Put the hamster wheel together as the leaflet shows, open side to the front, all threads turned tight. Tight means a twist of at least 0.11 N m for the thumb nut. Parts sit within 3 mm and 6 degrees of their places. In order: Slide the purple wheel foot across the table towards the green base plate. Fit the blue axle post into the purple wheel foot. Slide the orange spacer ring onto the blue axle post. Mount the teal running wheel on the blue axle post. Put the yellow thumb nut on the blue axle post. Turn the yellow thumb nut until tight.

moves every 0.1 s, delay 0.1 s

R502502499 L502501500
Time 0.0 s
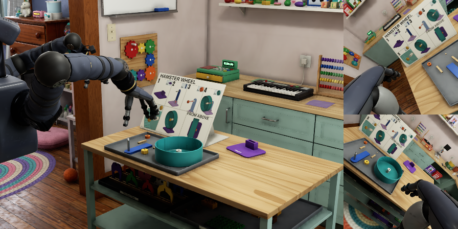C516 R471622655500600500565500576096t515488623i521606624m504606625r487607622l472604602e425562563 L418616772500600500435500424096t515512623i521394624m504394625r487393622l472396602e335596778

B500500498
B500500493
B500500485
B500500477
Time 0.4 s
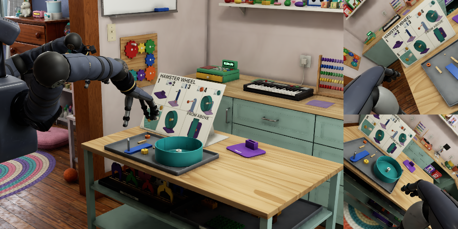C516 R471622653500600500567500575096t515488623i521606624m504606625r487607622l472604602e423562562 L421616770500600500433500425096t515512623i521394624m504394625r487393622l472396602e337596778

R502502499 B500500470
L502503503 B500500463
B500500457
B500500451
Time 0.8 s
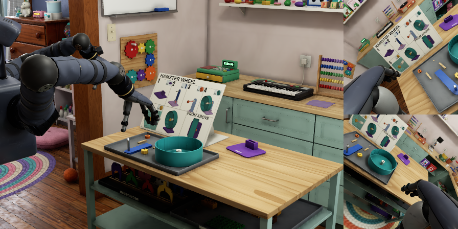C516 R471623637500600500574500567096t515488623i521606624m504606625r487607622l472604602e415560555 L434616759500600501426501433096t515512623i521394624m504394625r487393622l472396602e350597779

B500500446
R501501504 L502503503 B500500441
B500500435
B500500430
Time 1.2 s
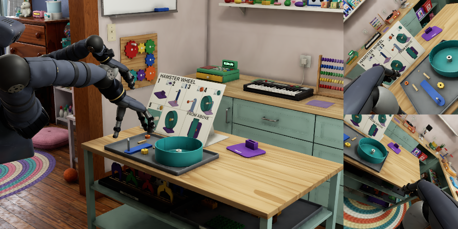C516 R466622616500600500585500553096t515488623i521606624m504606625r487607622l472604602e397560545 L453616743500600500415500447096t515512623i521394624m504394625r487393622l472396602e372598776

B500500427
B500500424
R501501502 B500500421
B500500419
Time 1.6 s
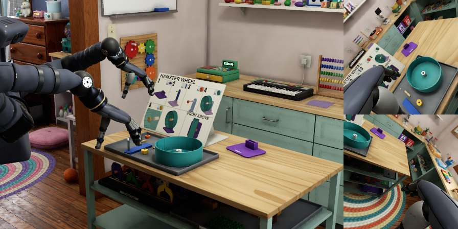C516 R453622585500600500596500528096t515488623i521606624m504606625r487607622l472604602e372560535 L473616712500600500404500471096t515512623i521394624m504394625r487393622l472396602e401598766

B500501418
R502501500 B500501417
B500501417
B500501417
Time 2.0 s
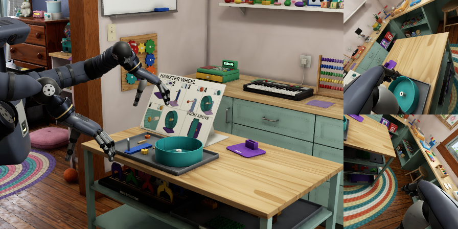C516 R436622562500600500600500507096t515488623i521606624m504606625r487607622l472604602e342560532 L484616681500600500400500493096t515512623i521394624m504394625r487393622l472396602e428598748

B500501418
B500501420
B500501423
B501501424
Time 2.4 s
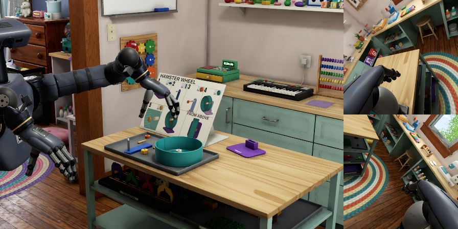C516 R410623539500600500598500480096t515488623i521606624m504606625r487607622l472604602e312559538 L487616641500600501402500520096t515512623i521394624m504394625r487393622l472396602e448598730

B501501427
B501501433
B500501439
B500501444
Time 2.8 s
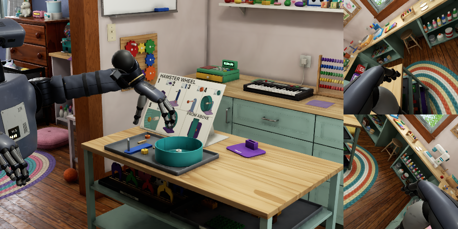C516 R389623531500600500593500463096t515488623i521606624m504606625r487607622l472604602e289559548 L484616617500600500407500537096t515512623i521394624m504394625r487393622l472396602e462598707

R502500502 B500501450
B500501457
L502501507 B500501464
R504500502 B500501470
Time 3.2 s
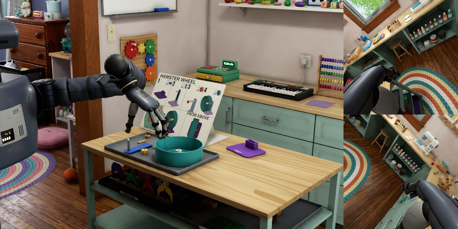C516 R372622526500600500587500450096t515488623i521606624m504606625r487607622l472604602e276558556 L478616599500600500413500550096t515512623i521394624m504394625r487393622l472396602e469598691

R504502499 L502502499 B501501477
B501501484
R503500502 L502501503 B500501491
B502501497
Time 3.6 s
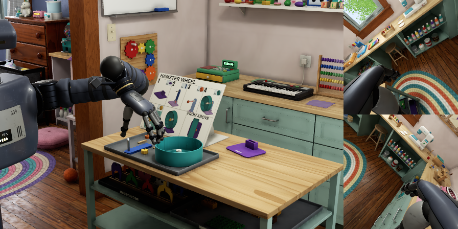C516 R366623524500600500584500446096t515488623i521606624m504606625r487607622l472604602e271558560 L475616591500600500416500554096t515512623i521394624m504394625r487393622l472396602e471598684

B510501500
B520501499
B531500495
B542500491
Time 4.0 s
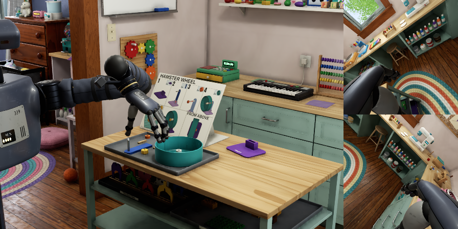C516 R376622519500600500585500447096t515488623i521606624m504606625r487607622l472604602e280558554 L484616588501600500415501553096t515512623i521394624m504394625r487393622l472396602e477598682

B550500491
B556499492
B561499492
B565499493
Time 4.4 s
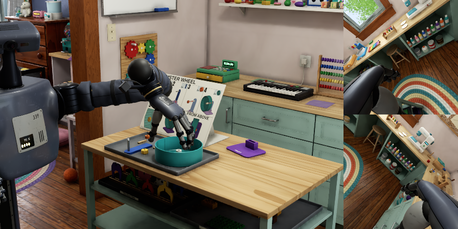C516 R394622508500600500585500447096t515488623i521606624m504606625r487607622l472604602e300558542 L503616576501600500415500553096t515512623i521394624m504394625r487393622l472396602e498598668

B566498494
B565498495
B562498498
B557499499
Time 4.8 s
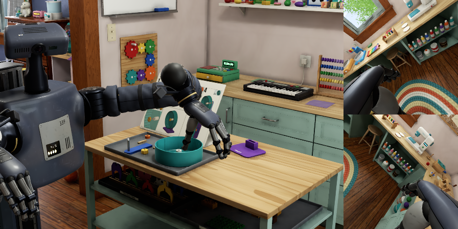C516 R420623490500600500584500446096t515488623i521606624m504606625r487607622l472604602e322558527 L529616557500600500416500554096t515512623i521394624m504394625r487393622l472396602e522598651

B551499500
B542499500
B532499500
B522499502
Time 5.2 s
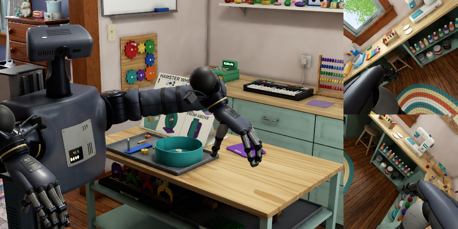C516 R434623480499600500584501445096t515488623i521606624m504606625r487607622l472604602e338558517 L543617547500600500416500555096t515512623i521394624m504394625r487393622l472396602e538598641

B511499502
R501499503 B502499508
B499499521
B500499537
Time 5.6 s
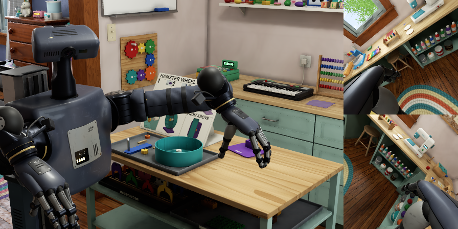C516 R438623480500600500585500448096t515488623i521606624m504606625r487607622l472604602e343558514 L545616550500600500415500552096t515512623i521394624m504394625r487393622l472396602e540598643

R505500502 L503502503 B500499551
B500499561
B500499567
B500499567
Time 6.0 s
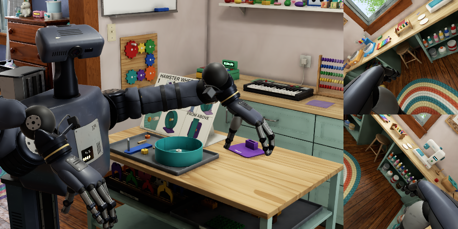C516 R460623487500600500593500463096t515488623i521606624m504606625r487607622l472604602e360558503 L554616574500600500407500537096t515512623i521394624m504394625r487393622l472396602e531598664

B500499563
B500499555
B500499542
B500499524
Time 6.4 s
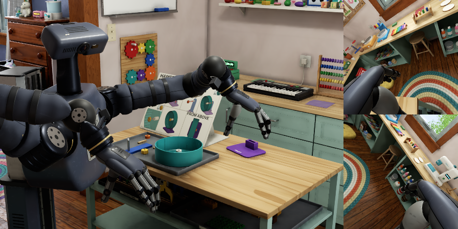C516 R479622499500600499598500479096t515488623i521606624m504606625r487607622l472604602e378559494 L557617600500600499402500521096t515512623i521394624m504394625r487393622l472396602e520598680

R498503493 L498499492 B501499508
R498502495 L499499494
hold
hold
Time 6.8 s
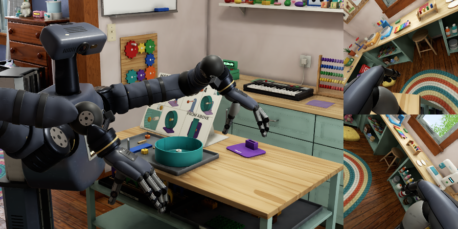C516 R479623496500600500598500481096t515488623i521606624m504606625r487607622l472604602e380560493 L555616599501600501402501519096t515512623i521394624m504394625r487393622l472396602e520598680

hold
hold
hold
hold
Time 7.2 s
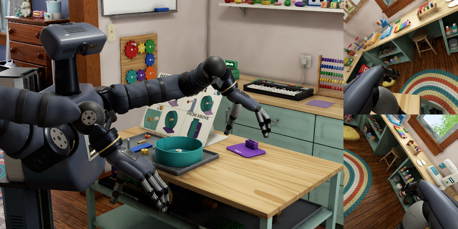C516 R481622498500600500598500481096t515488623i521606624m504606625r487607622l472604602e381559493 L557617601500600500402500519096t515512623i521394624m504394625r487393622l472396602e520598681

hold
hold
R499502498 L499500498 B500500500
Lr500504501
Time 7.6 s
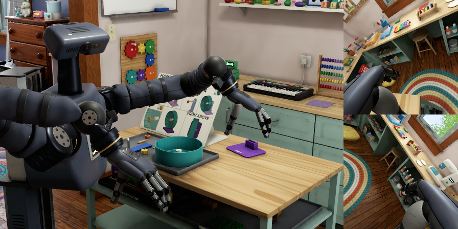C516 R480623497500600500598500481096t515488623i521606624m504606625r487607622l472604602e380560493 L556616600501600500402500519096t515512623i521394624m504394625r487393622l472396602e520598680

Li501500500m501500500r500524499l501512505
L503503503i502500500m502500500r501558481l504543504
Li502500500r502560455l507563481
Lr503538450l506550456
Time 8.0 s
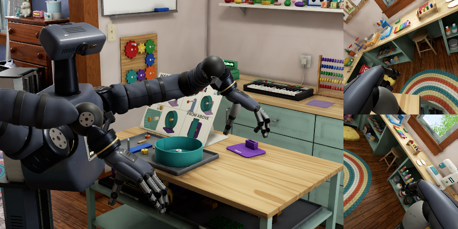C516 R479623497500600500598500481096t515488623i521606624m504606625r487607622l472604602e381559493 L556616600501600501402501519096t515512623i523395624m506394625r488450603l476439605e520598681

Ll503522457
Li501500500l500502475
Ll500500494
Lr500499496l500499497
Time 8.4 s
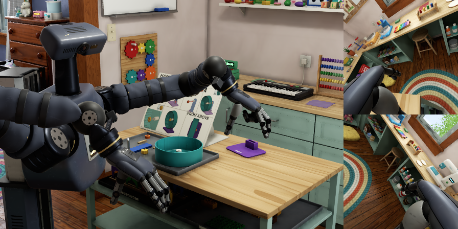C516 R481623498500600500598500481096t515488623i521606624m504606625r487607622l472604602e381559493 L557617601500600500402500519096t515512623i524395624m506394625r490460570l478462562e520598681

Rr500497501
Ri501500500m501500500r500476499l501488505 Lr500500498l501500498
Ri502500500m502500500r501442481l505457504 Lr500500499l500500499
Ri502500500r502440455l507437481
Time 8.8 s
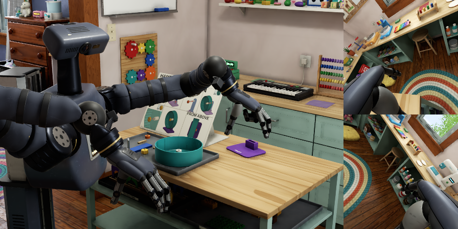C516 R480623498500600500598500481096t515488623i522605624m505606625r487578620l473588608e380560493 L557616601500600500402500519096t515512623i524395624m506394625r490460567l479461560e520598680

Rr502462451l505450456
Rr501489467l503478458
hold
Rr501500497l500501492
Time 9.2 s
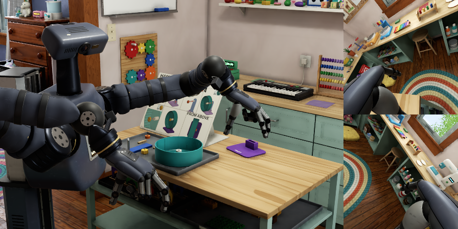C516 R480623497500600500598500481096t515488623i523606624m506606625r489540571l479538564e380560493 L556616600501600500402500519096t515512623i524395624m506394625r490460566l478461559e520598680

Rr501500498 L504503505t500495501i500509501m500506500
Rr501500498l500501497 L505505512500498500500t500488501i500515501m500512500
Rr500501496 L507509523499497500500i500514500m500512500
Rl501500499 L510514540499495501500t500487500i500511500m500512500
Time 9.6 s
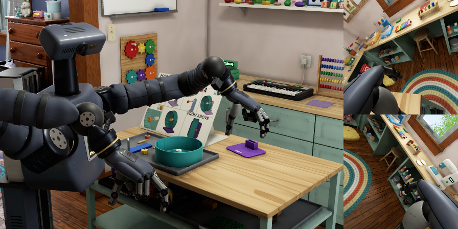C516 R480623497500600500598500481096t515488623i523606624m506606625r490540568l478539560e381559493 L557617604501600500401501517081t515502624i524409625m506404625r490460566l478461559e519600685

L512517553500493501500t500487500i500512500m500512500
L513518558500492500500t500486500i500513500m500512500
L512518558500492500500t500487500i500510500m500512500e477505540
L511518557500492500500t500496500m500505500
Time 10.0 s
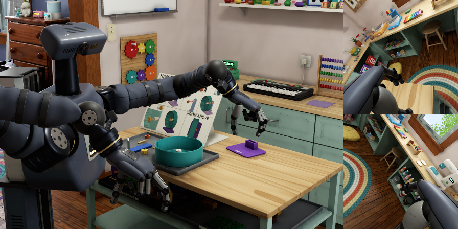C516 R481623498500600500598500481096t515488623i523606624m506606625r490541566l479539560e381559493 L562625629500600500400500506051t515487624i524423625m506419625r490460566l478461560e511605702

L510517556500492500500t500497500m500505500
L509516556501492500500t500497500m500503500
L508516556501492500500t500493499i499504499m500504499r500500499
L510518558500492500500t499500500i499500500m500501500r499500500
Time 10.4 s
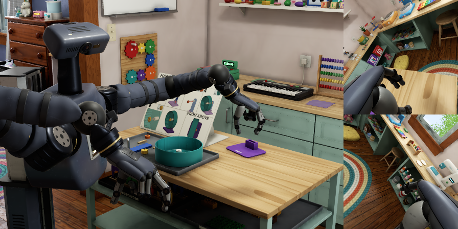C516 R480623497500600500598500481096t515488623i523606624m506606625r490541566l479539560e380560493 L567632654500600500400500493042t515482624i524425625m506424625r490460566l478461559e499609716

L512519560500492500500t499500500i500499500r499500500
L513520561500492500500t500501500e471499523
L513520560500492500500
R502501501 L512518559500491500500r501500500l501500500
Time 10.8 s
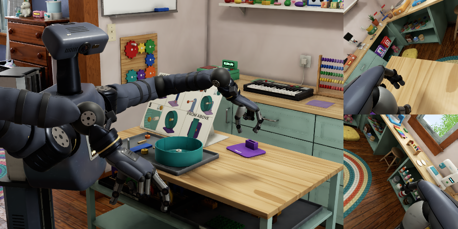C516 R480623498500600500598500481096t515488623i523606624m506606625r490541566l479539560e380560493 L572640680500600500402500481042t515481624i524425625m506424625r489460566l478461560e488610725

L511518558500491500500
L511518559500492500500
L511519559500492500500
L512519559501492500500
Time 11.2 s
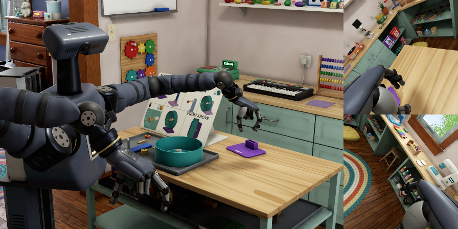C516 R480623497500600500598500481096t515488623i523606624m506606625r490541566l479539560e380560493 L577647706500600499405500469042t515481624i524425625m506424625r490460566l479461560e481611729

L512519559501492500500
L512518559500492499500
L511519559500491499500
L511519558501491500500e502499499
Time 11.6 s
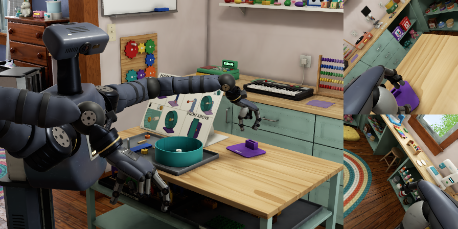C516 R480622498500600500598500481096t515488623i523606624m506606625r490541566l479539560e380560493 L582655735500600499410500456042t515481624i524425625m506424625r490460566l479461559e481613730

L512519557501492500500
L513517556501492499500
L511517550501493499500
L509512536500495500500
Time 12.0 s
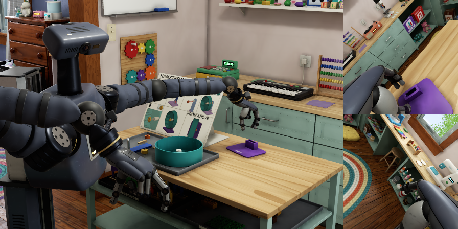C516 R480622498500600500598500481096t515488623i523606624m506606625r490541566l479539560e380560493 L586661756500600500415500447042t515481624i524425625m506424625r490460566l479461559e488615725

L506508521500497500500
L505504508
L503502502
L502501501501500500500
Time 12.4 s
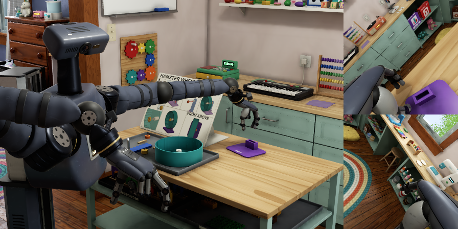C516 R480622498500600500598500481096t515488623i523606624m506606625r490541566l479539560e380560493 L587663761500600500417500445042t515481624i524425625m506424625r490460566l479461559e492615722

hold
L503503499
L504506496
L506510492500501500500
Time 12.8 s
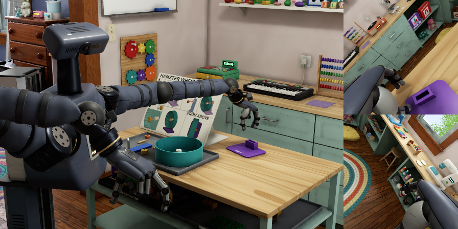C516 R480622498500600500598500481096t515488623i523606624m506606625r490541566l479539560e380560493 L587664760500600500416501445042t515481624i524425625m506424625r490460566l479461559e492616722

L509518488
L510526487500501501500
L508531491
L504531496
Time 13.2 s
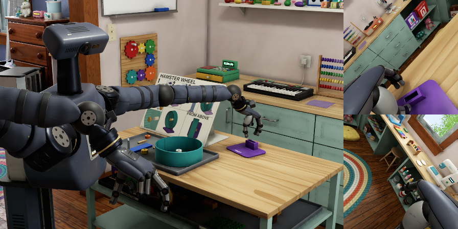C516 R480623498500600500598500481096t515488623i523606624m506606625r490541566l479539560e380560493 L590673755499600501416500446042t515481624i524425625m506424625r490460566l479461559e494619720

L502527500
L502521501
L502513501
L502508501
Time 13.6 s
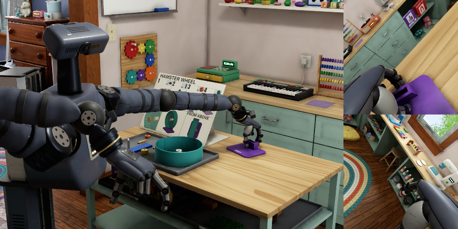C516 R480622498500600500598500481096t515488623i523606624m506606625r490541566l479539560e380560493 L590682755500600500416500446042t515481624i524425625m506424625r490460566l479461559e495623718

hold
hold
Li500501500m500502500
Lt500496500i500505500m500505500
hold
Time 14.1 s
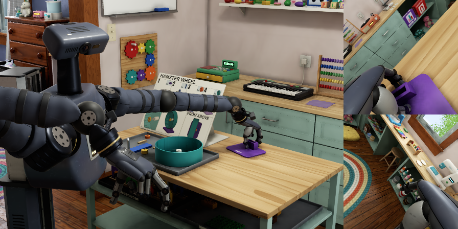C516 R480622498500600500598500481096t515488623i523606624m506606625r490541566l479539560e380560493 L590682755500600500416500446038t515480624i524427625m506427625r490460566l479461559e495623718

Li500505500m501505500
Lt500497500i500505500m501505500
Lm500505500
Lt500497500i500505500m500505500
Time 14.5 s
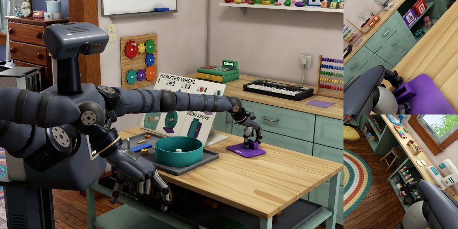C516 R480622498500600500598500481096t515488623i523606624m506606625r490541566l479539560e380560493 L590682755500600501416500446029t515477624i524433625m507432625r490460566l479461559e495623718

Lt500497500i500505500m500505500
Lt500497500i500505500m500505500
Lt500497501i500502500m500501500
Lt500497501i500499500
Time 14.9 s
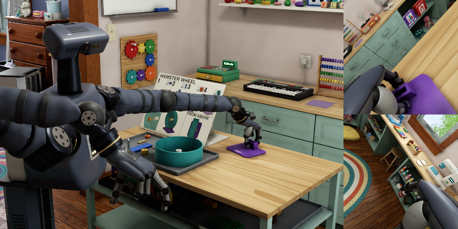C516 R480622498500600500598500481096t515488623i523606624m506606625r490541566l479539560e380560493 L590682755500600501416500446022t515473625i524436626m507436626r490460566l479461559e495623718

Lt500496500
Lt500495498i499505499m500505498
Lt501488496i499509498m499509497r500500497l500500498
Lt502482494i498512497m499512495
Ll501500497
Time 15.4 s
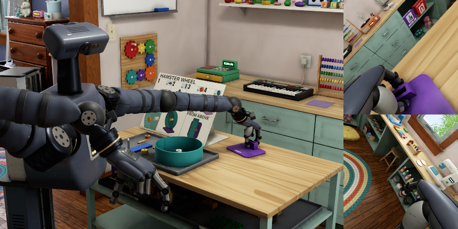C516 R480622498500600500598500481096t515488623i523606624m506606625r490541566l479539560e380560493 L590682755500600501416500446019t515471624i524437625m506437625r490460564l479461558e495623718

L502501500t502481494m500511496r500500497
Li499510497l501499497
L502500500r500500497
hold
Lr499500497l500500498
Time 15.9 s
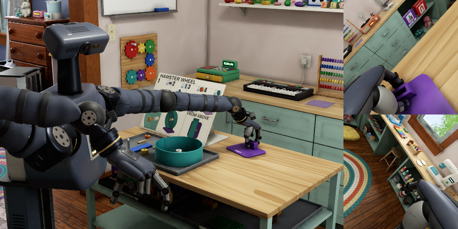C516 R480622498500600500598500481096t515488623i523606624m506606625r490541566l479539560e380560493 L590682755500600501416500446019t515471624i524438626m507438625r491460560l479460554e495623718

hold
hold
L501500499500501500500r500499498l500499498
L501499496500503500500
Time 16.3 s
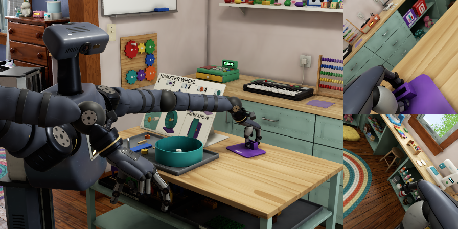C516 R480622498500600500598500481096t515488623i523606624m506606625r490541566l479539560e380560493 L590682754500600501415500447019t515471624i524438626m507437626r490459557l479459552e495623718

L501499487500507500500e487493512
L500499477500512500500e482493515
L499499466500517500500r500498499l500499499e479494516
L498499460499520500500e481494515
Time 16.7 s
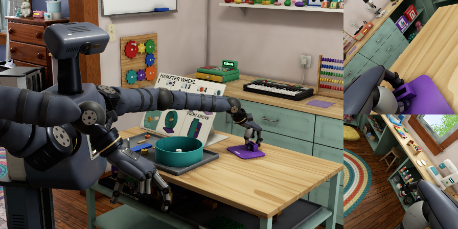C516 R480622498500600500598500481096t515488623i523606624m506606625r490541566l479539560e380560493 L590682745500600501408500462019t514471624i524438625m507437626r490459556l478459551e490622722

L498500457499521500500
L498500458500522500500
L497500458499522501500
L496500458499521501500
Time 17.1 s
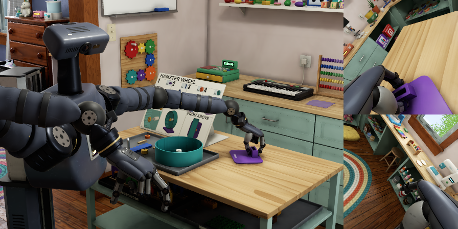C516 R480622498500600500598500481096t515488623i523606624m506606625r490541566l479539560e380560493 L588682726500600501400500494019t514472624i524438625m507437626r490457556l478458551e486621725

L496500458500521500500
L496500458500521500500
L495500458499521501500t505480494
L494500458499522501500
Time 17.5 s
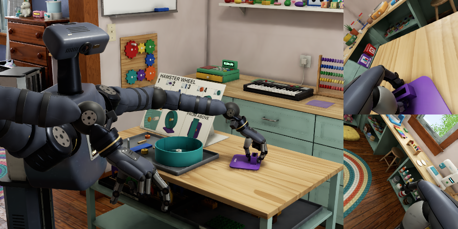C516 R480622498500600500598500481096t515488623i523606624m506606625r490541566l479539560e380560493 L585682708500600501404500526019t514472624i524439625m507437626r490457556l478458551e486622725

L493500458499522500500
L493501458499521500500e501497500
L492501458500521501500
L492501457500521501500
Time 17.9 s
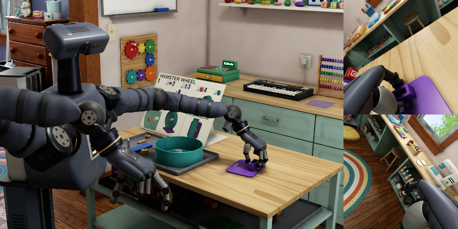C516 R480622498500600500598500481096t515488623i523606624m506606625r490541566l479539560e380560493 L581682690500600501418500557019t514472624i524439625m507437626r490457556l478458551e488623724

L492501458500521501500
L491501458499522501500
L490501459499521501500
L489501459500521500500t506479493i499508497
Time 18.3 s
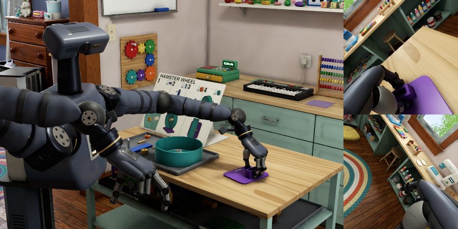C516 R480622498500600500598500481096t515488623i523606624m506606625r490541566l479539560e380560493 L577682672500600501440500580019t514472624i524439625m507438626r490457556l478458551e493626720

L489502461500520500500
L491502465500518501500
L494502474500513501500
L497503484499507500500t504484496i499505498m499507497e503497499
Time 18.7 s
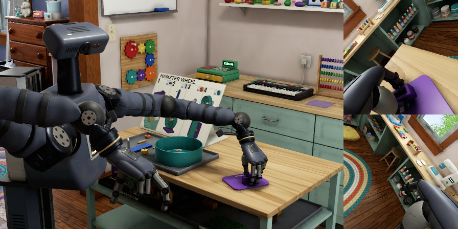C516 R480623498500600500598500481096t515488623i523606624m506606625r490541566l479539560e380560493 L572682657500600501465499594019t516473624i524439625m507439625r490457556l478458551e497628715

L499503493499503500500t500495499i500502499m500502499
L500503498500501501500t499500500i500499500m500499500
Lt499502500i500498500m500497500
Lt500502499i500496500m500496500
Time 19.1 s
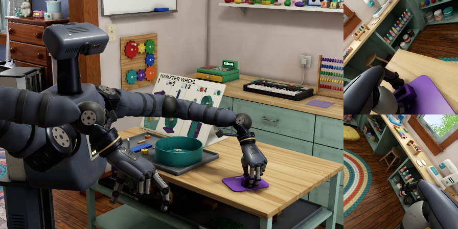C516 R480623498500600500598500481096t515488623i523606624m506606625r490541566l479539560e380560493 L571682655500600501467499594024t514476625i524438625m507437625r490457556l478458551e498628714

L502498501500499500500t501503499i500495500m500495500
L502491501t501510499i500487500m500487500r500500503l500502504
L502477501t501516500i500484501m500484500r500501504l500501503
L501465501t500510500r500502507l501502506
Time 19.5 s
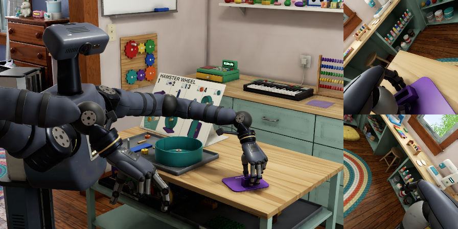C516 R480623498500600500598500481096t515488623i523606624m506606625r490541566l479539560e380560493 L572677655500600501466499594045t515485624i524426625m507425625r490458558l478460553e498626715

L501458501t500503500i500493500r500501504l500501503
L501460501r499499504
L502470501r500500502l500500502
L502481501r500500502
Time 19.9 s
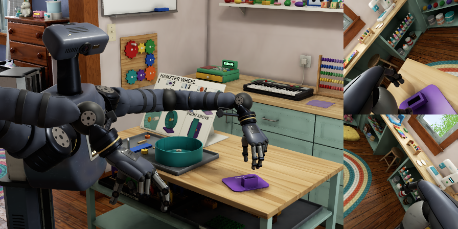C516 R480623497500600500598500481096t515488623i523606624m506606625r490541566l479539560e380560493 L571660655500600501466499594055t515488624i524419625m507419625r490458564l478461557e499621715

L502492500m499500500
Lr500501501l501500502
Lr500501501
hold
Lr500500501
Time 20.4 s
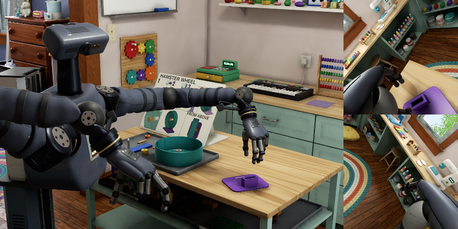C516 R480623498500600500598500481096t515488623i523606624m506606625r490541566l479539560e380560493 L571657655500600501466499594054t515488624i524419625m506419625r490459566l479461560e499620715

hold
L502503501
L503504501
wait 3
R501498501e493498503 L501498500e496492504
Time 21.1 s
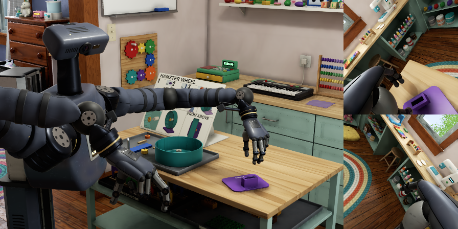C516 R480623498500600500598500481096t515488623i523606624m506606625r490541566l479539560e380560493 L572658655500600501466499594054t515488624i524419625m506419625r490459566l479461560e499620715

R502491501e493492503 L502492500e496485504
R502484500e493485503 L502484501e496480504
R501478500e492482504 L501478501e496477504
R501475501e492481504 L501476500e496475504
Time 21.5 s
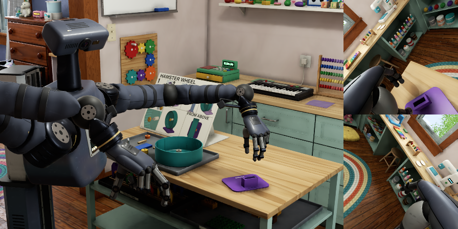C516 R480617497500600500598500481096t515488623i523606624m506606625r490541566l479539560e380554493 L572652655500600501466499594054t515488624i524419625m506419625r490459566l479461560e499613715

R502477501e493481504 L501478500e496476504
R502481501e493482503 L501481501e496478504
R502482500e493482503 L502482501e496478504
R502485500e494481503 L502486500e496479504
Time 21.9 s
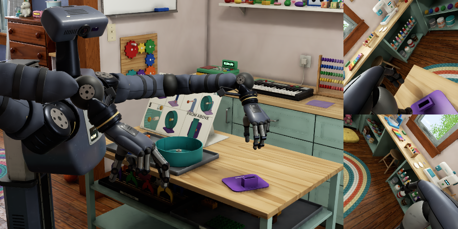C516 R480607498500600500598500481096t515488623i523606624m506606625r490541566l479539560e379545493 L572642655500600501466499594054t515488624i524419625m506419625r490459566l479461560e499603715

R502492501e494485503 L502493500e496485504
Re494495504
hold
hold
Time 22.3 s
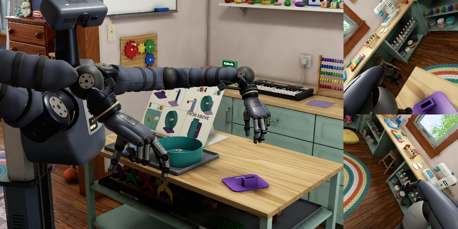C516 R480603498500600500598500481096t515488623i523606624m506606625r490541566l479539560e380540493 L572639655500600501466499594054t515488624i524419625m506419625r490459566l479461560e499600715

R502500500
hold
B500500503
B500500512
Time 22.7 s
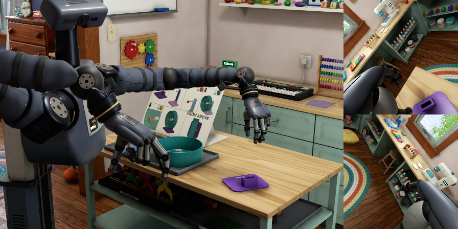C516 R481603498500600500598500481096t515488623i523606624m506606625r490541566l479539560e380541493 L572638656500600501466499594054t515488624i524419625m506419625r490459566l479461560e499600715

B500500525
L502502502 B500500538
R505501502 L503502502 B500500548
B500500558
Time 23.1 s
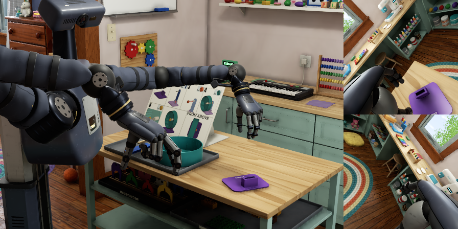C516 R490603505500600500600500491096t515488623i523606624m506606625r490541566l479539560e393540489 L565638672500600501456499590054t515488624i524419625m506419625r490459566l479461560e488600723

R506502501 L504503501 B500500566
B499500571
B499500574
B500500576
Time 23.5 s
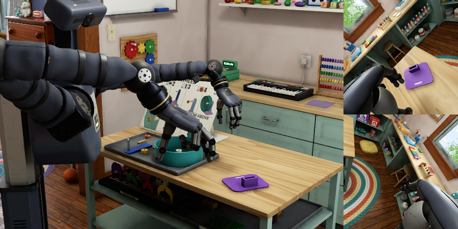C516 R510603524500600500599500512096t515488623i523606624m506606625r490541566l479539560e419540488 L548638703500600501438499579054t515488624i524419625m506419625r490459566l479461560e462600736

B500500576
R504502501 B500500574
B500500569
B500500563
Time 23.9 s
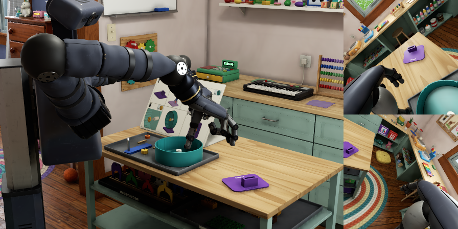C516 R527603548500600500594500534096t515488623i523606624m506606625r490541566l479539560e445540492 L523638731500600501422499563054t515488624i524419625m506419625r490459566l479461560e431600744

B500500555
R501501500 B500500545
B500500534
L503501500 B500500522
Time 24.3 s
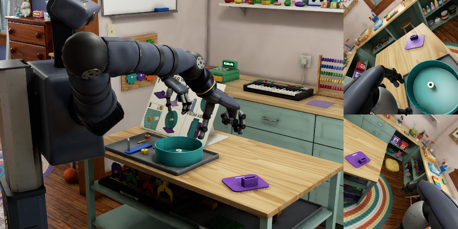C516 R533603565500600500588500547096t515488623i523606624m506606625r490541566l479539560e461540498 L504638745500600500414500551054t515488624i524419625m506419625r490459566l479461560e411600745

L503501500 B500500510
R502501500 L503501500
hold
hold
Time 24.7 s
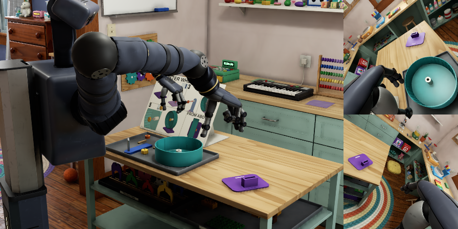C516 R534603567500600500587500549096t515488623i523606624m506606625r490541566l479539560e462540499 L502638746500600500413499550054t515488624i524419625m506419625r490459566l479461560e409600745

hold
R501501502
hold
hold
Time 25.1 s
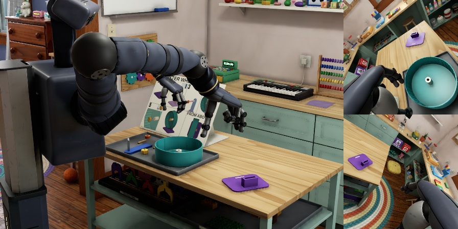C516 R534603567500600500587500549096t515488623i523606624m506606625r490541566l479539560e462540498 L502638746500600501413499550054t515488624i524419625m506419625r490459566l479461560e409600745

hold
R502502502
R505502503501500500500
R509502503503500500500e493511491
R513502504504501500500e497516488
R517503504506501500500e501519488
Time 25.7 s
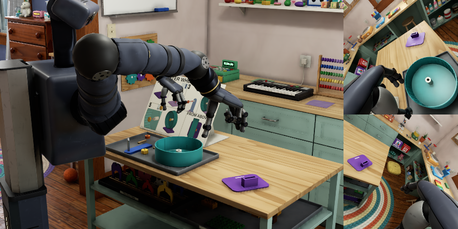C516 R536603567500600503587498548096t515488623i523606624m506606625r490541566l479539560e465543497 L502638746500600500413499550054t515488624i524419625m506419625r490459566l479461560e409600745

R521504506507501500500e505522488
R524506508508502500500e509525488
R527508509509502500500e512528488
R531510510510502500500e516531489
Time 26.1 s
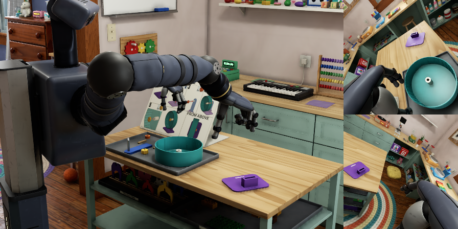C516 R545605570500599514589493546096t515488623i523606624m506606625r490541566l479539560e475555492 L502638746500600501413499550054t515488624i524419625m506419625r490459566l479461560e409600745

R533514512511503501500e519533492
R534517515511503502500e521534496
R534521519511503502500e521534499
R533524523510503503500e523535503
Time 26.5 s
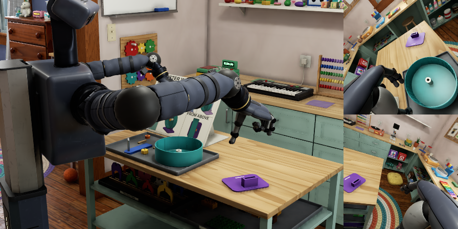C516 R560612576499594533591488540096t515488623i523606624m506606625r490541566l479539560e490574491 L502638746500600501413499550054t515488624i524419625m506419625r490459566l479461560e409600745

R532527526510503504500e524535507
R531531529510503504500
R528533533509503504500
R524535537508503505500 L501502501
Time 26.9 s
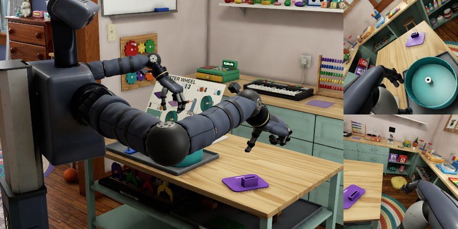C516 R573625589494588547593489534096t515488623i523606624m506606625r490541566l479539560e504594498 L502638746500600501413499550054t515488624i524419625m506419625r490459566l479461560e409600745

R520536540508502505500e519527519
R516536542507502505500
R512534542505502505500
R508533543505501505500
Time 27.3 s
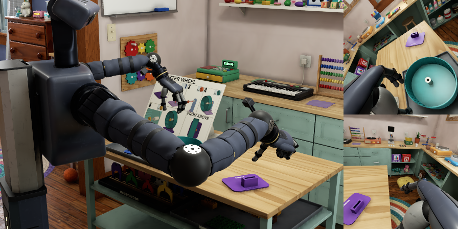C516 R579638605488583555595493532096t515488623i523606624m506606625r490541566l479539560e515610511 L502638746500600501413499550054t515488624i524419625m506419625r490459566l479461560e409600745

R505530542504500504500
R502527540503500504500
R500523536503500503500
R498520532502500503500
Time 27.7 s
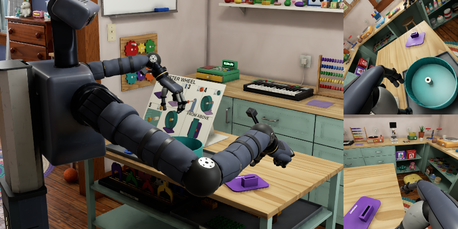C516 R580650625482578560595497532096t515488623i523606624m506606625r490541566l479539560e521621525 L502638746500600501413499550054t515488624i524419625m506419625r490459566l479461560e409600745

R497517527501500503500
R498513521
R499509515501500501500
R501505508
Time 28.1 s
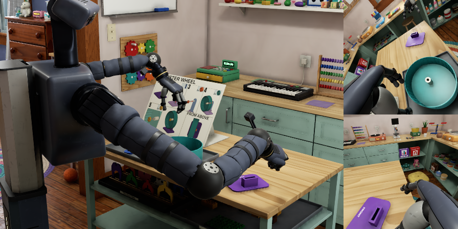C516 R578656635480577561595500532096t515488623i523606624m506606625r490541566l479539560e522626532 L502638746500600501413499550054t515488624i524419625m506419625r490459566l479461560e409600745

R501503503
hold
hold
hold
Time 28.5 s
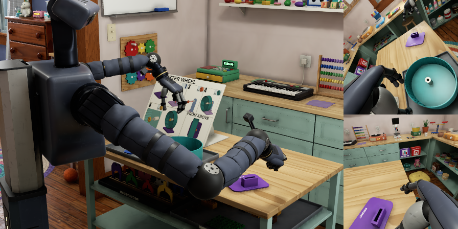C516 R578656636480576561595500532096t515488623i523606624m506606625r490541566l479539560e522626533 L502638746500600501413499550054t515488624i524419625m506419625r490459566l479461560e409600745

hold
hold
R504503501
R504504501
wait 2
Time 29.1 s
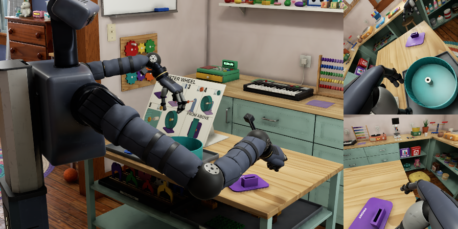C516 R578656636480576561595500532096t515488623i523606624m506606625r490541566l479539560e522626533 L502638746500600501413499550054t515488624i524419625m506419625r490459566l479461560e409600745

hold
Rt500506501i500490501m500493500 L494506501500501500500
Rt500512501i500485501m500488500 L484512500500503500500
Rt500512501i501486500m500488500 L469521499500506500500
Rt500513500i501489500m500488500 L456529498499508500500
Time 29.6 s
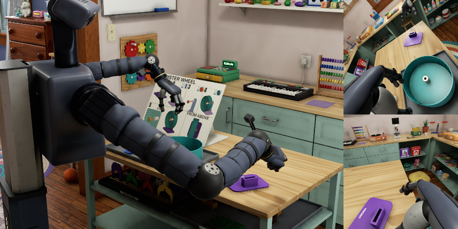C516 R578657636479576561595500532080t515498624i523591625m506596625r490541566l479539560e522626533 L494643745500600501416499554054t515488624i524419625m506419625r490459566l479461560e402601745

Rt500512500i500495500m500488500 L449533497499508500500
Rt500511500i500494500m500489500 L448533497500509500500
Rt500506500i500495500m500495500 L449533497500509500500
Rt500503500i500498500 L453531497499509500500
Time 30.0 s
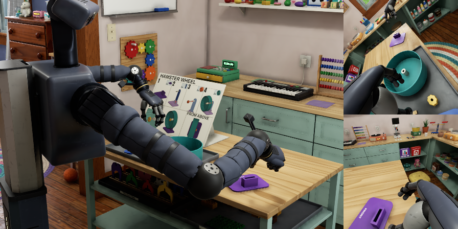C516 R578656636480576561595500532059t515510624i524584625m506583625r490541566l479539560e522626533 L474655744500600501423500563054t515488624i524419625m506419625r490459566l479461560e382601743

Rt501517498i499492499m500492498r500500498l500500498 L465523498499506501500
Rt500505500i500497500m500496500r500499500l500500499 L478515499499504501500
Rt501516498i499491500m500491499r500500498l500501498 L490508500
Rt499491501i500503501m501503501r500500501l500500501 L498504501
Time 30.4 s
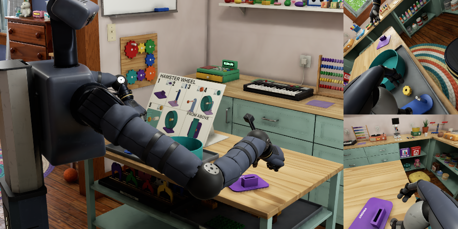C516 R578656636480576561595500532043t516520624i523578625m506578625r490540565l479539558e522626533 L460663743500600500428500570054t515488624i524419625m506419625r490459566l479461560e375598741

hold
Ri501505500
Rm500502500
L501503501
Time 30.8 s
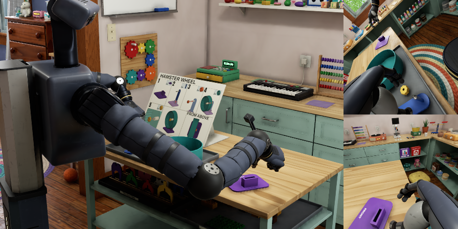C516 R578656636480576561595500532053t515513625i524581626m507581625r490540566l479539559e522626533 L459664743500600500428500570054t515488624i524419625m506419625r490459566l479461560e375598741

L500507502
L498513503
L496522503
L496528503
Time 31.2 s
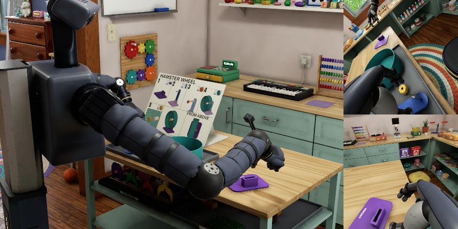C516 R578656636480576561595500532054t515512625i524581625m507581625r490540566l479539559e522626533 L459667744500600500428500570054t515488624i524419625m506419625r490459566l479461560e375599741

L498530502
L500528502
L501523501
L501517501e495494499
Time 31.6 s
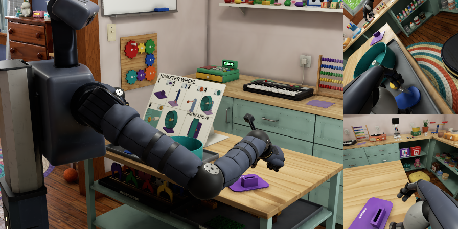C516 R578656636480576561595500532054t515512625i524581625m507581625r490540566l479539559e522626533 L457679744500600499428500570054t515488624i524419625m506419625r490459566l479461560e377603741

L501511501
L501506502
L501504501
hold
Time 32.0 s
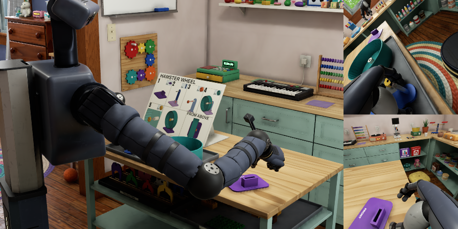C516 R578656636480576561595500532054t515512625i524581625m507581625r490540566l479539559e522626533 L457683744500600500428500570054t515488624i524419625m506419625r490459566l479461560e378603741

Lt500497500i500503500m500502500
Lt500494500i500505500m500505500
Li500505500
Lt500496500i500505500m500505500
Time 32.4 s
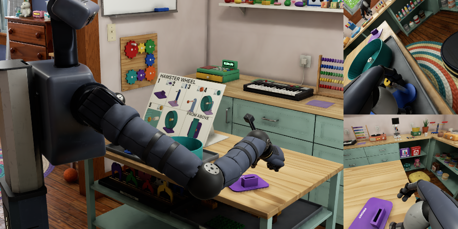C516 R578656636480576561595500532054t515512625i524581625m507581625r490540566l479539559e522626533 L457683744500600500428500570046t515484624i524423625m506423625r490459566l479461560e378603741

Lt500496500i500505500m500505500
Li500505500m500505500
Lt500497500i500505500m500505500
Lt500501500i500505500m500505500
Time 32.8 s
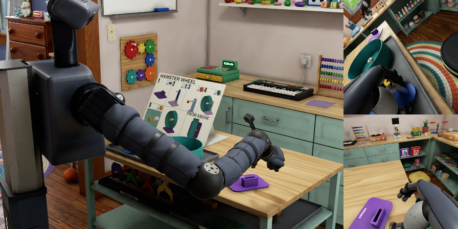C516 R578656636480576561595500532054t515512625i524581625m507581625r490540566l479539559e522626533 L457683744500600500428500570038t515481624i524429625m506429625r490459566l479461560e378603741

Lt500496500i499501500m500501500
Lt501488498i499503499m500503498r500500497l500500498
Lt501480496i499506498m500506497
L501500501i499508498m500508497r500500497l501500497
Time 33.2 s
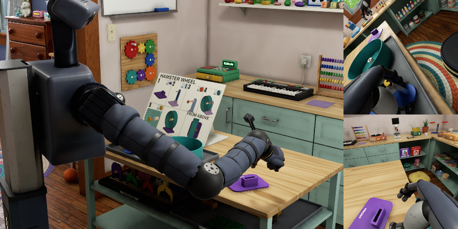C516 R578656636480576561595500532054t515512625i524581625m507581625r490540566l479539559e522626533 L457683744500600500428500570035t515479624i524429625m506429625r490459564l479461558e378603741

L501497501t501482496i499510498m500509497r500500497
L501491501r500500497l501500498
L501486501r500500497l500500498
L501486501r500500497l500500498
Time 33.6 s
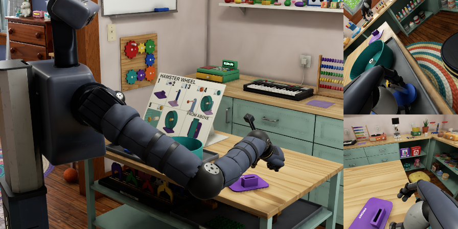C516 R578656636480576561595500532054t515512625i524581625m507581625r490540566l479539559e522626533 L457679744500600500428500570035t515479624i524429625m506429625r490460561l479461555e377601741

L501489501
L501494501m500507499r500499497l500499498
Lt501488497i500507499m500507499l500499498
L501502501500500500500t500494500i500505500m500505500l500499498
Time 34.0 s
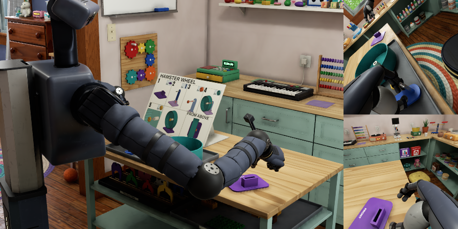C516 R578656636480576561595500532054t515512625i524581625m507581625r490540566l479539559e522626533 L457675744500600500428500570007t517461620i523439623m506439623r490459557l479460553e376600741

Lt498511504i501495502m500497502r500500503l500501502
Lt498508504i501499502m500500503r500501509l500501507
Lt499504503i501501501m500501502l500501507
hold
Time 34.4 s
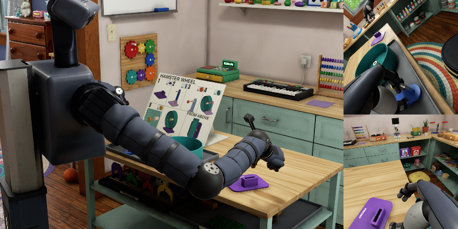C516 R578656636480576561595500532054t515512625i524581625m507581625r490540566l479539559e522626533 L457675744500600500428500569015t515468624i524438625m506439625r491460565l479461558e376600741

Lt500506500i500494500m500493500
L501501500500498500500t500516500i500484500m500483500
L501501500500497500500t500518500i500482500m500482500
L501501500500498500500m500488500
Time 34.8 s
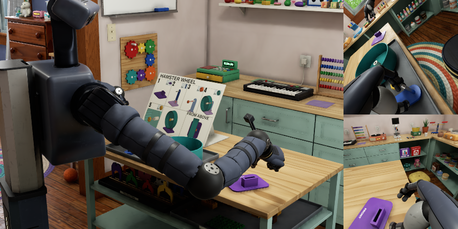C516 R578656636480576561595500532054t515512625i524581625m507581625r490540566l479539559e522626533 L457675744500600500426500568043t515482624i524424625m506424625r491460566l478461559e375600741

L501502500t500506500
L501504500
L500505499
L501507499
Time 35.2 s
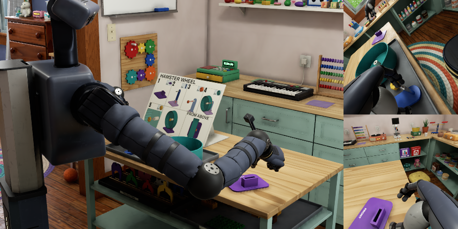C516 R578656636480576561595500532054t515512625i524581625m507581625r490540566l479539559e522626533 L457676743500600500426500567050t515486624i524421625m506421625r491460566l479461559e375600741

L501509499
L501510500
L501510500
L501511500
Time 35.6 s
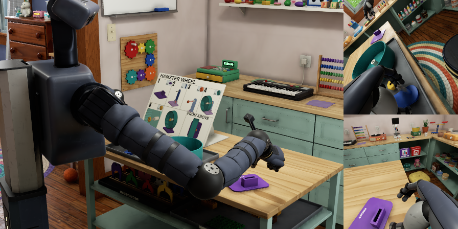C516 R578656636480576561595500532054t515512625i524581625m507581625r490540566l479539559e522626533 L457679743500600500426500567050t515486624i524421625m506421625r491460566l479461559e376601741

L501510501
L502508501
L501507502
L499505503
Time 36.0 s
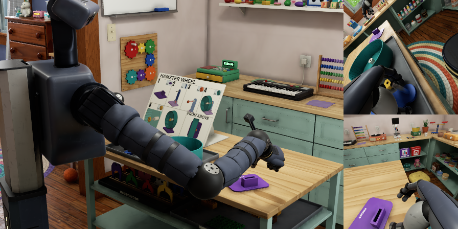C516 R578656636480576561595500532054t515512625i524581625m507581625r490540566l479539559e522626533 L457683743500600500426500567050t515486624i524421625m506421625r491460566l479461559e377602741

L497502504
L496501505
L497502506
L501502504
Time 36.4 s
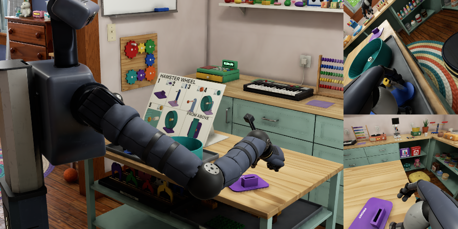C516 R578656636480576561595500532054t515512625i524581625m507581625r490540566l479539559e522626533 L455683744500600500426500567050t515486624i524421625m506421625r491460566l479461559e376602741

L505502502t500497500
L506503502t500493500i499503500m500503500r500500499
L505503502t501488499i499505500m500505499r500500497l500500497
Lt500501500i500501500m500501500r499500500l501500500
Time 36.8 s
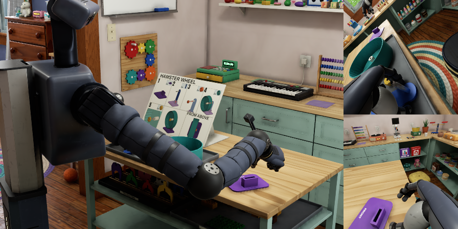C516 R578656636480576561595500532054t515512625i524581625m507581625r490540566l479539559e522626533 L457683745500600500426500567042t515481624i523424625m506423625r491460565l478461559e377603741

Lt500503500
Lt499502500i501500500m500500501r500500502l500500502
Lt500497500i500504500m500504500
hold
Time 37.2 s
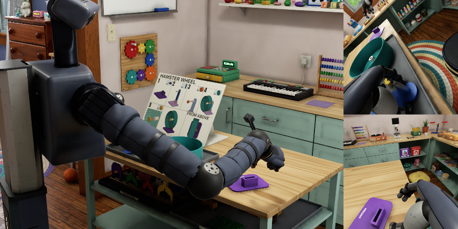C516 R578656636480576561595500532054t515512625i524581625m507581625r490540566l479539559e522626533 L457683745500600500426500567042t515481624i524425625m506424625r490460566l479461560e377603741

Lt500496500i500505500m500505500
Lt500501500i500504500m501500500
Lt500496500i500501500m500502500
Lt501488498i499504499m500505499r500500497l501500498
Lt502479495i499508498m499509497
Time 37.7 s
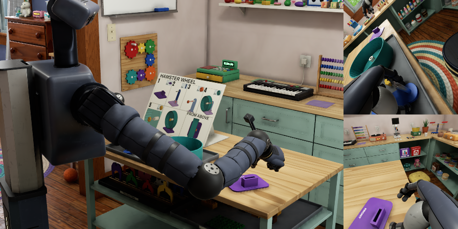C516 R578656636480576561595500532054t515512625i524581625m507581625r490540566l479539559e522626533 L457683745500600500426500567037t515479624i524428625m506427625r490460566l479461559e377603741

Lt502478494i499509498m499509497r500500497l501500497
L501502501t502478495i499511498m500511497r500500497l501500497
L501500501m500511497r500500497
L501494501r500500497l500500498
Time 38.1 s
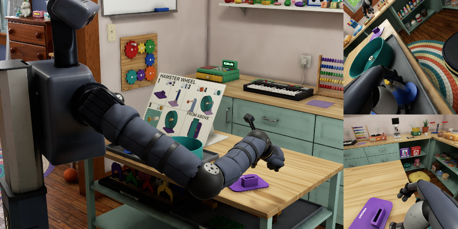C516 R578656636480576561595500532054t515512625i524581625m507581625r490540566l479539559e522626533 L457683745500600500426500567035t515478624i524428625m507427625r490460562l479461556e377603741

L501487501r500500497l500500498
L501485501
L501487501r500499497l500499498
L501492501
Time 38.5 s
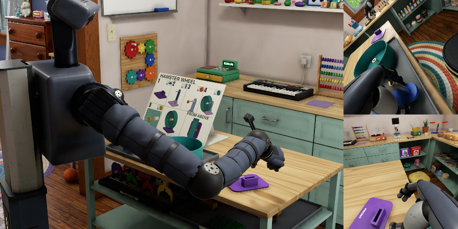C516 R578656636480576561595500532054t515512625i524581625m507581625r490540566l479539559e522626533 L457677745500600500426500567035t515478624i524428625m506427625r491460559l479460553e376600741

hold
Lr499499499l500499498
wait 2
L502497501r500499499
L502491501
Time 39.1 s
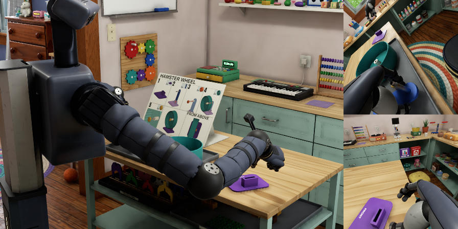C516 R578656636480576561595500532054t515512625i524581625m507581625r490540566l479539559e522626533 L457676745500600500426500567035t515478624i524428625m506427625r490459557l478459551e375600741

L507482497499498499500
L514473491496497499500
L526470484492494498500
L537472476488491497500
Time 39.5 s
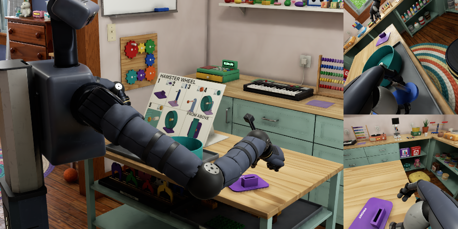C516 R578656636480576561595500532054t515512625i524581625m507581625r490540566l479539559e522626533 L463664740502600494423506563035t515478624i524428625m506428625r490458556l478459551e376599741

L544474472485489496500
L546476470484488496500
L546476469483488497500e513503503
L547476468483488498500e515503503
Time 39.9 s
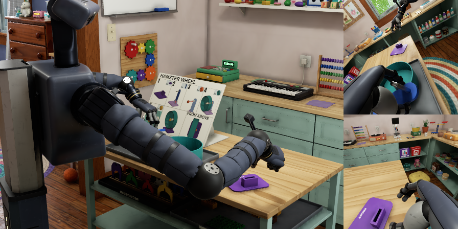C516 R578656636480576561595500532054t515512625i524581625m507581625r490540566l479539559e522626533 L482652726509595471414522545035t515478624i524428625m506428625r490458556l478459551e384603743

L547477469483489498500e517503503
L547477469482489498500
L547479469482489499500
L547484468481489501500
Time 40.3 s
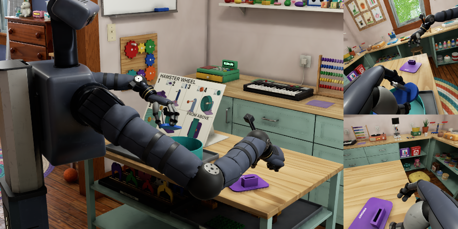C516 R578657636480576561595500532054t515512625i524581625m507581625r490540566l479539559e522626533 L500643712516586452409532526035t515478624i524428625m506428625r490458556l478459551e397607744

L549492468480489501500
L550500467478489502500e530511496
L551505466477489503500
L551507466477489504500
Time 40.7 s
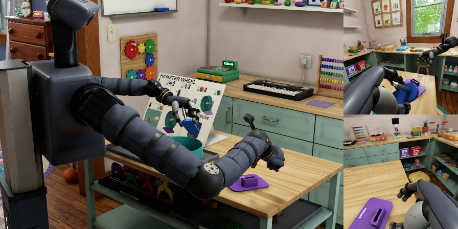C516 R578656636480576561595500532054t515512625i524581625m507581625r490540566l479539559e522626533 L521638696523568430405532500035t515478624i524428625m506428625r490458556l478459551e414614741

L551509465477490504500
L552509465477492505500
L552509465476493506500e539520476
L552510465476493506500e540520471
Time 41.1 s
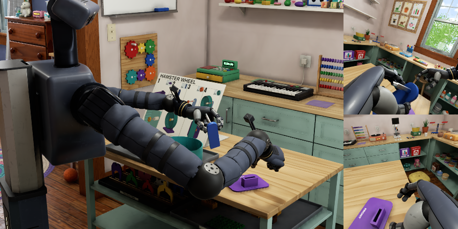C516 R578656636480576561595500532054t515512625i524581625m507581625r490540566l479539559e522626533 L546640677529538412405518477035t515478624i524428625m506428625r490458556l478459551e434625730

L552511466477494506500e539520465
L551511466477496506500e538522457
L543513472481497506500e530521457
L531519480487498504500e519517465
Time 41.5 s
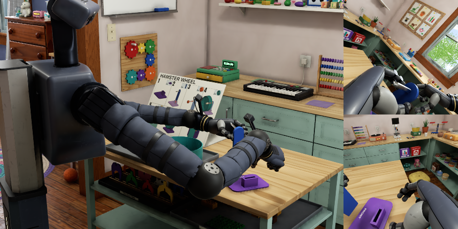C516 R578656636480576561595500532054t515512625i524581625m507581625r490540566l479539559e522626533 L565642663531512406405501469035t515478624i524428625m506428625r490458556l478459551e452635710

L518519490493499502500e508511479
L509516498497499501500e499507493
L504511502e494505502
hold
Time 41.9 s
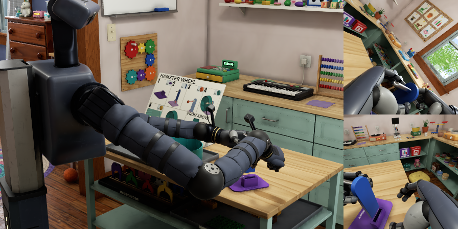C516 R578657636480576561595500532054t515512625i524581625m507581625r490540566l479539559e522626533 L571648659533504406406495467035t515478624i524428625m506428625r490458556l478459551e456638701

hold
hold
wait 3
L503503502
hold
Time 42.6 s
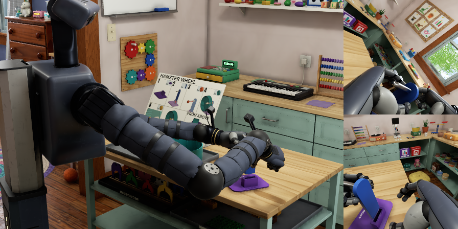C516 R578656636480576561595500532054t515512625i524581625m507581625r490540566l479539559e522626533 L571648659533504406406495467035t515478624i524428625m506428625r490458556l478459551e456638701

hold
L503502501
L503503501499500500500
L503506501498500499500
L503509501498501499500
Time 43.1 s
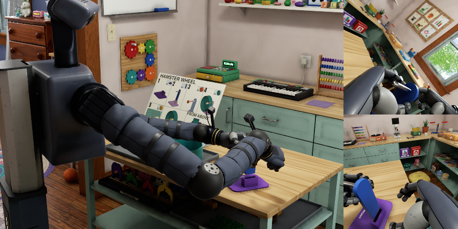C516 R578656636480576561595500532054t515512625i524581625m507581625r490540566l479539559e522626533 L571648659533503406406495467035t515478624i524428625m506428625r490458556l478459551e456639700

L503512501498501499500
L503515502
L503518501
L503519502
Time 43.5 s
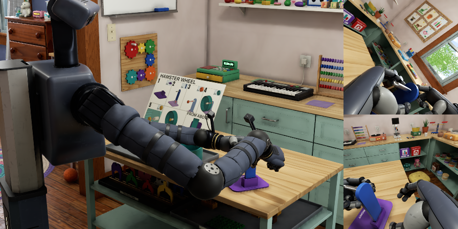C516 R578656636480576561595500532054t515512625i524581625m507581625r490540566l479539559e522626533 L571654658532500405405496468035t515478624i524428625m506428625r490458556l478459551e457641696

L504520502
L504517502
L504512501
L504507502
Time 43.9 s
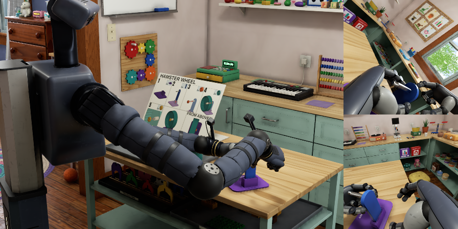C516 R578656636480576561595500532054t515512625i524581625m507581625r490540566l479539559e522626533 L571659658532500405405496468035t515478624i524429625m506428625r490458556l478459551e459641692

hold
hold
L504505502500500500500t500484496i499508498m499508498r500499500
R502502501 Lt500494499i500503499m500503499
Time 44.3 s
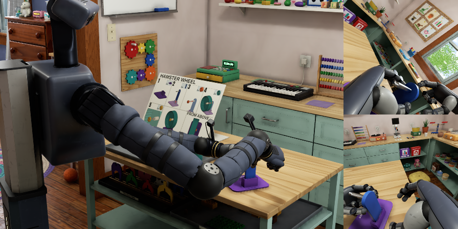C516 R578656636480576561595500532054t515512625i524581625m507581625r490540566l479539559e522626533 L571659659532500405405496468035t516478624i524429625m506428625r490457556l478459551e459641691

Lt500501500i500499500m500499500r500501500
R502502501501500500500 Lt500502500i500498500m500498500r500501500
R501503503505500502500 L503504503t500503500i500496500m500496500
R500504507512500505500 L502502505t500503500i500496500m500496500
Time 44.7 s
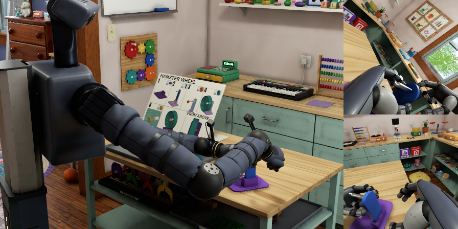C516 R578656636479574564595500532054t515512625i524581625m507581625r490540566l479539559e522627533 L571660659532500405405496468040t516481625i524426625m506425625r490458556l478459551e459641692

R497506513522499508500 L500496511t499508500i500493500m500493500r500500503l500500503
R496508517530499511500e479530500 L497490518t499506500r500501504l500501503
R496510520531500511500e472544512 L494483527r500501507l501502506
R496512521528501510500e469546521 L491477534t499493500i500505500m500505500r500501507l501502507
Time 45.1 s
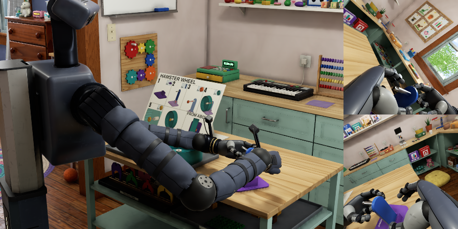C516 R575658645469535588594500533054t515512625i524581625m506581625r490540566l479539559e515640537 L568653667532500405405496468053t515487625i524420625m506419625r490459562l479461556e455641699

R496513521520501507500 L486477540502500501500t500493500i500505500m500505500
R495512520513501504500 L480481544505500502500i500505500m500505500
R496509517507501502500 L473490547510500503500i500501500m500501500
R497507513503500501500t500505500i500496500m500496500 L467499548515501505500t500491498i499504499m500504499r500500499l500500499
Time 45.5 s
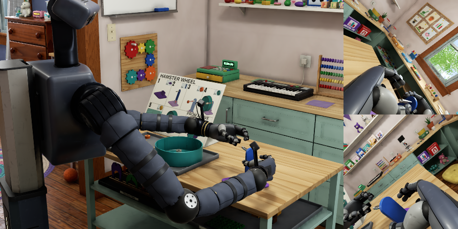C516 R573661653468518593595500532054t515512625i524581625m506581625r490540566l479539559e507652549 L559646684533509406406496467041t515481625i524425625m506424625r490460566l479461560e444636716

R499504508501500501500t500506500i500495500m500495500 L464505549517501506500t500497500i499502500m500502500r500500501l500500499
R500503505i500495500m500495500 L463507549518501506500t501490498i499506500m500506499r500500499l500499498
Rt500505500i500495500m500495500 L462508549518501506500t500504501i500500501m500500501r500500501l500500501
R502503501t500504500i500495500m500495500 L462507549518500506500l500500501e457471531
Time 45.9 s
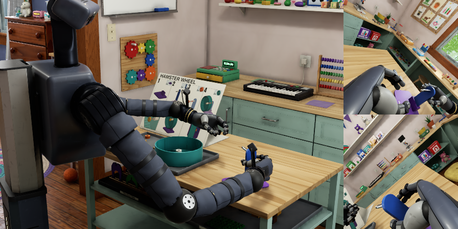C516 R572661655468517593595500532042t515518625i524575625m506575625r490540566l479539559e506653551 L542649705530537412406497467030t516473623i523429625m506429625r490460565l479461558e428627731

Rt500504500i500495500m500495500 L462507549519500507500
Rt500505500i500495500m500495500 L462508548519501507500
Rt500505499i499498499m500498499 L462508548518501507500
Rt501514497i499495499m500495498r500500498l500500498 L463507548518501506500
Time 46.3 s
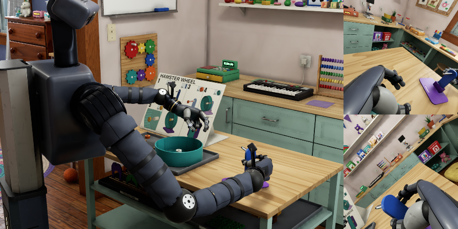C516 R572661655468517593595500532037t515520625i524572625m507572625r490540566l479539559e506653551 L522653730524566429406497466038t515479625i523427626m506427626r490460566l479461560e414617740

R502504500t502522494i499491498m499491497r500500497l501500497 L462508548519501506500e462477511
R502505500t502523494i499489498m499489497 L462509548519500507500e463477509
R502506500t502523494i499487497m499488496r500500497l501501497 L463508548518500507500e467478507
Rr500500497 L463509547518501507500
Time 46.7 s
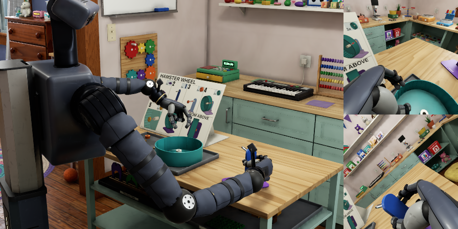C516 R572661655468517593595500532034t515523624i524572625m506572625r490540563l479539556e506653551 L507656748518583447406498465038t515479625i523427626m506427626r490460566l479461560e403609743

R502506501t501522494l500500498 L463509547519500507500
Ri498487497r500500497l500500498 L463509547519500507500
L463509548518500507500
Rr500501497l500501498 L463510547518500507500
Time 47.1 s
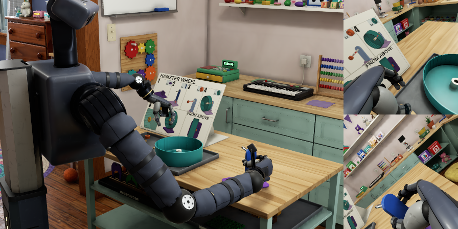C516 R572661655468517593595500532034t516522624i524572625m506572625r491540559l479540553e506653551 L490660770509596473406499465038t515479625i523427626m506427626r490460566l479461560e394605744

L464510545518501506500
L467509543517501506500
Rr499501499l500501499 L476507533513500505500
L486505520508500503500
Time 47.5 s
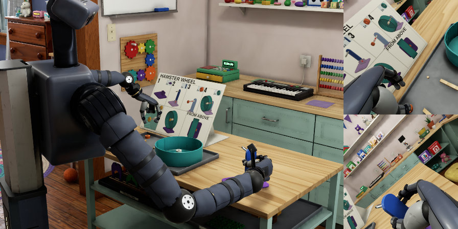C516 R572661655468517593595500532034t516522624i524572625m506572625r490541557l478541552e506653551 L474663789501600498406500466038t515479625i523427626m506427626r490460566l479461560e388603744

L494504510
Rt500522494r500501499l500501499 L499503504
hold
hold
L502505502500506500500
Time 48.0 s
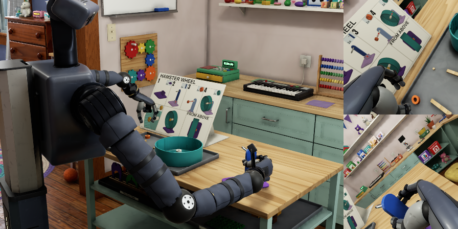C516 R572661655468516593595500532034t516522624i524572625m506572625r490542556l478542551e506653551 L473664791500600500406500466038t515479625i523427626m506427626r490460566l479461560e387602743

L503510502500514500500
L503516502500523501500e505503500
L503520503500531501500
L503524504500532500500
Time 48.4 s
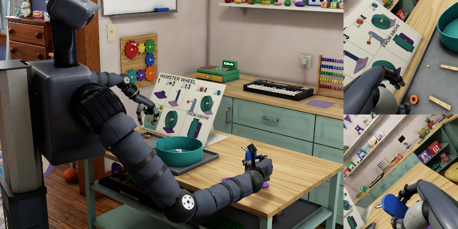C516 R572661655468517593595500532034t516522624i524572625m506572625r490542556l478542551e506653551 L473669791499600500400499498038t515479625i523427626m506427626r490460566l479461560e395606744

L503528504500528500500
L503527504501519500500
L503525504501508500500
L501520504500502500500
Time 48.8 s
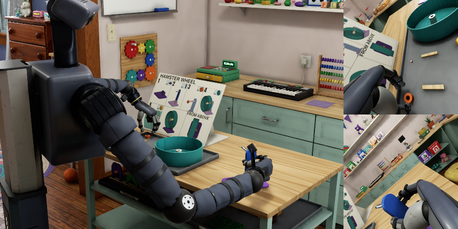C516 R572661655468517593595500532034t516522624i524572625m506572625r490542556l478542551e506653551 L474679791500600500404500526038t515479625i523427626m506427626r490460566l479461560e408614742

L501513504t500497500i500503500m500503500
Rt499522494r500501500 Lt500494500i500506500m500506500
L502504503t500494500i500506500
Lt500494500i500506500m500506500
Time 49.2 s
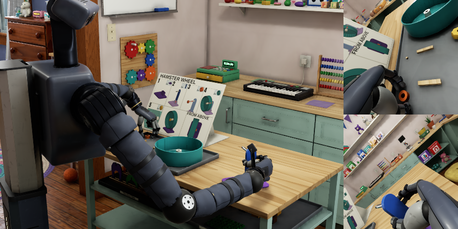C516 R572661655468517593595500532034t515522624i524572625m506572625r490543556l478542551e506653551 L474682791500600500404501527030t515476625i523431626m506431626r490460566l479461560e410615741

Lt500495500i500506500m500506500
L502503504t500495500i500506500m500506500
Lt500495500i500506500m500506500
Lt500500499i500507499m500501499
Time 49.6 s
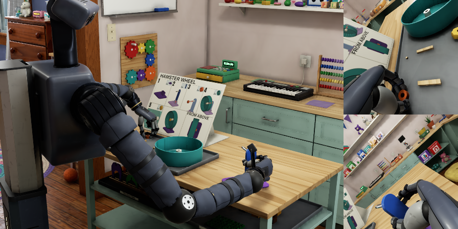C516 R572661655468516593595500532034t515522624i524572625m506572625r490543556l478542551e506653551 L474682791500600500404500527019t515471625i523438626m506437626r490460566l479461560e410615741

Lt500495498i500503499m500503498
Lt501489497i499503498m500504498r500500498l500500498
Lt501487497r500500497l501500497
L502501503t501489498
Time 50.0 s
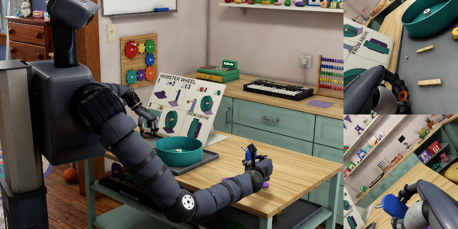C516 R572661655468516593595500532034t515522624i524572625m506572625r490543556l478542551e506653551 L474682791500600500404500527017t515470624i524439626m507438625r490460565l479461559e410615741

L502499503t501491498i499505499m499505498r500500497l501499497
L502494504r500500497
L503488503l500500498
L502487503t501491497m500505498r500500497l500500498
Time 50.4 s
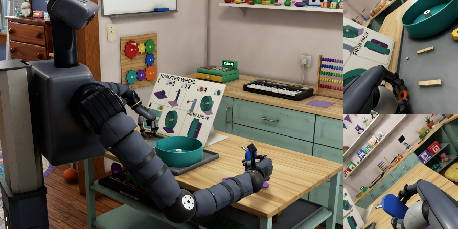C516 R572661655468516593595500532034t515522624i524572625m506572625r490543556l478542551e506653551 L474679791500600500404500527017t515470625i523439626m506437626r490460561l479460555e408613742

L501489503t501490497l500500498
L502494503r500500497l500499498
Ll500499498
Li499506498r499499498
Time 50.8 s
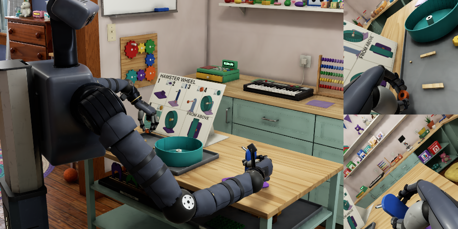C516 R572661655468516593595500532034t515522624i524572625m506572625r490543556l478542551e506653551 L474675791500600500404500527017t515470624i523439626m506437625r491460558l479459552e406612742

Ll500499499
Rt498522494m500489497 Lt501489497m500506498l500499499
L504499501r500499499
L506495498498499500500
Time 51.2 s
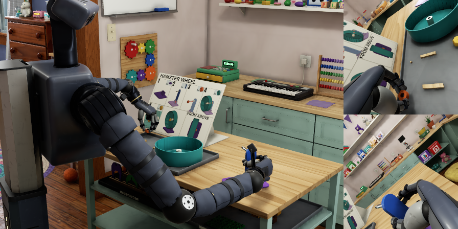C516 R572661655468516593595500532034t515522624i524572625m507572625r490543556l478542551e506653551 L474675791500600500404500527016t515470624i523439626m506438625r490459557l478458551e406612743

L514490489494496498500t501488497r500498499
L524486478489492497500e479491502
L532485468485490496500i499506498e481492502
L537487462482488496500e484497501
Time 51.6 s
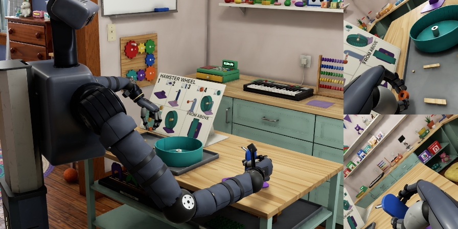C516 R572661655468517593595500532034t515522624i524572625m507572625r490543556l478542551e506653551 L481669783504599488402506518016t515470624i523439626m506438626r490457556l478458551e404610743

L540489458480487496500e486500500
L541490458479487497500e491500500
L541489458479488498500
L541489458479488498500
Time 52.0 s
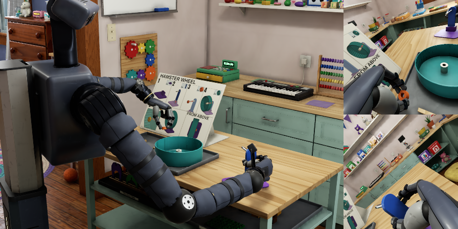C516 R572661655468517593595500532034t515522624i524572625m507572625r490543556l478542551e506653551 L498662762513591461401513496016t515470624i523439626m506438626r490457556l478458551e405611743

L540490458478488499500
L540491458478489500500
L541493458478490502500e507501499
L542497457477490502500e511502498
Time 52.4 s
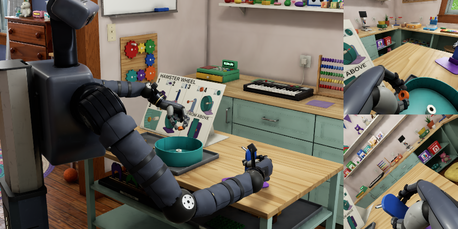C516 R572661655468517593595500532034t515522624i524572625m507572625r490543556l478542551e506653551 L515656742522574437403508476016t515470624i523439626m506438626r490457556l478458551e411614741

L542500456477491502500
L541504456477492504500
L542504456477493504500
L543504456477493504500e522510490
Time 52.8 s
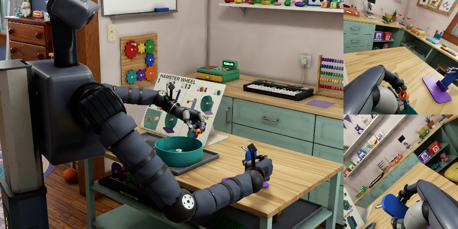C516 R572661655468517593595500532034t515522624i524572625m507572625r490543556l478542551e506653551 L532655721528550418407492464016t515470624i523439626m506438626r490457556l478458551e423620736

L543504455477494505500e525509488
L543504455477495506500e527511484
L542505456477497506500e529513479
L541505457478497505500e529513476
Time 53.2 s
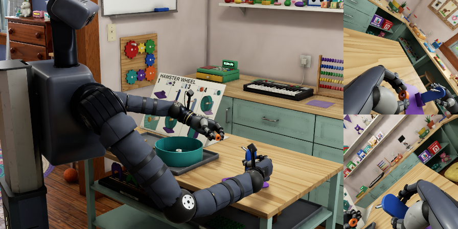C516 R572661655468517593595500532034t515522624i524572625m507572625r490543556l478542551e506653551 L550654699532521407412471463016t515470624i523439626m506438626r490457556l478458551e439626726

L535505460482498504500e523512477
L528504466488499503500e515511481
L519504477494499502500
L511503487
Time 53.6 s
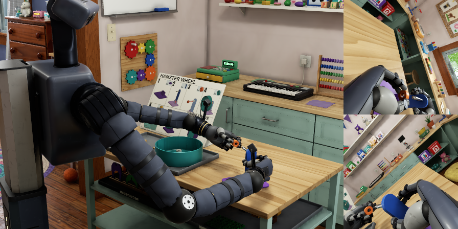C516 R572661655468516593595500532034t515522624i524572625m507572625r490543556l478542551e506653551 L563654681533500406414458470016t515470624i523439626m506438626r490457556l478458551e450631715

L505503496500500500500
L503503500
hold
hold
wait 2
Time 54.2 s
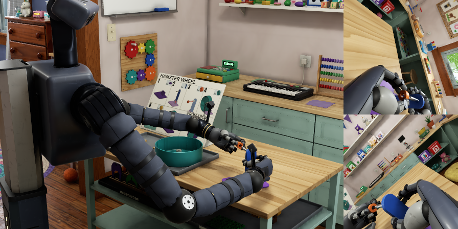C516 R572661655468517593595500532034t515522624i524572625m507572625r490543556l478542551e506653551 L563654679533500406414458470016t515470624i523439626m506438626r490457556l478458551e450631714

L504504502
hold
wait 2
L504503501
L504503498500499500500
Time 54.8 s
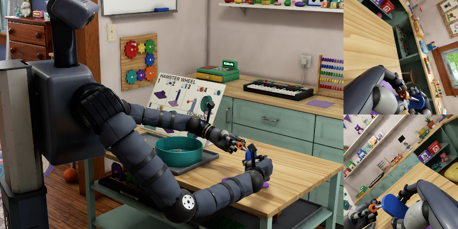C516 R572661655468517593595500532034t515522624i524572625m507572625r490543556l478542551e506653551 L564654679533500406414458470016t515470624i523439626m506438626r490457556l478458551e451631714

L506502493
L507503490
L509503485
L510503481
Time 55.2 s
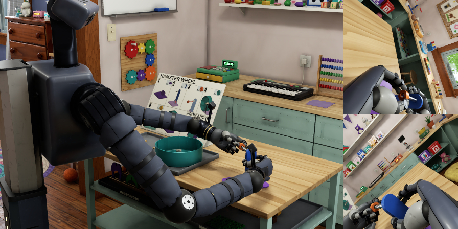C516 R572661655468517593595500532034t515522624i524572625m507572625r490543556l478542551e506653551 L566654673534500406415458470016t515470624i523439626m506438626r490457556l478458551e452632712

L512503477
L513503476
L512503481
L509503489
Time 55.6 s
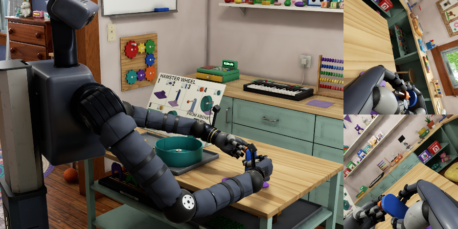C516 R572661655468516593595500532034t515522624i524572625m507572625r490543556l478542551e506653551 L569654664534500406415458470016t515470624i523439626m506438626r490457556l478458551e455633708

L506503496
hold
hold
Lt500494499i500503499m500503499
Lt500501500i500501500m500501500
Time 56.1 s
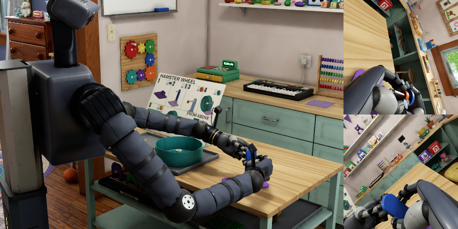C516 R572661655468517593595500532034t515522624i524572625m507572625r490543556l478542551e506653551 L570654662534500406415458469016t515470624i523439625m506438626r490457556l478458551e456633707

Lt500501500i500498500m500498500
Lt500502500i500497500m500497500
L503503503t500503500i500496500m500496500
L502503506t500507500i500491500m500492500r500501502l500501501
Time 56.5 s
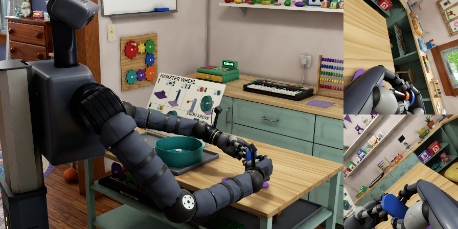C516 R572661655468517593595500532034t515522624i524572625m507572625r490543556l478542551e506653551 L570654662534500406415458469021t515472625i524437626m506435626r490457556l478458551e456632707

L498503515t500507500i500490500m500492500r500503503l501503503
L494503526501500501500r500502506l500502505e484494523
L487503538503500501500r500501504l500501503e478491531
L480503545507500501500t500502500i500498500m500498500l500500502e471488536
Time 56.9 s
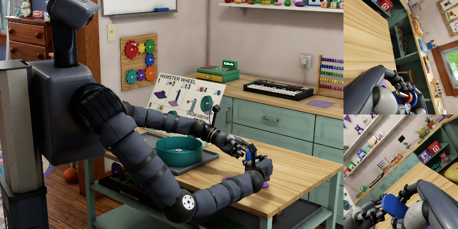C516 R572661655468516593595500532034t515522624i524572625m507572625r490543556l478542551e506653551 L565654672534502406415458468038t515479625i524427626m506427626r490460561l478461555e452631713

L472503546518501501500r500500502l501500502e464475546
L464504543528502502500e461456553
L459505540535503504500r500500502e461440551
L457506538539505505500r500500502l500500502e465427542
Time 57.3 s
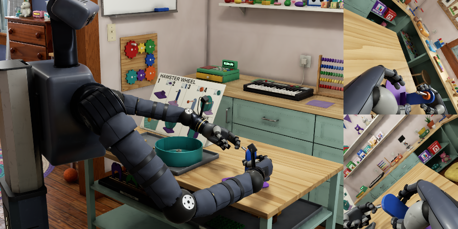C516 R572661655468517593595500532034t515522624i524572625m507572625r490543556l478542551e506653551 L552656689532532411415468458040t515481625i524426626m506426626r490460563l479461557e439615732

L457507537539506506500r500500502e472425530
L457507537538507507500r500500502l500500502
L457507536538509508500
L457507536539510509500
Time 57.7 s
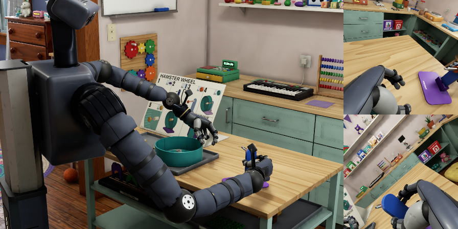C516 R572661655468516593595500532034t515522624i524572625m507572625r490543556l478542551e506653551 L529660708519583447412490453040t515481625i524426626m506426626r490460566l478461559e429589741

L459507535538510509500
L462507532535510510500e476481505
L472506525527508509500
L484505517518505506500
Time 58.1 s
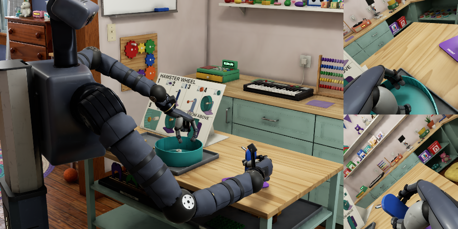C516 R572661655468516593595500532034t515522624i524572625m507572625r490543556l478542551e506653551 L511663723503600492407500463040t515481625i524426626m506426626r490460566l478461559e421582743

L493504509509503504500
L500502504503501502500
hold
L503502501
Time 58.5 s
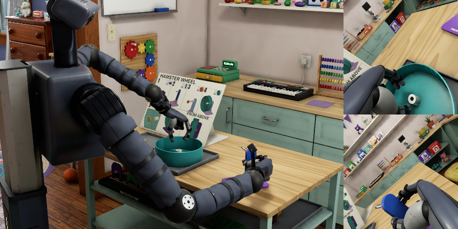C516 R572661655468516593595500532034t515522624i524572625m507572625r490543556l478542551e506653551 L509664725500600500406500465040t515481625i524426626m506426626r490460566l478461559e420581743

hold
Rm499488496
L502505501
L501511501
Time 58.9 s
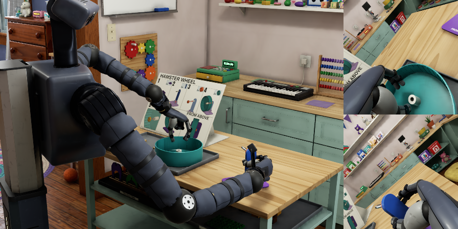C516 R572661655468517593595500532034t515522624i524572625m507572625r490543556l478542551e506653551 L509664725500600500406500465040t515481625i524426626m506426626r490460566l478461559e420582743

L501519501
L501527502
L501530502
L501528501e498511501
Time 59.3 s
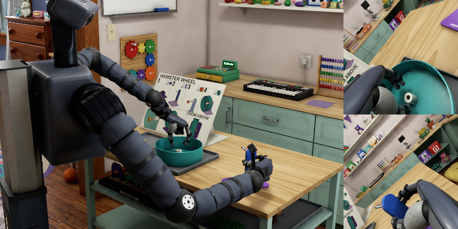C516 R572661655468517593595500532034t515522624i524572625m507572625r490543556l478542551e506653551 L508672725500600500406500465040t515481625i524426626m506426626r490460566l478461559e422587743

L502521501e498506501
L502514500
L501508501
hold
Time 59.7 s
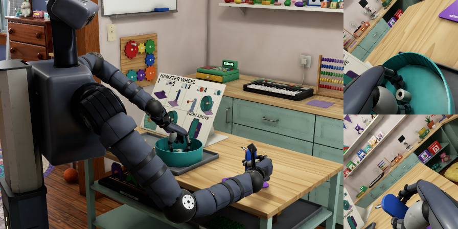C516 R572661655468516593595500532034t515522624i524572625m507572625r490543556l478542551e506653551 L508680725500600500406500465040t515481625i524426626m506426626r490460566l478461559e424590743

hold
Lt500496500i500504500m500504500
Lt500494500i500506500m500506500
hold
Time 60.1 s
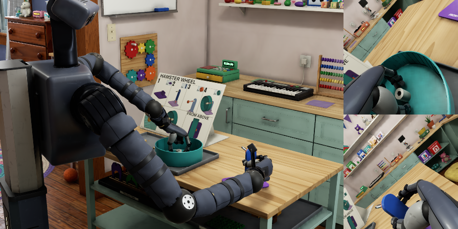C516 R572661655468516593595500532034t515522624i524572625m507572625r490543556l478542551e506653551 L508680725500600500406500465034t515478625i524429626m506429626r490460566l478461559e424590743

Lt500495500i500506500m500506500
Lt500495500i500506500m500506500
Lt500495500i500506500m500506500
Lt500495500i500506500m500506500
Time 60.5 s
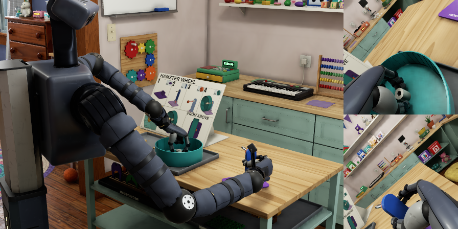C516 R572661655468517593595500532034t515522624i524572625m507572625r490543556l478542551e506653551 L508680725500600500406500465021t515472625i524436626m506436626r490460566l478461559e424590743

Lt500495500i500506500m500502500
Lt500498499i500502499m500502499
Lt501490497i499504498m500505497r500500499l500500499
Lt502482494i498508497m500510496r500500497l501500497
Lm500509496
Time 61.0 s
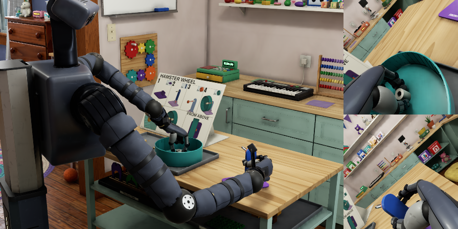C516 R572661655468516593595500532034t515522624i524572625m507572625r490543556l478542551e506653551 L508680725500600500406500465017t515470625i524438625m506437626r490460565l478461559e424590743

Lt501483495r500500497
L502500501r500500497l501499498
L502496501l501500498
L502486501r500500497l500500498
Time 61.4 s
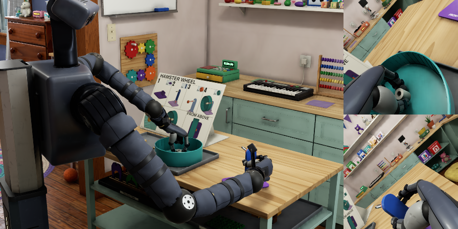C516 R572661655468516593595500532034t515522624i524572625m507572625r490543556l478542551e506653551 L508679725500600500406500465016t515470624i523439625m507438625r490460561l479460556e424590743

R502506500 L502477501l500500498
L502477501t501481494i499509497m499509496r500499497l500500498
L502484501t502479493i499510497m499511496l500499498
L502492501t502477492i498511496m499512495r500499498
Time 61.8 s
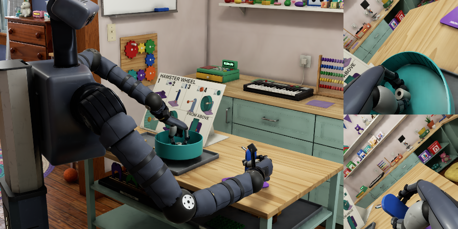C516 R572661655468516593595500532034t515522624i524572625m507572625r490543556l478542551e506653551 L508670725500600500406500465016t515469624i524439625m506438625r490459558l479460553e421585743

L502498501l500499499
Lr499499499l500499499
Lr499499499
hold
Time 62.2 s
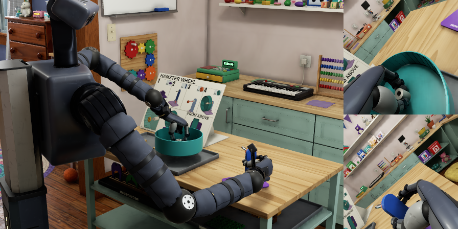C516 R572661655468516593595500532034t515522624i524572625m507572625r490543556l478542551e506653551 L508668725500600500406500465015t515469624i524440625m506438626r490458557l478459552e421584743

hold
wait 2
L501501500
hold
hold
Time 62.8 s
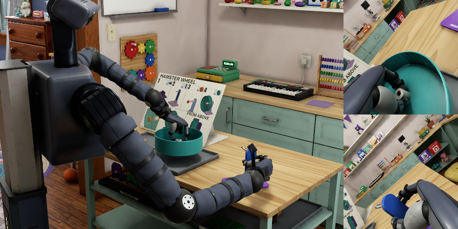C516 R572661655468516593595500532034t515522624i524572625m507572625r490543556l478542551e506653551 L508668725500600500406500465015t515469624i524440625m506438626r490458556l478459551e421584743

hold
L504496500498500500500e493493501
L508490498495499499500e492491501
L518484492487496496500e493492501
L527480486479494493500e497495500
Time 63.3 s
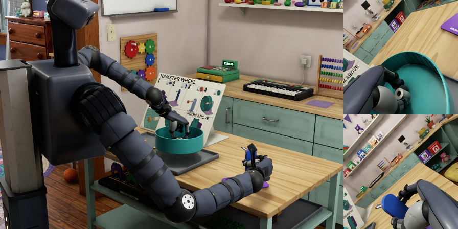C516 R572661655468516593595500532034t515522624i524572625m507572625r490543556l478542551e506653551 L510665723502600494407500464015t515469624i524440625m506438626r490458556l478459551e421582743

L534479482473492492500
L538480480469491492500
L540482479467492492500
L541485479466492493500
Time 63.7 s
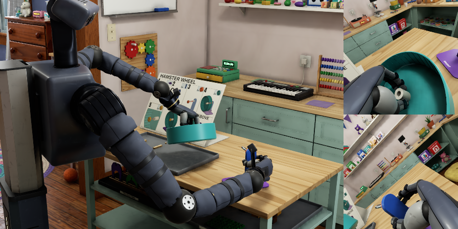C516 R572661655468516593595500532034t515522624i524572625m507572625r490543556l478542551e506653551 L525655713516588454411493454015t515469624i524440625m506438626r490458556l478459551e426585742

L541491479465493494500
L541498479465493494500
L541504478465494495500
L541507477466496496500
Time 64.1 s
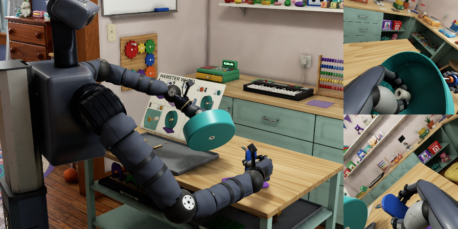C516 R572661655468517593595500532034t515522624i524572625m507572625r490543556l478542551e506653551 L545649699530546416415473455015t515469624i524440625m506438626r490458556l478459551e434606737

L540509476467497497500
L537510476470497497500
L529512477478498498500
L521515479488499499500
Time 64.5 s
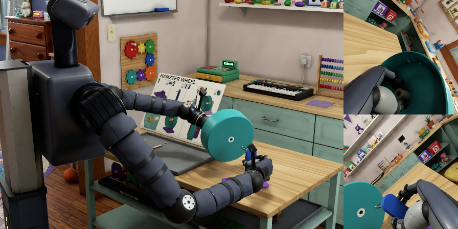C516 R572661655468516593595500532034t515522624i524572625m507572625r490543556l478542551e506653551 L559651687534506406415459467015t515469624i524440625m506438626r490458556l478459551e446626722

L513513485495499499500
L507510492
L504506498
hold
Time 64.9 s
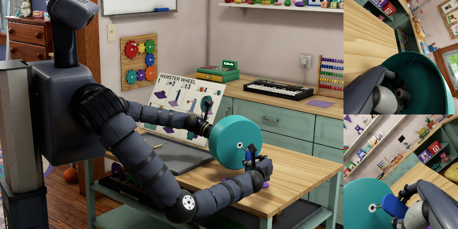C516 R572661655468517593595500532034t515522624i524572625m507572625r490543556l478542551e506653551 L562654683535501406415458468015t515469624i524440625m506438626r490458556l478459551e449630717

hold
hold
L504502500
L506502497500501501500
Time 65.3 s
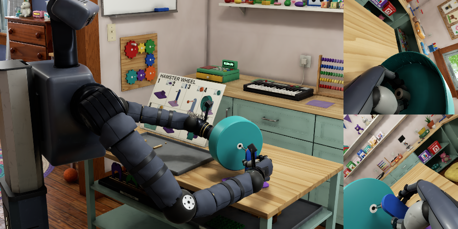C516 R572661655468516593595500532034t515522624i524572625m507572625r490543556l478542551e506653551 L562654682535501406415458468015t515469624i524440625m506438626r490458556l478459551e449630717

L507502494
L508502491500501500500
L508502490
L508503489
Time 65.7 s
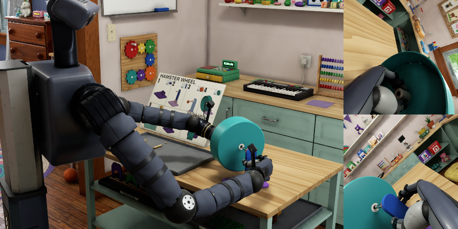C516 R572661655468516593595500532034t515522624i524572625m507572625r490543556l478542551e506653551 L564654678533502406415458469015t515469624i524440625m506438626r490458556l478459551e451630715

L509503485
L510503483
L510503483
L509503484
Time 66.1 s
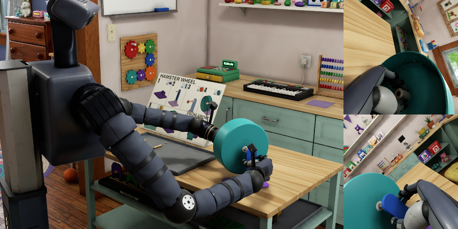C516 R572661655468516593595500532034t515522624i524572625m507572625r490543556l478542551e506653551 L566654671533501406415458469015t515469624i524440625m506438626r490458556l478459551e454631712

L508503489
L506503494
hold
hold
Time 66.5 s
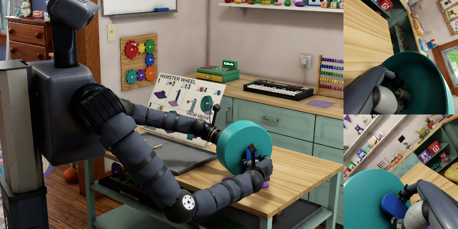C516 R572661655468516593595500532034t515522624i524572625m507572625r490543556l478542551e506653551 L568654667533501406415458469015t515469624i524440625m506438626r490458556l478459551e455631710

hold
Lt501483494i499508497m500509496r500499499
Lt500494498i500503499m500503499
Lt500501500i500499500m500499500r500501500
Lt500502500i499498500m500498500r500501500
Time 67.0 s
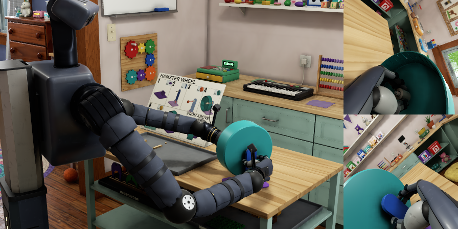C516 R572661655468516593595500532034t515522624i524572625m507572625r490543556l478542551e506653551 L568654667533502406415458469017t514470624i524439625m506438626r490457556l478459551e455631710

L503503503t500503500i499497500m500497500
L501503506t500504500i500496500m500496500
L497503517t501510500i500488500m500489500r500501502l500500503
L492503529501500500500t501502500i500495500m500496500r500501506l500501503
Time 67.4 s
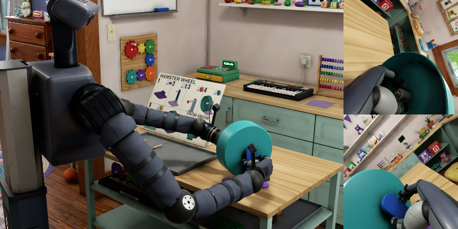C516 R572661655468516593595500532034t515522624i524572625m507572625r490543556l478542551e506653551 L567654669533502406415458469028t514476624i524433625m506431626r490459557l478459552e453631712

L482503538505500501500t501507500i500491500m501492500l501502506
L472503543511501501500e463483541
L461503542518501501500t500505500i500495500r500500502l500500503e455471549
L453504538523502502500r500500502l500500502
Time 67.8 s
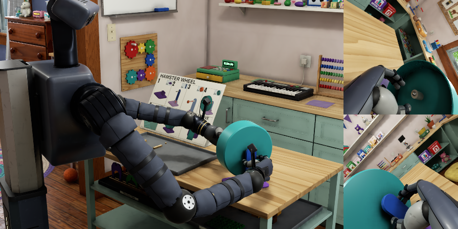C516 R572661655468516593595500532034t515522624i524572625m507572625r490543556l478542551e506653551 L551655689533522408415464461043t515482624i524424625m507424626r490459563l478460558e441625726

L449504535526503503500r500500502l500500502
L449504534527503503500r500500502
L449505533527504504500r500500502e453448528
L449505533527505504500e455449521
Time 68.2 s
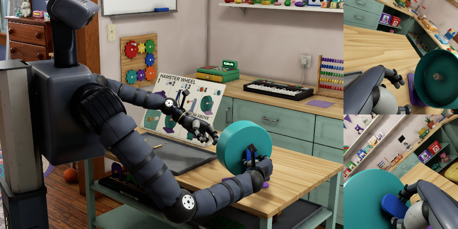C516 R572661655468516593595500532034t515522624i524572625m507572625r490543556l478542551e506653552 L531657702528554421415476453044t515483624i524424625m507424626r490460565l478461559e422606741

L449505534527505504500
L449505533527506505500
L449505533527507506500
L450506533526507506500
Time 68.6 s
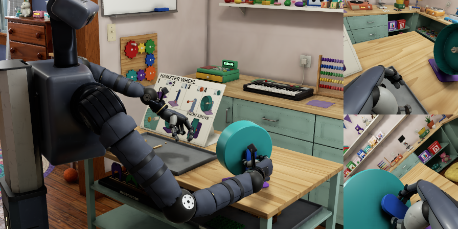C516 R572661655468516593595500532034t515522624i524572625m507572625r490543556l478542551e506653551 L507660717519583447412490454044t515483624i524424625m507424626r490460566l478461559e404593746

L450506533526507506500
L450506533526507507500
L451506532526507508500
L455506529524507508500
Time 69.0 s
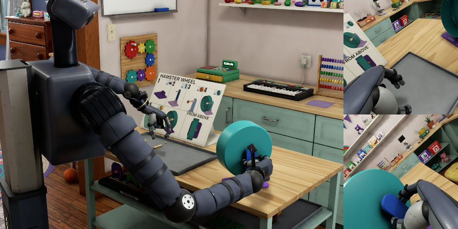C516 R572661655468516593595500532034t515522624i524572625m507572625r490543556l478542551e506653551 L481662734506599486408500462044t515483624i524424625m507424626r490460566l478461559e385591744

L467506522517505507500
L480505514511503505500
L492504508
hold
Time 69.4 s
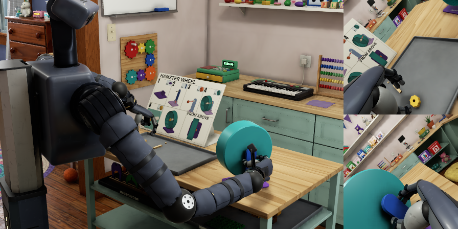C516 R572661655468516593595500532034t515522624i524572625m507572625r490543556l478542551e506653551 L472664739500600500406500465044t515483624i524424625m507424626r490460566l478461559e376591742

hold
hold
L502508501
L502517501
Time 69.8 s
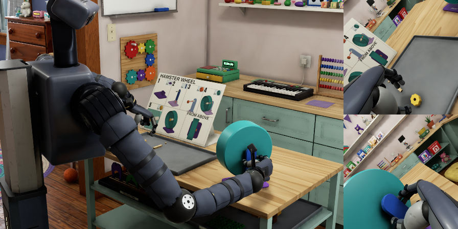C516 R572661655468516593595500532034t515522624i524572625m507572625r490543556l478542551e506653551 L473665739500600500406500465044t515483624i524424625m507424626r490460566l478461559e377591742

L502527501
L502534501e504501502
L502533501e503501501
L502526501
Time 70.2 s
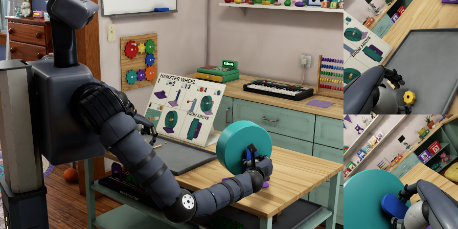C516 R572661655468516593595500532034t515522624i524572625m507572625r490543556l478542551e506653551 L473677740500600500406500465044t515483624i524424625m507424626r490460566l478461559e382592743

L501518500
L501510501
L502505501
hold
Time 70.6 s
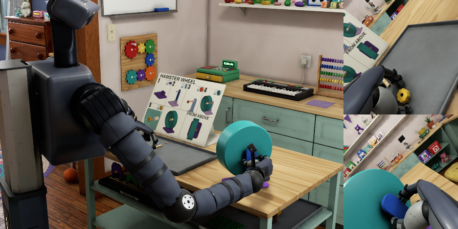C516 R572661655468517593595500532034t515522624i524572625m507572625r490543556l478542551e506653551 L473682739500600499406500465044t515483624i524424625m507424626r490460566l478461559e384594744

hold
Lt500496500i500504500m500505499
Lt500495500i500505500m500506499
Lt500495500i500505500m500506500
Lt500496500i500505500m500505500
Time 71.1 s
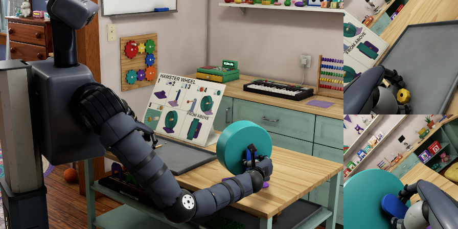C516 R572661655468516593595500532034t515522624i524572625m507572625r490543556l478542551e506653551 L473682739500600499406500465035t515479624i524428625m507429625r490460566l478461559e384594744

Lt500496500i500505500m500505500
Lt500496500i500505500m500505500
Lt500496500i500505500m500505500
Lt500496500i500505500m500505500
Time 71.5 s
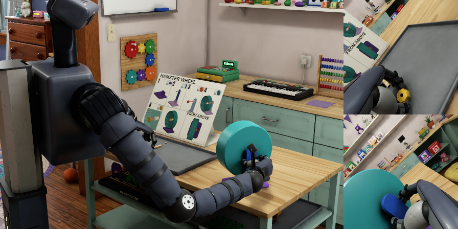C516 R572661655468516593595500532034t515522624i524572625m507572625r490543556l478542551e506653551 L473681739500600500406500465026t515475625i524434625m507434626r490460566l478461559e384594744

Lt500501500i500505500m499500500
Li500505500m500499500
Lt500494499i500501500m500503499
Lt501487497i499502499m500506498r500500498l501500498
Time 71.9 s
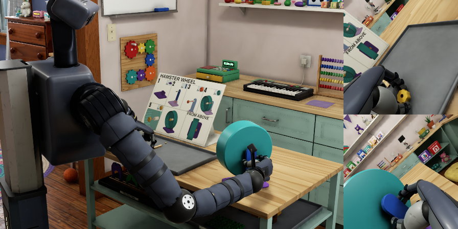C516 R572661655468516593595500532034t515522624i524572625m507572625r490543556l478542551e506653551 L473681739500600500406500465025t515476625i524438626m506435626r490460566l478461559e384594744

Lr500500497
L501501501i499504498l501500497
L501497501t501489498m500506498r500500497
L502491501r500500497l500500498
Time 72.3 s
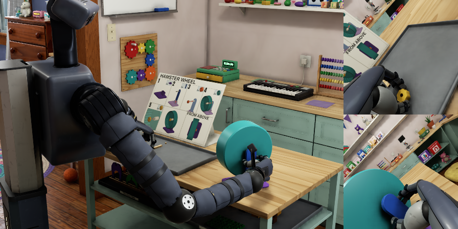C516 R572661655468516593595500532034t515522624i524572625m507572625r490543556l478542551e506653551 L473681739500600500406500465022t516473624i523437625m506435626r490460563l479461557e383593744

L502486501i500505499l500500498
L501487501t500488497m500507498r500500497l500500498
L501490501l500499498
L502496501m499507497r500499497l500499498
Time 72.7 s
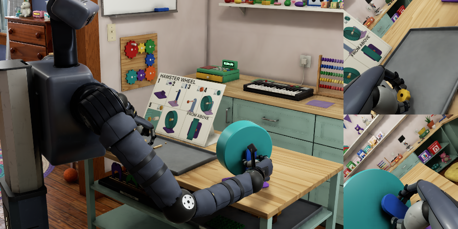C516 R572661655468516593595500532034t515522624i524572625m507572625r490543556l478542551e506653551 L473675739500600500406500465022t515473624i524437625m507435626r490460559l479460554e381592743

Li499505498l500499498
Lt501487497m499508497r500499498l500499498
Li499505498r500499498
L502501501l500499499
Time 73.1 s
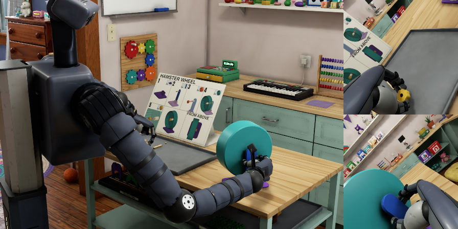C516 R572661655468516593595500532034t515522624i524572625m507572625r490543556l478542551e506653551 L473674739500600499406500465022t516473625i524438625m506436625r490458556l478459551e381592743

Rt498521495i499487497 L504497500499500500500t500486496r499499499
L508492498497498499500r499498499
L519487492492495498500i499506499
L531484485486492496500r500499500
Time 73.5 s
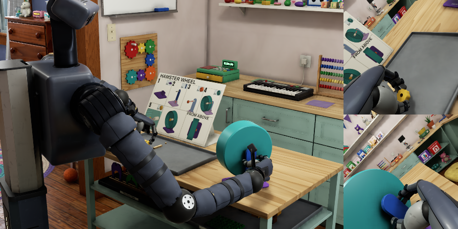C516 R572661655468517593595500532034t515522624i525571625m507571625r490543556l478542551e506653551 L477670737502600494408499462022t515473624i524437625m506435626r490457556l478458551e382591744

L542484480480489495500t501486496
L548485477476488495500e525495505
L550485475475488496500
L550485475475487497500
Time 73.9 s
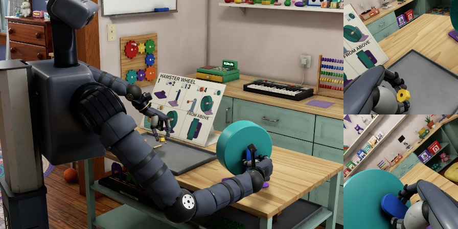C516 R572661655468517593595500532034t515522624i525571625m507571625r490543556l478542551e506653551 L499661724514590458416488446022t515473624i524438625m506435626r490457556l478458551e397590746

L549487475474488498500
L550489475474489499500
L551493475473490500500e533504497
L551497474473490501500
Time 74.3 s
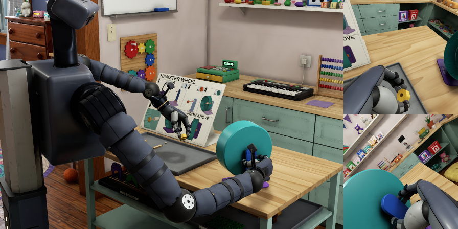C516 R572661655468517593595500532034t515522624i525571625m507571625r490543556l478542551e506653551 L518656712522570432425468442022t515473624i524437625m506435626r490457556l478458551e415593744

L552501474472491502500
L553504474471492503500
L553505474472493503500
L553506473472494504500
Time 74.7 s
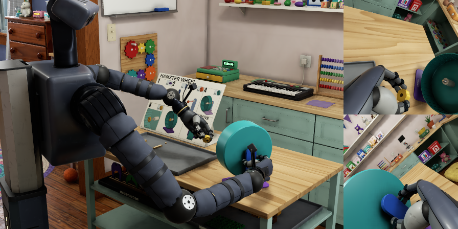C516 R572661655468517593595500532034t515522624i525571625m507571625r490543556l478542551e507653551 L543654697530533410434439456022t515473624i524438625m506435626r490457556l478458551e434606737

L552506472473496504500
L549506472475497504500
L540505475481498503500e529514472
L529504479489499502500
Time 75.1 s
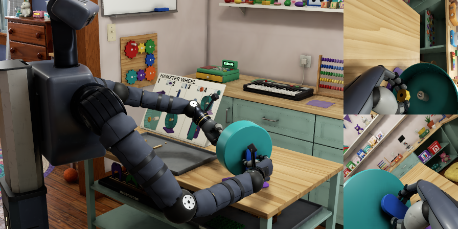C516 R572661655468516593595500532034t515522625i525571625m507571625r490543556l478542551e506653551 L559654685531505405439425476022t515473624i524437625m506435626r490457556l478458551e453618721

L517503486495499501500
L509504492499499500500i498507498m500509497
hold
L504503501
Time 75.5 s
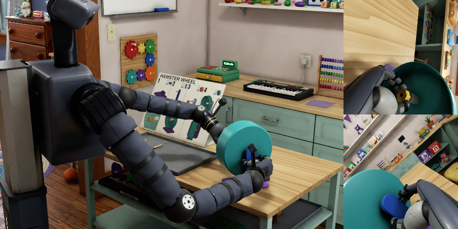C516 R572661655468517593595500532034t515522625i525571625m507571625r490543556l478542551e506653551 L563654680532501405439423479022t515473624i523438625m506436626r490457556l478458551e456619716

hold
hold
L504503501
L505503499
L507503496
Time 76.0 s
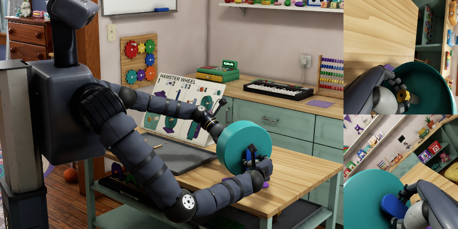C516 R572661655468516593595500532034t515522625i525571625m507571625r490543556l478542551e506653551 L564654679532501405439423478022t515473624i523438625m506436626r490457556l478458551e457619716

L507503495501501500500
L507503494
L507503494
L506503497
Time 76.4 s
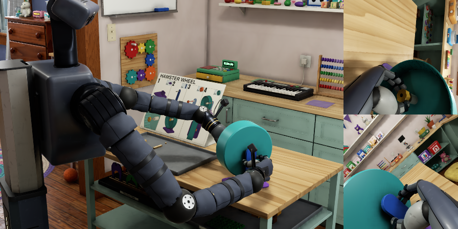C516 R572661655468516593595500532034t515522625i525571625m507571625r490543556l478542551e506653551 L565654676532502405439424478022t515473624i523438625m506436626r490457556l478458551e458619714

Rt499522494 L504503499
L504503499
hold
Lt500485497i499506498
hold
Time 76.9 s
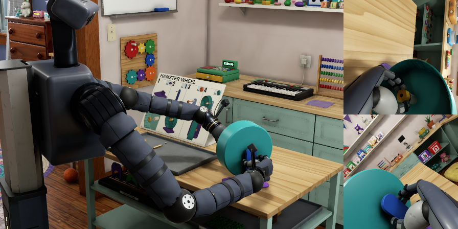C516 R572661655468517593595500532034t515522624i525571625m507571625r490543556l478542551e506653551 L565654675532502405439424478022t515474625i523438625m506436626r490457556l478458551e458619714

L504503500501500498500
L504503500505500486500
L503503500509501473500
L503502500512501465500
L504502500513501461500t499487496i500504498m500506497e480540487
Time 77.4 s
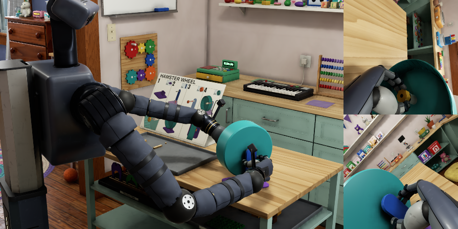C516 R572661655468517593595500532034t515522624i525571625m507571625r490543556l478542551e506653551 L565654675531502405421445473022t516474625i523438625m506437625r490457556l478458551e453629713

L504503501512500466500t499495499i500502499m500503499
L504504501509500475500t500501500i500499500m500499500
L504504502505500485500t500502500i499498500m500498500
Lt500503500i499497500m500497500
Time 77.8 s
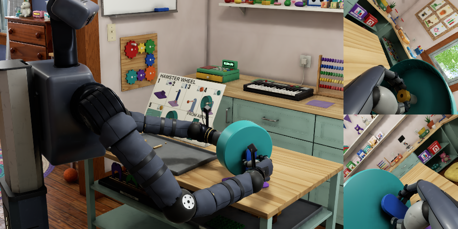C516 R572661655468517593595500532034t515522624i525571625m507571625r490543556l478542551e506653551 L565654675531502405406491469025t516476625i523437625m506435625r490457556l478458551e452639704

Lt499504500i500496500m500496500
Lt499508499i500489500m500490500r500502503l501502502
L503503502t499506500i501490501r500503504l500501503
Lt499502500r500502507l501502505
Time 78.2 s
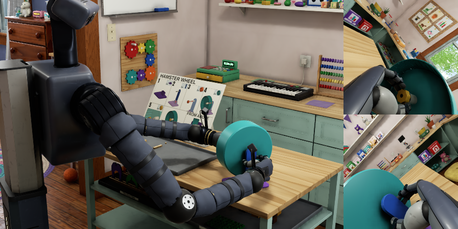C516 R572661655468516593595500532034t515522624i525571625m507571625r490543556l478542551e506653551 L565654675532502405406492468038t516482624i523429625m506428625r490458557l478459552e452639704

Ll500500504
Lr500501503l500501502
L504504502r500500502l500500502
L508511505499495502500r500500502
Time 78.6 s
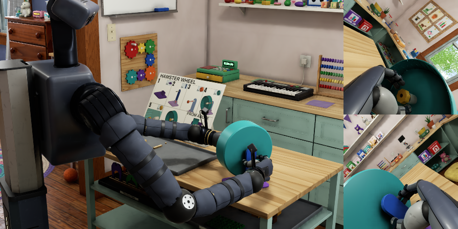C516 R572661655468516593595500532034t515522624i525571625m507571625r490543556l478542551e506653551 L565654675532502405406492468043t515482625i524425626m506425625r490460563l478460557e452639704

L513519508497490505500r500500502
L515519510497488506500r500500502l501500501
L516514510499488506500
L518506509499492506500t501495499l500500501
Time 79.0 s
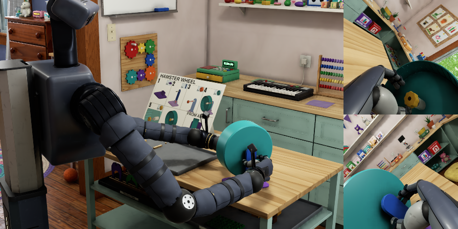C516 R572661655468517593595500532034t515522624i525571625m507571625r490543556l478542551e506653551 L570660678544502410412484456047t513486625i524425626m506425625r490460566l479460558e452641702

L519499508498497506500t502494499l500501501
L516494506498499507500t504494499
L510489504498500507500t506495500
L503487501498500506500t506499500
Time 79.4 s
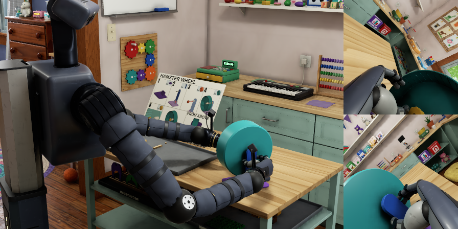C516 R572661655468516593595500532034t515521624i525571625m507571625r490543556l478542551e506653551 L575657680548504413416474452037t513477623i524425626m506425625r490460566l478461559e456635704

L497489498498500506500t505502501
L491495497498500506500t503504501e482483535
L487501496498501506500t501505501e481482533
L487509496498501507500t499504501e483486526
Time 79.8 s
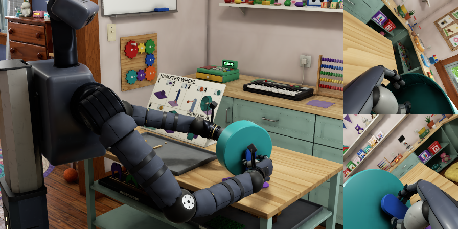C516 R572661655468516593595500532034t515521624i525571625m507571625r490543556l478542551e506653552 L571653679548506413419465453039t519479624i524425626m506425625r490460566l478461559e452630714

L489514496498500506500t497504500e486490520
L494519498498500506500t494504500e491494513
L500523500499501506500t491502500
L507522503499501506500t491498500
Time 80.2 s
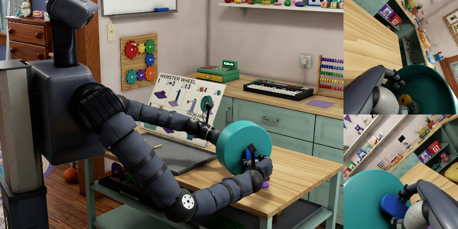C516 R572661655468517593595500532034t515522624i525571625m507571625r490543556l478542551e506653552 L566658677547507412422456455048t518488625i524425626m506425625r490460566l478461559e450628717

L513518505498500506500t493494500
L518510507498499506500t497494499
L519504507499500506500t500496499
L518497507499500506500
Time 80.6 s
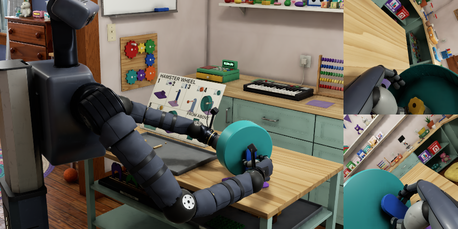C516 R572661655468517593595500532034t515522624i525571625m507571625r490543556l478542551e506653551 L571663679546509412427448456042t510482624i524425626m506425625r490460566l478461559e456627712

L515491506498500506500t504498500
L509488503498500506500t506500501
L502487500498500506500t507503501
L495489497498500506500t506506502
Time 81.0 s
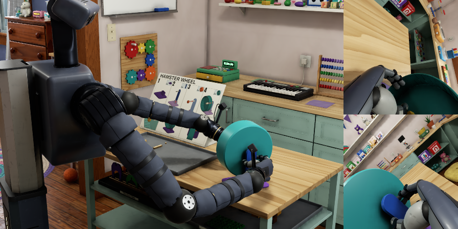C516 R572661655468516593595500532034t515521624i525571625m507571625r490543556l478542551e506653551 L574658680546510412431442458035t512475623i524425626m506425625r490460566l478461559e459620713

L489494495498500506500t504508501
L486502494498500507500t501509501
Rt500523494 L486509495498501507500t498508501
L490515496498501506500t495506500e491487513
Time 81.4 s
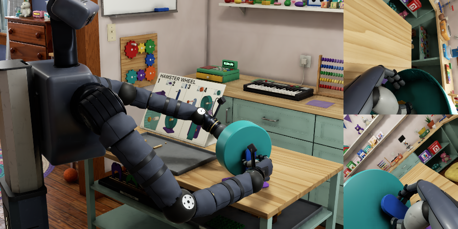C516 R572661655468516593595500532034t515521624i525571625m507571625r490543556l478542551e506653551 L568655677545512412437434459042t521481624i524425626m506425625r490460566l478461559e456614720

L494520498498500506500t493503500
L501522500498500506500t493498500
L508521503498500506500t494495500
L514516505498500506500t496493500
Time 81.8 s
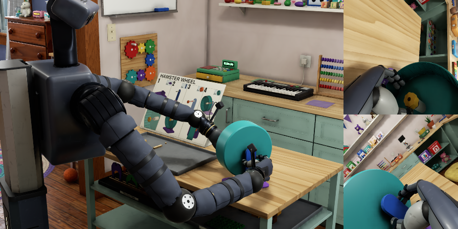C516 R572661655468517593595500532034t515521624i525571625m507571625r490543556l478542551e506653552 L565662676544512411443427462050t514489625i524425626m506425625r490460566l478461559e457615718

L518509507498500506500t499493499
L518502507499500506500t502494499
L518495507499500506500t505494499
L514489505498500506500t507497500
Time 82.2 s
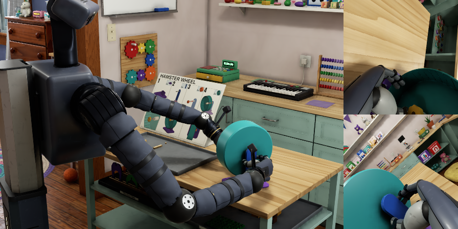C516 R572661655468517593595500532034t515521624i525571625m507571625r490543556l478542551e506653551 L571664678542514410451421464038t509478623i524425626m506425625r490460566l478461559e464615710

L509486502497500506500t507501501
L502487499495502505500t506505501
L496490495491505504500t504508502
L489493492490506501500t501510502
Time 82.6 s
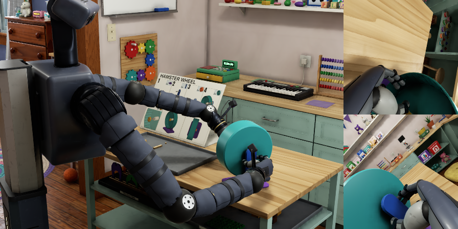C516 R572661655468516593595500532034t515521624i525571625m507571625r490543556l478542551e506653551 L570657678538509408456415473036t519475624i524425626m506425625r490460566l478461559e466612709

L485495490491506498500t498510501
L489497495494504498500t496506500
L498500500497502499500t497501500
Lt497498500
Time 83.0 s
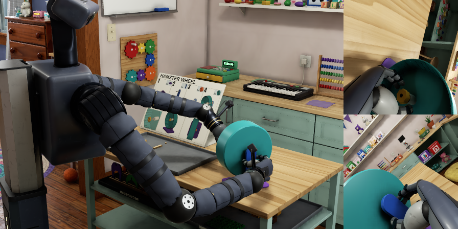C516 R572661655468517593595500532034t515521624i525571625m507571625r490543556l478542551e506653552 L565654675533500406453413483045t517485625i524425626m506425625r490460566l478461559e461614714

L504504501t498497500
hold
L503504503
L502513503503498502500
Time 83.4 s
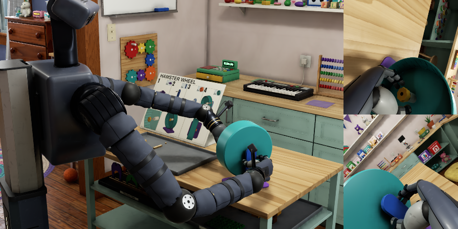C516 R572661655468516593595500532034t515521624i525571625m507571625r490543556l478542551e506653552 L565654674533500406453413484043t515482625i524425626m506425625r490460566l478461559e461614714

L500523503507496503500
L502525504509495503500
L506521506509494503500
L512516507506496502500t502495499
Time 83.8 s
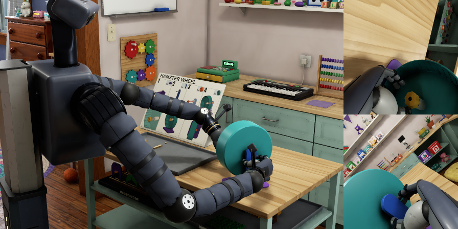C516 R572661655468517593595500532034t515521624i525571625m507571625r490543556l478542551e506653552 L564663676539512409458414470046t513486625i524425626m506425625r490460566l478461559e460614715

L519511507t503494499
L522503508t504494499
L521495508t505496500
L516488505
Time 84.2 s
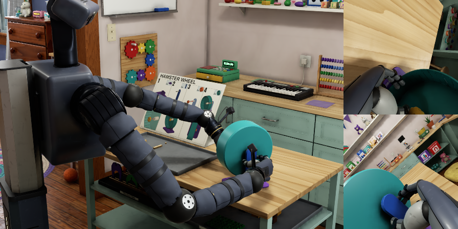C516 R572661655468516593595500532034t515521624i525571625m507571625r490543556l478542551e506653551 L570665678540514410458415468038t513478623i524425626m506425625r490460566l478461559e466615707

L510485502t504503501
L501486500t502504501
L494489497t501507501
L488496495t498508501
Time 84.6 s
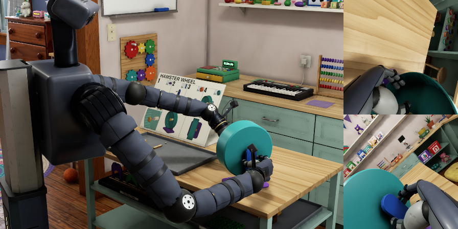C516 R572661655468516593595500532034t515521624i525571625m507571625r490543556l478542551e506653551 L570657678541514410459415468037t520477624i524425626m506425625r490460566l478461559e465611711

L485504494t496508501
L488512496t494506500
L492519497t492502500
L500522500t492497500
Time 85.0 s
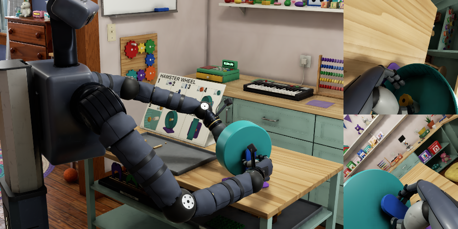C516 R572661655468517593595500532034t515521624i525571625m507571625r490543556l478542551e506653552 L564660676541514410459415468050t517489625i524425626m506425625r490460566l478461559e459611717

L508522503t494494500
L516518505501500501500t497492500
L521511508t500491499
L521501508t502494499
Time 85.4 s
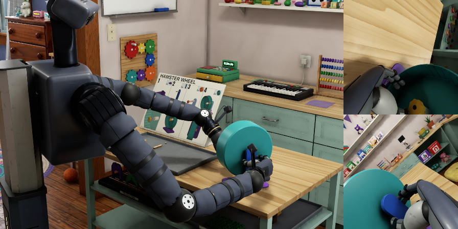C516 R572661655468516593595500532034t515521624i525571625m507571625r490543556l478542551e506653552 L568666677540515410459415468043t509483624i524425626m506425625r490460566l478461559e464616710

L520494508t505496500
L520491507500499500500t506499500
L520491506t506502501
L510487503497502499500t504503501
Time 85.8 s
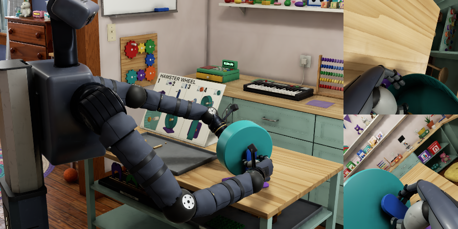C516 R572661655468516593595500532034t515521624i525571625m507571625r490543556l478542551e506653551 L574661679541514410459415468038t514478624i524425626m506425625r490460566l478461559e470614702

L497482498493505498500t501503501e484491529
L484488494491506497500t500503500e473496542
L477498491491506497500
L484503493494504498500
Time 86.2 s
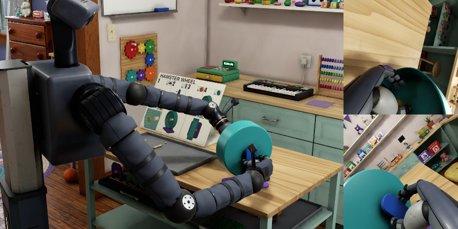C516 R572661655468516593595500532034t515521624i525571625m507571625r490543556l478542551e506653551 L568655676535504406454413480042t516481625i524425626m506425625r490460566l478461559e463614712

hold
hold
L504503502499500500500
hold
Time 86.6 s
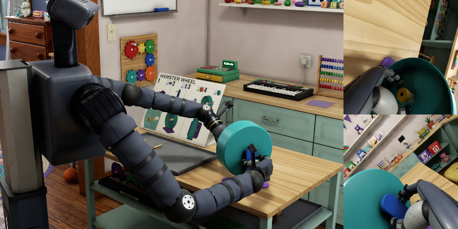C516 R572661655468516593595500532034t515521624i525571625m507571625r490543556l478542551e506653551 L565655674533500405453414484042t515482624i524425626m506425625r490460566l478461559e461615713

L503504503
L503509504504498502500
L503514505508496503500
L501516504510495503500
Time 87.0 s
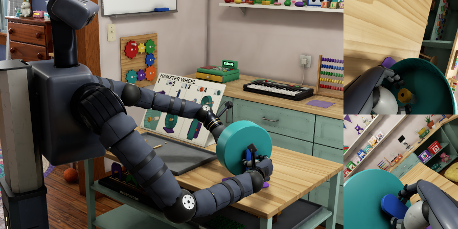C516 R572661655468516593595500532034t515521624i525571625m507571625r490543556l478542551e506653551 L565657675535504406454413480043t516482624i524425626m506425625r490460566l478461559e461614715

L498517502509494504500t499498500
L501518502506496503500t499494500
L508517503t500493500
L514515504t501492500
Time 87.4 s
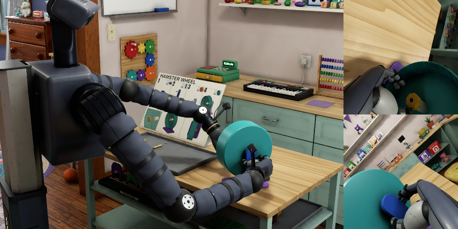C516 R572661655468517593595500532034t515521624i525571625m507571625r490543556l478542551e506653551 L564663676540515410459415468046t513486625i524425626m506425625r490460566l478461559e460613716

L517510506t502493500
L519504507t504494500
L520499507
L522498507501499500500t505500500
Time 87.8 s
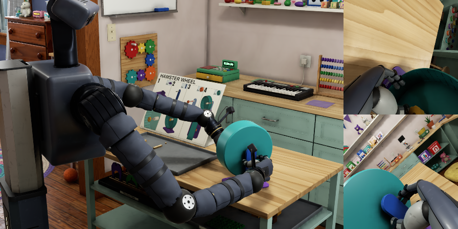C516 R572661655468517593595500532034t515521624i525571625m507571625r490543556l478542551e506653551 L569665677540515410459415468037t513477624i524425626m506425625r490460566l478461559e466616707

L522499507t503503500
L514488504497502499500t500504500
L503475500492505497500t498504500
L488480496491506497500e475492542
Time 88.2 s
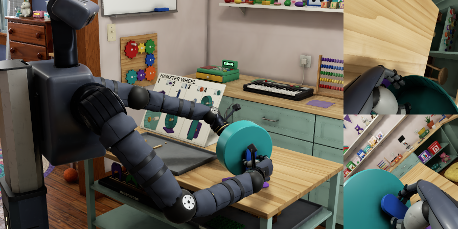C516 R572661655468516593595500532034t515521624i525571625m507571625r490543556l478542551e506653551 L574660678539511408457414471040t516480624i524425626m506425625r490460566l478461559e469614702

L476493490491506497500e465499548
L481501492493504499500
L495502498
hold
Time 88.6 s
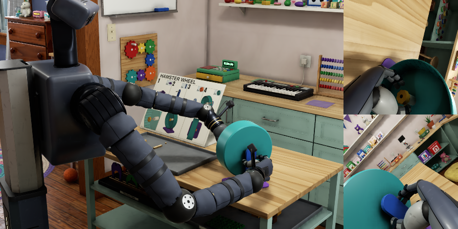C516 R572661655468517593595500532034t515521624i525571625m507571625r490543556l478542551e506653551 L565654674533500406453413484042t515482624i524425626m506425625r490460566l478461559e462615713

L504503501500500500500
hold
hold
hold
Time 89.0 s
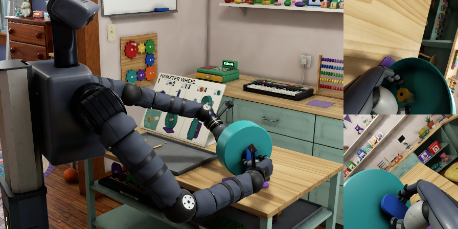C516 R572661655468517593595500532034t515521624i525571625m507571625r490543556l478542551e506653551 L565654674533500406453413484042t515482624i524425626m506425625r490460566l478461559e462615713

Lt500495500i500506500m500504500
Lm500505500
L504503502t500495500i500507500m500505500
Ri497487496m500490497 Lt500496500i500507500m500505500
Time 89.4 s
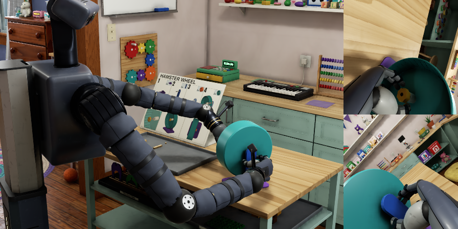C516 R572661655468517593595500532034t515521624i525571625m507571625r490543556l478542551e506653551 L565654674533500406453413484033t515478624i524430626m506428625r490460566l478461559e462615713

Lt500496500i500507500m500505500
Lt500496500i500507500m500505500
Lt500501500i500502499m500505500
Lt500501500m500505500
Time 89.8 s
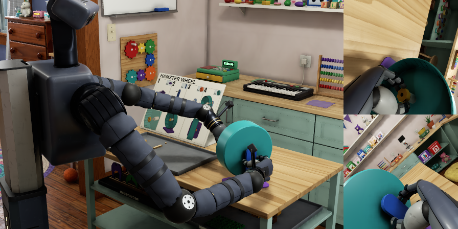C516 R572661655468516593595500532034t515521624i523571625m507571625r490543556l478542551e506653551 L565655674533500406453413484025t515475625i524435626m506435626r490460566l478461559e462615713

Lt500497500i499505499m500501500
Lt501488498i499509499m500503499r500500499l500500499
Lt501482496i499511498m500505497r500500497l501500497
Lm500506497
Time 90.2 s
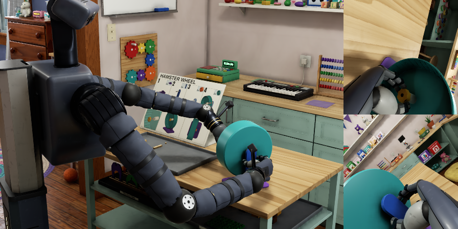C516 R572661655468517593595500532034t515521624i523571625m507571625r490543556l478542551e506653551 L565655674533500406453413484024t515475625i524436626m506436626r490460566l478461559e462615713

L504503502501500497500t502483495i498512496m500507497r500500497l501499497
L503503502506500484500t502483495r500500497l501499497
L503503501511500470500t502482495m500507497
L503502501513500463500t503481494i498512496m500507497r500500497l500500498
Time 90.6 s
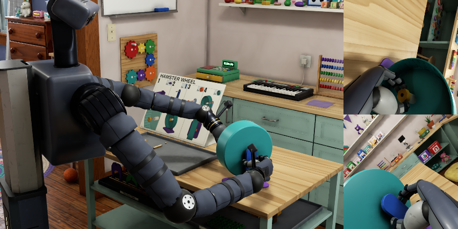C516 R572661655468516593595500532034t515521624i523571625m507571625r490543556l478542551e506653551 L565655674533500406439423479022t515474624i525437626m506436625r490460562l479460555e457620715

L503502501513500462500t503479494i497514496m500508497r500499497l500500498
L503502501514500462500t503478494m499509497l500500498
L504502501514500462500r500499497l500499498e487539476
L504504502513500462500e496531469
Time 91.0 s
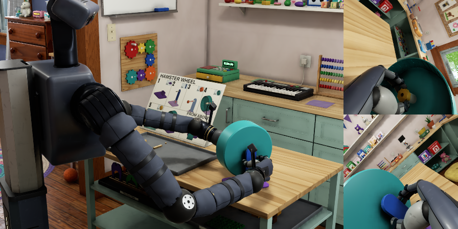C516 R572661655468517593595500532034t515521624i523571625m507571625r490543556l478542551e506653551 L565654674532500405409473469022t515473624i524437627m506436625r490459558l479460552e451638707

L504505503512499464500i498515495r500499498e505520468
L504505502508499477500e503511482
Lt502478493r499499499l500499499
hold
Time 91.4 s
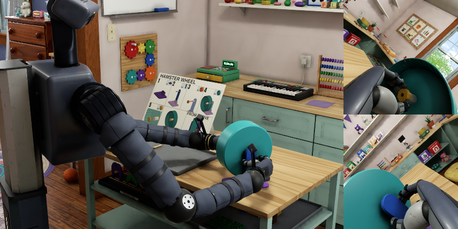C516 R572661655468516593595500532034t515521624i523571625m507571625r490543556l478542551e506653551 L565654674533500406407517468022t515474625i525437626m506437625r490458556l478459551e456641697

Rt499523494i499488497
hold
Lt501486497i498509498m500505498r500499500
Lt500498500i500502500m500501500r501500500
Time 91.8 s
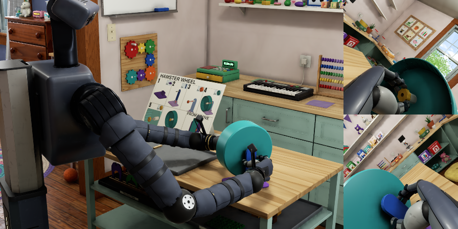C516 R572661655468517593595500532034t515521624i524571625m507571625r490543556l478542551e506653551 L565654674533500406407517468022t515474625i525437627m506437625r490458556l478458551e456641697

L504504502500500499500t500501500i500499500m500499500r500501500
L504504502500500500500t500502500i500498500m500497500r500501500
L504504502498500507500t500503499i500497499m500496499r499500500
L504503501492501522500t500505500i500492499m500494500r500500501l500501501
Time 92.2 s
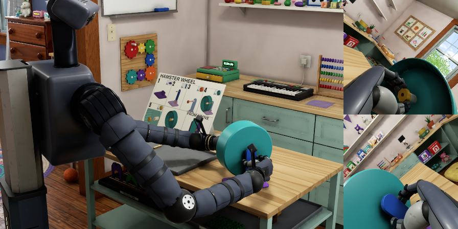C516 R572661655468516593595500532034t515521624i524571625m507571625r490543556l478542551e506653551 L565655674533500406406509467029t515477625i525434626m506433625r490458556l478458551e455642698

L503502501488501533500t500508500i499488499m500491500r500500504l500501503
L502502501486500538500t500505500i499491499r500501507e486472547
L502504501485500540500t500502500r500501506l501501506
L503504502485500542500i499500500m501498500r500500504l501501504
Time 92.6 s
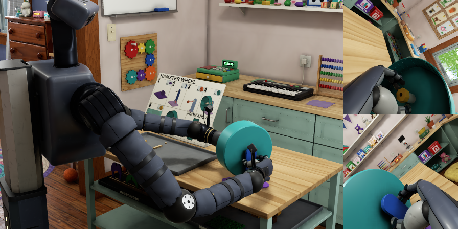C516 R572661655468517593595500532034t515521624i524571625m507571625r490543556l478542551e506653551 L565655674532499405418450473043t515483625i524424625m506425625r490460563l478460556e452631712

L504504503484500547500t500499500r500500502l500500503
L504503504485500544500r500500502l500500502
L504502504492500526500r500500502
hold
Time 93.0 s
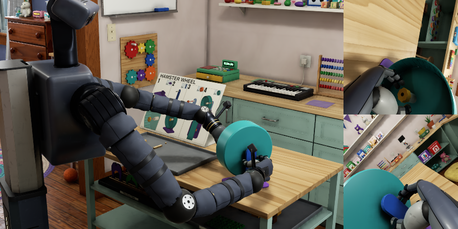C516 R572661655468516593595500532034t515521624i524571625m507571625r490543556l478542551e506653551 L565655674533499406452414484043t515482625i524424626m507425625r490460565l478460558e461616713

Lr500500501l501500501
hold
L505502501t500499500i500501500m500501500l501501501
Lt500493499i500504499m500503499r500500499
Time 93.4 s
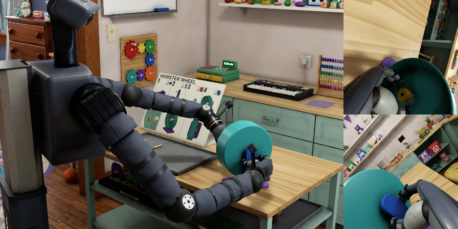C516 R572661655468517593595500532034t515521624i524571625m507571625r490543556l478542551e506653551 L565655674533500405453413484042t515482625i524425626m507425625r490460566l479460559e461616713

L505502500t500496500i500504500m500504500r500501500
Lt500493499i500504500m500503500r500500499l500500499
Lt500501500i500500501m500500501l500500499
Lt500497500i500505500m500505500r500500501l500500501
Lt500497501i500506500r500500501l500500501
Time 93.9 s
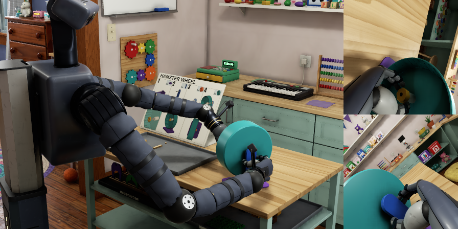C516 R572661655468517593595500532034t515521624i524571625m507571625r490543556l478542551e506653551 L565654674533500405452414484033t515476624i524428626m507428625r490460565l479461559e462616713

Li500507500m500505500
Lt500496500i500506500m500505500
Lt500500499i500506500m500505500
Lt500493498i500503499m500502499r500500499
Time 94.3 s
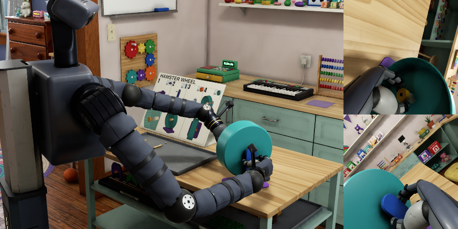C516 R572661655468517593595500532034t515521624i524571625m507571625r490543556l478542551e506653551 L565654674533500405452414484024t515474625i524436626m507434626r490460566l479461560e462616713

Lt501486497i499505498m499504498r500500497l500500498
Lt502479495i499508497m499507497l501500497
L503503502500500499500m499508497r500500497
L503503502504500489500t502480494i498510497m500510496r500500497l501499497e484502516
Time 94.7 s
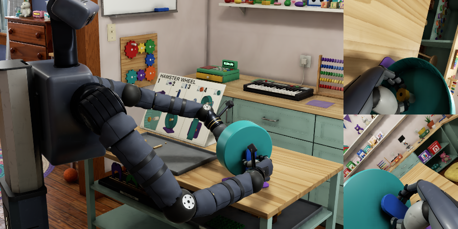C516 R572661655468517593595500532034t515521624i524571625m507571625r490543556l478542551e506653551 L565654674533500405452414484022t515471624i524436626m506434625r490460563l479461557e461616713

L503503502510500474500i498511497r500500497
L503503502512500465500t500480493r500500497l500500498
Rm498489496 L503503501513500462500r500500497l500500498
L504503501514500462500l500500498
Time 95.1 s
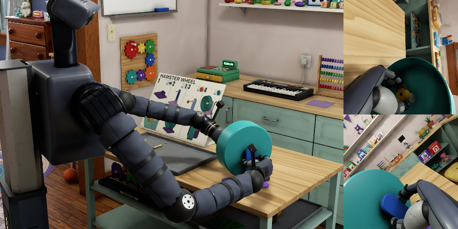C516 R572661655468517593595500532034t515521624i524571625m506571625r490543556l478542551e506653551 L565654674532500405415455472021t516471624i524436626m506434625r490460559l479460554e454628713

L504503502514499462500t500480494r500499497l500499498e484540480
L504504503513499461500e492535472
L504504503513499462500e503525467
L505505503509499473500r500499499l500499499e504513476
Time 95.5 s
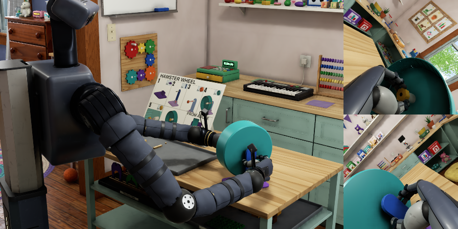C516 R572661655468517593595500532034t515521624i524571625m506571625r490543556l478542551e506653552 L565654674532500405406512468021t516472624i524437626m506434625r490459557l479460552e454641700

L505505503504499488500e498507492
hold
Lt500479494r499499499l500499499
Lt499481494i498509497m500508497
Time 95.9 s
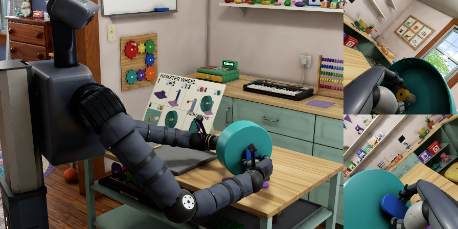C516 R572661655468517593595500532034t515522624i524571625m506571625r490543556l478542551e506653552 L565654674533500405407518468021t516472624i524437626m506435625r490458556l478459551e456641697

Lt500491498i499504499m500504499r500499500
Lt500501500i500499500m500499500r501501501l500501501
Lt500502500i500498500m500498500
L505504502500500501500t500503500i500497500m500497500
L504503502496500512500t500503500i500496500m500496500
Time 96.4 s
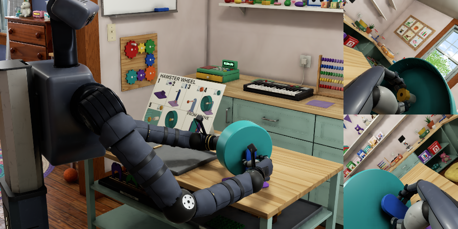C516 R572661655468517593595500532034t515521624i524571625m506571625r490543556l478542551e506653551 L565654674533500406407517468027t517475625i524434626m506432625r491459557l478459552e456641697

L504502501490500528500t499509500i500489500m500491500r500501502l501501502
L502502501486500536500i500491500m500494500r499501504l501502503
L502503501485500539500t499505500m500496500l501501505e491466545
L503504501485501541500t499501500r500500506
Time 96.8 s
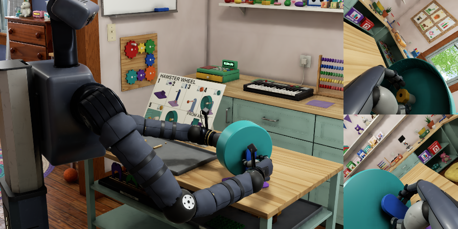C516 R572661655468517593595500532034t515521624i524571625m506571625r490543556l478542551e506653551 L565654674533499405409474469042t516482625i524425626m506425625r490460560l479461554e452634710

L504504502485500544500t500499500r500500504l500500503
L504504503484500548500r500499503
L504503504488499537500t500499500r500500502l500500502e517461505
L504502503495500517500
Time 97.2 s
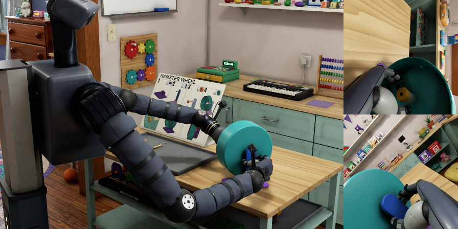C516 R572661655468516593595500532034t515521624i524571625m506571625r490543556l478542551e506653552 L565655674533500406450415482043t515482625i524424626m506425625r490460565l478461558e461616714

L504502502
Li500501500
Rt498523494m500489497 L504502502500500500500
hold
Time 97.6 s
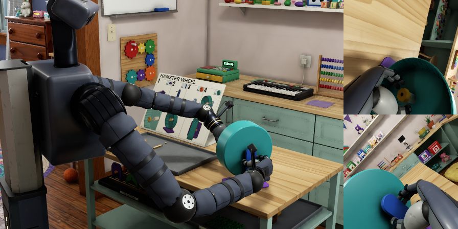C516 R572661655468516593595500532034t515521624i524571625m506571625r490543556l478542551e506653552 L565654674533500406453413484042t515482625i524425626m506425625r490460566l478460559e462615713

L504502502t500494500i500507500m500505500
hold
Lt500494500i500507500m500505500
Lt500495500i500507500m500505500
Lt500495500i500507500m500505500
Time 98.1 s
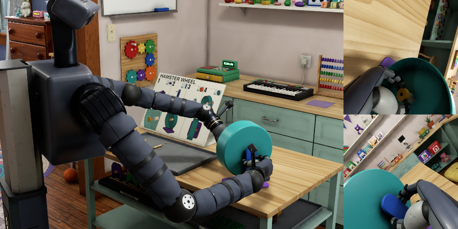C516 R572661655468516593595500532034t515521624i524571625m506571625r490543556l478542551e506653551 L565654674533500406453413484030t515476625i524432626m506430625r490460566l478460559e462615713

Lt500495500i500507500m500505500
Lt500500499i499502499m500505500
Lt500493498i499506498m500502499
Lt501485496i498509497m500505498r500499498l501500498
Lt502477493i498513496m499508496r500500497
L504503502501500496500l501500497
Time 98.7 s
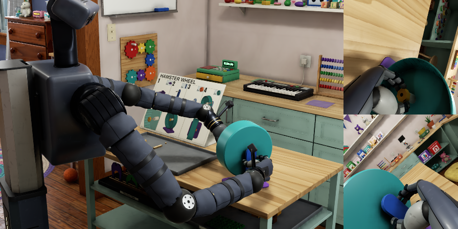C516 R572661655468516593595500532034t515521624i524571625m506571625r490543556l478542551e506653551 L565654674533500406453413484024t515474624i524436626m506434625r490459565l479460558e462615713

L504503501507500481500i498513496r500500497
L503503501512500467500t502485496i498510497m500505498r500500497l500500498
L503502501514501460500t501484496i498511497l500500498
L504502501514500459500t499482495i498512496m501506498r500500497l500500498
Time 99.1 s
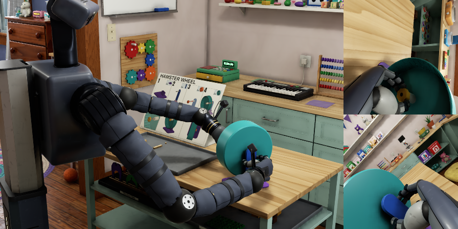C516 R572661655468517593595500532034t515521624i524571625m506571625r490543556l478542551e506653551 L565654674532500405427437475023t518473624i524435626m505435625r491460561l479460555e454626714

L504502501514499460500t498480494i498514496l500499498
L504503503513499463500t496480494m501507498r500499497l500499498e489536476
L503503503508499477500t495480494l500499498
L503505502503499492500t495480494i499510497m500508497l500499498
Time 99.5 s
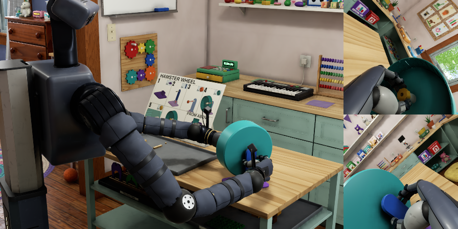C516 R572661655468516593595500532034t515522624i524571625m506571625r490543556l478542551e506653551 L565654674532500405406490468020t519472624i524438625m506435625r491459558l479459553e452640704

Lt495480494r499499499
hold
Lt495485496i499507498m500506498
L503506501500500499500t498495499i499502499m500502499r501500500
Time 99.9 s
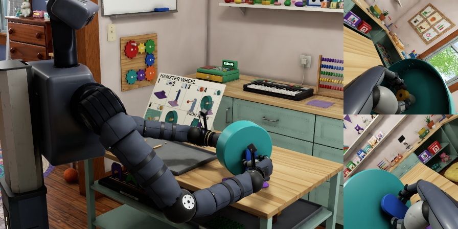C516 R572661655468517593595500532034t515522624i524571625m506571625r490543556l478542551e506653551 L565654674533500406406494467020t519472624i524439626m506435625r490458557l478459551e452640704

Lt500501500i500499500m500499500
Lt500502500i500498500m500498500
L504505501500501503500t499503500i500497500m500497500
L504504501495501515500t499504500i499496500m500496500
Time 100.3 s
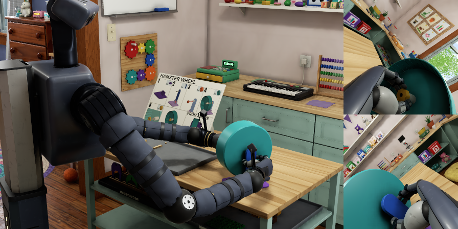C516 R572661655468517593595500532034t515522624i524571625m506571625r490543556l478542551e506653551 L565654674533500405406493468025t520474625i525436626m506433625r491459557l478459551e452640703

L503503501491500526500t497510500i500487500m500492500r499500503l500501504
L503502501489500531500t497508500i500490500r499501503l500501503
L503503502489500530500t497504500r499501507l500502506
L503503503493500520500e500473521
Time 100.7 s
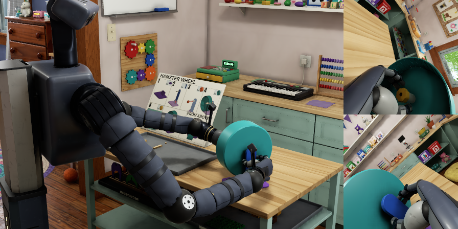C516 R572661655468517593595500532034t515521624i524571625m506571625r490543556l478542551e506653551 L565654674533499406420447473043t516482625i524425626m506425625r490460562l478460556e453630713

Ll501501504
Lt499500500r500500502
Lr500500502
Ll500500501
hold
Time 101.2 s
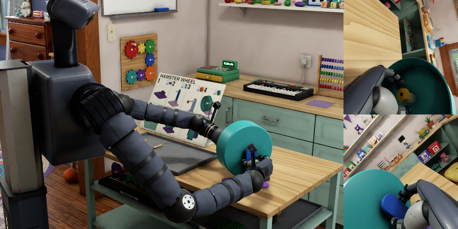C516 R572661655468517593595500532034t515521624i524571625m506571625r490543556l478542551e506653551 L565654674532500405421445473042t515482625i524425626m506425625r490460566l479461559e454627714

hold
L504503502
hold
L504503501
Ri499489498
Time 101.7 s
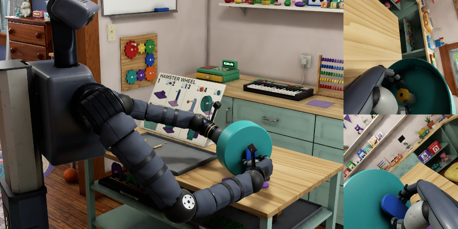C516 R572661655468517593595500532034t515521624i524571625m506571625r490543556l478542551e506653551 L565654674532500405421445473042t515482625i524425626m506425625r490460566l479461560e454627714

hold
Lt500497500i499502500m500501500
L503503502t500491498i499505499m500504499r500500499l500500499
Lt500494500i500506500m500505500r500500501l501500500
Lt500496500i500505500m500505500r500500501
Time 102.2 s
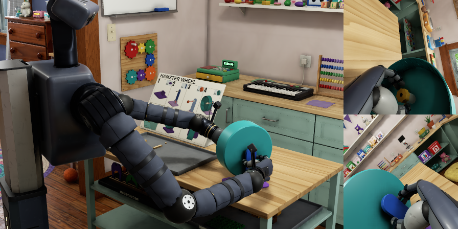C516 R572661655468517593595500532034t515522624i524571625m506571625r490543556l478542551e506653551 L565654674532500405421445473032t515476624i523429625m506428625r490460566l479461559e454627714

Lt500498500i500504500m500504500r500500501l500500501
Lt500496500i500505500m500505500
Lt500501500i500505500m500504500
Li500505500m500504500
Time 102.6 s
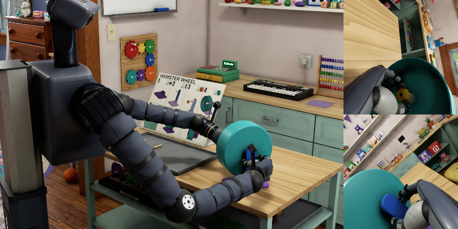C516 R572661655468517593595500532034t515522624i524571625m506571625r490543556l478542551e506653551 L565654674532500405421445473026t515475624i524434626m506433625r490460567l478461560e454627714

Lt500499500i500501500m501500500
Lt500490498i500503499m500502499r500500498l501500499
Lt501483496i499507498m500506498r500500497l501500497
Lt501479494i498510496m499509496
L503503502503500493500t502481495i498510497r500500497l501500497
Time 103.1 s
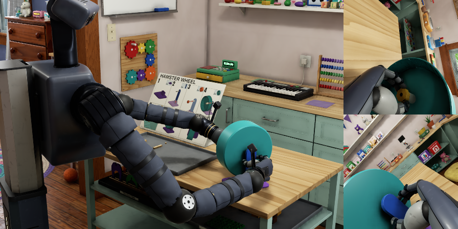C516 R572661655468517593595500532034t515522624i524571625m506571625r490543556l478542551e506653551 L565654674532500405421445473023t515473624i524436625m506435625r490460564l479461558e454627714

L503503502507500481500t502481495i498511497m500510497r500500497l501500497
L503503502510500473500m500509497r500500497
L504502502511499470500t499481494m500508497r500500497l500500498
L504502502508499476500t496481494i499512496r500500497l500500498
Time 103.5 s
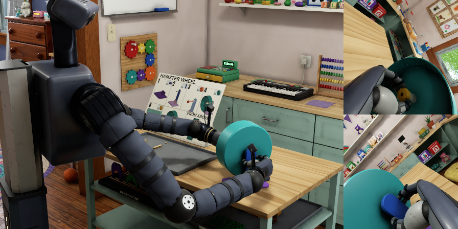C516 R572661655468516593595500532034t515522624i524571625m506571625r490543556l478542551e506653551 L565655674532500405407480468022t521473624i523435626m505437624r490460561l479461555e451638707

Lt493482494l500500498
L503502503501500496500t491482495m501506498r500499497l500499498
hold
L503505502500500500500t493482495i499508498m501508497l500499499
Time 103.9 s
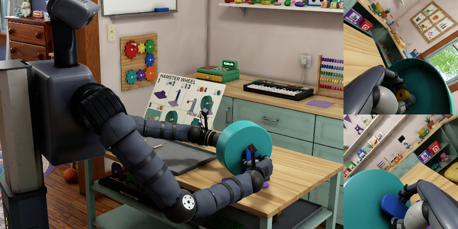C516 R572661655468517593595500532034t515522624i524571625m506571625r490543556l478542551e506653551 L565654674533500405406491468020t519472624i523438625m506436625r490459557l479460552e452640704

hold
Lt495487497i499505499m500506498r500499499
Lt498496499i500501499m500502499r500499500
Lt500501500i500499500m499499500r500500501
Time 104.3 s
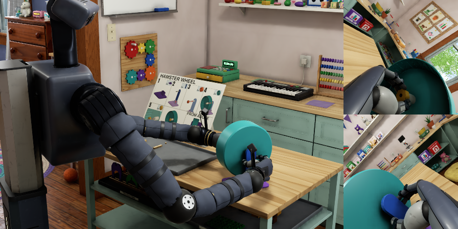C516 R572661655468517593595500532034t515522624i524571625m506571625r490543556l478542551e506653551 L565654674533500406406490467021t519473625i524438625m506435625r490459557l479460552e452640704

Lt500502500i500498500m500498500r500501500
Rt499516496i499492498m500492497 L503505501t499503500i500497500m500497500r500501500
Rt500505499i500498499m500497499 Lt499504500i500495500m500495500l500500501
Rt500499500i500501500m500501500 L503503503t497513500i500485500m500488500r500501503l501502502
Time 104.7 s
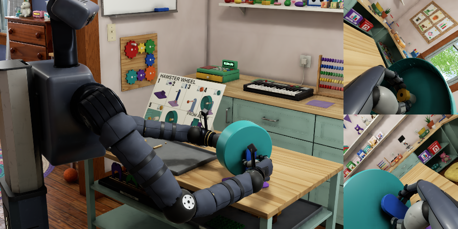C516 R572661655468517593595500532035t515521624i525572625m507572625r490543556l478542551e506653551 L565655674533500405406491467028t519476625i524434625m506432625r491460557l478460552e452641704

Rt499498500i500502500m500502500 L501503508t497510500i500485500m500489500r500500506l500501505
R502504499t499497500i500503500m500503500 L498503516i500490500r500500504l500501504
R503499496t499496500i500504500m500504500 L495503526i500498500r500501503l500500503
R505495490498500499500t500488500i499512500m499512500r500500503l500499501 L492502535t499500500r499500502
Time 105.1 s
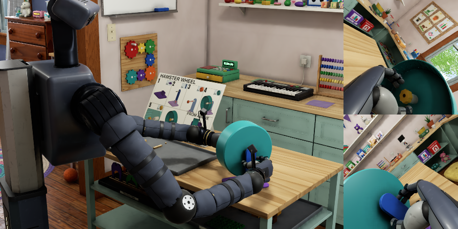C516 R572662654468517593595500532042t515518624i525575625m507575625r490543556l478542551e506653550 L563655680533500405406490467050t516486625i524420625m506421625r491460562l478461556e450640706

R509491481494500498500t500490500i499510500m499510500r500499504l500498503 L490503540l501500502
R511488475492500497500r500498507l501498506 L490503538r500500502
R510490478492500497500m500502500l501499504 L493503528r500500502l500500502
R507494485494499498500r500500503l501498503 L498502518
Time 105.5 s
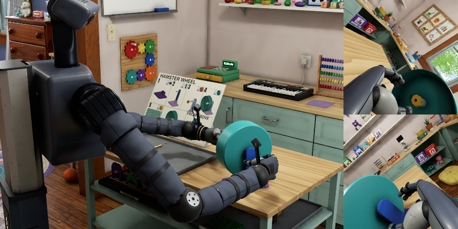C516 R575657644469528591595500532061t515508624i524585625m506585625r490541563l479540556e510646540 L558655695533500406406490467050t515486625i524421625m506421625r490460565l479461559e448638710

R504499493497499499500r500500502l500499503 L501503510r500499501
Rr500500502
Rr500499502
Rl500500501
R502502500r500499501
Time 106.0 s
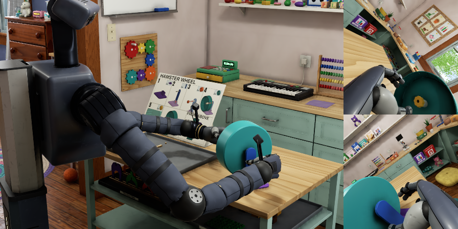C516 R576656643469530590595500533062t515508624i524585625m506585625r490540566l478539559e511644539 L558655697533500405406491467050t515486625i524421625m506421625r490460566l478461559e448638711

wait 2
L502503502
hold
R502502501
hold
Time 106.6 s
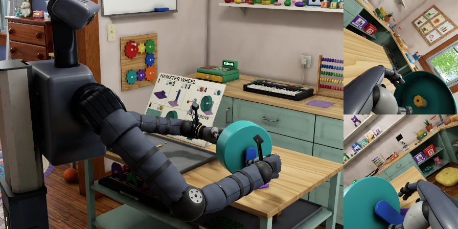C516 R576656642469530590595500533062t515508624i524585625m506585625r490540566l478539559e511644539 L557655696533500405406491468050t515486625i524421625m506421625r490460566l478461559e448638711

hold
hold
hold
hold
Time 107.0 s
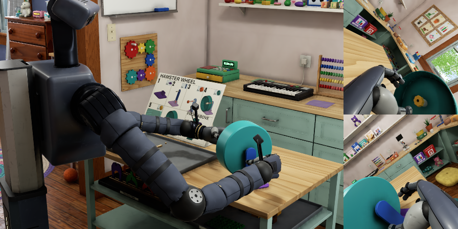C516 R576656643469530590595500533062t515508624i524585625m506585625r490540566l478539559e511644539 L557655696533500405406491467050t515486625i524421625m506421625r490460566l478461559e448638711

hold
hold
hold
hold
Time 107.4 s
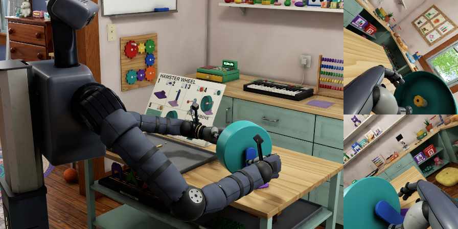C516 R576656643469530590595500533062t515508624i524585625m506585625r490540566l478539559e511644539 L557655696533500405406491467050t515486625i524421625m506421625r490460566l478461559e448638711

done
